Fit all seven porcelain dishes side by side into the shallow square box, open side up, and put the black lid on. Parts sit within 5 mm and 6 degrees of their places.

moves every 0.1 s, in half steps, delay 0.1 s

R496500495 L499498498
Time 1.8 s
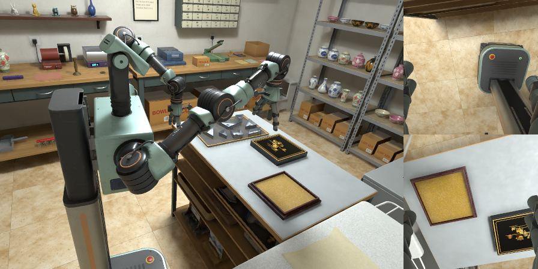C530 R575618495500600500466500594126t500425646i512574647m488574647e518586446 L478666549500600500534500406126t500575645i512426647m488426647e414564566

R496496495e503502500 L499496498
R496490495e503496500 L498490497
R496482495e502486499 L498482497e502482499
R496476495e502478499 L498474497e503474500
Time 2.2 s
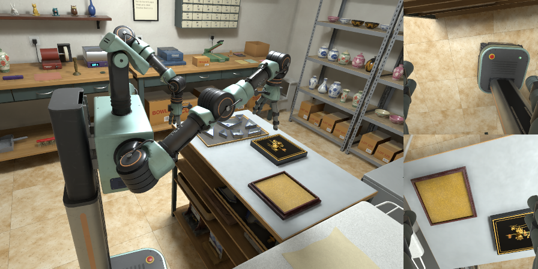C530 R575616495500600500466500594126t500425646i512574647m488574647e518584447 L478664549500600500534500406126t500575645i512426647m488426647e413562566

R496468495e503470500 L499466498e504466499
R498460494e504468502 L499458498e504460499
R498452494e507470502 L499452498e502456496
R498448497e503464500 L498446497e498452494
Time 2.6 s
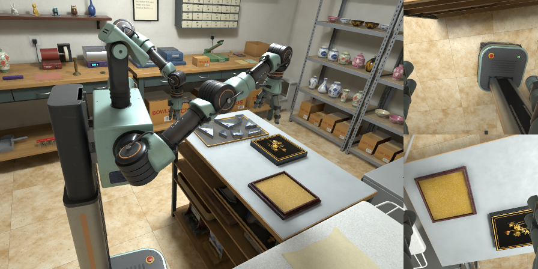C530 R575606495500600500466500594126t500425646i512574647m488574647e518577447 L478654549500600500534500406126t500575645i512426647m488426647e413554566

R498446497e502456499 L498444497e499450493
R496450495e500456500 L498450497e503452498
R496452495e502456499 L499452498e503454498
R498454497e502456499 L499452498e504454499
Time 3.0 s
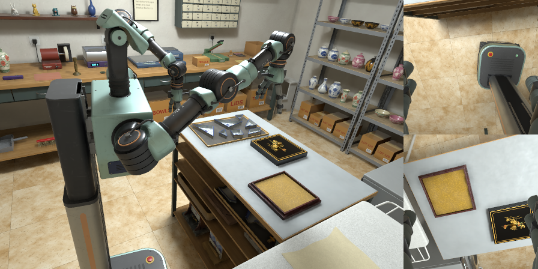C530 R575596495500600500466500594126t500425646i512574647m488574647e518567447 L478643549500600500534500406126t500575645i512426647m488426647e413544565

R499452496e502456499 L499452498e503452498
R498452494e502458499 L498452497e503452498
R496450495e502456499 L498450497e503452498
R496452495e501458502 L498452497e504454499
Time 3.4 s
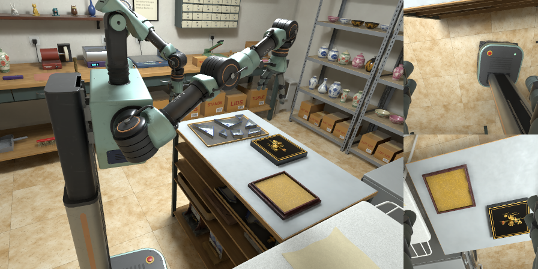C530 R575587495500600500466500594126t500425646i512574647m488574647e518556446 L478634549500600500534500406126t500575645i512426647m488426647e413533565

R498452497e501458502 L499452498e504454499
R498452497e503458500 L499452498e503454498
R498452497e502458499 L498452497e503452498
R496452495e502456499 L498452497e503452498
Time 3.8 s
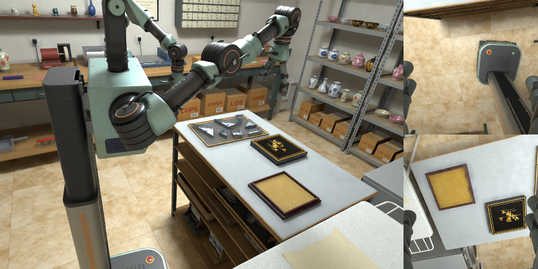C530 R575577495500600500466500594126t500425646i512574647m488574647e518546447 L478624549500600500534500406126t500575645i512426647m488426647e413523565

R496452495e502458499 L498452497e503452498
R498452494e503458500 L498452497e503454498
R498452494e503458500 L498452497e504452499
R496456495e503460500 L499454498e504454499
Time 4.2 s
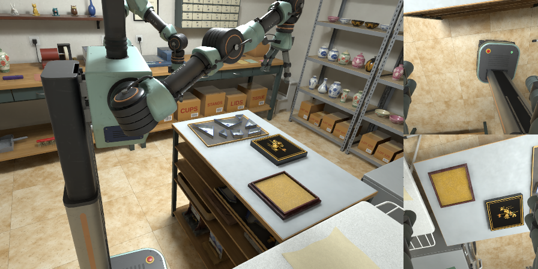C530 R575565495500600500466500594126t500425646i512574647m488574647e518536446 L478613549500600500534500406126t500575645i512426647m488426647e413513565

R498454497e503458500 L499452498e504454499
R498452497e503458500 L498452497e503454498
R496450495e502456499 L498450497e503452498
R495454494e502458499 L498454497e504454499
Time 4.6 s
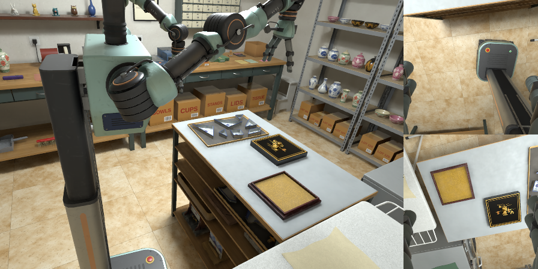C530 R575557495500600500466500594126t500425646i512574647m488574647e518527447 L478605549500600500534500406126t500575645i512426647m488426647e413504565

R498450494e502456499 L498450497e503452498
R498452494e503458500 L498452497e503452498
R496452495e503458500 L499450498e503452498
R496458495e503460500 L499456498e506454501
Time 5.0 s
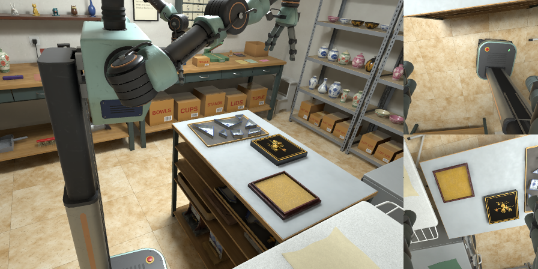C530 R575547495500600500466500594126t500425646i512574647m488574647e518516447 L478594549500600500534500406126t500575645i512426647m488426647e413494565

R496464495e503462500 L498464497e509458505
R496472495e500462500 L498472497e509466505
R496480495e499474498 L498480497e506478501
Re500488500 L496486498e503486498
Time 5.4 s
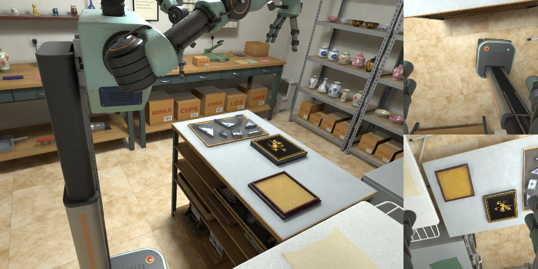C530 R575541495500600500466500594126t500425646i512574647m488574647e518508447 L478589549500600500534500406126t500575645i512426647m488426647e414487567

R495494494
hold
L498496497
hold
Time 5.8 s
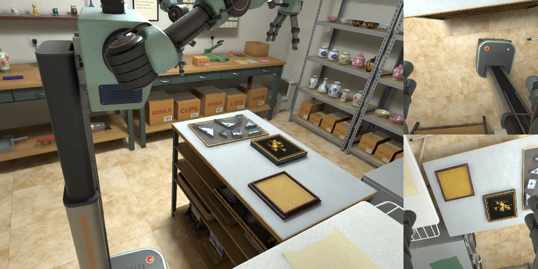C530 R575540495500600500466500594126t500425646i512574647m488574647e518508447 L478588549500600500534500406126t500575645i512426647m488426647e413487567

hold
hold
R498500494
R499502496
R500508497503500500500
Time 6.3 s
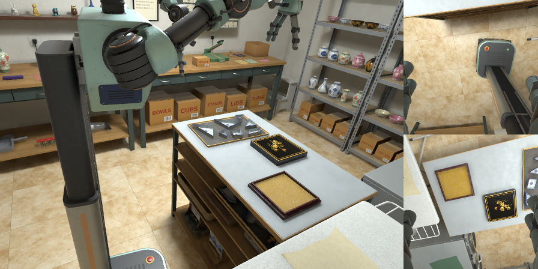C530 R576541496500600500466500594126t500425646i512574647m488574647e518510447 L478588549500600500534500406126t500575645i512426647m488426647e413486567

R502510499504500502500
R504512499506498501500
R507516499506498501500
R507520499506498501500e516528500
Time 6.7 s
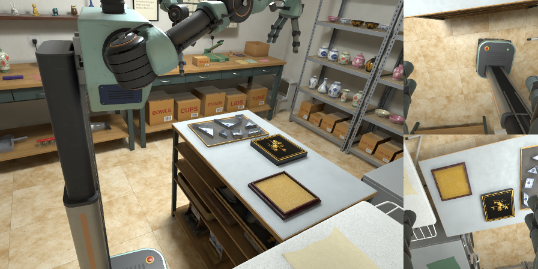C530 R577544497499600503465497594126t500425646i512574647m488574647e520512447 L478588549500600500534500406126t500575645i512426647m488426647e413486567

R508524501507500502500e517538502
R510528503507500502500e516540500
R511530504508498501500e518542501
R511534501510498503500
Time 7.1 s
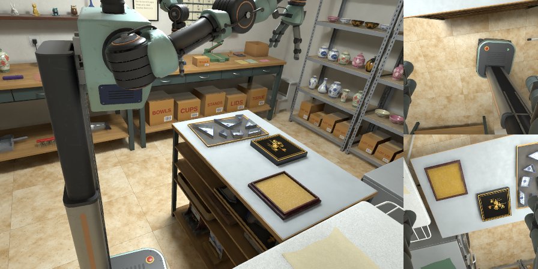C530 R581550499497600509464491593126t500425646i512574647m488574647e524520447 L478588549500600500534500406126t500575645i512426647m488426647e413486567

R511538501510500503500 L498498497
R513540500511500501500
R512544499511500501500
R512550496511500501500
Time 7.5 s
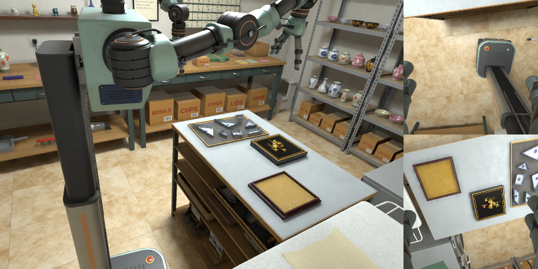C530 R584558500496599515465484592126t500425646i512574647m488574647e527532446 L478588549500600500534500406126t500575645i512426647m488426647e413486566

R511552494511500501500
R508554494512500503500
R507558492512500503500
R506560488513502500500
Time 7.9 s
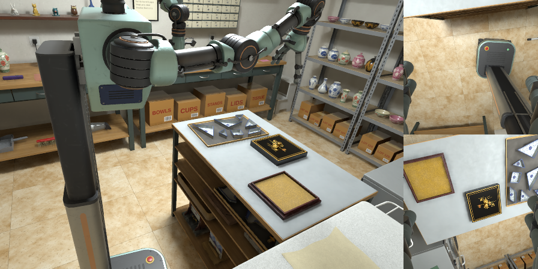C530 R586570500494597524465476590126t500425646i512574647m488574647e529547445 L478588549500600500534500406126t500575645i512426647m488426647e413486567

R502564483513502500500
R498564481511502501500
R495568478511502501500
R492568473513504500500
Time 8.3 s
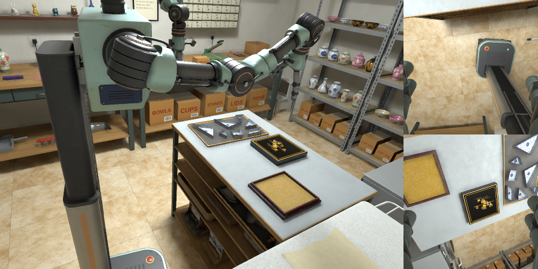C530 R587584497494594532467468589126t500425646i512574647m488574647e528565442 L478588549500600500534500406126t500575645i512426647m488426647e413486567

R485570468512504499500
R480568468510504500500
R476568463510504500500
R472570458509504498500
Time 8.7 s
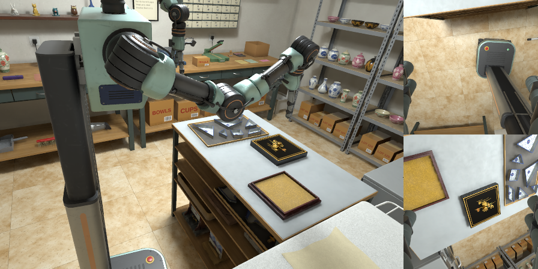C530 R583601489496591541470460586126t500425646i512574647m488574647e522584437 L478588549500600500534500406126t500575645i512426647m488426647e413486567

R467574452506504498500
R465572449504506499500
R461578441503508500500
R459584435500508500500
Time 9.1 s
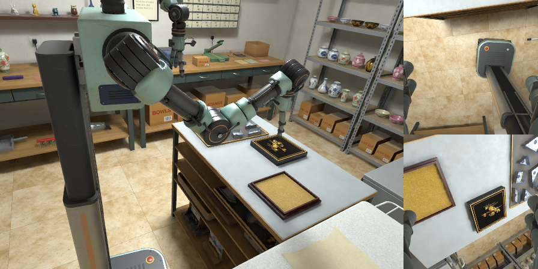C530 R576616480499590544473458586126t500425646i512574647m488574647e511601429 L478588549500600500534500406126t500575645i512426647m488426647e413486567

R459586428496510498500
R455588423493510501500
R451588419490510500500
R448590414488510501500
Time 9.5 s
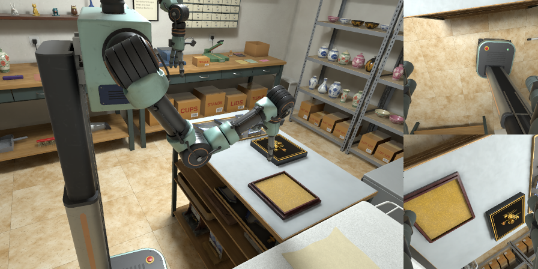C530 R565637462503592539480463591126t500425646i512574647m488574647e497614417 L478588549500600500534500406126t500575645i512426647m488426647e413486567

R444586412487508500500
R440578415487506500500
R435574414484506500500
R432564416484504500500
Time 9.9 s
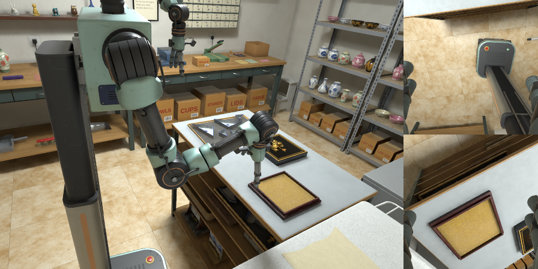C530 R554652446505595530484471594126t500425646i512574647m488574647e481622402 L478588549500600500534500406126t500575645i512426647m488426647e414486566

R430556420484502500500
R431548425486502501500
R430540428486500501500
R427534430487498500500
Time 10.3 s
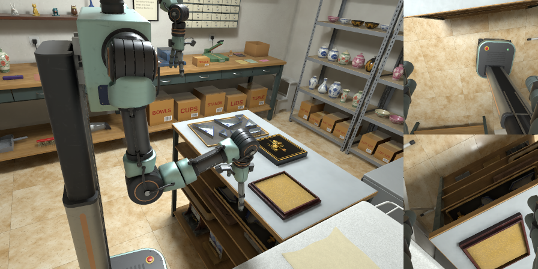C530 R539664429505598520485481597126t500425646i512574647m488574647e465623388 L478588549500600500534500406126t500575645i512426647m488426647e414486566

R428526437487496500500
R429520442488496501500
R431516445488494501500
R436510451490494500500
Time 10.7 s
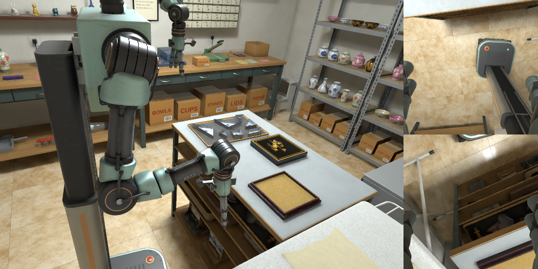C530 R524668417504599511482490598126t500425646i512574647m488574647e451620376 L478588549500600500534500406126t500575645i512426647m488426647e414486566

R438506457491494502500
R439502459493494501500
R440500463493492501500
R444498468494492502500
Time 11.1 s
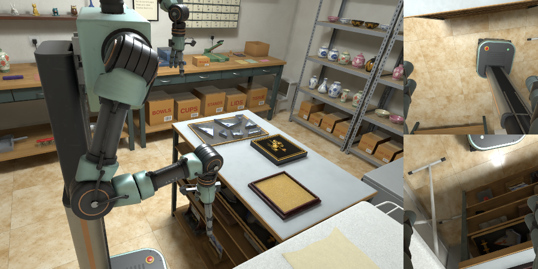C530 R510669407503600505476496597126t500425646i512574647m488574647e440613366 L478588549500600500534500406126t500575645i512426647m488426647e414486566

R451496473494492502500
R453494476496492501500
R455492479497494502500
R460492481497494502500
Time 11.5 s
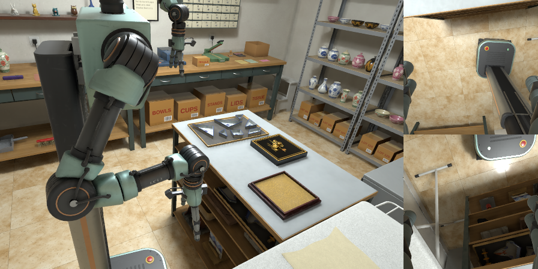C530 R501668403502600502472498596126t500425646i512574647m488574647e433607359 L478588549500600500534500406126t500575645i512426647m488426647e414486566

R466492483497494502500
R470492485498494501500
R474492490498496501500
R478494492498496501500
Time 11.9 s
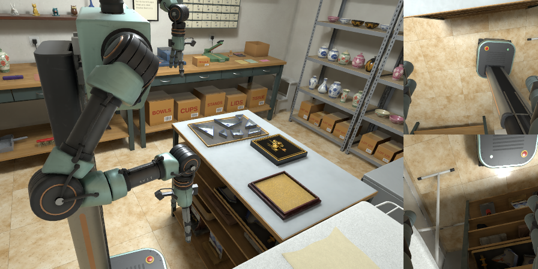C530 R495667400501600501468500595126t500425646i512574647m488574647e430601354 L478588549500600500534500406126t500575645i512426647m488426647e414486566

R481494492
R485496494498498501500
R489496496
hold
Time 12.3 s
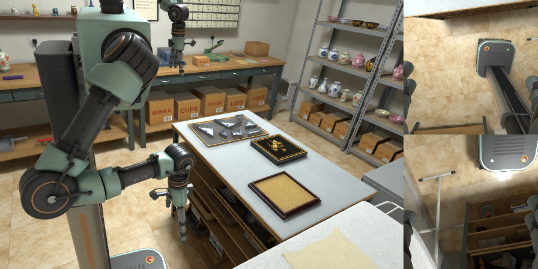C530 R492666399500600500466500594126t500425646i512574647m488574647e428599353 L478588549500600500534500406126t500575645i512426647m488426647e414486566

hold
hold
L499496498t500492500i500509500m500509500
Lt500488500i500512500m500512500
Lt500489500i500511500m500511500
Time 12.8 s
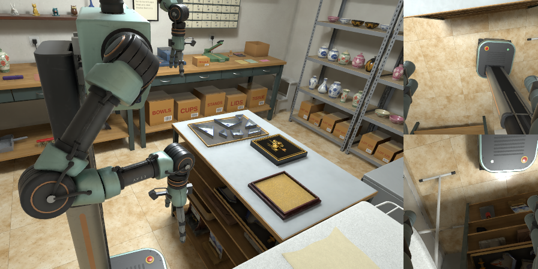C530 R492666399500600500466500594126t500425646i512574647m488574647e428599353 L478587549500600500534500406113t500566646i512436647m488436647e414486566

Lt500491499i500511499m500511499
Lt500493500i500511500m500511500
Lt500494500i500511500m500511500
Lt500494500i500512500m500512500
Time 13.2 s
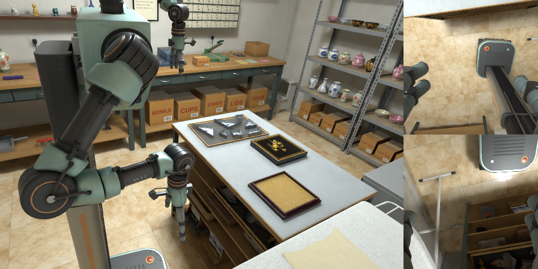C530 R492666399500600500466500594126t500425646i512574647m488574647e428599353 L478587549500600500534500406092t500558646i512448647m488448647e414486566

Lt500493500i500512500m500512500
L499498498t500493500i500512500m500512500
L498496497t500492500i500512500m500512500
Lt500491500i500512500m500512500
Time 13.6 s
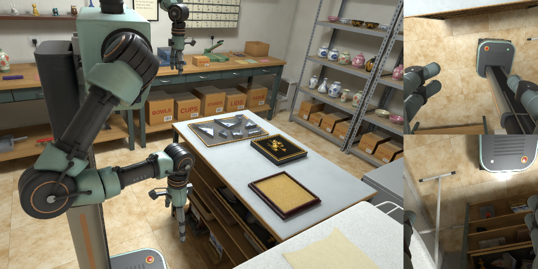C530 R492666399500600500466500594126t500425646i512574647m488574647e428599353 L478587548500600500534500406073t500550646i512460647m488460647e414486566

Lt500491500i500512500m500512500
Lt500491500i500512500m500512500
Lt500491500i500512500m500512500
Lt500488500i500512500m500512500
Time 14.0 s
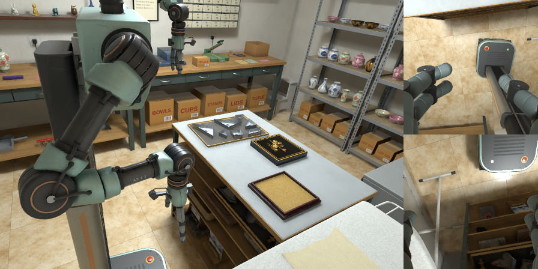C530 R492666399500600500466500594126t500425646i512574647m488574647e428599353 L478587548500600500534500406045t500538646i512476647m488476647e414485566

Lt500488500i500507500m500507500
Lt500488500i500506500m500506500
Lt500487500i500504500m500504500
Li500501500m500501500 B504500496
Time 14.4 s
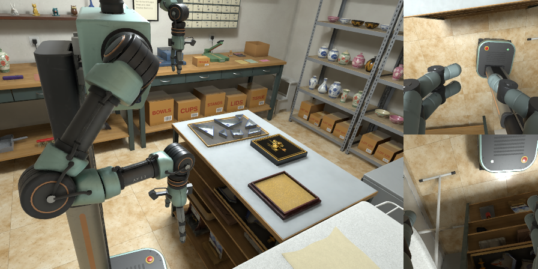C530 R492666399500600500466500594126t500425646i512574647m488574647e428599353 L478587548500600500534500406026t500526646i512482647m488482647e414486566

Lt500491497i500508497m500508497 B514502485
R500500500 Lt500497500i500501500m500501500 B529504470
Lt500493497i500505498m500505498 B543505457
Lt500486495i500509497m500509497 B553505447
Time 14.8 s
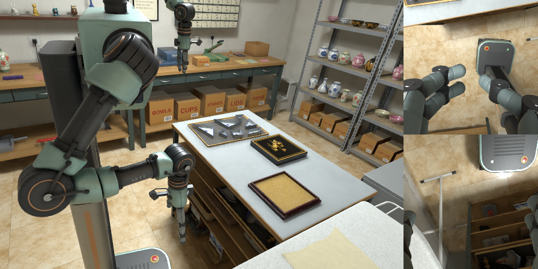C530 R495666398501600500474500597126t500425646i512574647m488574647e430599358 L493586548501600500526500404014t500518645i512486646m488486646e433485571

Lt500499500i500501500m500501500 B558505442
Lt500496499i500503499m500503499 B558505441
Lt500507504i500493503m500493503 B553504447
L488494491i500494502m500494502 B542503456
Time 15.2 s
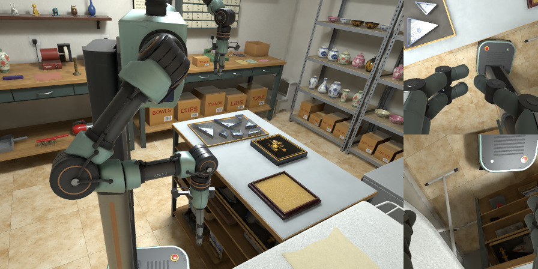C530 R512666398499600499490500600126t500425646i512574647m488574647e437599368 L535588546499600500510500400005t500512643i512489645m488489645e475485578

Lt500505502 B529503469
B513501485
hold
hold
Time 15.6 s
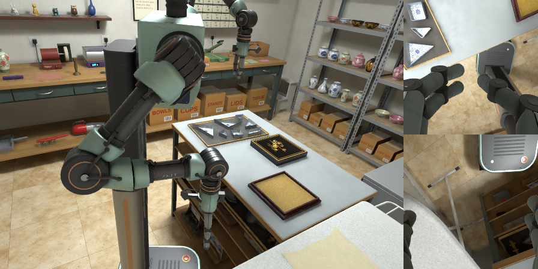C530 R515666395500600500496500600126t500425646i512574647m488574647e438598371 L547587542499600500504500400015t500517645i512484647m488484647e489486579

hold
hold
hold
hold
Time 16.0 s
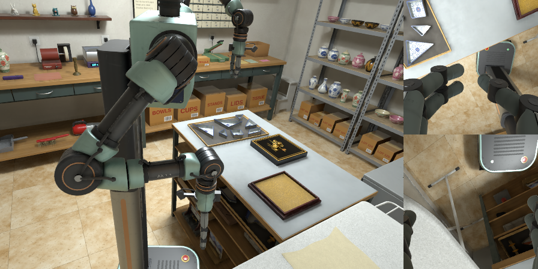C530 R513666395500600500496500600126t500425646i512574647m488574647e439599371 L545587542500600500504500400016t500517645i512484647m488484647e489486578

hold
hold
hold
hold
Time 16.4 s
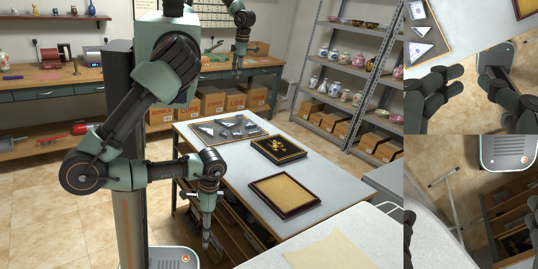C530 R514666395500600500496500600126t500425646i512574647m488574647e439599371 L546587542500600500504500400016t500517645i512484647m488484647e490486578

hold
L503500498499498498500
L506502495496494498500
L508506491492492499500
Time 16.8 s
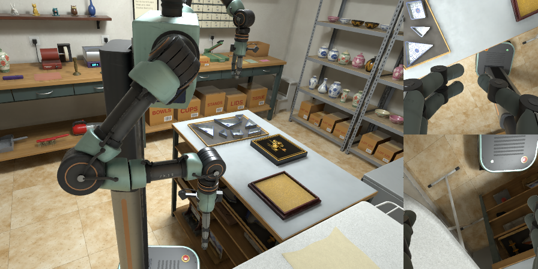C530 R514666395500600500496500600126t500425646i512574647m488574647e439599371 L547588542501600498507498400016t500517645i512484647m488484647e489487579

L512508486489488499500
L515508480485482497500
L520510477481476495500
L525512473478472495500
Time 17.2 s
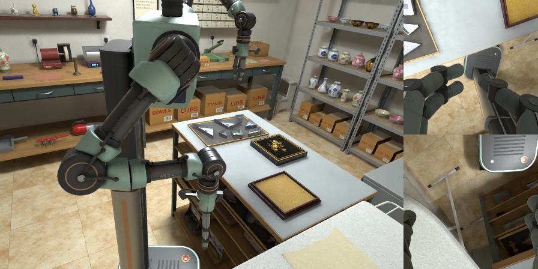C530 R514666395500600500496500600126t500425646i512574647m488574647e439599371 L550590538503599488518487402016t500517645i512484647m488484647e491491583

L529512472473468495500
L533512471470464498500
L539514469466458499500
L544514468463452501500
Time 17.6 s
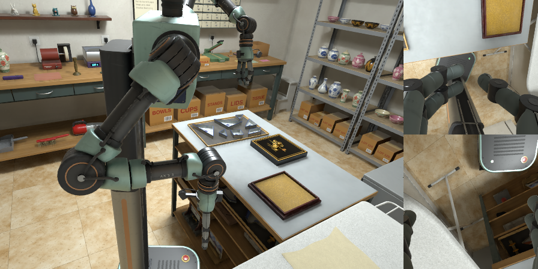C530 R514666395500600500496500600126t500425646i512574647m488574647e439599371 L559593530512593466547464419016t500517645i512484647m488484647e494499589

L543512471461448503500
L547512476457444503500
L552512482452440507500
L554514491450436511500
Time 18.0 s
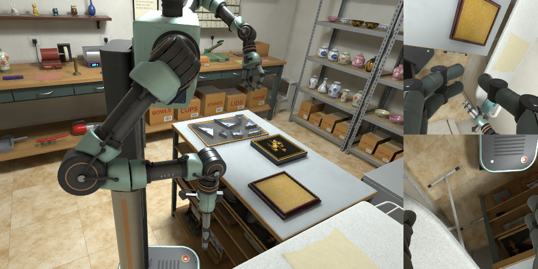C530 R514666395500600500496500600126t500425646i512574647m488574647e439599371 L570596525527579445575447461016t500517645i512484647m488484647e494513596

L557516498447432514500
L557518508445428518500
L557524521440424521500
L553532535439424523500
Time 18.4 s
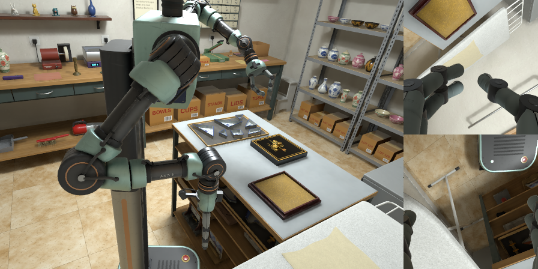C530 R514666395500600500496500600126t500425646i512574647m488574647e439599371 L581599527547562437587453519016t500517645i512484647m488484647e492531602

L547540550434420526500
L541548565431416529500
L531556578429416530500
L521562588425414531500
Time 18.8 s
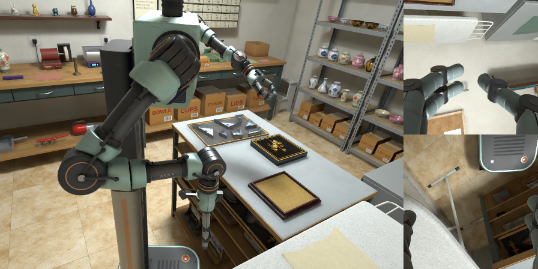C530 R514666396500600500496500600126t500425646i512574647m488574647e439599371 L591609541572544447561496579016t500517645i512484647m488484647e484549603

L511562591422414531500e451572490
L500562594422416531500e460552488
L494562599415412531500
L487558594417416527500
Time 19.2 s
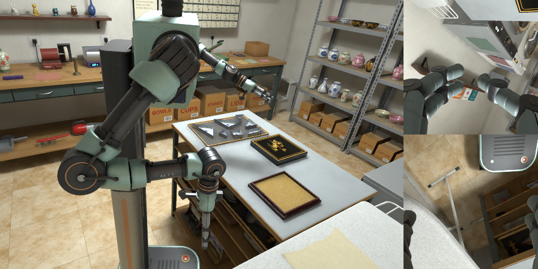C530 R514666395500600500496500600126t500425646i512574647m488574647e439599371 L593623562588539474500555584016t500517645i512484647m488484647e475563601

L484552586420422522500
L479550583421424519500
L472550578422424518500
L468550576423422515500
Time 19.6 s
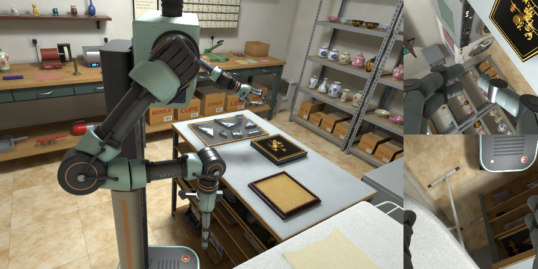C530 R514666395500600500496500600126t500425646i512574647m488574647e439599371 L588634581589546501456586526016t500517645i512484647m488484647e470568599

L465548568425424511500
L461548561428426509500
L458548556431424509500
L454548549434424506500
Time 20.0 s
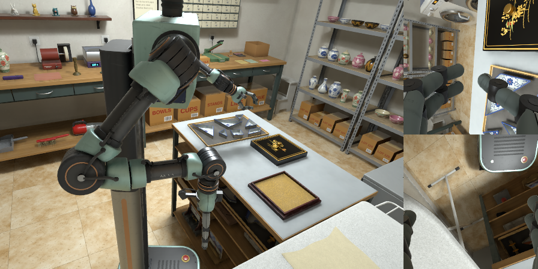C530 R514666395500600500496500600126t500425646i512574647m488574647e439599371 L579647597577560523459573446016t500517645i512484647m488484647e469569598

L451548541438426505500
L450546534445428505500
L448544531448428505500
L447540524452432504500
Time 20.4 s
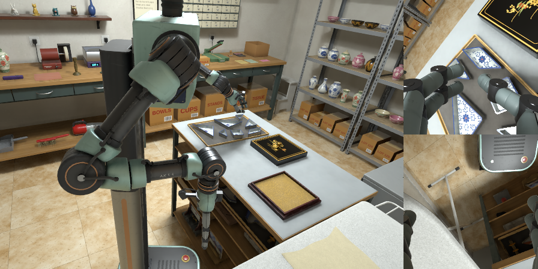C530 R514666395500600500496500600126t500425646i512574647m488574647e439599371 L568658605560574532497542409016t500517645i512484647m488484647e467571597

L448538515457436503500
L449536510461440503500
L449534507465442504500
L454528503470446504500
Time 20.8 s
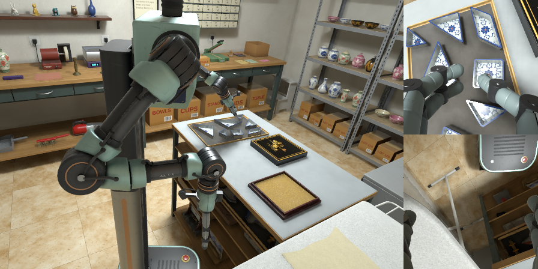C530 R514666396500600500496500600126t500425646i512574647m488574647e439599371 L557666607543584532537516409016t500517645i512484647m488484647e466572597

L459524499474450503500
L460522498477454506500
L466518496481462505500
L471514495482466504500
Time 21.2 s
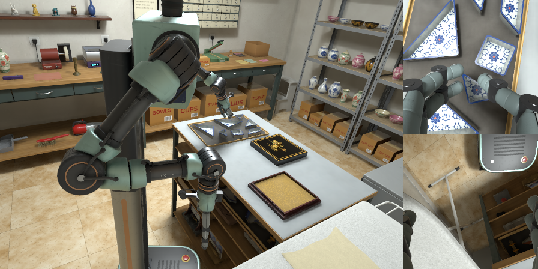C530 R514666395500600500496500600126t500425646i512574647m488574647e439599371 L549671607531590530564503424016t500517645i512484647m488484647e466573596

L475512494485470504500
L481508495490476503500
L485506494494484502500
L489504496496490501500
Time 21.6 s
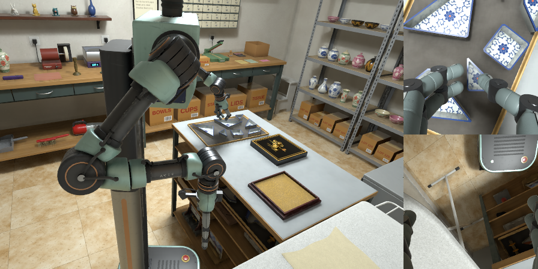C530 R514666396500600500496500600126t500425646i512574647m488574647e439599371 L545673606524593528576500435016t500517645i512484647m488484647e465573596

L493500498496494501500
hold
hold
hold
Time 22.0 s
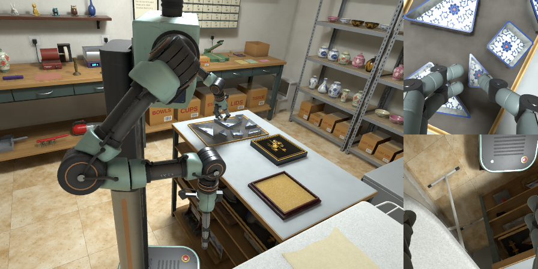C530 R514666396500600500496500600126t500425646i512574647m488574647e439599371 L544673606524593527577499436016t500517645i512484647m488484647e466573596

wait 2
L502498499
hold
L500498497
hold
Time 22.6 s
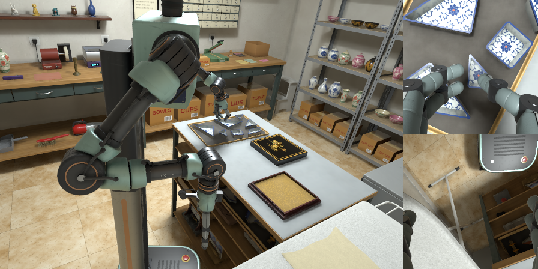C530 R514666396500600500496500600126t500425646i512574647m488574647e439599371 L544673606524593527577499436016t500517645i512484647m488484647e466573596

hold
L499512498
L499530498
L497550500
L497558500503502500500
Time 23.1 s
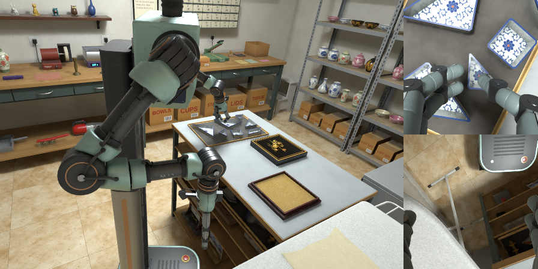C530 R514666396500600500496500600126t500425646i512574647m488574647e439599371 L544681606523594527577499436016t500517645i512484647m488484647e463583590

L498542497
L499516496
hold
hold
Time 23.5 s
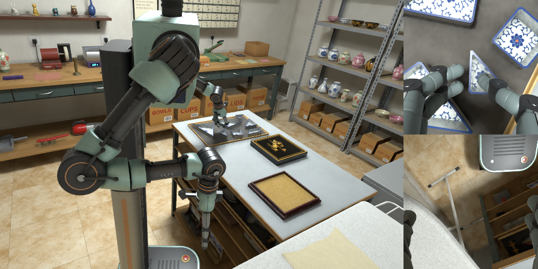C530 R514666395500600500496500600126t500425646i512574647m488574647e439599371 L544685606524593528576500435016t500517645i512484647m488484647e462591585

L500498500
hold
L500500500
L500508500499500498500
L500520500t500496500i500504500m500504500
L500538500i500505500m500505500
L499550498t500496500i500505500m500505500
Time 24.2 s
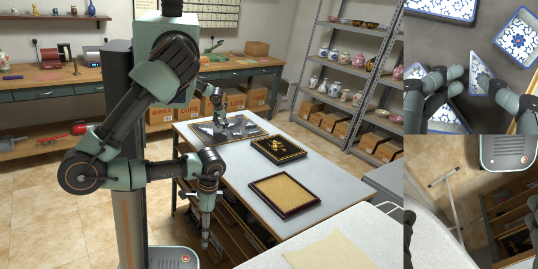C530 R514666395500600500496500600126t500425646i512574647m488574647e439599371 L544688606524593527576499435013t500515645i512485647m488485647e462595582

L499540498t500496500i500505500m500505500
L499524498t500496500i500505500m500505500
Lt500496500i500505500m500505500
Lt500496500i500505500m500505500
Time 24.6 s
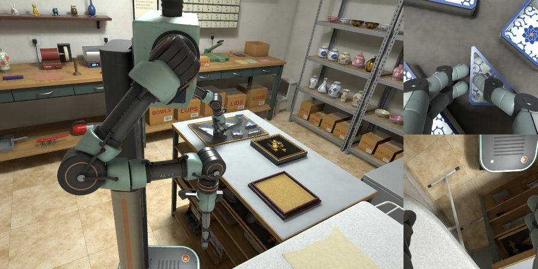C530 R514666395500600500496500600126t500425646i512574647m488574647e439599371 L544696606524593527576499435002t500511645i512491647m488491647e463600577

L499500498t500499500i500501500m500501500
Lt500488494i500510495m500509495
Lt500476485i500519489m500518489
Lt500469479i500525485m500525486
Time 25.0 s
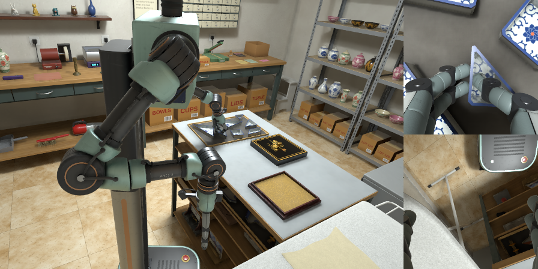C530 R514666395500600500496500600126t500425646i512574647m488574647e439599371 L544696606524593527576499435000t500509645i512493647m488493646e463600577

L500492500
L500478500t500473483i500523488m500522488
L502452499t500478488i500518491m500518491
L506432495500502500500t500480488i500517491m500517491
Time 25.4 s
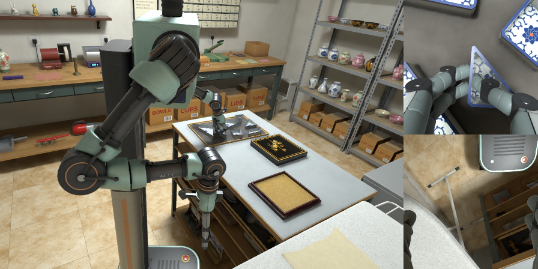C530 R514666395500600500496500600126t500425646i512574647m488574647e439599371 L544692606524593527576499435000t500508644i512494646m488494646e462597580

L523440474498508501500t500478487i500519490m500518491
L546462451498514501500t500475485i500521489m500520489
L568480428499520498500t500472482i500523487m500523487
L586488415499526498500t500471481i500524486m500524487
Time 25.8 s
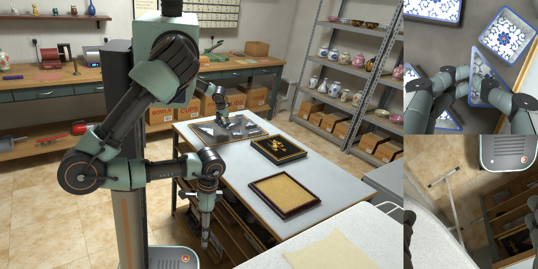C530 R514666396500600500496500600126t500425646i512574647m488574647e439599371 L551683599526593525571499430000t500508644i512494646m488494646e464597581

L595490405500528500500
L594490406500528500500t500473483i500523487m500522488
L593492404500528500500t500478488i500518491m500518491
L591492405500528497500t500480488i500517491m500517491
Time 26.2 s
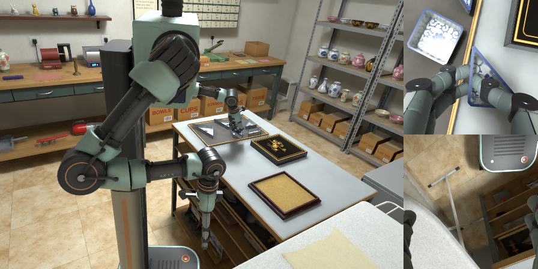C530 R514666395500600500496500600126t500425646i512574647m488574647e439599371 L571681579530593518556498417000t500508644i512494646m488494646e477613563

L589494409500526497500
L589496409499526498500t500479488
L591498408500528500500
L592500407500528500500
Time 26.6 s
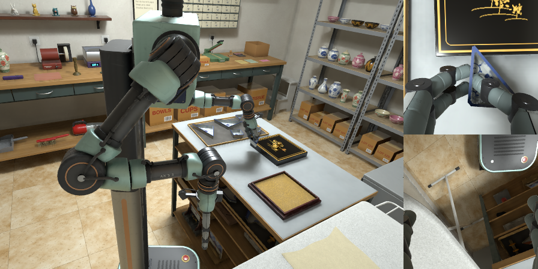C530 R514666395500600500496500600126t500425646i512574647m488574647e439599371 L590681560534593512538498408000t500508644i512494646m488494646e494620544

L592500407500528500500t500476486i500520490m500519490
L588500411499526498500t500474483i500522488m500522488
L583500414499524498500t500471481i500524486m500524486
L576502422499524498500
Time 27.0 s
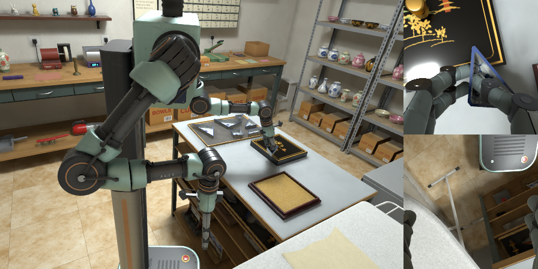C530 R514666395500600500496500600126t500425646i512574647m488574647e439599371 L610681540536593505519498402000t500508644i512494646m488494646e513618530

L550500448499516498500
L526498472499508498500
L507498492500504500500t500473483i500523487m500522487
L500496500t500478488i500518491m500518491
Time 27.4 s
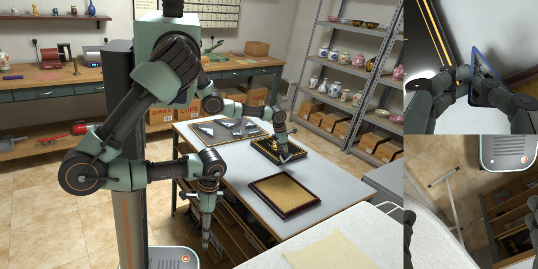C530 R514666395500600500496500600126t500425646i512574647m488574647e439599371 L620682529536593501509497400000t500508644i512494646m488494646e520614525

Lt500480488i500517491m500517491
hold
hold
hold
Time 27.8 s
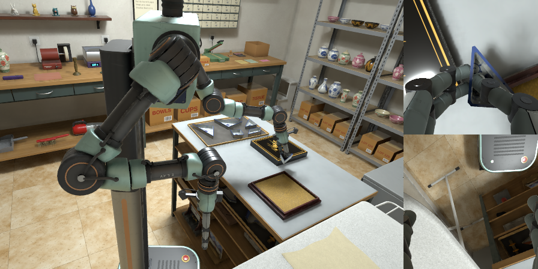C530 R514666395500600500496500600126t500425646i512574647m488574647e439599371 L620682530536593501508498400000t500508644i512494646m488494646e521614525

hold
L497500502
hold
hold
hold
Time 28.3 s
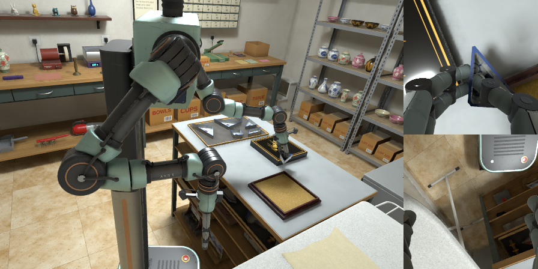C530 R514666395500600500496500600126t500425646i512574647m488574647e439599371 L620682530536593501508498400000t500508644i512494646m488494646e520614526

B500500496
B500499484
B499498466
B498498450
B497497439
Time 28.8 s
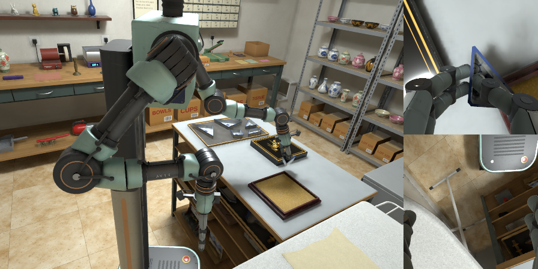C530 R508666391500600500505500600126t500425646i512574647m488574647e430599373 L625682516536593497499497400000t500508644i512494646m488494646e525614520

B497497434
B497497434
B497497437
B497497449
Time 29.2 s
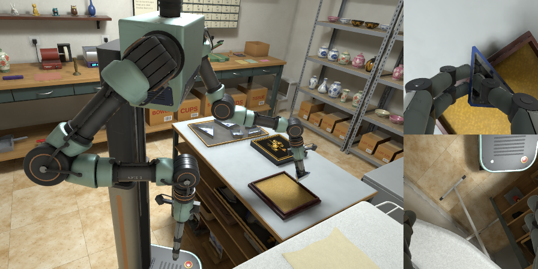C530 R491666383500600500524500597126t500425646i512574647m488574647e413599381 L631682482535593491480498402000t500508644i512494646m488494646e534614506

B498498464
B499499481
L498498504
hold
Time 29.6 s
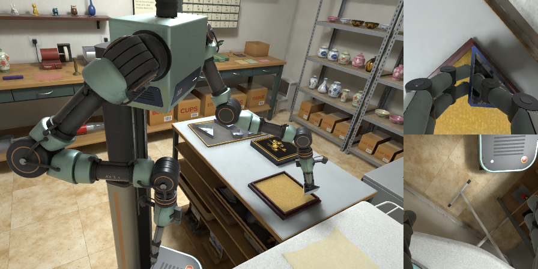C530 R485666381500600500531500595126t500425646i512574647m488574647e406599384 L631682470534593488473498404000t500508644i512494646m488494646e536614501

hold
hold
hold
L497498500
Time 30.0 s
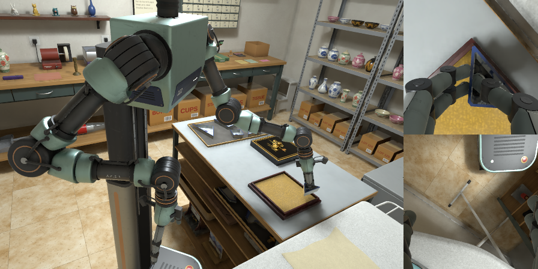C530 R486666381500600500531500595126t500425646i512574647m488574647e407599384 L631682471534593488473498404000t500508644i512494646m488494646e536614501

L497504500500498500500
L499512498500496500500
L498518497500496500500
L498520497500496500500
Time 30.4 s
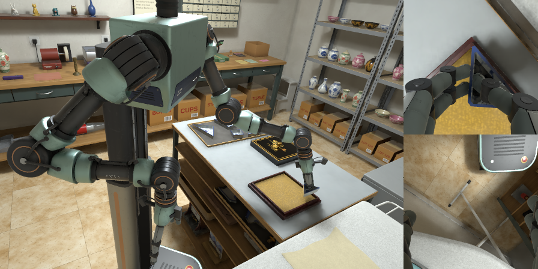C530 R485666381500600500531500595126t500425646i512574647m488574647e407599384 L631684471534593489475498403000t500508644i512494646m488494646e537614500

L496524498
L497528500
L498530501
L498526501
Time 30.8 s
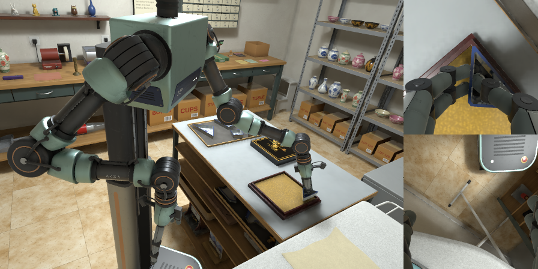C530 R485666381500600500531500595126t500425646i512574647m488574647e407599384 L631690470534593490476498403000t500508644i512494646m488494646e538613499

L498516501
L498506501
hold
hold
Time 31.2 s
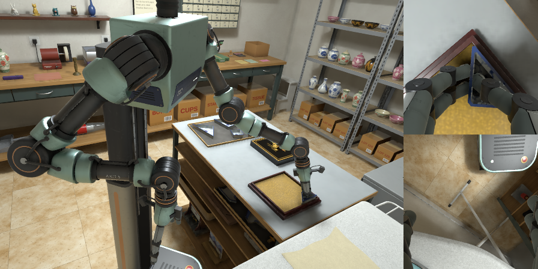C530 R485666381500600500531500595126t500425646i512574647m488574647e407599384 L631693470534593489476498403000t500508644i512494646m488494646e539612499

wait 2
Lt500489495i500509496m500509496
Lt500500499i500501500m500501500
Lt500501500i500499500m500499500
Lt500502500i500497500m500497500
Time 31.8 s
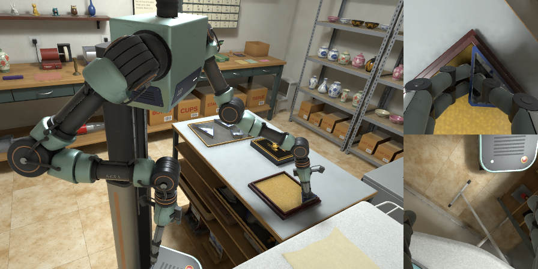C530 R485666381500600500531500595126t500425646i512574647m488574647e407599384 L631693470534593489476498403001t500511645i512492647m488492646e539612499

Lt500503500i500496500m500496500
Lt500506500i500492500m500493500
Lm500493500
Li500495500m500495500
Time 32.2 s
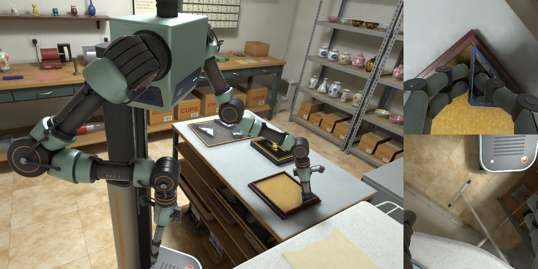C530 R485666381500600500531500595126t500425646i512574647m488574647e407599384 L631693470534593489476498403011t500515645i512486646m488487646e539612499

hold
Lt500501501
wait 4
L498484501
L498462501
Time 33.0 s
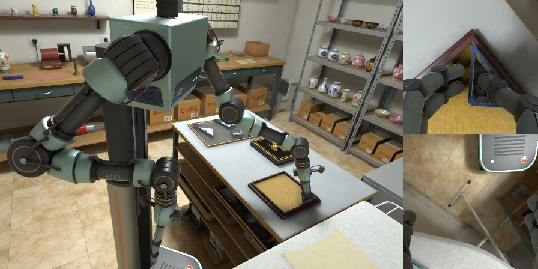C530 R485666381500600500531500595126t500425646i512574647m488574647e407599384 L631692470534593489476498403016t500517646i512484647m488484646e539613499

L495448509500504500500
L487448526500510503500
L478464556501520507500
L467484590502534509500
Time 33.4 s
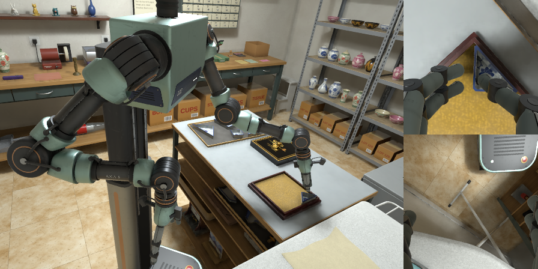C530 R485666381500600500531500595126t500425646i512574647m488574647e407599384 L629683476531594487469497405016t500517646i512484647m488484646e535616505

L457498613503544510500
L451500622504548512500
L453498621504548512500
L448500625504550512500
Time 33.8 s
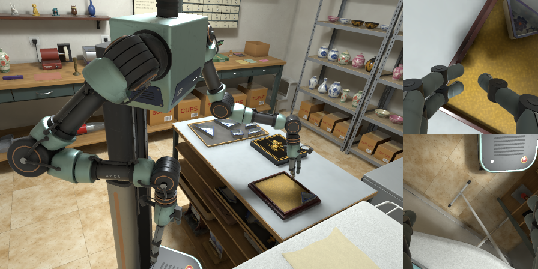C530 R485666381500600500531500595126t500425646i512574647m488574647e407599384 L619683500518597482439496421016t500517646i512484647m488484646e531616527

L450500621506548511500
L450500621509548511500
L452500620510548510500
L450502621509548508500
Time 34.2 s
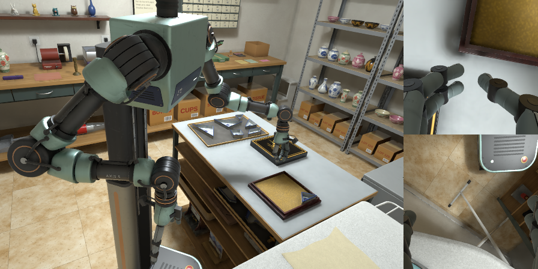C530 R485666381500600500531500595126t500425646i512574647m488574647e407599384 L607683529503599484413495450016t500517646i512484647m488484646e528611546

L450500621509548508500
L449500619511548507500
L449500619512550506500
L449500616511550504500
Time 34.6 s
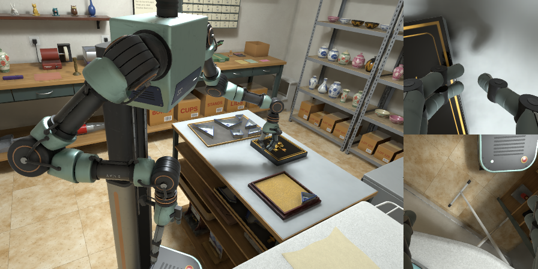C530 R485666381500600500531500595126t500425646i512574647m488574647e407599384 L597683552495599491402493479016t500517646i512484647m488484646e524603560

L449500619512550503500
L449500619514548502500
L449500616513548500500
L448500618513548500500
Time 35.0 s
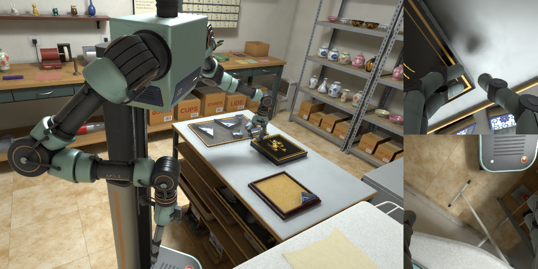C530 R485666381500600500531500595126t500425646i512574647m488574647e407599384 L585684581492600504402492519016t500517646i512484647m488484646e519594572

L446500619513548500500
L449500619513548497500
L449500616512548496500
L448500615512548496500
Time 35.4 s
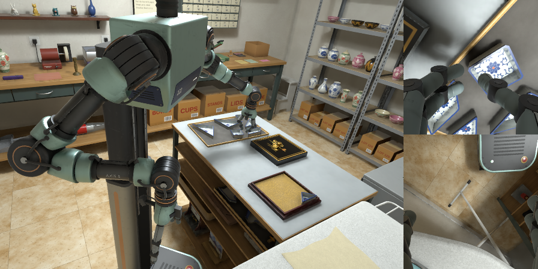C530 R485666381500600500531500595126t500425646i512574647m488574647e407599384 L576684604496599513412491547016t500517646i512484647m488484646e513583581

L448500615512548496500
L454500603511544494500
L462498584509534495500
L479496547506520498500
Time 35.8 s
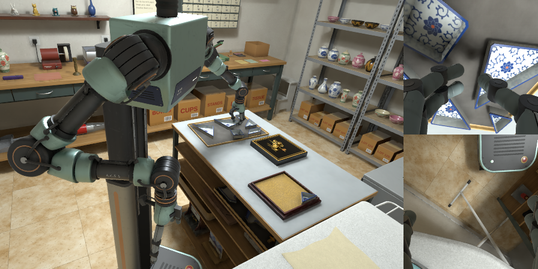C530 R485666381500600500531500595126t500425646i512574647m488574647e407599384 L567685626505598520430489571016t500517646i512484647m488484646e510576584

L489498519
L497498502500504500500
L500498497
hold
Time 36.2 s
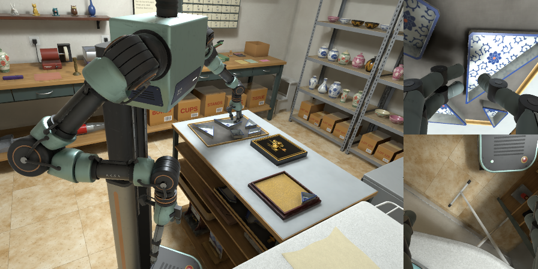C530 R485666381500600500531500595126t500425646i512574647m488574647e407599384 L566685629507598521433489574016t500517646i512484647m488484646e510576585

hold
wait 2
L498498494
hold
hold
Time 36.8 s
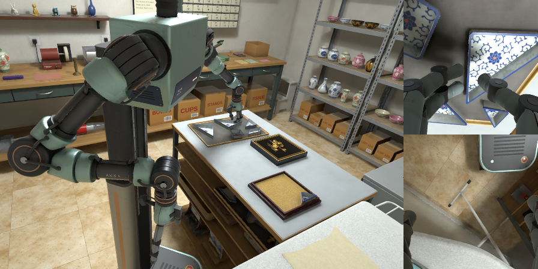C530 R485666381500600500531500595126t500425646i512574647m488574647e407599384 L565685628506598521433489574016t500517646i512484647m488484646e510576585

hold
L501506502502498499500
L502520503t500495500i500504500m500504500
L501540502t500494500i500505500
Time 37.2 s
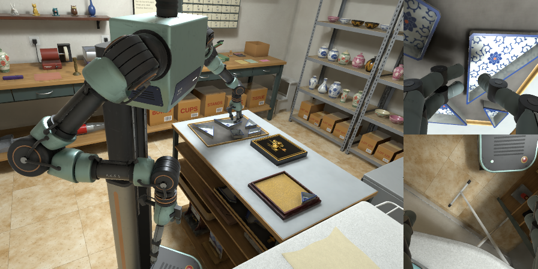C530 R485666381500600500531500595126t500425646i512574647m488574647e407599384 L566686629507597521433489573015t500517646i512484647m488484646e510580583

L499548498m500504500
L499540496t500494500i500505500m500504500
L499522498t500494500i500505500m500504500
L499506498t500499500i500505500m500504500
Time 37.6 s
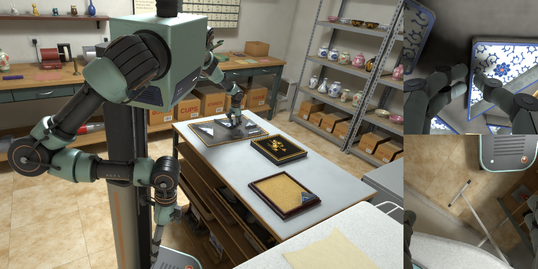C530 R485666381500600500531500595126t500425646i512574647m488574647e407599384 L566695629507598521433489573004t500511646i512490647m488489646e513589577

L499500498i500505500m500505500
Lt500493497i500505498m500504499
Lt500479489i500513493m500512494
Lt500468480i500521488m500520489
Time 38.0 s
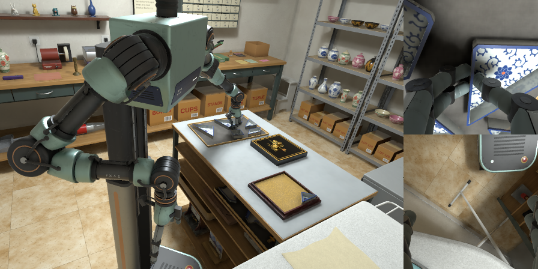C530 R485666381500600500531500595126t500425646i512574647m488574647e407599384 L566696629507597521433489573000t500509646i512493647m488492647e514590576

Lt500467477i500524486m500523486
Lt500468478
L500494497t500469479
L499480498
L499464498
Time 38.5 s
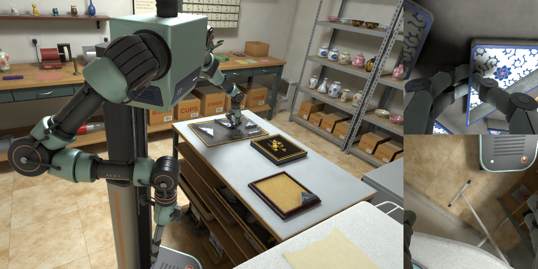C530 R485666381500600500531500595126t500425646i512574647m488574647e407599384 L566695629507597521433489573000t500507645i512493646m488493646e513588577

L501444494
L505432483500502500500
L514448450500510500500
L524474415500516500500
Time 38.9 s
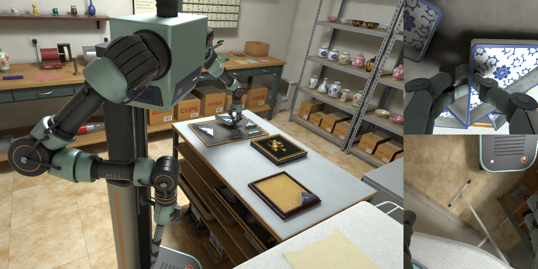C530 R485666382500600500531500595126t500425646i512574647m488574647e407599384 L567684627507597522434488574000t500507645i512493646m488493646e510573586

L536488390501520502500
L543490377501522502500
L543492377500522500500
L542494375500522500500
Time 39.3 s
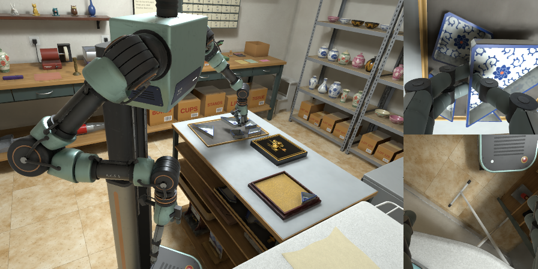C530 R485666381500600500531500595126t500425646i512574647m488574647e407599384 L576682600510597521447488584000t500507645i512493646m488493646e510572586

L542494373500522500500
L542494375500522500500
L542494375501524502500
L543494374501524502500
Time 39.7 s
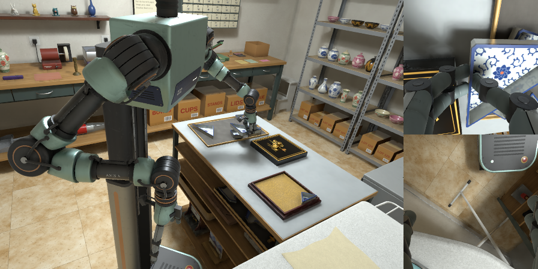C530 R485666381500600500531500595126t500425646i512574647m488574647e407599384 L584681577513597519460488591000t500507645i512493646m488493646e508588578

L544496371500524500500
L540496377500522500500
L540498377500522500500
L542498378502522499500
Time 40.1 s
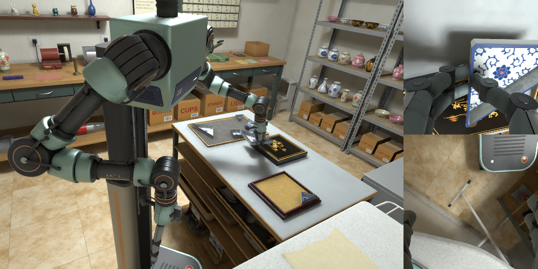C530 R485666381500600500531500595126t500425646i512574647m488574647e407599384 L593681550516597517476487596000t500507645i512493646m488493646e510608559

L540498377502524499500
L541500374502524499500i500525485m500523487
L542500378503522500500
L543500377501522502500
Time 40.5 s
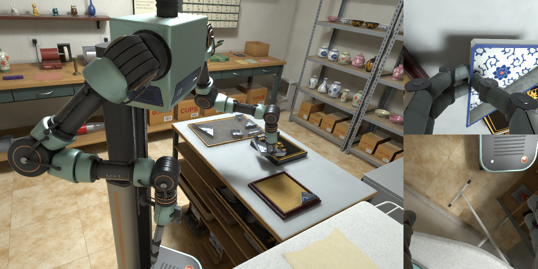C530 R485666381500600500531500595126t500425646i512574647m488574647e407599384 L602681524519597515493486599000t500507645i512493646m488493646e516619534

L540500377500524500500
L539502378502524499500
L542502378502522499500
L541500381502522499500
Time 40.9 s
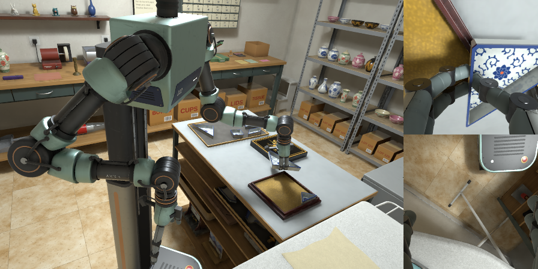C530 R485666381500600500531500595126t500425646i512574647m488574647e407599384 L613682494520597512512485598000t500507645i512493646m488493646e525620510

L536500390499520498500
L529500408499518498500
L516500446500510500500
L507498477
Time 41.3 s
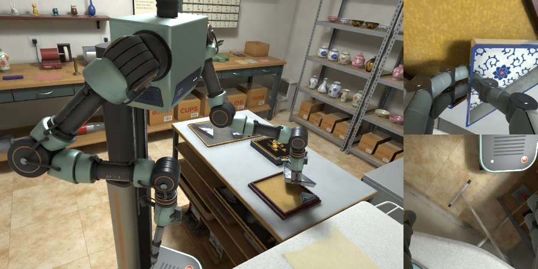C530 R486666381500600500531500595126t500425646i512574647m488574647e407599384 L620683475522597510524485596000t500507645i512493646m488493646e532615496

hold
L497496502
hold
L498498501
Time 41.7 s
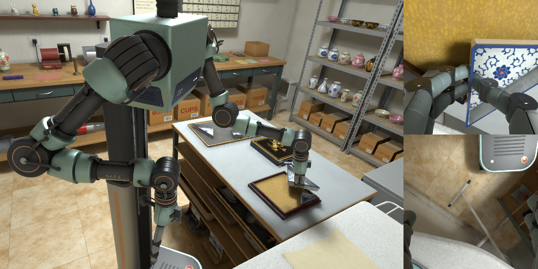C530 R485666381500600500531500595126t500425646i512574647m488574647e406599384 L620683474522597509524485596000t500507645i512493646m488493646e533615495

hold
L500502503502502499500
L498506504
L495512504
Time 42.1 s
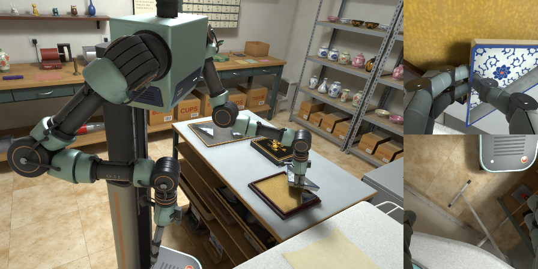C530 R485666381500600500531500595126t500425646i512574647m488574647e407599384 L620683474522597510525485596000t500507645i512493646m488493646e533615495

L495514504
L497522502
L498526501
L498528501
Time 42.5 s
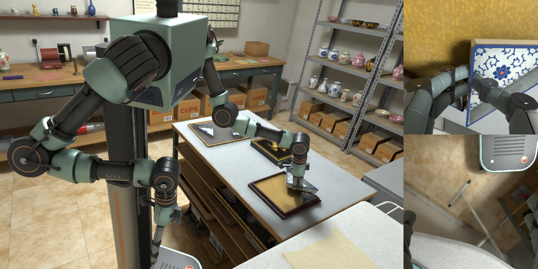C530 R485666381500600500531500595126t500425646i512574647m488574647e407599384 L619688474522597510525485596000t500507645i512493646m488493646e533615495

L498526501
L500516500
L500504500
L498498501
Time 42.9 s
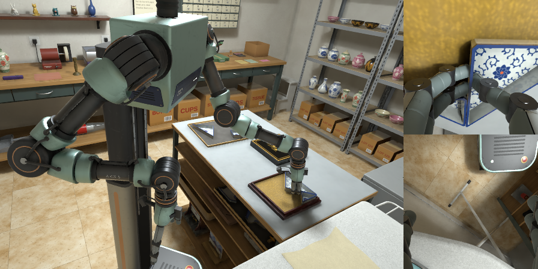C530 R485666381500600500531500595126t500425646i512574647m488574647e407599384 L620693474522597510525485596000t500507645i512493646m488493646e535614495

hold
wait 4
L498498504
hold
hold
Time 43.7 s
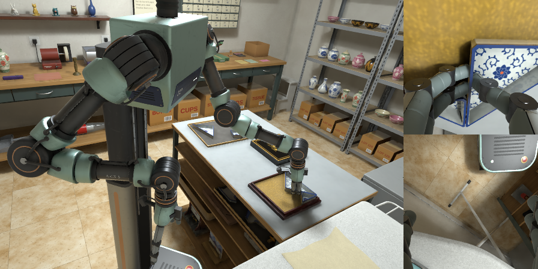C530 R485666381500600500531500595126t500425646i512574647m488574647e407599384 L620693475522597510525485596000t500507645i512493646m488493646e535614495

hold
Lt500484491i500513493m500512494
L498496501t500499500i500501500m500501500
Lt500501500i500499500m500499500
Lt500503500i500498500m500498500
Lt500503499i500497499m500497499
Lt500507500i500493500m500493500
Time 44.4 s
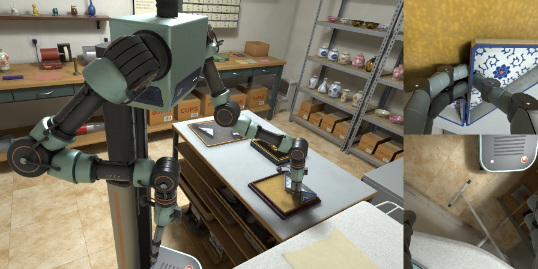C530 R485666381500600500531500595126t500425646i512574647m488574647e407599384 L620693475522597510525484596004t500511645i512490646m488490646e535614495

Lt500507500
Lm500496501
hold
hold
hold
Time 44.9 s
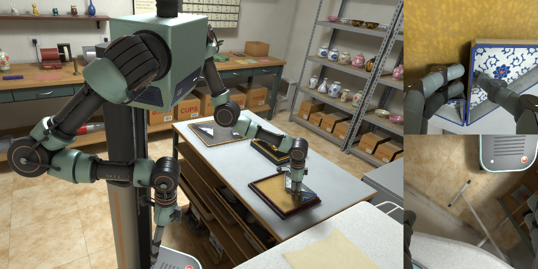C530 R485666381500600500531500595126t500425646i512574647m488574647e407599384 L620693475522597510525484596016t500517645i512484647m488484647e535614495

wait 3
L498484501
L498462501
L495448509500492500500
L488450527500480503500
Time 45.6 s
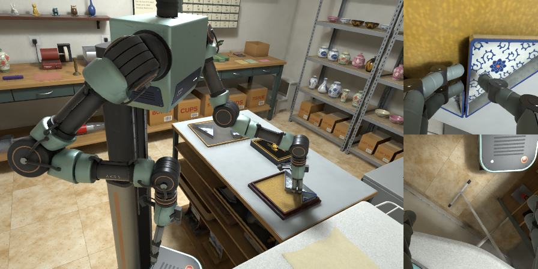C530 R485666381500600500531500595126t500425646i512574647m488574647e407599384 L619686475522597510523485596016t500517645i512484647m488484647e533615496

L479464557500460503500
L468484589498434504500
L459498613497416505500
L458500625495410504500
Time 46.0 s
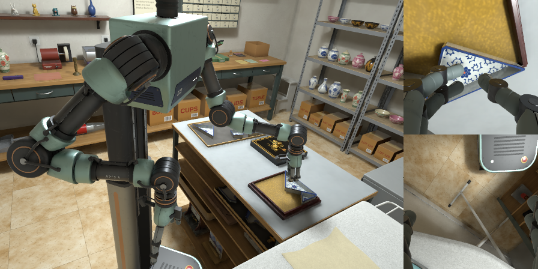C530 R485666381500600500531500595126t500425646i512574647m488574647e407599384 L613682492514598517481486597016t500517645i512484647m488484647e529618506

L458500627495406504500
L457500623494408502500
L455500624496406501500
L454500623494406499500
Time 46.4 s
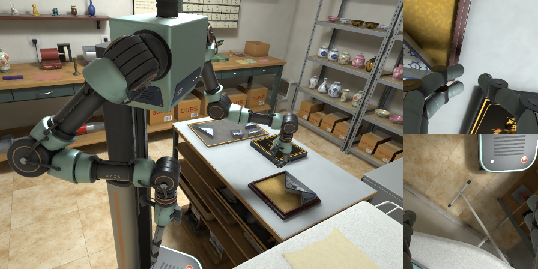C530 R485666381500600500531500595126t500425646i512574647m488574647e407599384 L603682522498599517418489556016t500517645i512484647m488484647e527618527

L455500624494406499500
L455500624494408499500
L454500626495406497500
L454500626496406495500
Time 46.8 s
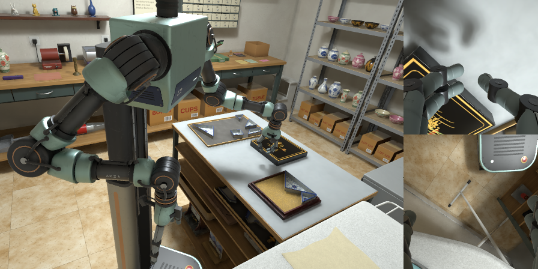C530 R485666381500600500531500595126t500425646i512574647m488574647e407599384 L594683545492599510400491501016t500517645i512484647m488484647e522610552

L453500624496406495500
L454500623496406495500
L453500624498404494500
L454498620499408493500
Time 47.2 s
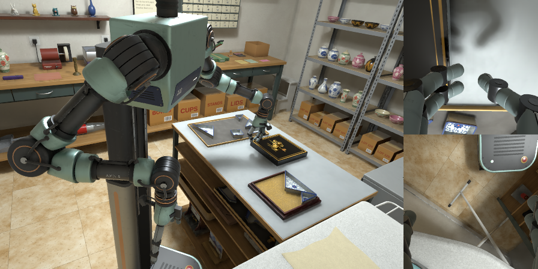C530 R485666381500600500531500595126t500425646i512574647m488574647e407599384 L585683572491600502422494437016t500517645i512484647m488484647e517594572

L453498621501408492500
L453500621501406492500
L453500621502406493500
L455498617503410495500
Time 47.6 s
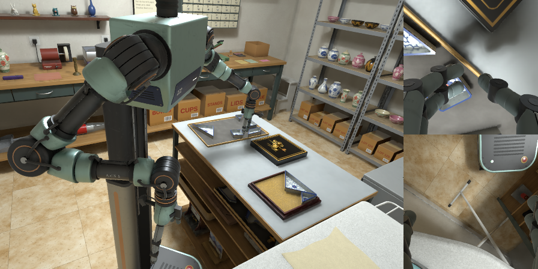C530 R485666381500600500531500595126t500425646i512574647m488574647e407599384 L575684598497600498480498402016t500517645i512484647m488484647e513580582

L463498598503424495500
L474500567503448498500
L484498535502472499500
L493498513
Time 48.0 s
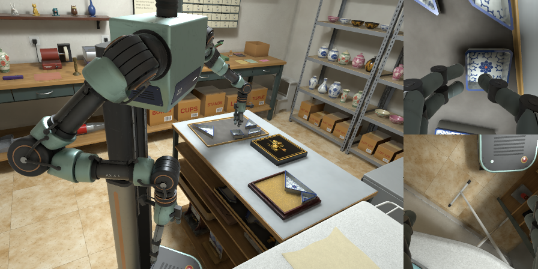C530 R485666381500600500531500595126t500425646i512574647m488574647e407599384 L569684614500600499522499402016t500517645i512484647m488484647e513578583

hold
L499498496501500502500
hold
hold
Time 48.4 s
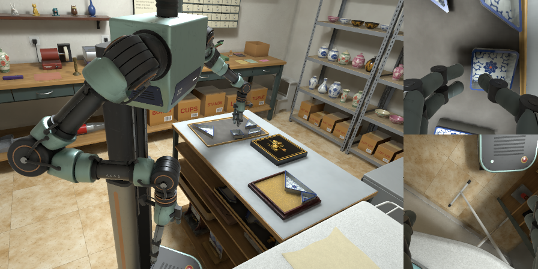C530 R485666381500600500531500595126t500425646i512574647m488574647e407599384 L569684614499600499523499403016t500517645i512484647m488484647e513578583

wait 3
L499498496
hold
L500498497
hold
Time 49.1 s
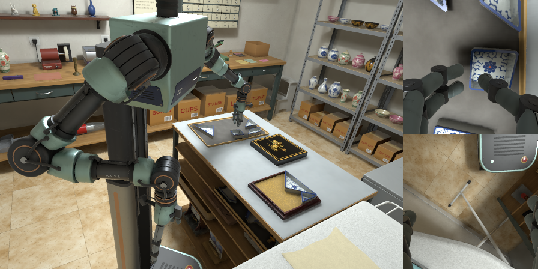C530 R485666381500600500531500595126t500425646i512574647m488574647e407599384 L569684614499600499522500403016t500517645i512484647m488484647e513579583

hold
L499506498500500497500
L502520499t500496500i500504500m500504500
L502540499t500495500i500505500m500505500
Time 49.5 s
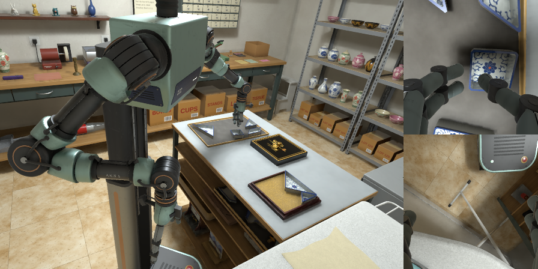C530 R485666381500600500531500595126t500425646i512574647m488574647e407599384 L569685614500600499522499403016t500517645i512484647m488485647e513581582

L500550497i500505500m500505500
L499542496t500495500i500505500m500505500
L499528498t500495500i500505500m500505500
L499512498i500505500m500505500
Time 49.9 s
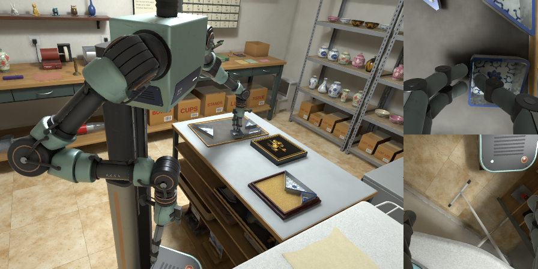C530 R485666381500600500531500595126t500425646i512574647m488574647e407599384 L570694614500600499523499403004t500511645i512490647m488490647e518590575

Li500505500m500505500
Lt500494497i500505497m500505497
Lt500481490i500514493m500514493
Lt500471481i500522487m500522487
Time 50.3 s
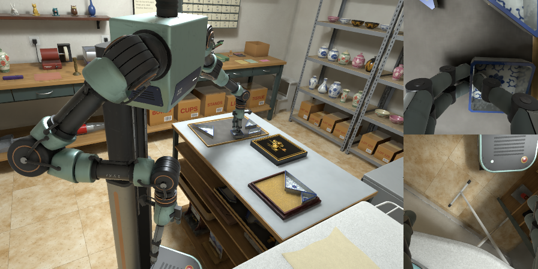C530 R485666381500600500531500595126t500425646i512574647m488574647e407599384 L569695614500600499522499403000t500509645i512493646m488493646e518591574

L500496500t500469479i500524486m500524486
L500490500m500525486
L500478500i500524486
L499450498
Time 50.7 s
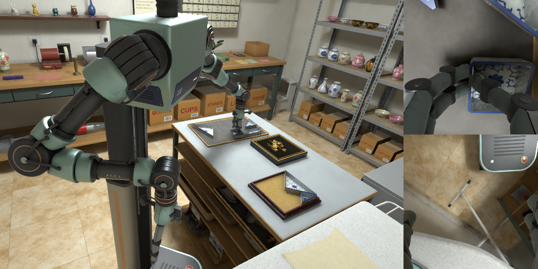C530 R485666381500600500531500595126t500425646i512574647m488574647e407599384 L570694614500600499523499403000t500507644i512493646m488494646e517589576

L501430492499506498500
L507442464499524498500
L515466432500542500500
L525482399498562501500
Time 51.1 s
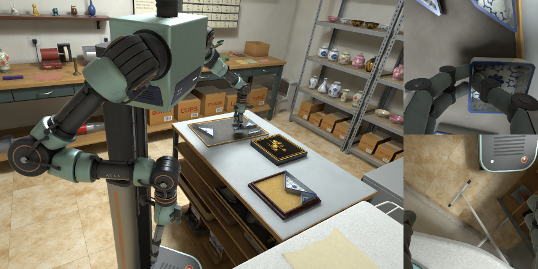C530 R485666382500600500531500595126t500425646i512574647m488574647e407599384 L571683607501600500506500400000t500507644i512493646m488494646e512576585

L530490380498578501500
L532494373500584500500
L533494370500586500500
L533494370498586501500
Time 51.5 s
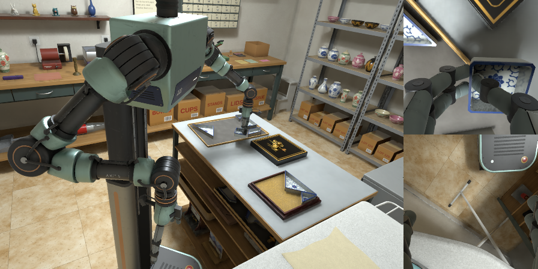C530 R485666381500600500531500595126t500425646i512574647m488574647e407599384 L578682581500600500449500414000t500507644i512493646m488494646e512579583

L532494373498586501500
L534494372497586500500
L532496373500584500500
L532496373500584500500
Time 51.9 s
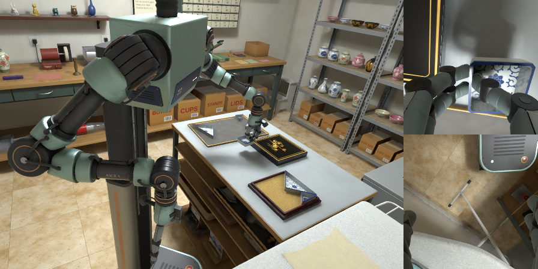C530 R485666381500600500531500595126t500425646i512574647m488574647e407599384 L584681558499600499411499454000t500507644i512493646m488494646e512597570

L532496373500584500500
L532498373500586500500
L532500373500584500500
L533500370500586500500
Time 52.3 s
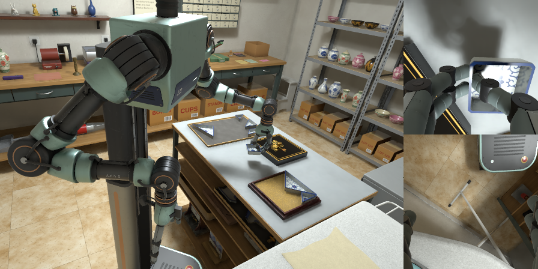C530 R485666381500600500531500595126t500425646i512574647m488574647e407599384 L592681527499600500403499523000t500507644i512493646m488494646e517614547

L532500373500586500500
L531500374503586500500
L531502374502586499500
L529502375500586500500
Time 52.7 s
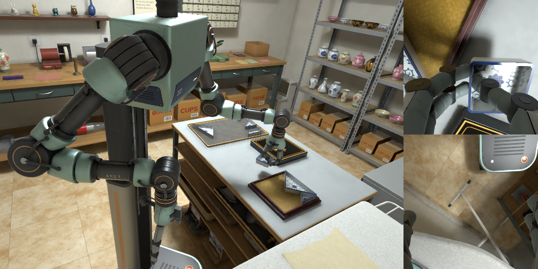C530 R485666381500600500531500595126t500425646i512574647m488574647e407599384 L600682499499600501435498576000t500507644i512493646m488494646e523620520

L530502377500586500500
L532502376502586499500
L532502376502584499500
L528502387500576500500
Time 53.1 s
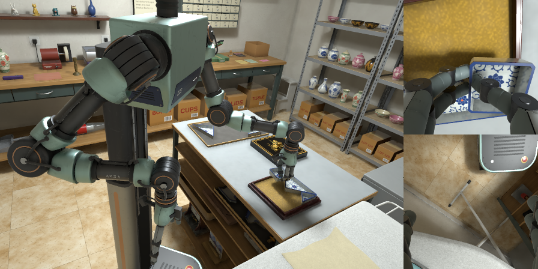C530 R485666381500600500531500595126t500425646i512574647m488574647e407599384 L606683473500600503491497600000t500507644i512493646m488494646e532616497

L524500402500568500500
L514500440499544498500
L504498476499520498500
L499498496
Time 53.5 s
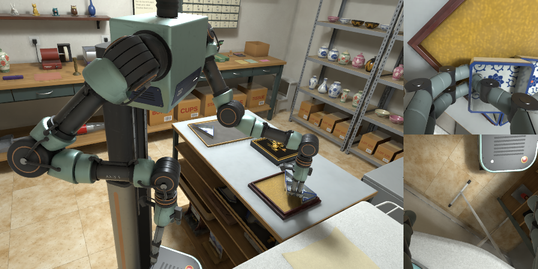C530 R486666381500600500531500595126t500425646i512574647m488574647e406599384 L610683458501600502525497597000t500507644i512493646m488494646e537610488

L498498501
hold
Lt500471481m500525485
hold
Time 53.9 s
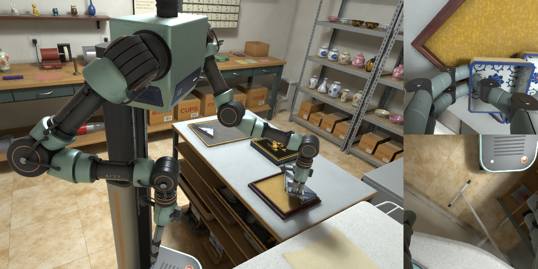C530 R485666381500600500531500595126t500425646i512574647m488574647e407599384 L610683458501600502526498596000t500507644i512493646m488494646e538610487

hold
L498498504
L498498507
hold
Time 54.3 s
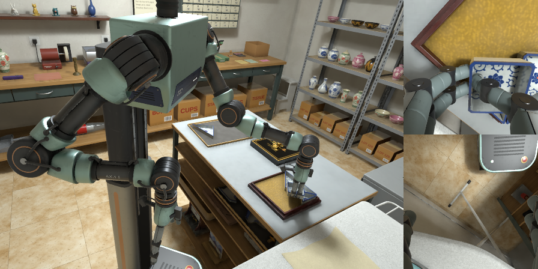C530 R485666381500600500531500595126t500425646i512574647m488574647e407599384 L610683458501600502526498597000t500507644i512493646m488494646e537610488

hold
hold
L498502501
L498504501500502500500
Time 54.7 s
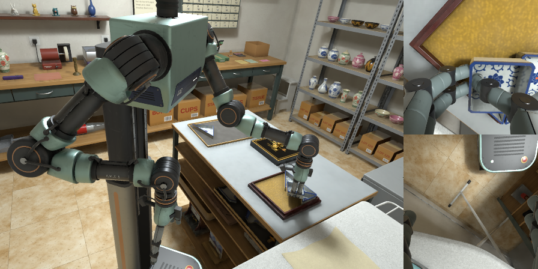C530 R485666381500600500531500595126t500425646i512574647m488574647e407599384 L610684459501600502526498597000t500507644i512493646m488494646e537610488

L497508502
L497510502500502500500
L497520502
L498526501
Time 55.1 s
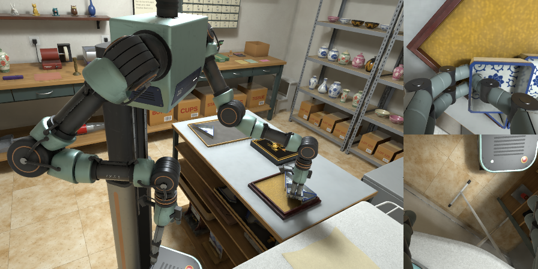C530 R485666381500600500531500595126t500425646i512574647m488574647e407599384 L610688459501600502527498596000t500507644i512493646m488494646e538610488

L500528500
L500526500
L498518501
hold
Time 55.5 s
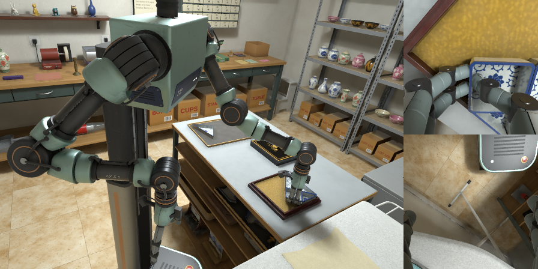C530 R485666381500600500531500595126t500425646i512574647m488574647e407599384 L610693459501600502527498596000t500507644i512493646m488494646e541608488

hold
L497498502
hold
hold
Lt500478487i500519491m500520490
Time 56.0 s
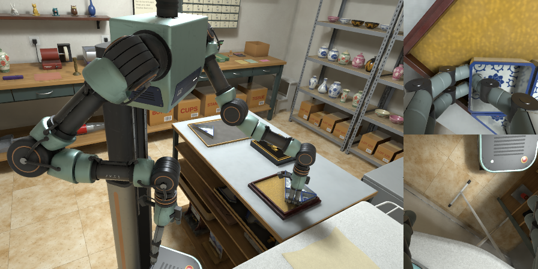C530 R485666381500600500531500595126t500425646i512574647m488574647e406599384 L610693459501600502527498596000t500508644i512493646m488493646e540609488

Lt500492496i500507497m500507497
Lt500501500i500499500m500499500
L498496501t500502500i500498500m500498500
Lt500503500i500497500m500497500
L498498501t500503500i500496500m500496500
Lt500507500i500493500m500493500
Lt500505500i500494500
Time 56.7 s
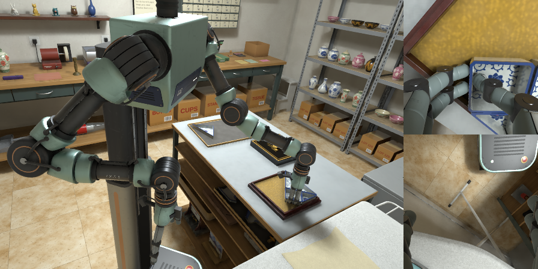C530 R485666381500600500531500595126t500425646i512574647m488574647e407599384 L610693459501600502527498596005t500512645i512489646m488490646e540609488

hold
hold
Lt500501500
Lt500501501
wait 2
L498494501
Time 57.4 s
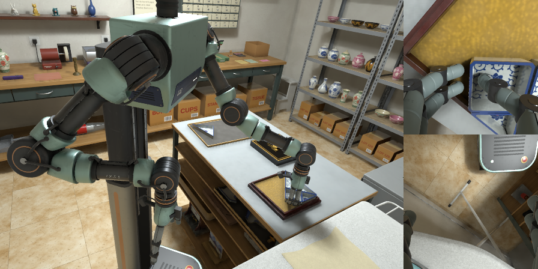C530 R485666381500600500531500595126t500425646i512574647m488574647e407599384 L610692459501600502527498596016t500517646i512484646m488484646e540609488

L498474501
L497454505500498500500
L487446516500492500500
L472454532500482497500
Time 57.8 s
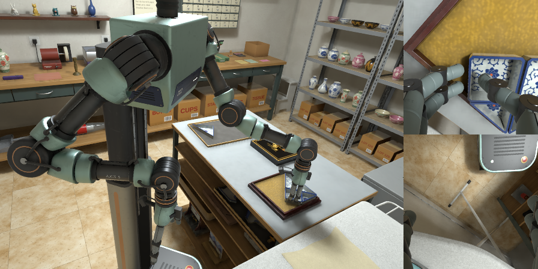C530 R485666381500600500531500595126t500425646i512574647m488574647e407599384 L608684460501600502523498597016t500517646i512484646m488484646e536611489

L450474562501466494500
L431492587501452492500
L421500600501446492500
L416500607504442492500
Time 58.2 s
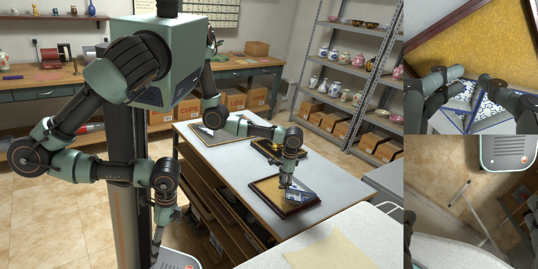C530 R485666381500600500531500595126t500425646i512574647m488574647e407599384 L596682476506600504494497600016t500517646i512484646m488484646e518621499

L418500603505442491500
L416502604507442492500
L420500602507444492500
L420500602507444492500
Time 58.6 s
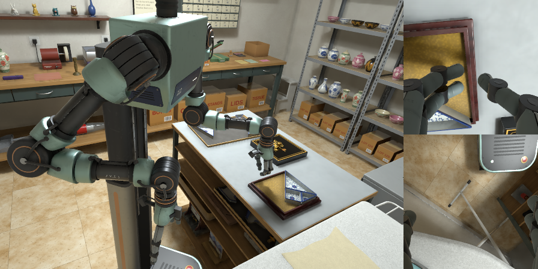C530 R485666381500600500531500595126t500425646i512574647m488574647e407599384 L577682501509599512449495586016t500517646i512484646m488484646e498624517

L420500602508442494500
L419502604509440495500
L421502603509442495500
L419500604510440497500
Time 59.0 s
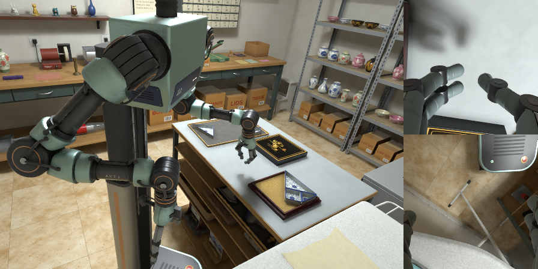C530 R485666381500600500531500595126t500425646i512574647m488574647e407599384 L562682520507598520420493560016t500517646i512484646m488484646e485618539

L421500600509442498500
L420500602510442500500
L421500603510442500500
L421500603511440501500
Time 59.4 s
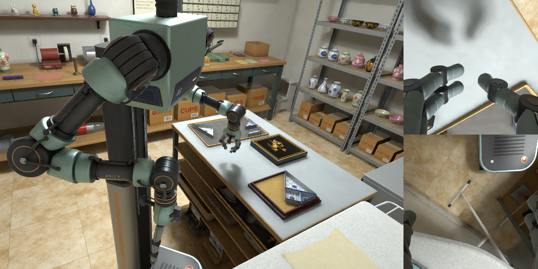C530 R485666381500600500531500595126t500425646i512574647m488574647e407599384 L542682545496596529402491516016t500517646i512484646m488484646e480602564

L424500601511442501500
L422500602510442503500
L429500591508446504500
L444500575508456504500
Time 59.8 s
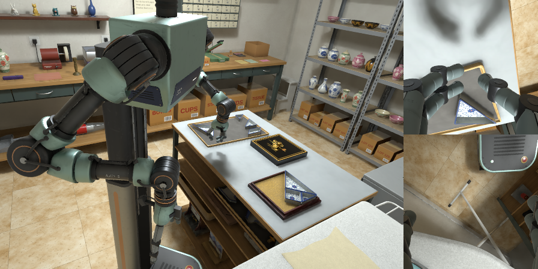C530 R485666381500600500531500595126t500425646i512574647m488574647e407599384 L526682565482593531404489476016t500517646i512484646m488484646e489578584

L466498547505472503500
L485498520501488502500
hold
hold
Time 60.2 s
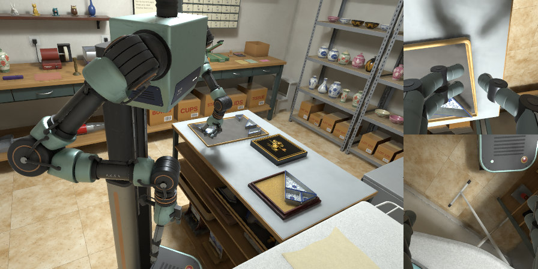C530 R485666381500600500531500595126t500425646i512574647m488574647e407599384 L523682570478593530406489467016t500517646i512484646m488484646e494570588

hold
hold
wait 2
L500498497
hold
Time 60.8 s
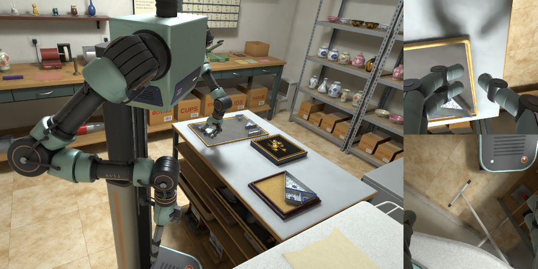C530 R485666381500600500531500595126t500425646i512574647m488574647e407599384 L523682570478593530406489468016t500517646i512484646m488484646e494571587

hold
L500500497
hold
hold
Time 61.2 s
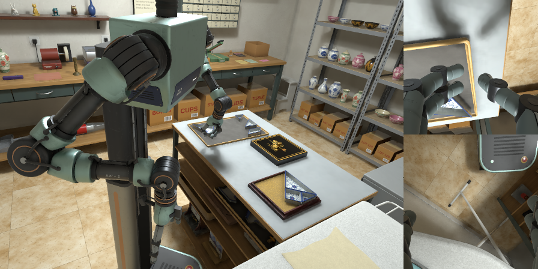C530 R485666381500600500531500595126t500425646i512574647m488574647e407599384 L523682569478593530406488468016t500517646i512484646m488484646e493571587

B498502498
B492508492
B483516484
B474524476
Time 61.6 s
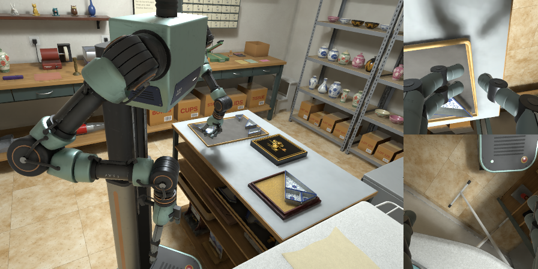C530 R483666382499600500532500595126t500425646i512574647m488574647e403599389 L524682570478593531406488469016t500517646i512484646m488484646e494571590

B466532468
B461538462
B457543458
B454546455
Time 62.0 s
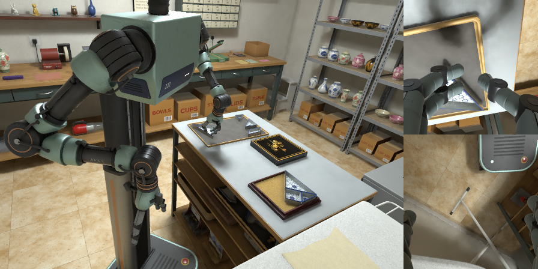C530 R462666403500600500543500590126t500425646i512574647m488574647e385599416 L525682585483593533403489480016t500517646i512484646m488484646e498571606

B454546455
B453546454
B456543457
B461538462
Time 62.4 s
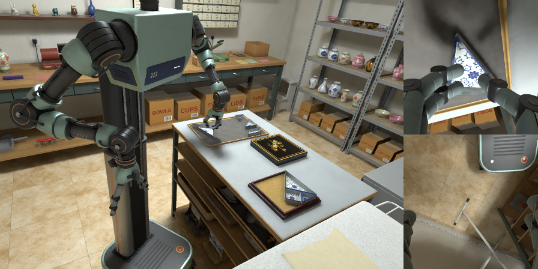C530 R443666429500600500554500584126t500425646i512574647m488574647e368599452 L529683601487593535401489493016t500517646i512484646m488484646e505571625

B467533467
B474525475
B482517483
B491509491
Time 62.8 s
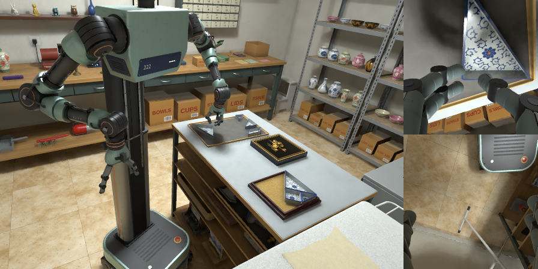C530 R434665445500600499561501580126t500425646i512574647m488574647e360599474 L532683610489593535401489501016t500517646i512484646m488484646e510571636

hold
hold
hold
hold
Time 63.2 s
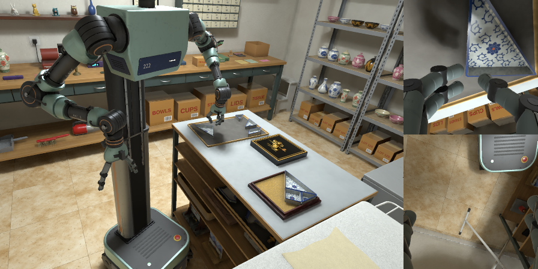C530 R433666445500600500561500579126t500425646i512574647m488574647e360599475 L533682610490593536401489502016t500517646i512484646m488484646e511571637

hold
hold
hold
hold
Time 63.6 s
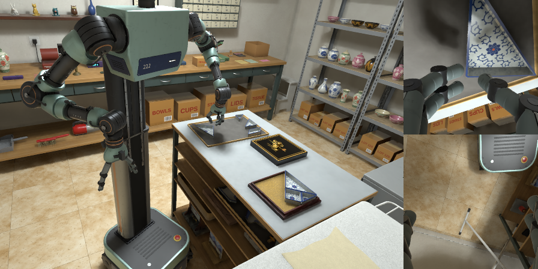C530 R433666446500600500561500579126t500425646i512574647m488574647e360599475 L533683610490593536401489502016t500517646i512484646m488484646e511571637

hold
L500508497
L500522497502500499500
L502540499
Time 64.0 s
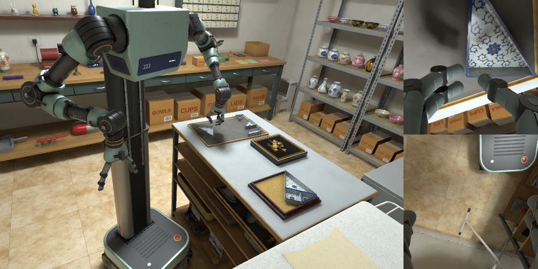C530 R433666446500600500561500579126t500425646i512574647m488574647e360599475 L533685610490593536401489501016t500517646i512484646m488484646e506576636

L500552500t500495500i500503500m500504500
L499552498i500504500m500505500
L498540497t500495500i500504500
L500520497t500495500i500504500m500505500
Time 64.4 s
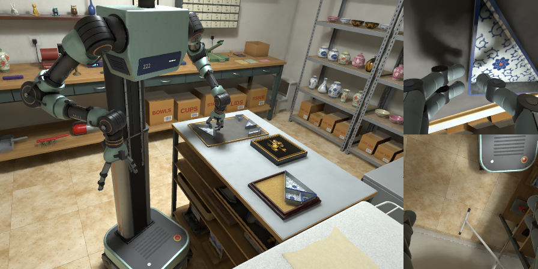C530 R433666446500600500561500579126t500425646i512574647m488574647e360599475 L533695610490593536401489501008t500513646i512487646m488488647e495589630

Lt500495500i500504500m500505500
L500500500t500495500i500504500m500505500
Lt500500499i500504501m500505500
Li500504500m500500499
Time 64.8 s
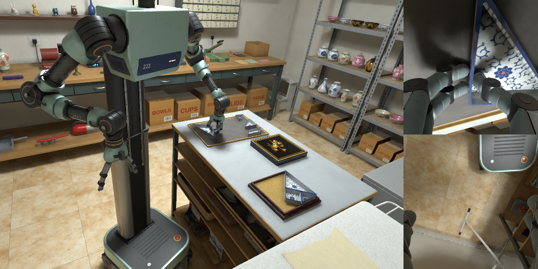C530 R433666446500600500561500579126t500425646i512574647m488574647e360599475 L533696610490593536401489502001t500510646i512492647m488492647e495590630

Lt500497499i500500499m500502499
Lt500484493i500508496m500510495
Lt500472485i500516491m500519490
Lt500467478i500524487m500526486
L500496500t500473483i500520489m500523488
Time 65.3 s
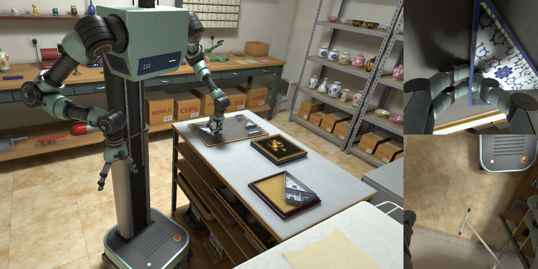C530 R433666446500600500561500579126t500425646i512574647m488574647e360599475 L533696610490593536401489502000t500507645i512492646m488492646e495590630

L500484497t500478487i500517491m500519490
L500468497m500519491
L503446495500502500500
L508434484500506500500t500477486i500519491m500520490
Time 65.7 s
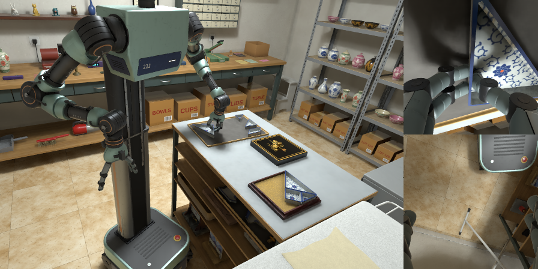C530 R433666446500600500561500579126t500425646i512574647m488574647e360599475 L533692610491593536401489502000t500507645i512492646m488493646e500583633

L520448454500518503500t500474483i500521489m500522488
L535472422500530503500t500471480i500524487m500525486
L546488397501538502500t500470479i500525486
L552492385501544502500
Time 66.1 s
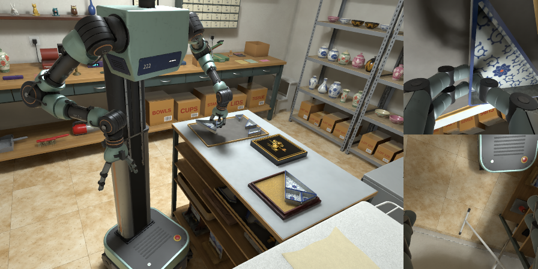C530 R433666446500600500561500579126t500425646i512574647m488574647e360599475 L539683598496593537402489517000t500507645i512492646m488493646e499591629

L556492377500548500500
L555494383500546500500
L556496380501548502500
L555496383501548502500
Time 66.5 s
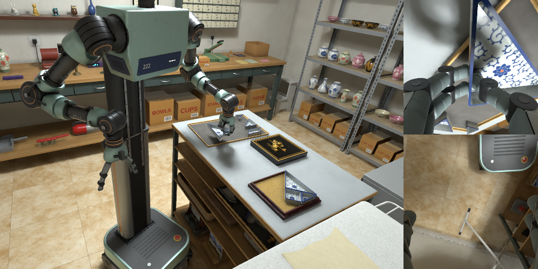C530 R433666446500600500561500579126t500425646i512574647m488574647e360599475 L552682570509593536416488553000t500507645i512492646m488493646e490614602

L554496384501548502500
L556496384502548499500
L557498381502548499500
L555498385500548500500
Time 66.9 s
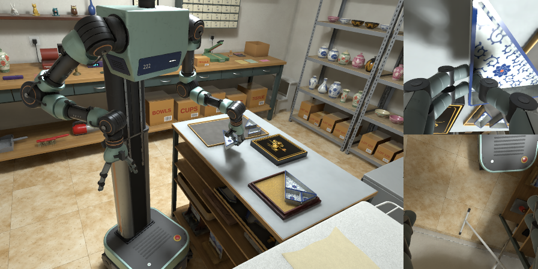C530 R433666446500600500561500579126t500425646i512574647m488574647e360599476 L565682545521592532439487578000t500507645i512492646m488493646e490623575

L556498384500548500500
L556500387500546500500
L553500387500546500500
L555500385500548500500
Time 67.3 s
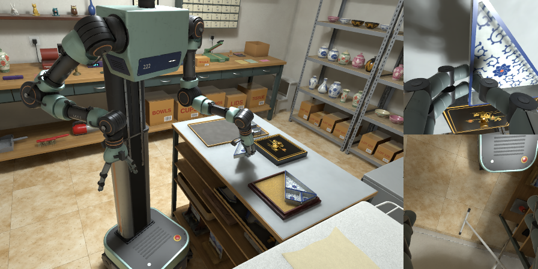C530 R433666446500600500561500579126t500425646i512574647m488574647e360599475 L577682519530592523470486594000t500507645i512492646m488493646e497623555

L555502388500548500500
L556502384500548500500
L553502390500546500500
L552502395500544500500
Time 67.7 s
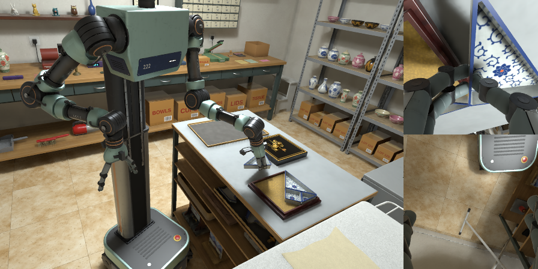C530 R433666446500600500561500579126t500425646i512574647m488574647e360599475 L588683497536592514500486599000t500506645i512492646m488493646e508618538

L541500417500534500500
L528498442499524498500
L514498469499514498500
L504498492
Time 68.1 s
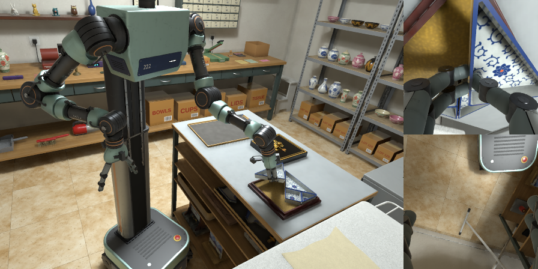C530 R433666445500600500561500579126t500425646i512574647m488574647e360599475 L596683480538592505522485596000t500507645i512492646m488493646e517612530

hold
hold
hold
hold
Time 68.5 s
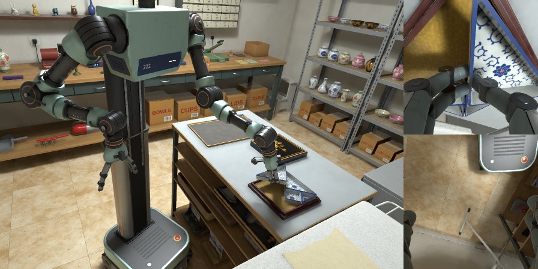C530 R433666446500600500561500579126t500425646i512574647m488574647e360599475 L596683480538592505523485596000t500507645i512492646m488493646e517612530

hold
hold
L498496504
L497496505
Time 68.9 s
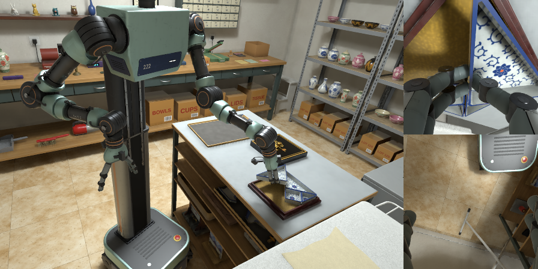C530 R433666446500600500561500579126t500425646i512574647m488574647e360599475 L596683480538592505523486596000t500507645i512492646m488493646e517612530

L498496504
hold
hold
L500502503503502500500
L498506504504504499500
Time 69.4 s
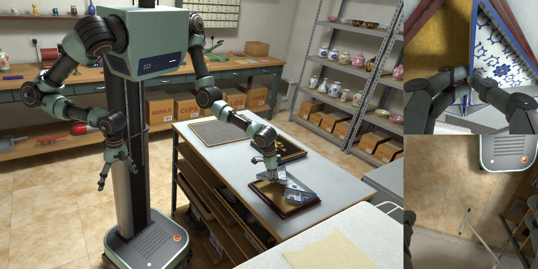C530 R433666446500600500561500579126t500425646i512574647m488574647e360599475 L596684480538592505524485596000t500507645i512492646m488493646e517612530

L498510504504506499500
L498514504506506501500
L499520506
L500526503
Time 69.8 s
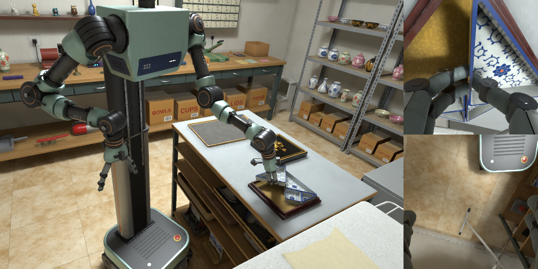C530 R433666446500600500561500579126t500425646i512574647m488574647e360599475 L596688481538592507527482595000t500507645i512492646m488493646e518611529

L498530501
L498526501t500471480i500525485m500525486
L498516501
L498504501
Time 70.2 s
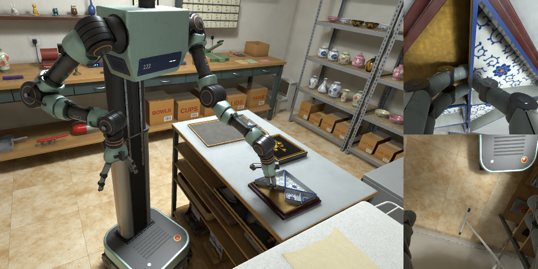C530 R433666446500600500561500579126t500425646i512574647m488574647e360599475 L596693481538592507527482595000t500507645i512492645m488493646e521609528

L498498501
hold
hold
Lt500484492i500513494m500513494
Lt500499500i500501500m500501500
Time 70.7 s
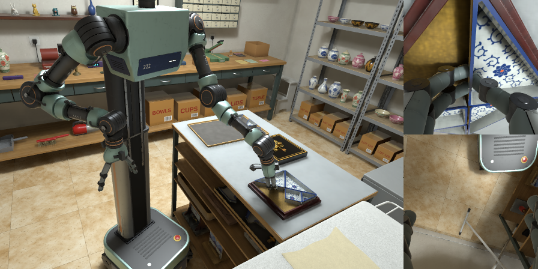C530 R433666446500600500561500579126t500425646i512574647m488574647e360599475 L596693481538592507527482595000t500507645i512492645m488493646e521609528

Lt500501500i500499500m500499500
Lt500502500i500497500m500497500
Lt500503499i500496500m500496500
Lt500507499i500493500m500493500
Lt500508500i500492501
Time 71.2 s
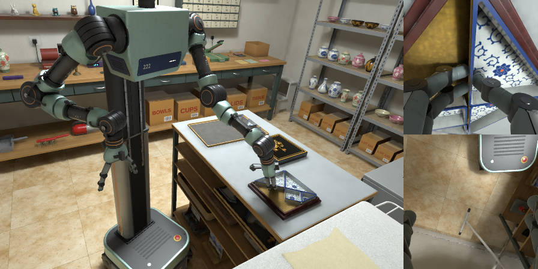C530 R433666446500600500561500579126t500425646i512574647m488574647e360599475 L596693481538592507527482595006t500512645i512489645m488488646e521609528

Lt500505500i500491501
Li500491501
Li500492501
Li500492502
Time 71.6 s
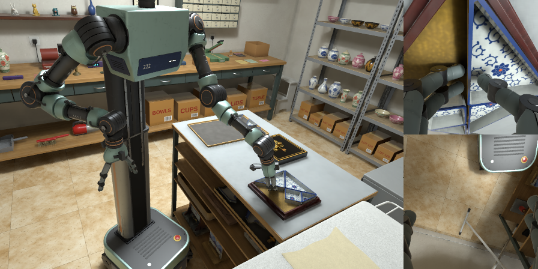C530 R433666446500600500561500579126t500425646i512574647m488574647e360599475 L596693481538592507527482595015t500517645i512484645m488484647e521609528

hold
hold
hold
L500488503i500494503
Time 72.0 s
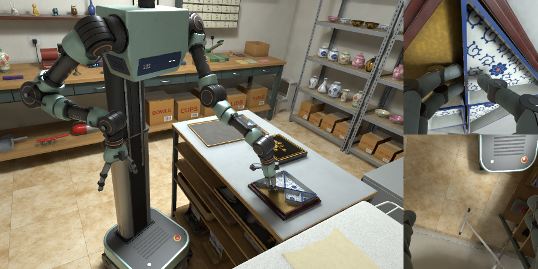C530 R433666446500600500561500579126t500425646i512574647m488574647e360599475 L596693481538592507527482595016t500516645i512482645m488484647e521609528

L500464503
L499448511499498498500i500501501
L497448528499494498500i500506499
L494462561498486501500i500507498
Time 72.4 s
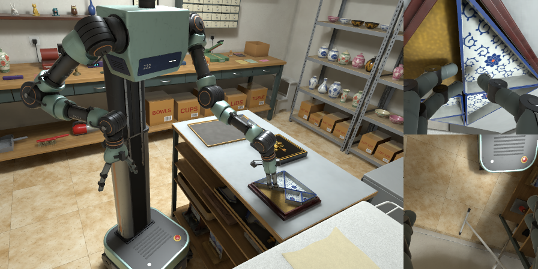C530 R433666446500600500561500579126t500425646i512574647m488574647e360599475 L596686482538592507526482595018t500516645i512478648m488484647e516613532

L494484596498478504500
L491498621498472504500
L492500629498470504500
L491500634498468504500i500501500
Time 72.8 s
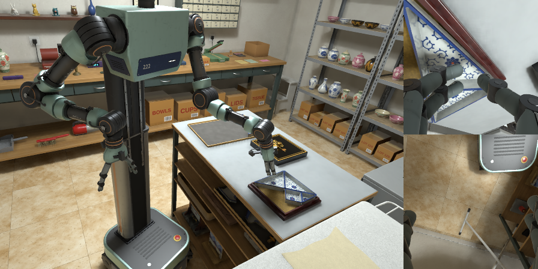C530 R433666446500600500561500579126t500425646i512574647m488574647e360599475 L594682503535593511510484598016t500516645i512483646m488484647e512619547

L491500634497468502500
L490502633495470504500
L490500630495470504500
L490500633497470502500
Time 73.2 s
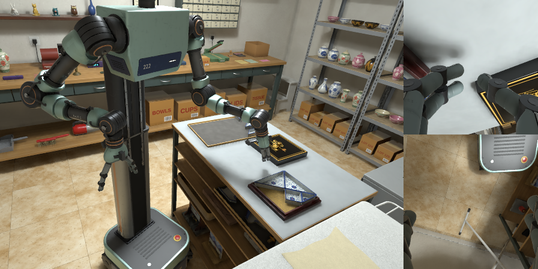C530 R433666446500600500561500579126t500425646i512574647m488574647e360599475 L592683535528594517485487598015t500516645i512484646m488484647e511621571

L490500630497470502500
L490500633495468504500
L490500630494468502500
L490500633496470501500
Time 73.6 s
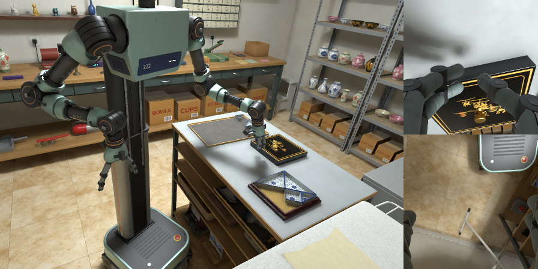C530 R433666446500600500561500579126t500425646i512574647m488574647e360599475 L590683562523595519464490593015t500516645i512484646m488484647e514613597

L489500631497470502500
L489500628495470504500
L490500630494470502500
L490500633496470501500
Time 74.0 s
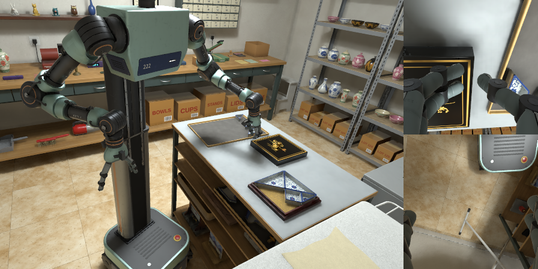C530 R433666446500600500561500579126t500425646i512574647m488574647e360599475 L588684590517596520444492583015t500516645i512484646m488484647e518595619

L490500630496470501500
L489500628494470499500
L490498630494468499500
L489498628494468499500
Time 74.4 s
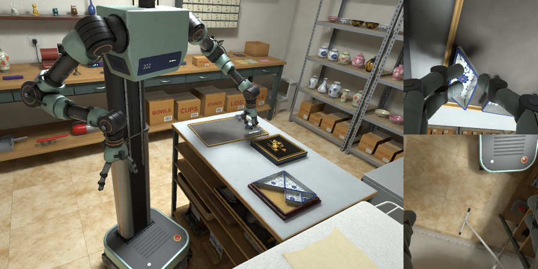C530 R433666446500600500561500579126t500425646i512574647m488574647e360599475 L586684615513597520429495570015t500516645i512484646m488484647e524575630

L490498630494470499500
L487500630497470500500
L489500628497470500500
L488500617496472498500
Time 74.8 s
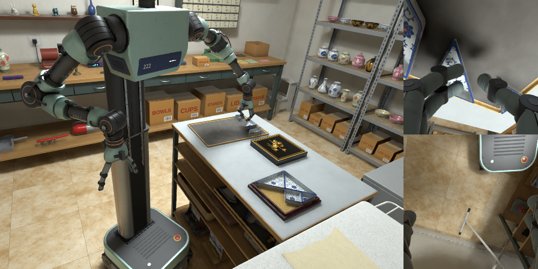C530 R433666446500600500561500579126t500425646i512574647m488574647e360599475 L584684646508598519414498550015t500516645i512484646m488484647e525569632

L490498597496476498500
L494498563497484500500
L495500529
hold
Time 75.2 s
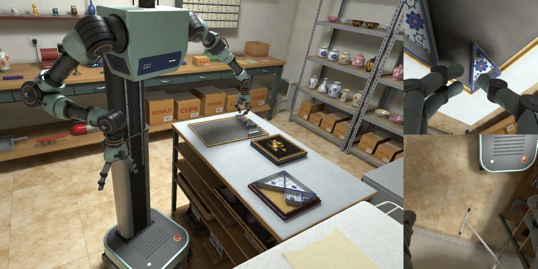C530 R433666446500600500561500579126t500425646i512574647m488574647e360599475 L583684661507598517408500539015t500516645i512484646m488484647e524573631

L499498498
hold
hold
hold
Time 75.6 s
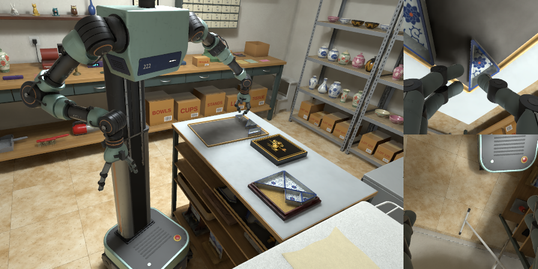C530 R433666446500600500561500579126t500425646i512574647m488574647e360599475 L583685662507598518408499539015t500516645i512484646m488484647e524573631

hold
hold
L498496494
hold
hold
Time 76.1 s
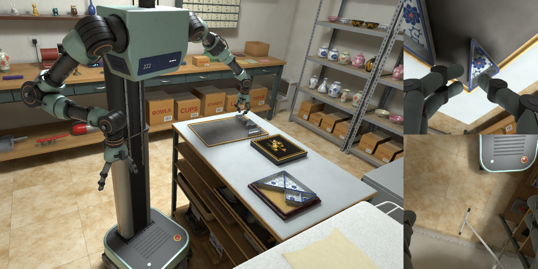C530 R433666446500600500561500579126t500425646i512574647m488574647e360599475 L583684661507598518408499539015t500516645i512484646m488484647e524573631

hold
L501508502
L501520502502500499500t500497500i500504500m500504500
L500538500t500496500m500505500
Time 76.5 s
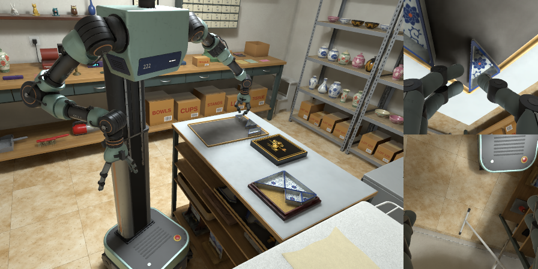C530 R433666446500600500561500579126t500425646i512574647m488574647e360599475 L583687661507598518408499539014t500516645i512485646m488485647e523576630

L499550498i500504500m500505500
L498544497t500496500i500505500m500505500
L500524497t500496500m500505500
L499508498t500496500i500505500m500505500
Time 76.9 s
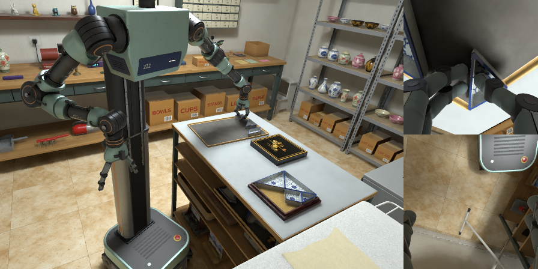C530 R433666446500600500561500579126t500425646i512574647m488574647e360599475 L583696661507598518408499539003t500511645i512490646m488491647e524588622

Lt500496500i500505500m500505500
Lt500502500i500505500m500501500
Lt500494497i500504498m500505497
Lt500481490i500513493m500515492
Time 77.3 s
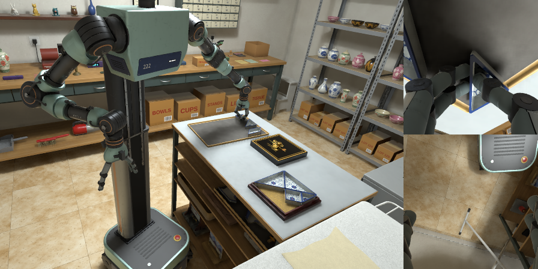C530 R433666446500600500561500579126t500425646i512574647m488574647e360599475 L583696661507598518408500539001t500511645i512493647m488493647e524588622

Lt500470481i500521487m500523487
L500490500t500469479i500523486m500524486
L500478500t500470480m500525486
L502452499t500471481
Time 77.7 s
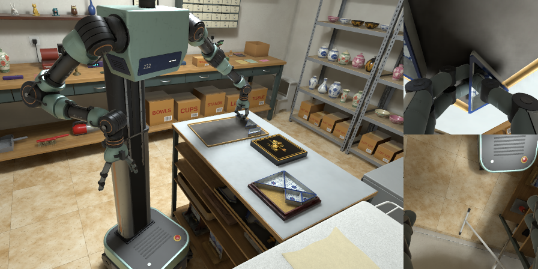C530 R433666446500600500561500579126t500425646i512574647m488574647e360599475 L583694662507598518408499539000t500508644i512494646m488494646e523586624

L502432493500502500500
L511442469500510500500
L521464440498520501500
L535482412498532501500
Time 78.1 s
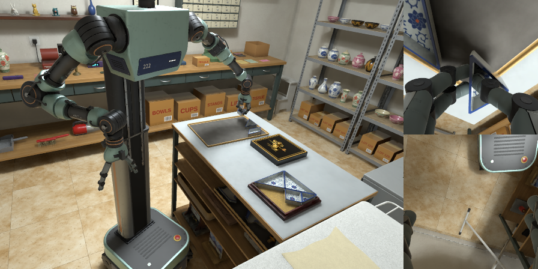C530 R433666446500600500561500579126t500425646i512574647m488574647e360599475 L586683655509598517411499546000t500508644i512494646m488494646e525571631

L544488394501540502500
L549492385500544500500
L548492383500544500500
L544494381500544500500
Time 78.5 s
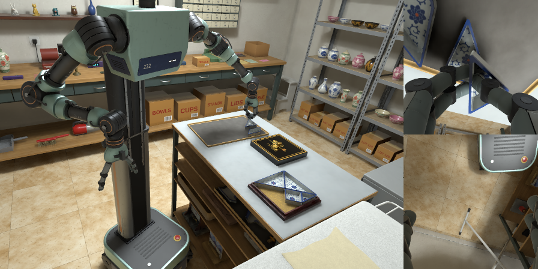C530 R433666446500600500561500579126t500425646i512574647m488574647e360599475 L597682629513598514433498574000t500508644i512494646m488494646e527574629

L541492381500544500500
L537492382500544500500
L534492379500544500500
L529494375499544498500
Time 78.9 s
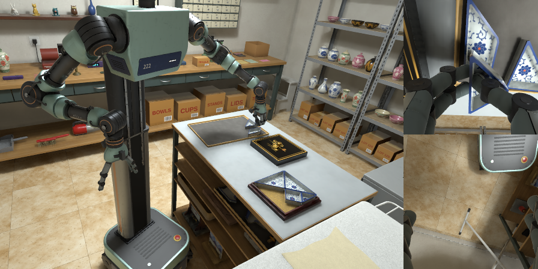C530 R433666446500600500561500579126t500425646i512574647m488574647e360599475 L605681603517598509460498592000t500508644i512494646m488494646e528586621

L525494376499542498500
L519494373500544500500
L515492371500546500500
L511492372502544499500
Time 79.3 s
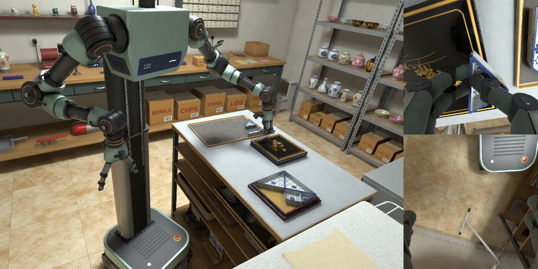C530 R433666446500600500561500579126t500425646i512574647m488574647e360599475 L609680580519598504488499599000t500508644i512494646m488494646e529599608

L506494368502544499500
L500494365500544500500
L494492367500544500500
L490492365500544500500
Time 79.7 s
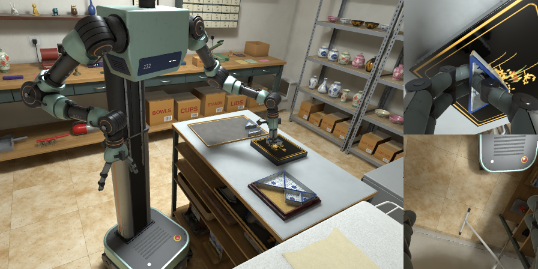C530 R433666446500600500561500579126t500425646i512574647m488574647e360599475 L610679548519598497524498597000t500508644i512494646m488494646e529610589

L488494365500544500500
L481494360500544500500
L478494362500544500500
L475492359500544500500
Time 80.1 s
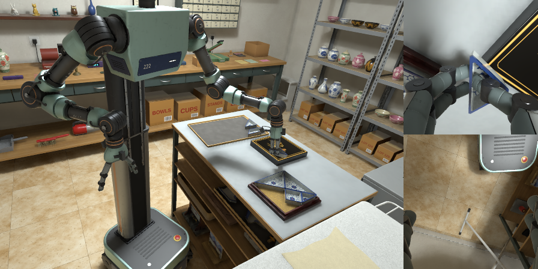C530 R433666446500600500561500579126t500425646i512574647m488574647e360599476 L607678521517598492551498586000t500508644i512494646m488494646e528615566

L472492361500542500500
L470492361499542498500
L468494360499544498500
L469492367500542500500
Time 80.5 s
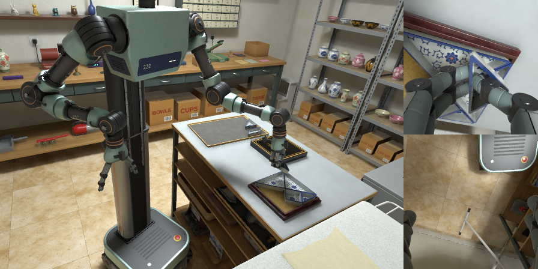C530 R433666446500600500561500579126t500425646i512574647m488574647e360599476 L601677491514598487575498566000t500508644i512494646m488494646e528612544

L472492384500536500500
L481494424499522498500
L491498466499510498500
L497498492
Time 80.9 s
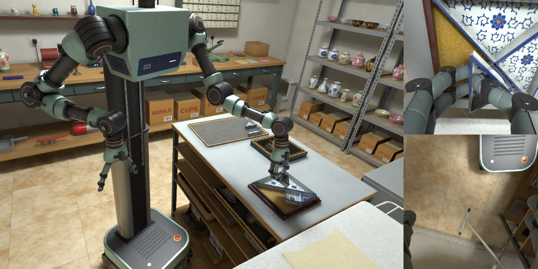C530 R433666445500600500561500579126t500425646i512574647m488574647e360599475 L597676473512598485586497551000t500508644i512494646m488494646e528607531

hold
hold
hold
hold
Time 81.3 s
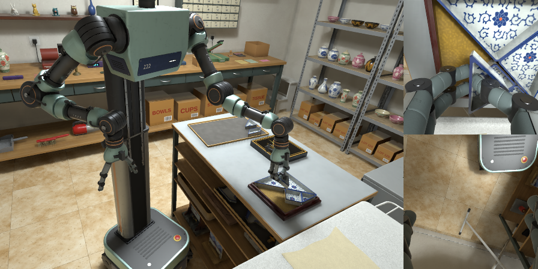C530 R433666446500600500561500579126t500425646i512574647m488574647e360599475 L597676473512598485586497550000t500508644i512494646m488494646e528607531

hold
L498498504
L499498506
L499498506
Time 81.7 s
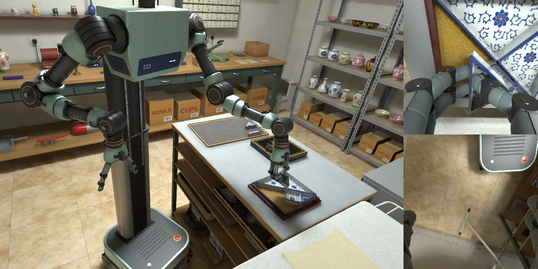C530 R433666446500600500561500579126t500425646i512574647m488574647e360599475 L597676473512598485586497551000t500508644i512494646m488494646e528607531

L498498504500502500500
hold
L498498501500500500500
R498502501 L498502501
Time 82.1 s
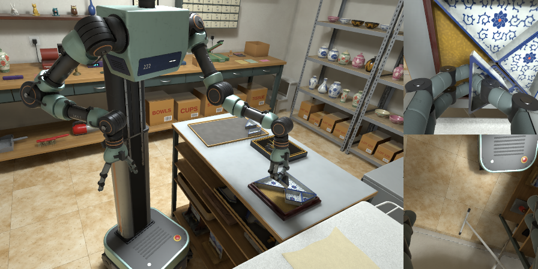C530 R433666446500600500561500579126t500425646i512574647m488574647e360599475 L596676473512598485587497550000t500508644i512494646m488494646e528607532

R498514501e500516500 L498514501e502514499
R500528503e502534499 L498528501e502530499
R500536503e500542497 L500534503e502540499
R498528501e500532497 L500526500e502532499
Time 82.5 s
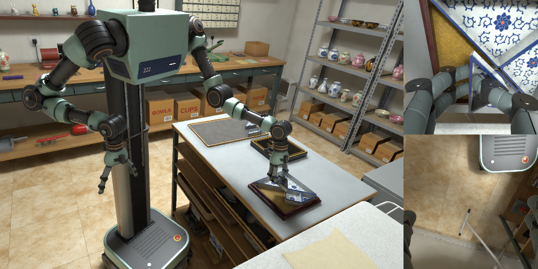C530 R433671446500600500561500579126t500425646i512574647m488574647e360604476 L596682473512598485587497550000t500508644i512494646m488494646e528612531

R498514501e500518497 Le502516499
L498500501t500472482i500524486
hold
hold
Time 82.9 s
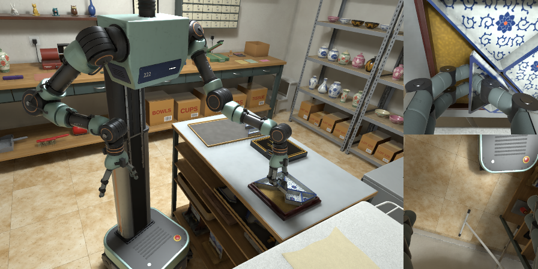C530 R433673446500600500561500579126t500425646i512574647m488574647e360606475 L597684473512598485587497550000t500508644i512494646m488494646e528614531

hold
L498502501
L498504501
L497506500498500501500
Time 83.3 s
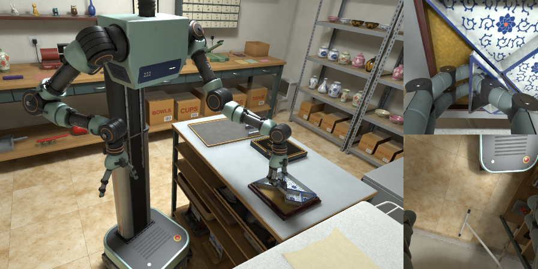C530 R433673446500600500561500579126t500425646i512574647m488574647e360606475 L596685473512598485587497550000t500508644i512494646m488494646e528614531

L497510500
L498518501
L498526501499502498500
L500528500
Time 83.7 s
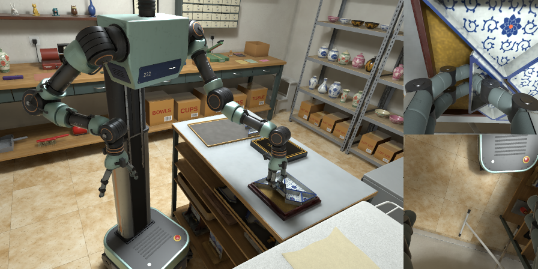C530 R433673446500600500561500579126t500425646i512574647m488574647e360606475 L597688472512598484587498549000t500507644i512494645m488493646e529613531

L498532504500500500500
L497534505
L496534508
hold
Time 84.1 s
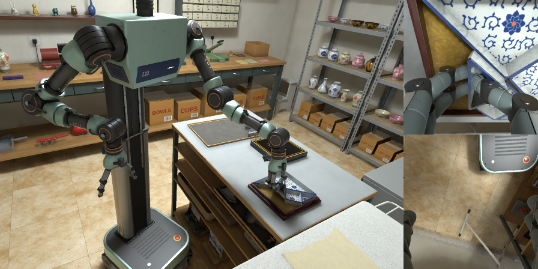C530 R432673446500600500561500579126t500425646i512574647m488574647e360606476 L597689472514598484587496549000t500507643i512494645m488493646e530612529

hold
hold
L498532517
hold
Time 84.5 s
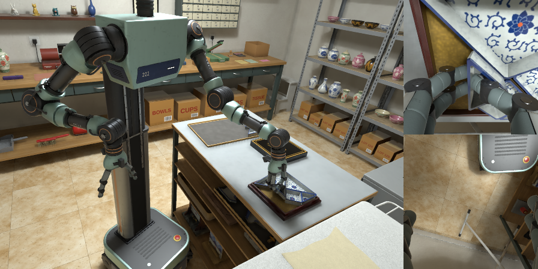C530 R432673446500600500561500579126t500425646i512574647m488574647e360607476 L596689470513598484587496549000t500506643i512493645m488493646e530612529

hold
hold
hold
hold
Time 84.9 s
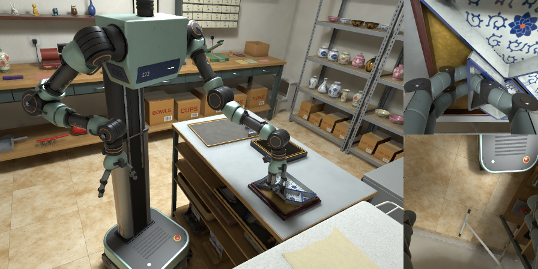C530 R432673445500600500561500579126t500425646i512574647m488574647e360607476 L596689470513598483587497549000t500506643i512493645m488493646e530612529

L499504518
L500484516501500504500
L499476511499500506500t500472481i500523487
L501470507
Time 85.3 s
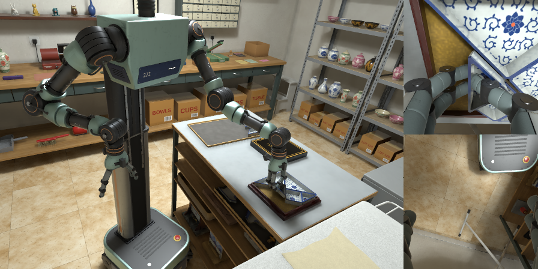C530 R433673446500600500561500579126t500425646i512574647m488574647e360607475 L597687472511598484587498550000t500507643i512493645m488493646e530613531

L495480507498500501500
hold
hold
hold
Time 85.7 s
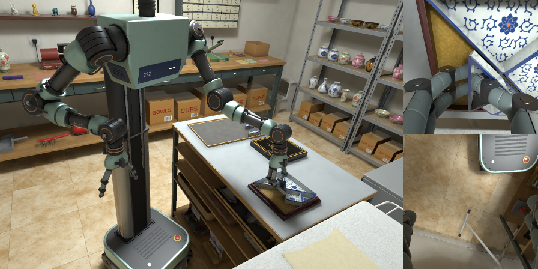C530 R433673446500600500561500579126t500425646i512574647m488574647e360606475 L596684473510598484587499549000t500507643i512493645m488493646e529614532

hold
hold
L501498502
hold
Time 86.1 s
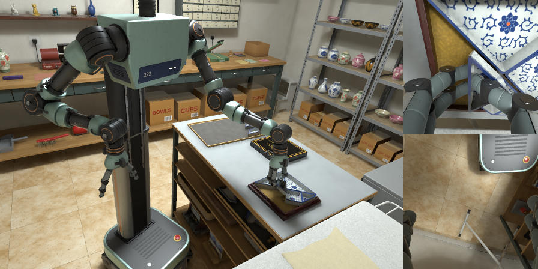C530 R433673446500600500561500579126t500425646i512574647m488574647e360606475 L596685473510598484587499550000t500507643i512493645m488493646e529614531

hold
hold
L500500503494500502500
L500500503491500505500
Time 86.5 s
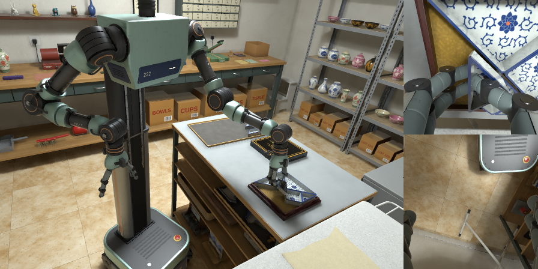C530 R433673446500600500561500579126t500425646i512574647m488574647e360606475 L597685473509598481587501550000t500507643i512493645m488493646e530614532

L499504506488502504500
L498508504490502503500
L498518504492500503500
L498526501
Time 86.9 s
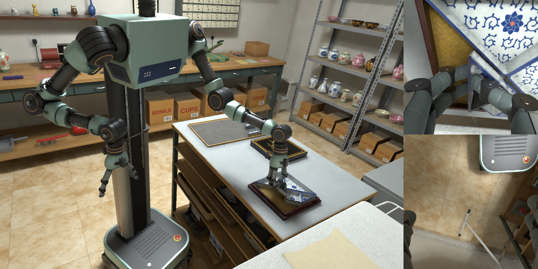C530 R433673446500600500561500579126t500425646i512574647m488574647e360606475 L597687473506597476587506549000t500507643i512493645m488493646e531614534

L498530501
L498526501
L498516501
hold
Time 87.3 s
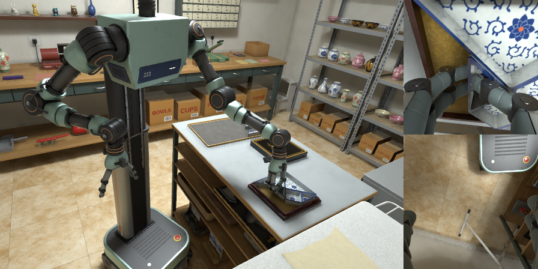C530 R433673446500600500561500579126t500425646i512574647m488574647e360606475 L596693473506597475587507549000t500507643i512493645m488493646e532613533

L498500504
hold
hold
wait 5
L498488501
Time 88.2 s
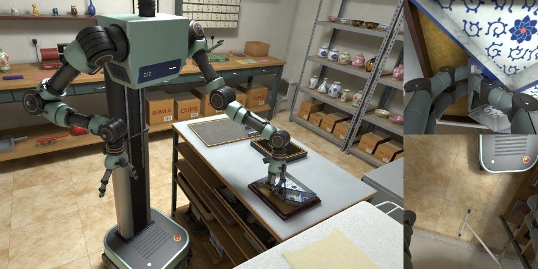C530 R433673446500600500561500579126t500425646i512574647m488574647e360606475 L596693473506597475587507549000t500507643i512493645m488493646e532613533

L497476502502502499500
L497464502
L498456501
L500464500499500498500
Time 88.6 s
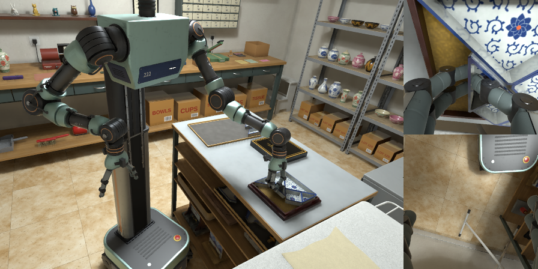C530 R433673446500600500561500579126t500425646i512574647m488574647e360606475 L596688473507597476588506548000t500507643i512493645m488493646e530615534

L498482501
hold
hold
hold
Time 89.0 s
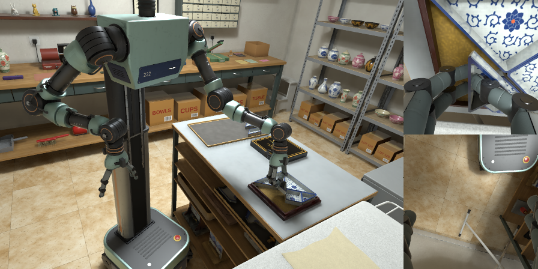C530 R433673446500600500561500579126t500425646i512574647m488574647e360606475 L596684473507597476588506548000t500507643i512493645m488493646e530615535

L500498500
L500500500501500502500
L500504500
L498508501
L498518501
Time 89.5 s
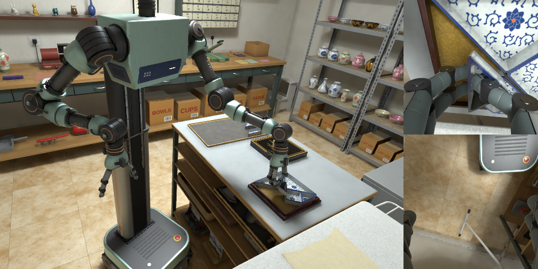C530 R433673446500600500561500579126t500425646i512574647m488574647e360606475 L597685473506597476587506548000t500507643i512493645m488493646e531614534

L498526501
L500528503
L500526503
L500516503
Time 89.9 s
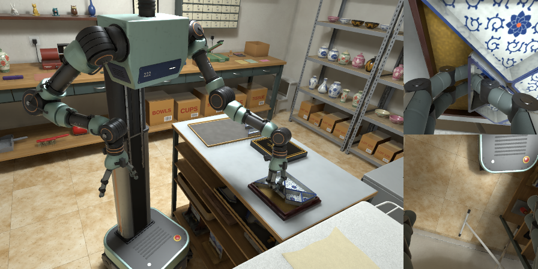C530 R433673446500600500561500579126t500425646i512574647m488574647e360606475 L597691473506597476587506548000t500507643i512493645m488493646e532613533

L498506501
L498500501
hold
hold
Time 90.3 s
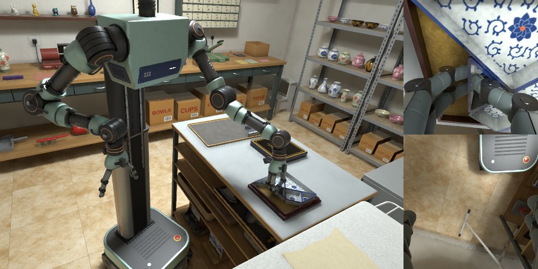C530 R433673446500600500561500579126t500425646i512574647m488574647e360606475 L597693473506597476587506548000t500507643i512493645m488493646e532612533

Lt500485492i500513494m500513494
Lt500501500i500501500m500501500
L498496501t500501500i500499500m500499500
Lt500502500i500497500m500497500
Lt500502499i500496499m500496499
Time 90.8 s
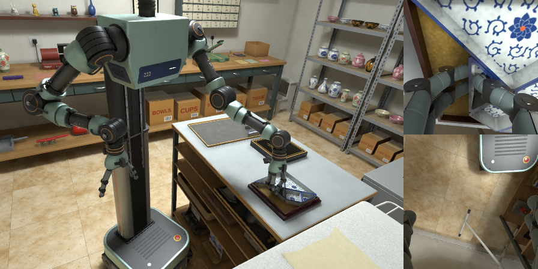C530 R433673446500600500561500579126t500425646i512574647m488574647e360606475 L597693473506597476587506548001t500510644i512491646m488491647e532612533

Lt500506500i500494500m500492500
Lt500507501i500494500
Lt500505502m500495500
Lt500504502i500498501
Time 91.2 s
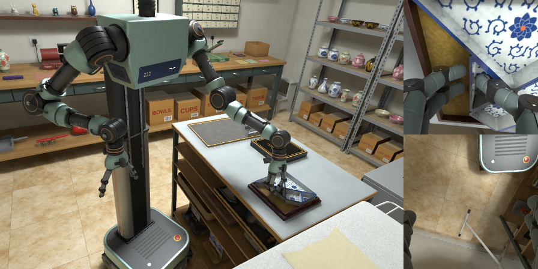C530 R433673446500600500561500579126t500425646i512574647m488574647e360606475 L596693472506597476587506548014t500516645i512485646m488484646e532612533

Li500499501
Lt500503501
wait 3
L500486503t500502501
L500462503
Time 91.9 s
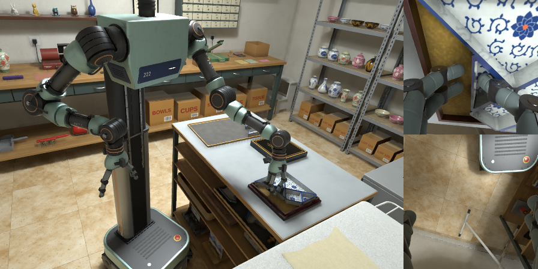C530 R433673446500600500561500579126t500425646i512574647m488574647e360606475 L596692473506597476588506548017t500518646i512484647m488484646e532613533

L500448513500498500500t500501500
L499448528501492502500t500499499
L500462558504480502500
L500482594504468502500
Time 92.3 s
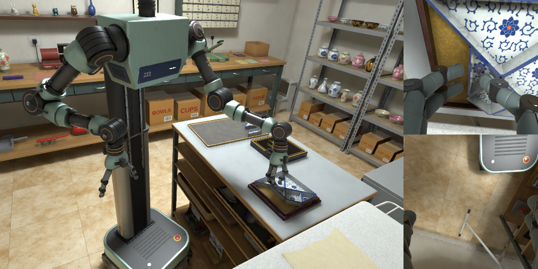C530 R433673446500600500561500579126t500425646i512574647m488574647e360606475 L597682479508597478584506554017t500518645i512484647m488484646e529617539

L501498621504462502500t500499500
L503500630507460502500
L503500630508458504500
L503500630507458505500
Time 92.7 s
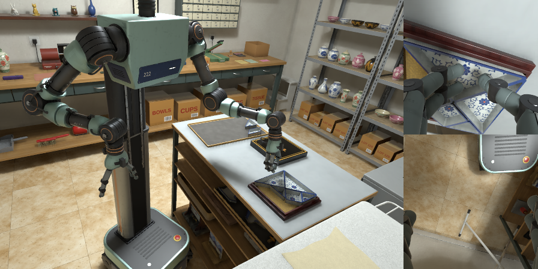C530 R433673446500600500561500579126t500425646i512574647m488574647e360606475 L598682509511598486561504579016t500517645i512484647m488484646e525624558

L503500630505458503500
L503500633505458503500
L503500633505456506500
L503500633505456506500
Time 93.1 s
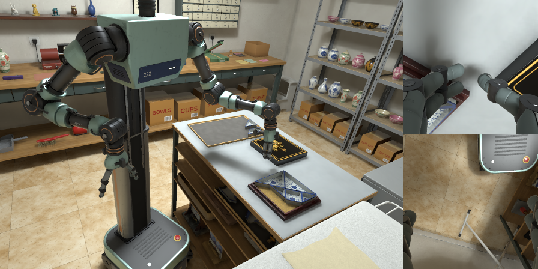C530 R433673446500600500561500579126t500425646i512574647m488574647e360606475 L599682537511599494533502594016t500517645i512484647m488484646e525622581

L502500628504458505500
L501500631504458505500
L503500627503458508500
L503500630503458508500
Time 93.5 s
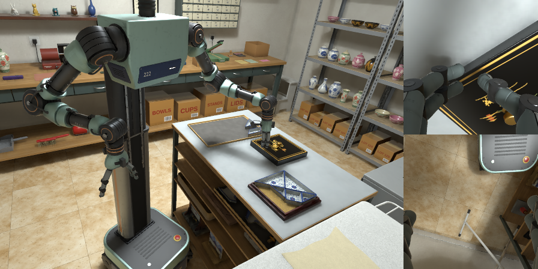C530 R433673446500600500561500579126t500425646i512574647m488574647e360606475 L599683565508600499503501600016t500517645i512484647m488484646e527612602

L503500633502456506500
L504500632501458507500
L504500632501458507500
L503500633501458507500
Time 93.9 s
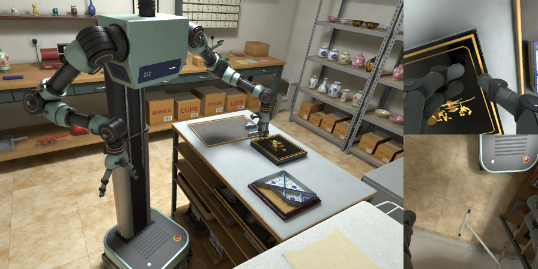C530 R433673446500600500561500579126t500425646i512574647m488574647e360606475 L600683589503600501475500597016t500517645i512484647m488484646e530597617

L502498616499462506500
L502498590501470504500
L500498561502480503500
L498498527501490502500
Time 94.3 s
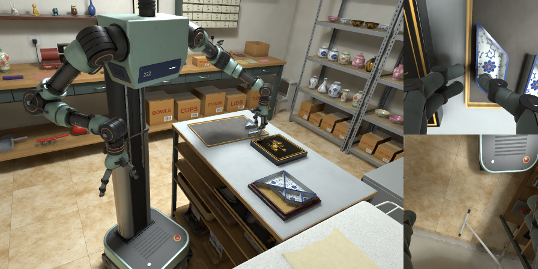C530 R433673446500600500561500579126t500425646i512574647m488574647e360606475 L601683610499600502454498589016t500517645i512484647m488484646e531589622

hold
hold
hold
hold
hold
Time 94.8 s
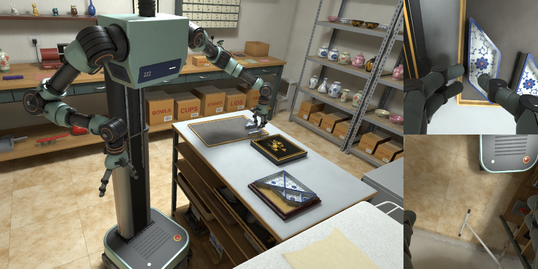C530 R433673446500600500561500579126t500425646i512574647m488574647e360606475 L601683610499600502453498588016t500517645i512484647m488484646e532589622

L498498497
hold
L498498497
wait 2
L499508498499498498500
L500520497t500496500i500505500m500504500
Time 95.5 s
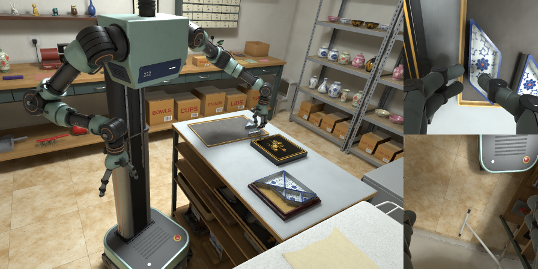C530 R433673446500600500561500579126t500425646i512574647m488574647e360606475 L601684610499600502453498588016t500517645i512484647m488484646e531590622

L500540497t500495500
L499550498t500495500i500506500m500504500
L498542497t500495500i500506500m500505500
L499522498t500495500i500506500
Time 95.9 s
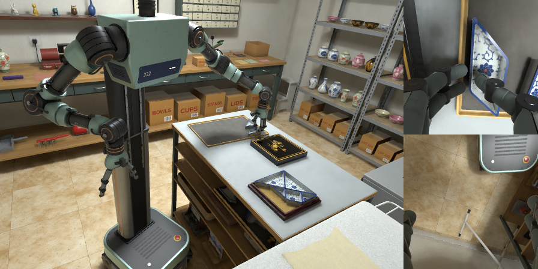C530 R433673446500600500561500579126t500425646i512574647m488574647e360606475 L601693610499600501452499588007t500512645i512489647m488488646e531598615

L499506498t500495500i500506500m500505500
L497500500t500501500i500501499m500505500
Li500501499m500505500
Lt500493497i500507497m500504498
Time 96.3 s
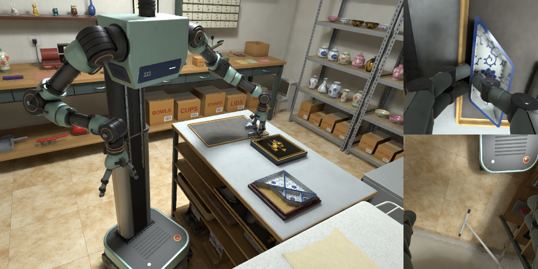C530 R433673446500600500561500579126t500425646i512574647m488574647e360606475 L601694610499600501452499588001t500511646i512492647m488492647e531599614

Lt500479490i500516493m500512494
Lt500468481i500524487m500520488
L499492498t500467478i500527485m500523486
L499480498t500469479m500524486
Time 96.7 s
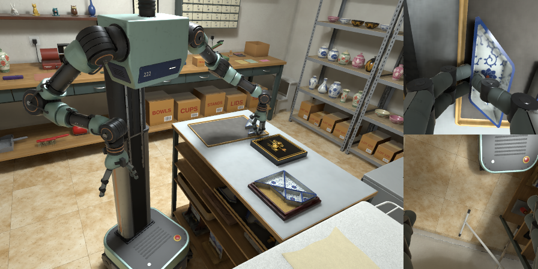C530 R433673446500600500561500579126t500425646i512574647m488574647e360606475 L601694610499600501452499588000t500507645i512494647m488493646e531599615

L499452498i500527484
L497432492500502500500
L493440465500510500500
L490464432498520501500
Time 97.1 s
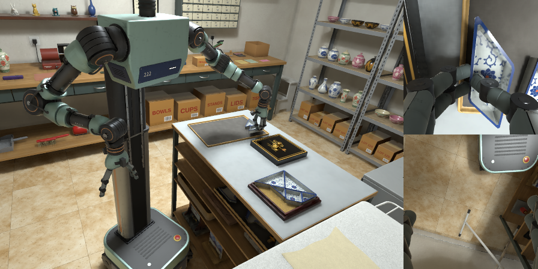C530 R433673446500600500561500579126t500425646i512574647m488574647e360606475 L601684608500600502453498588000t500507645i512494647m488493646e531590622

L486482402498530501500
L485490377500538500500
L483492368503540500500
L483492368500540500500
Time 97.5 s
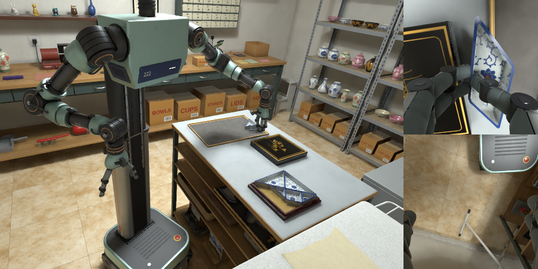C530 R433673446500600500561500579126t500425646i512574647m488574647e360607475 L598681583500600502479498598000t500507645i512494647m488493646e530599616

L483494371500542500500
L481494370500542500500
L481494370500540500500
L482496367500540500500
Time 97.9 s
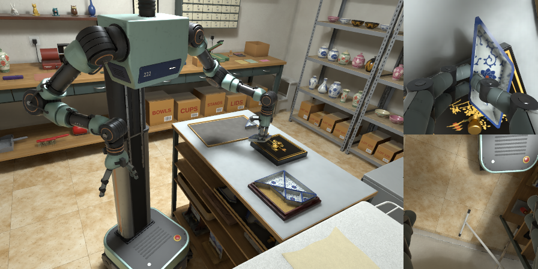C530 R433673446500600500561500579126t500425646i512574647m488574647e360607476 L594680559500600502505498600000t500507645i512494647m488493646e527615597

L481498370502540499500
L481498370502542499500
L481500370500542500500
L482500374500540500500
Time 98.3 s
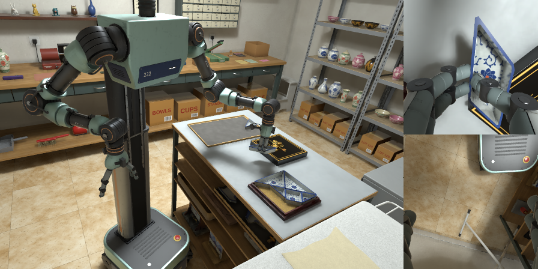C530 R433673446500600500561500579126t500425646i512574647m488574647e360607476 L591680531501600502535498594000t500507645i512494647m488493646e524624571

L483500371499540498500
L482500374500540497500
L481502370500542497500
L481502370500542500500
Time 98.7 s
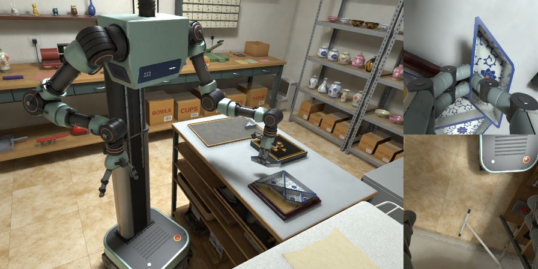C530 R433673446500600500561500579126t500425646i512574647m488574647e360607476 L587681503502600502561497579000t500507645i512494647m488493646e522623546

L483502371500540500500
L483502378499538498500
L485502403499532498500
L488500430499522498500
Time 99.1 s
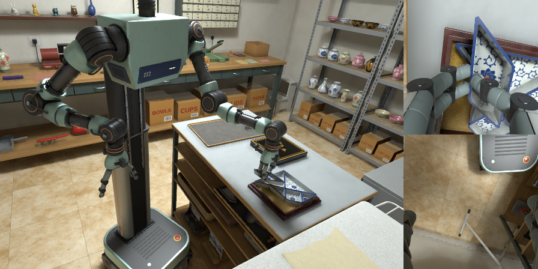C530 R433673446500600500561500579126t500425646i512574647m488574647e360606476 L584682476503600502581497558000t500507645i512494647m488493646e523614526

L494500464499512498500
L498498491
hold
Lt500470480i500528483
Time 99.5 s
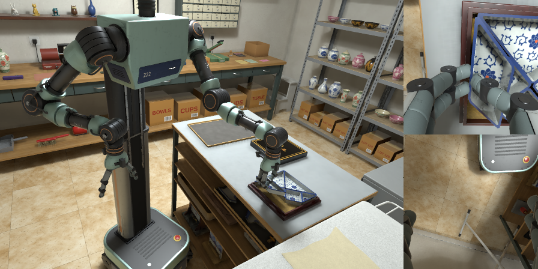C530 R433673446500600500561500579126t500425646i512574647m488574647e360606475 L583682469503600502586496551000t500507645i512494647m488493646e524611523

L498498501
hold
L498498501
L500500503501498502500
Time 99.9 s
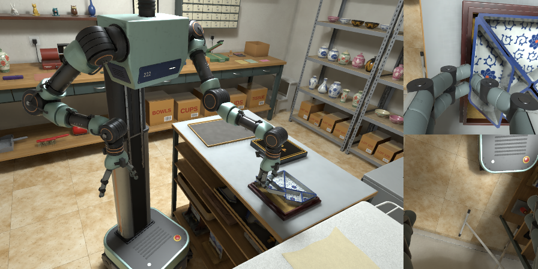C530 R433673446500600500561500579126t500425646i512574647m488574647e360606475 L583682469503600501586496552000t500507645i512494647m488493646e524611523

L501504504
L502508506500496503500
L501512507500496503500
L501520504
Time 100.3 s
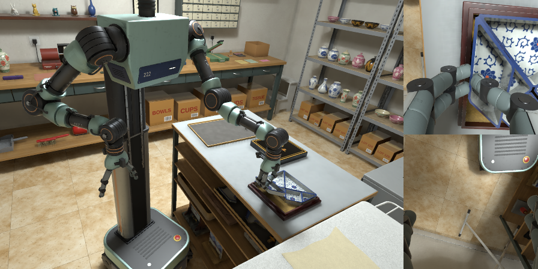C530 R433673446500600500561500579126t500425646i512574647m488574647e360606475 L583685470501600502584498554000t500507645i512494647m488493646e526610523

L500526503
L498530501
L498526501
L500516503
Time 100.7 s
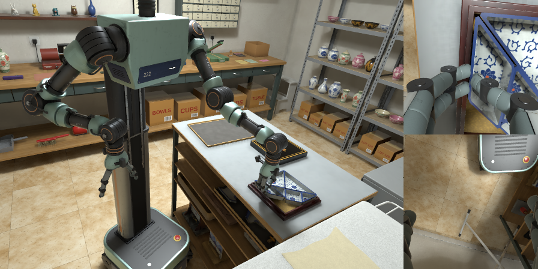C530 R433673446500600500561500579126t500425646i512574647m488574647e360606475 L583691470501600502584498554000t500507645i512494647m488493646e528608521

L500506503
hold
hold
hold
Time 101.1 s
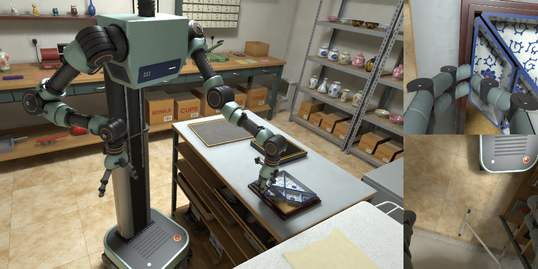C530 R433673446500600500561500579126t500425646i512574647m488574647e360606475 L583692470501600502584498554000t500507645i512494646m488493646e529607521

Lt500477486i500522488m500518490
Lt500492496i500508497m500507497
L500500503t500501500i500499500m500499500
Lt500502500i500498500m500498500
Lt500502500i500496500m500496500
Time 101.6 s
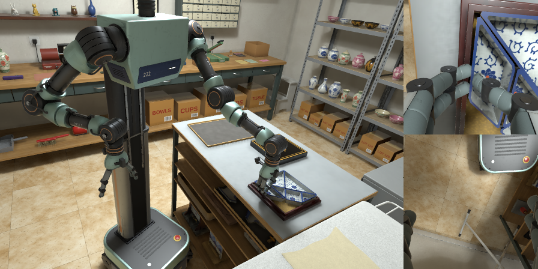C530 R433673446500600500561500579126t500425646i512574647m488574647e360606475 L584691470501600502584498554001t500510645i512493646m488492646e529607521

Lt500503499i500495500m500496500
Lt500507499i500490500m500491500
Lt500507500i500489501m500490501
Lt500504501i500489501m500490501
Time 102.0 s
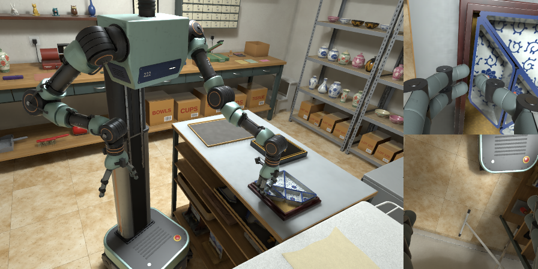C530 R433673446500600500561500579126t500425646i512574647m488574647e360606475 L583692470501600502584498554016t500517645i512484646m488484646e529608521

Li500496501m500497501
Li500501500m500501500
hold
Lm500502500
hold
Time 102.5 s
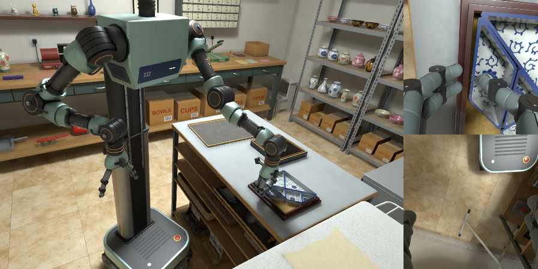C530 R433673446500600500561500579126t500425646i512574647m488574647e360606475 L583692470501600502584498554017t500517646i512483647m488483646e529608521

L498492501
L498474501
L499454506
L500448520500496500500
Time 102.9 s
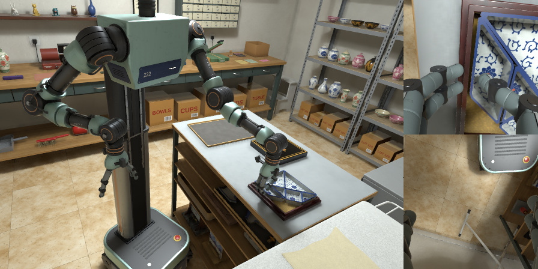C530 R433673446500600500561500579126t500425646i512574647m488574647e360606475 L583687470501600502584498554016t500517646i512483647m488484647e527610522

L502454542500490500500
L508474581500480500500
L509492612500472500500
L511500631500468500500
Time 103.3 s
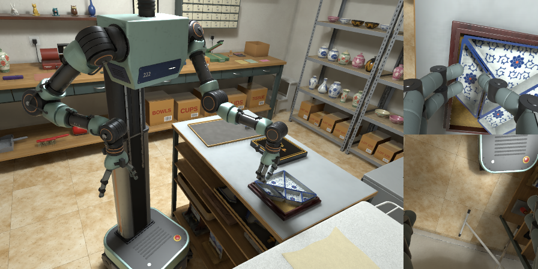C530 R433673446500600500561500579126t500425646i512574647m488574647e360606475 L585681488501600502574498567016t500517646i512483647m488484647e522619534

L512502635500466500500
L513502630500468500500
L513502633503468500500
L513500633501466502500
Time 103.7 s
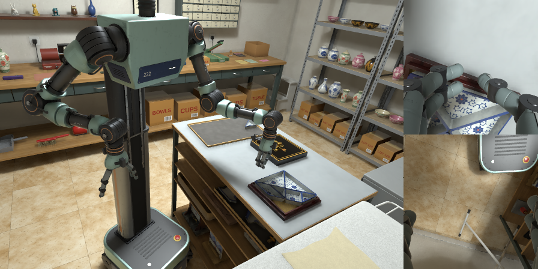C530 R433673446500600500561500579126t500425646i512574647m488574647e360606475 L588681513501600503559497581016t500517646i512483647m488484647e522625557

L511500631500466500500
L511502631500468500500
L511502631500468500500
L511500631500466500500
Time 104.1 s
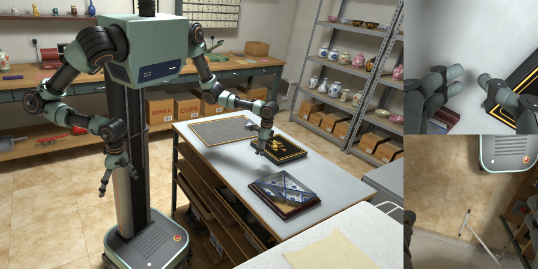C530 R433673446500600500561500579126t500425646i512574647m488574647e360606475 L590682540500600503537497593016t500517646i512483647m488484647e524622583

L510500632502466499500
L511502634502466499500
L511500631500468500500
L510500629500468500500
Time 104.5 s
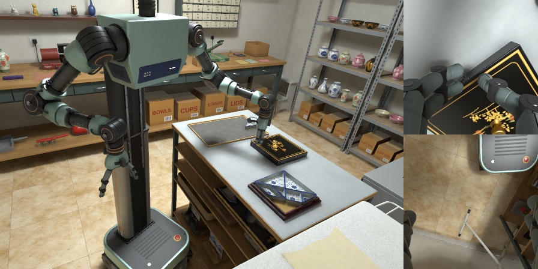C530 R433673446500600500561500579126t500425646i512574647m488574647e360606475 L593683572500600503510497599016t500517646i512483647m488484647e527608608

L510500629500468500500
L512500628500466500500
L511500631500466500500
L511500627500468500500
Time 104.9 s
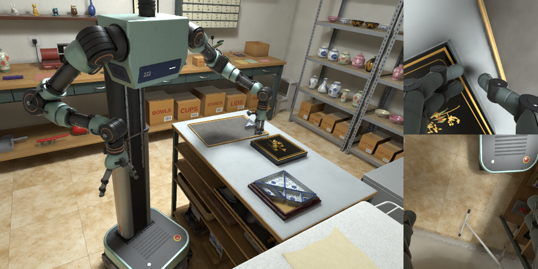C530 R433673446500600500561500579126t500425646i512574647m488574647e360606475 L596683596499600503489497599016t500517646i512484647m488484647e529591622

L510500629502468499500
L512500628502468499500
L511500621500470500500
L507500596500476500500
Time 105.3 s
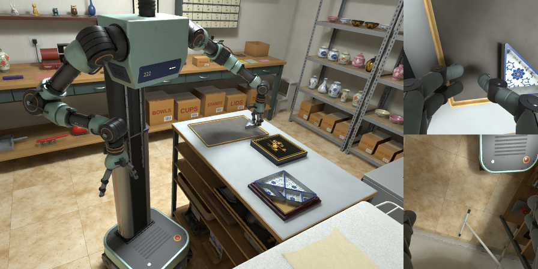C530 R433673446500600500561500579126t500425646i512574647m488574647e360606475 L599684624499600503466497594016t500517646i512484647m488484647e531584625

L504500570503482500500
L500498533503490500500
L500498510
hold
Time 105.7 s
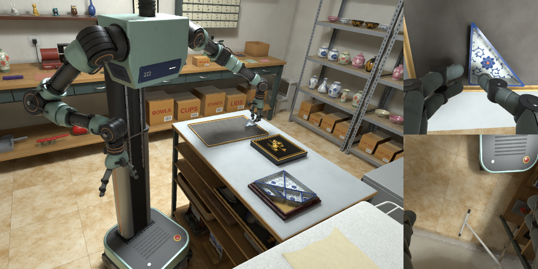C530 R433673446500600500561500579126t500425646i512574647m488574647e360606475 L600684633498600503458496590016t500517646i512484647m488484647e532585624

hold
hold
L497508500
L497522500t500495500i500504500m500504500
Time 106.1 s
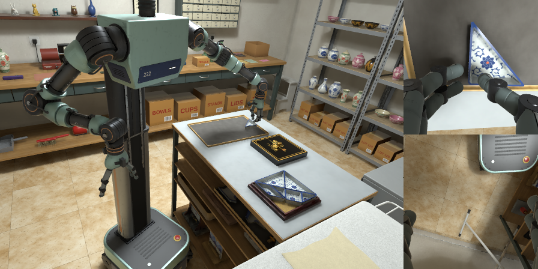C530 R433673446500600500561500579126t500425646i512574647m488574647e360606475 L599685634498600503458496591016t500517646i512484647m488484647e532586623

L497540500t500494500i500505500m500505500
L499550498500500497500i500505500m500505500
L499540498t500494500i500505500m500505500
L499520498t500494500i500505500m500505500
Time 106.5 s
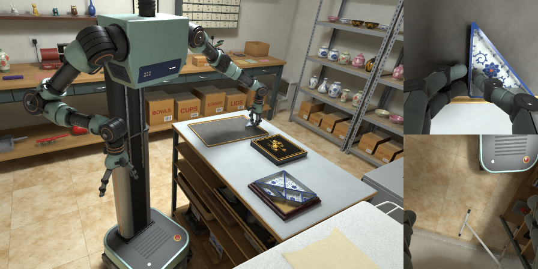C530 R433673446500600500561500579126t500425646i512574647m488574647e360606475 L599694633499600503458497591005t500511646i512489647m488489647e533595617

L499508498t500494500i500505500m500505500
Lt500499500i500505500m500505500
Lt500493497i500505498m500505498
Lt500480489i500515493m500515493
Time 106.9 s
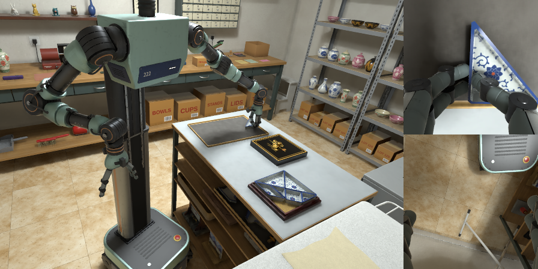C530 R433673446500600500561500579126t500425646i512574647m488574647e360606475 L599695633499600503458497591000t500509646i512492647m488492647e533596615

Lt500469480i500522487m500523487
L499496498t500468477i500525485m500525485
L499490498t500468477i500525485m500526485
L500478500t500468478
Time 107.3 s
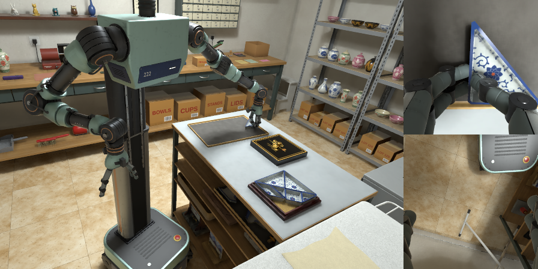C530 R433673446500600500561500579126t500425646i512574647m488574647e360607475 L599694633499600503458497591000t500506645i512493646m488493646e533595616

L500452500
L498432491500504500500
L494438464500510500500
L488462430500518503500
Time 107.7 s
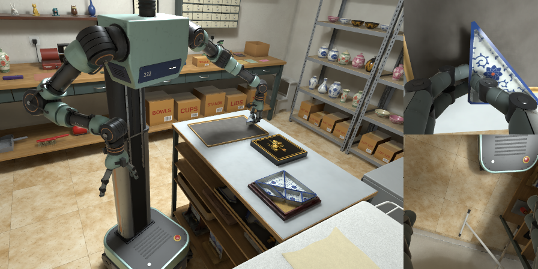C530 R433673446500600500561500579126t500425646i512574647m488574647e360606475 L599683629499600504462496593000t500506645i512493646m488493646e532584625

L486480399500526503500
L488488377500532500500
L487492370500536500500
L487492367500536500500
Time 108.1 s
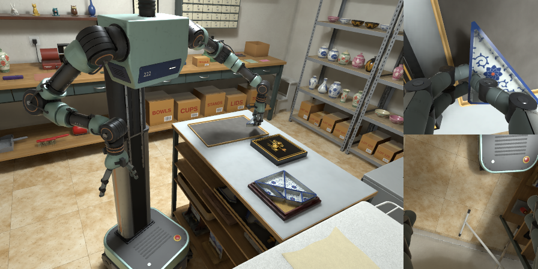C530 R433673446500600500561500579126t500425646i512574647m488574647e360606475 L597681607500600504482496598000t500506645i512493646m488493646e531584625

L486492366500536500500
L487492370500534500500
L487492370500536500500
L487494367500536500500
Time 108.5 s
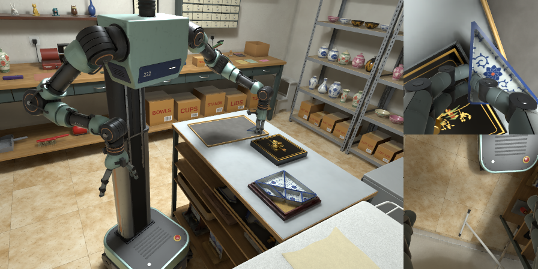C530 R433673446500600500561500579126t500425646i512574647m488574647e360607475 L594680579501600504509496600000t500506645i512493646m488493646e528600616

L487494367500536500500
L486496366500536500500
L484496367502536499500
L486498369502536499500
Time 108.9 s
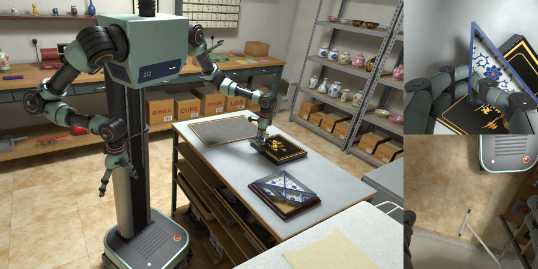C530 R433673446500600500561500579126t500425646i512574647m488574647e360607476 L592679551502600504535495594000t500506645i512493646m488493646e525617593

L487498370502534499500
L485498372500534500500
L485498372500536500500
L487500370502536499500
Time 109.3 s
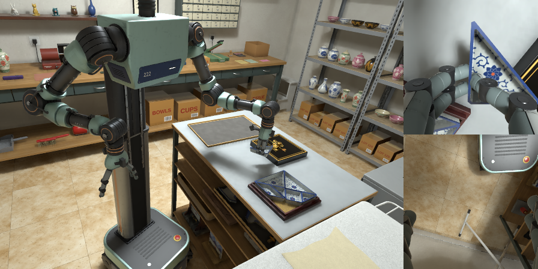C530 R433673446500600500561500579126t500425646i512574647m488574647e360607476 L589680519503600504560495580000t500506645i512493646m488493646e522625566

L486500369502536499500
L485500372502536499500
L487500373499534498500
L488500377499534498500
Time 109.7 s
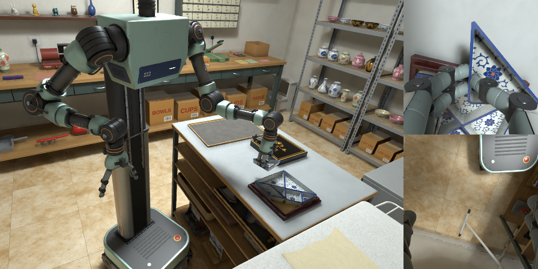C530 R433673446500600500561500579126t500425646i512574647m488574647e360606476 L586680491505600504579494562000t500506645i512493646m488493646e521622541

L490500403499526498500
L491500433500518500500
L495500468500510500500
hold
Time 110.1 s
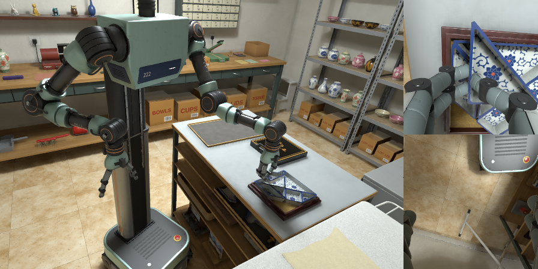C530 R433673445500600500561500579126t500425646i512574647m488574647e360606476 L585681479505600504585494552000t500506645i512493646m488493646e522616529

hold
Lt500469479i500526485m500526485
hold
hold
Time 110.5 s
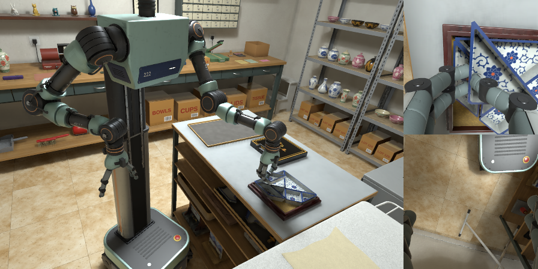C530 R433673446500600500561500579126t500425646i512574647m488574647e360606475 L585681479505600503585494551000t500506645i512493646m488493646e522616529

hold
hold
L499498506
hold
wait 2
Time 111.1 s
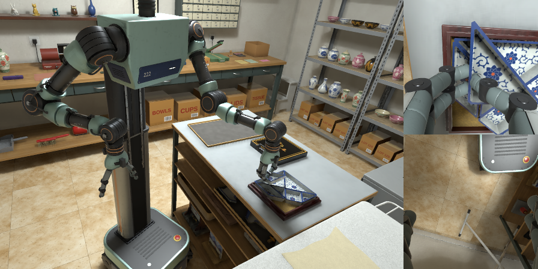C530 R433673446500600500561500579126t500425646i512574647m488574647e360606475 L585681480505600503585494552000t500506645i512493646m488493646e522617530

B504498500
B514491499
B527482499
L504500492 B538475498
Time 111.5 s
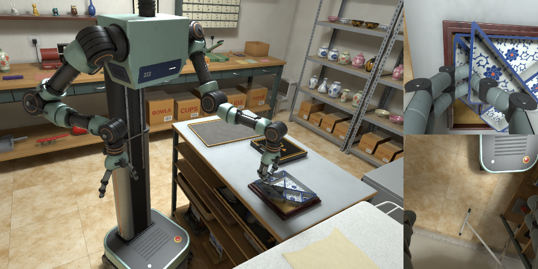C530 R434673441500600499561501579126t500425646i512574647m488574647e362606469 L587680475505600503586494551000t500506645i512493646m488493646e524617523

B544472498
B544472498
B536477498
B523485498
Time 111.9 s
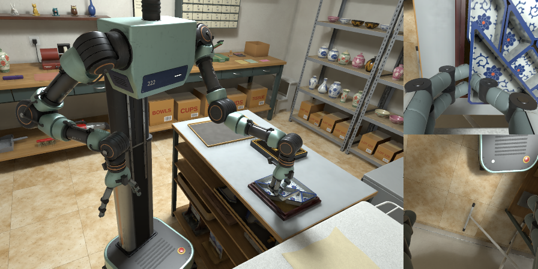C530 R442674418499600501562500579126t500425646i512574647m488574647e369606450 L595681450505600504586494551000t500506645i512493646m488493646e532616502

B508495499
hold
L494494515
hold
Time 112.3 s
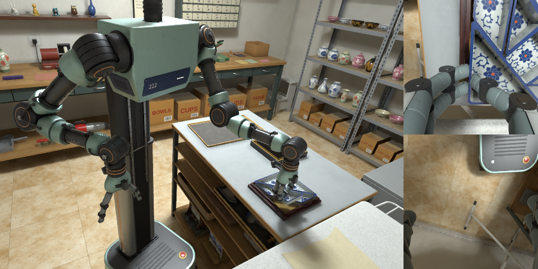C530 R441673419500600500562500578126t500425646i512574647m488574647e369606449 L594680451505600503586494551000t500506645i512493646m488493646e532617501

hold
hold
hold
hold
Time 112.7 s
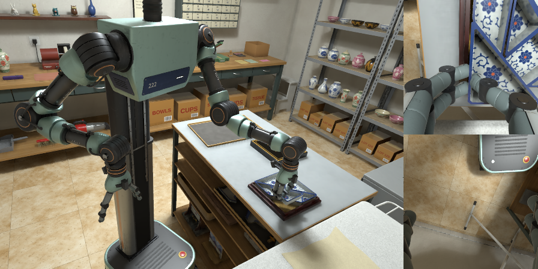C530 R442674417500600500562500578126t500425646i512574647m488574647e369607448 L595681449505600504586494551000t500506645i512493646m488493646e532616500

hold
hold
hold
L503506498
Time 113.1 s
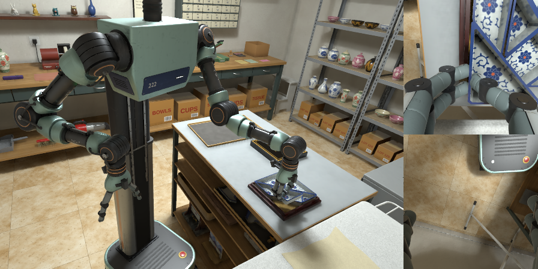C530 R442673418500600500562500578126t500425646i512574647m488574647e369606448 L595680450505600503586494551000t500506645i512493646m488493646e532617500

L506512498500500503500
L504518499
L504520502500498503500
L501524502
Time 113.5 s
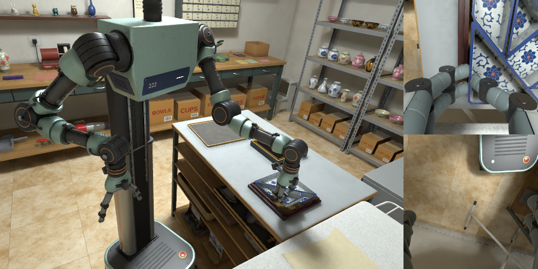C530 R442673417500600500562500578126t500425646i512574647m488574647e369606448 L596685449503600503586495551000t500506645i512493646m488493646e535615500

L501528502498500501500
L498530501
L498526501
L498516501
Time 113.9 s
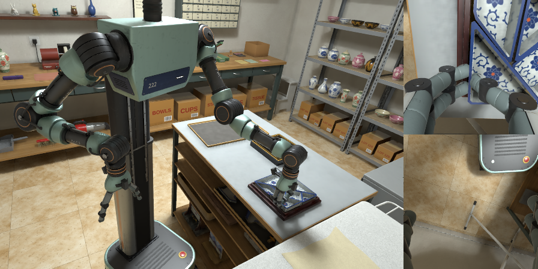C530 R442673417500600500562500578126t500425646i512574647m488574647e369606448 L596691449502600503586496551000t500506645i512493646m488493646e537613499

L500506503
hold
hold
hold
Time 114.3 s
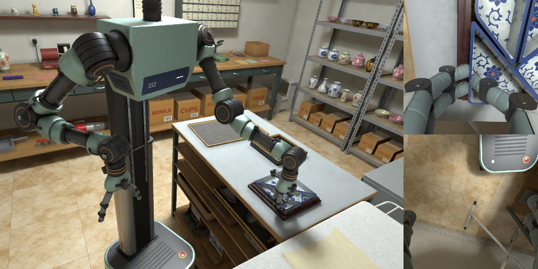C530 R442673417500600500562500578126t500425646i512574647m488574647e369606448 L596691449503600503586496551000t500506645i512493646m488493646e537613499

Lt500484491i500514493m500514493
Lt500501500i500501500m500501500
Lt500501500i500499500m500499500
Lt500502500i500497500m500497500
Lt500502499i500496500m500496500
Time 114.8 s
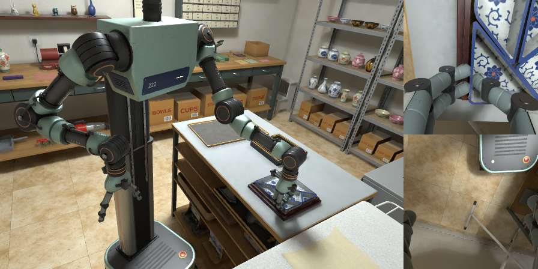C530 R442673417500600500562500578126t500425646i512574647m488574647e369607448 L596692449503600503586496551001t500510646i512492646m488492646e537613499

Lt500507499i500491500m500491500
Lt500508500i500490501m500490501
Lt500506500i500489501m500489501
Li500491502m500491502
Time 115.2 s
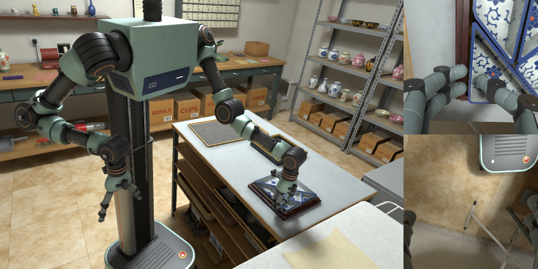C530 R442673417500600500562500578126t500425646i512574647m488574647e369606448 L596692449503600503586496551018t500517645i512482646m488483646e537613499

Li500499500m500498501
Li500502500m500502500
Li500504500
Lm500503500
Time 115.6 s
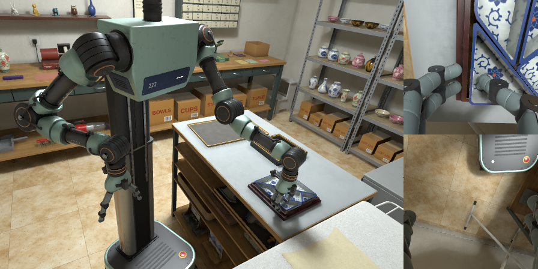C530 R442673417500600500562500578126t500425646i512574647m488574647e369606448 L596692449503600503586496551017t500518645i512483647m488483647e537613499

hold
L498484501
L498460501
L501444507t500509501i500491500m500491500
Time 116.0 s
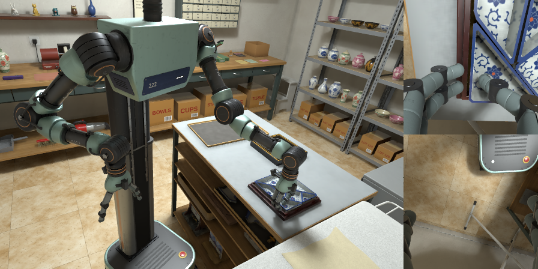C530 R442673417500600500562500578126t500425646i512574647m488574647e369606448 L596687449503600503586496551016t500518645i512484647m488484647e536614499

L502436519t500513501i500487500m500487500
L509448544t500511500
L517468580
L524488608
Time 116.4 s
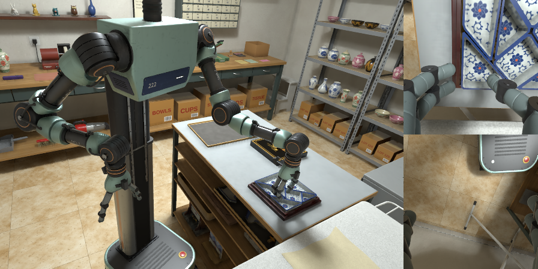C530 R442673417500600500562500578126t500425646i512574647m488574647e369606448 L598678458503600503586496551040t500529646i512472647m488472647e534619507

L531492623498500501500
L533492632
L530492629498502501500
L529494630
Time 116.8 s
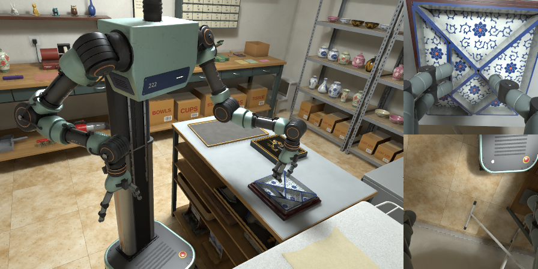C530 R442673417500600500562500578126t500425646i512574647m488574647e369606448 L605677485502600502586497551041t500530645i512471647m488471647e538622529

L529496627
L529498630500500503500
L530498629
L530498629
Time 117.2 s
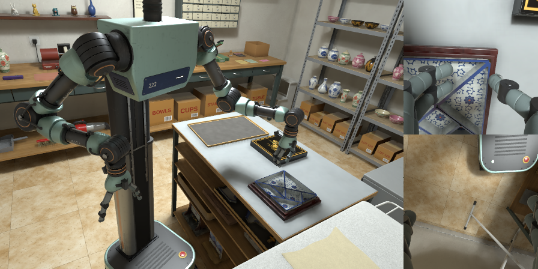C530 R442673417500600500562500578126t500425646i512574647m488574647e369606448 L611676512501600501586498550041t500530645i512471647m488471647e543618552

L529500630
L529502627
L529502627498500501500
L528502626498502501500
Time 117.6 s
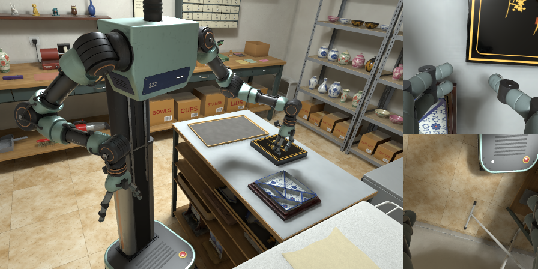C530 R442673418500600500562500578126t500425646i512574647m488574647e369606448 L619677543500600500586500550041t500530645i512471647m488471647e546607571

L528504626
L527504619
L525504610
L518502578
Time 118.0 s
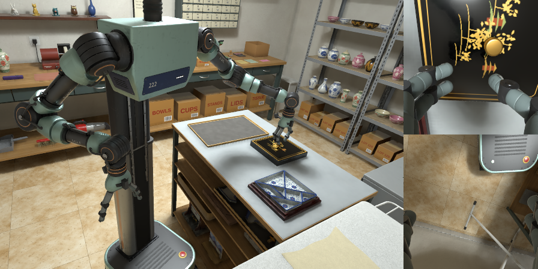C530 R442673418500600500562500578126t500425646i512574647m488574647e369606448 L625678567500600500587500550041t500530645i512471647m488471647e549598579

L508500539
L501500514
L498498504
L497498500500500500500
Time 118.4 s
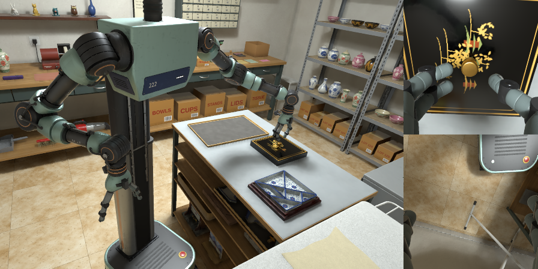C530 R442673418500600500562500578126t500425646i512574647m488574647e369606448 L626679571500600500587500550041t500530645i512471647m488471647e550597580

hold
hold
L499510498
L499526498t500496500i500505500m500505500
L499544498t500488500i500513500m500513500
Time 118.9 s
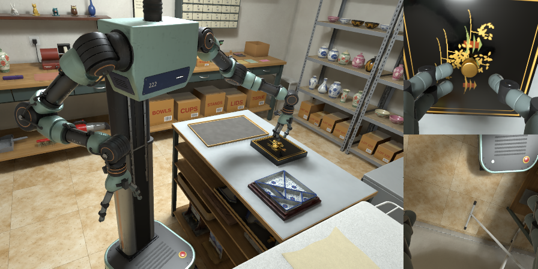C530 R442673418500600500562500578126t500425646i512574647m488574647e369606448 L625680571500600500587500550041t500530645i512471647m488471647e550598578

L499552498
L499542498i500507500m500508500
L497528500t500491497i500508497m500508497
L497512500t500481492i500515494m500515494
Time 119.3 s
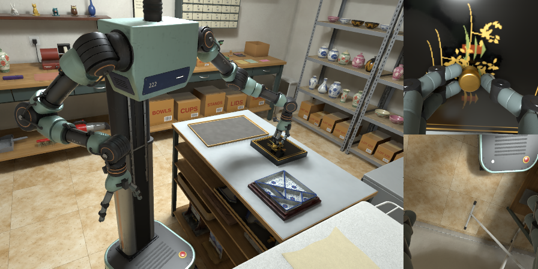C530 R442673417500600500562500578126t500425646i512574647m488574647e369606448 L626690570500600500587500550018t500518645i512483646m488483646e552602571

Lt500474486i500521490m500521490
Lt500475487i500519492
Lm500520492
hold
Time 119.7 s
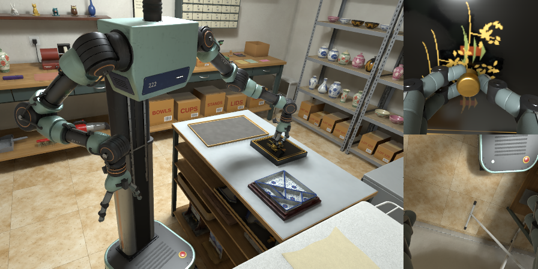C530 R442673418500600500562500578126t500425646i512574647m488574647e369606448 L626691570500600500587500550012t500515644i512487645m488486645e552602570

Lt500476487
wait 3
Lt500477488i500517493m500519492
L497486500
L497468500
L500442497
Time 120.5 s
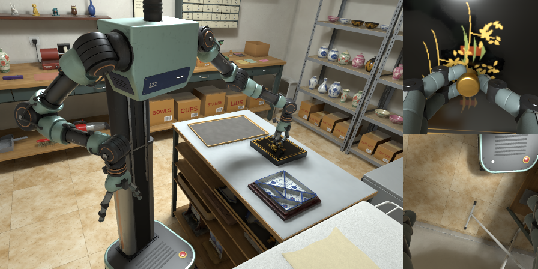C530 R442673418500600500562500578126t500425646i512574647m488574647e369607448 L625689570500600500587500550011t500515644i512487645m488486645e551601573

L497428490
L490442462t500478489i500516493m500518492
L482468432
L481486411t500479490m500517493
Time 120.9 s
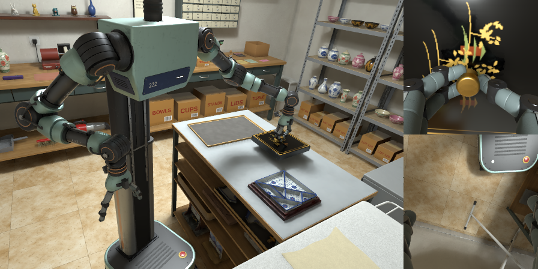C530 R442673418500600500562500578126t500425646i512574647m488574647e369606448 L624678563500600500587500550011t500515644i512487645m488486645e549599579

L481490395
L480492391
L480492394500498500500t500480490
L478492395i500515494
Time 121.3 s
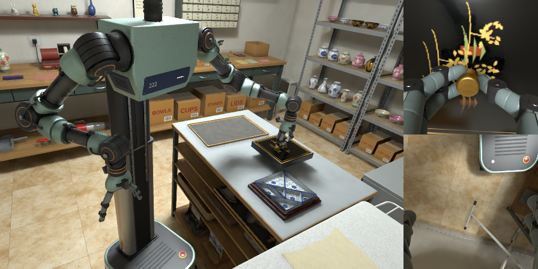C530 R442673418500600500562500578126t500425646i512574647m488574647e369606448 L620677538500600501586500550011t500515644i512487645m488486645e547607570

L478494395
L477496391
L478496395
L478496395
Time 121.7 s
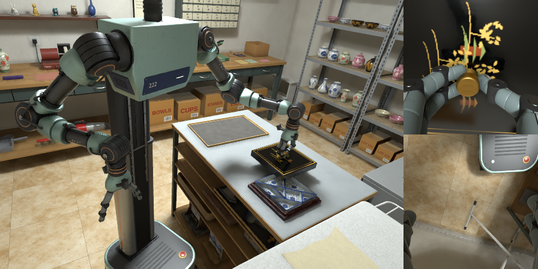C530 R442673417500600500562500578126t500425646i512574647m488574647e369607448 L616677518500600501586500550011t500515644i512487645m488486645e546615555

L479496392
L478498395
L478498395497498500500t500481491m500516493
L478498398
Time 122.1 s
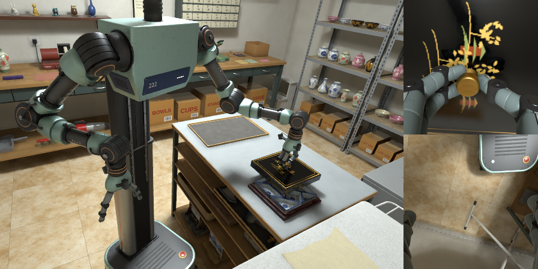C530 R442673417500600500562500578126t500425646i512574647m488574647e369606448 L612678495500600500586500551011t500515644i512487645m488486645e544619536

L480498401
L481498418500500500500
L487498441
L493498472
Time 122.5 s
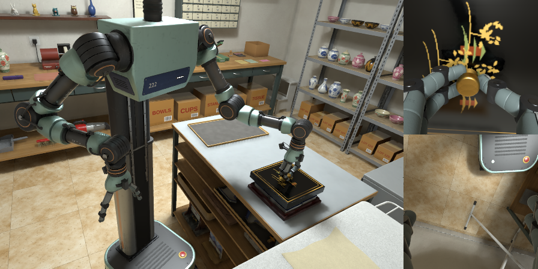C530 R442673417500600500562500578126t500425646i512574647m488574647e369606448 L609678477500600500586500551011t500515644i512487645m488486645e542619522

hold
L497496502
hold
hold
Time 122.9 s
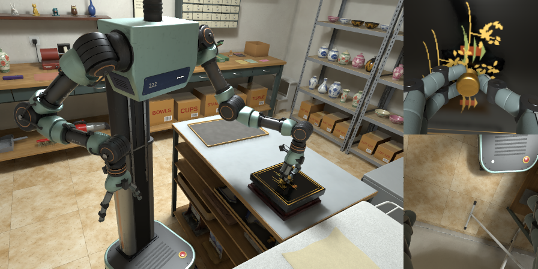C530 R442673418500600500562500578126t500425646i512574647m488574647e369606448 L608678477500600500586500551011t500515644i512487645m488486645e542619521

hold
hold
hold
L500498503
L500500503501500502500
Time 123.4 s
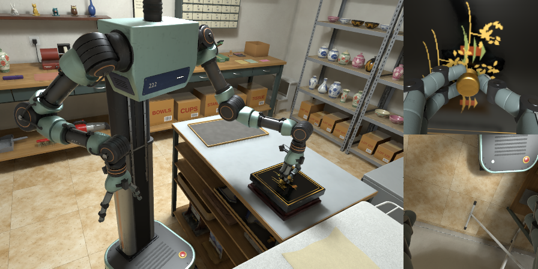C530 R442673417500600500562500578126t500425646i512574647m488574647e369606448 L608678476500600500586500551011t500515644i512487645m488486645e542619521

L501502502
L500506500500500503500
L500512500
L498516501
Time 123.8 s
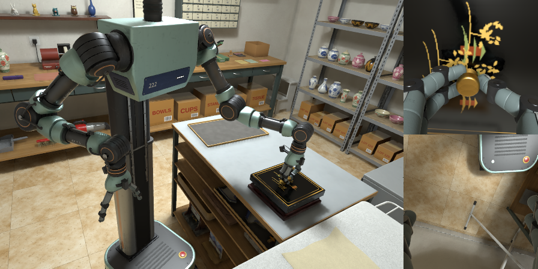C530 R442673417500600500562500578126t500425646i512574647m488574647e369606448 L609680477498600500586502551011t500515644i512487645m488486645e543618520

L498518501
L497520502
L498516501
L497512500
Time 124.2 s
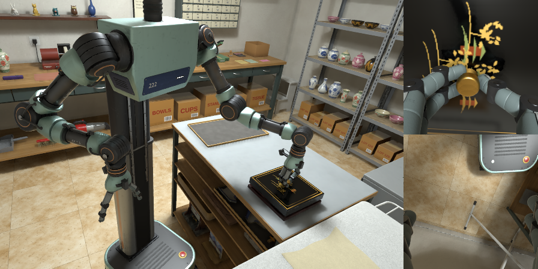C530 R442673417500600500562500578126t500425646i512574647m488574647e369606448 L609685477498600500586502551011t500515644i512487645m488486645e543618519

L498504501
hold
hold
Lt500490496i500508497m500509497
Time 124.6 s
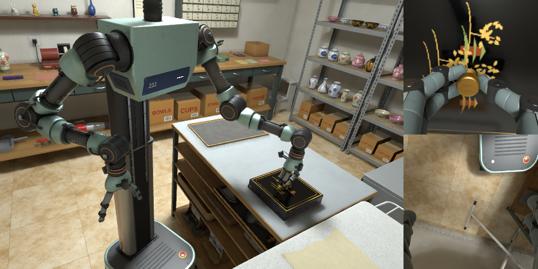C530 R442673417500600500562500578126t500425646i512574647m488574647e369606448 L609687477498600500586502551012t500515644i512487646m488486645e543618519

L498496501t500499500i500501500m500501500
Lt500502500i500498500m500498500
Lt500503500i500497500m500497500
Lt500504500i500496500m500496500
L498494501t500509500i500490500m500491500
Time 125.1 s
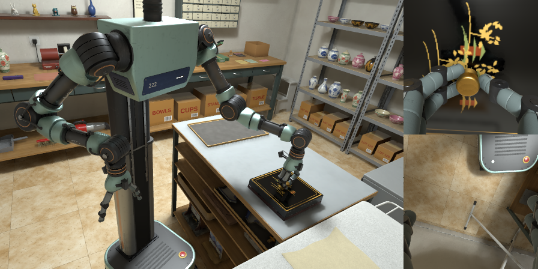C530 R442673417500600500562500578126t500425646i512574647m488574647e369606448 L609687477498600500586501551019t500519644i512483646m488482646e543618519

L497482500t500514501i500485500m500486500
L497466502t500511501
L494448512t500506501i500493501m500493501
L488436527
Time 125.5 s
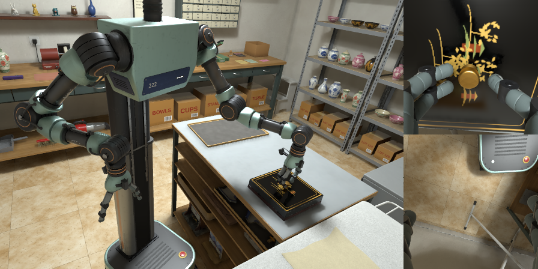C530 R442673417500600500562500578126t500425646i512574647m488574647e369606448 L608680477498600500586501551043t500530645i512470646m488470646e543618521

L478432556
L463436582m500501500
L460440595
L462442594
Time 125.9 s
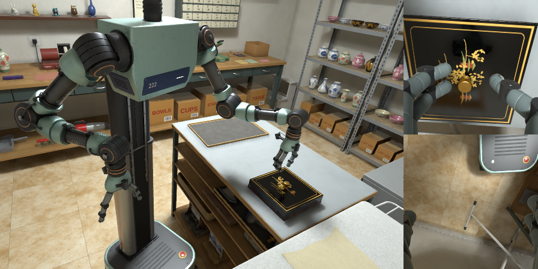C530 R442673417500600500562500578126t500425646i512574647m488574647e369606448 L601665495499600500586501551044t500531645i512470647m488470647e540622538

L472458568
L483478536
L491490515
hold
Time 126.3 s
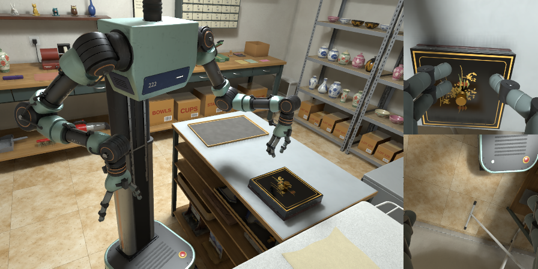C530 R442673417500600500562500578126t500425646i512574647m488574647e369606448 L598661502498600500586501551044t500531645i512470647m488470647e539620551

hold
L500498500
hold
hold
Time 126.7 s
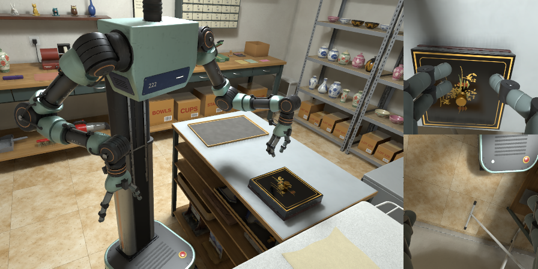C530 R442673417500600500562500578126t500425646i512574647m488574647e369606448 L598661502498600500586502551044t500531645i512470647m488470647e540620551

hold
hold
hold
hold
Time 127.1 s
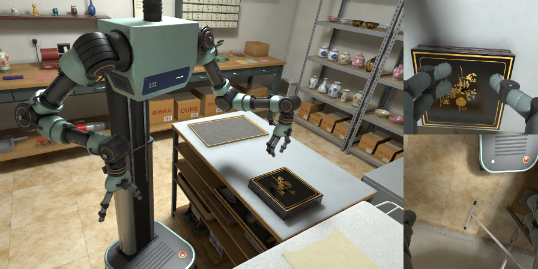C530 R442673417500600500562500578126t500425646i512574647m488574647e369606448 L598661502498600500586502551044t500531645i512470647m488470647e540620551

hold
hold
hold
hold
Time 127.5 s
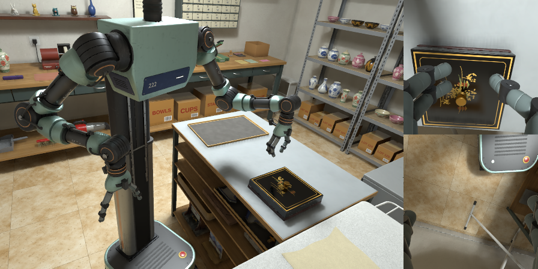C530 R442673417500600500562500578126t500425646i512574647m488574647e369606448 L598661502498600500586502551044t500531645i512470647m488470647e540620551

done
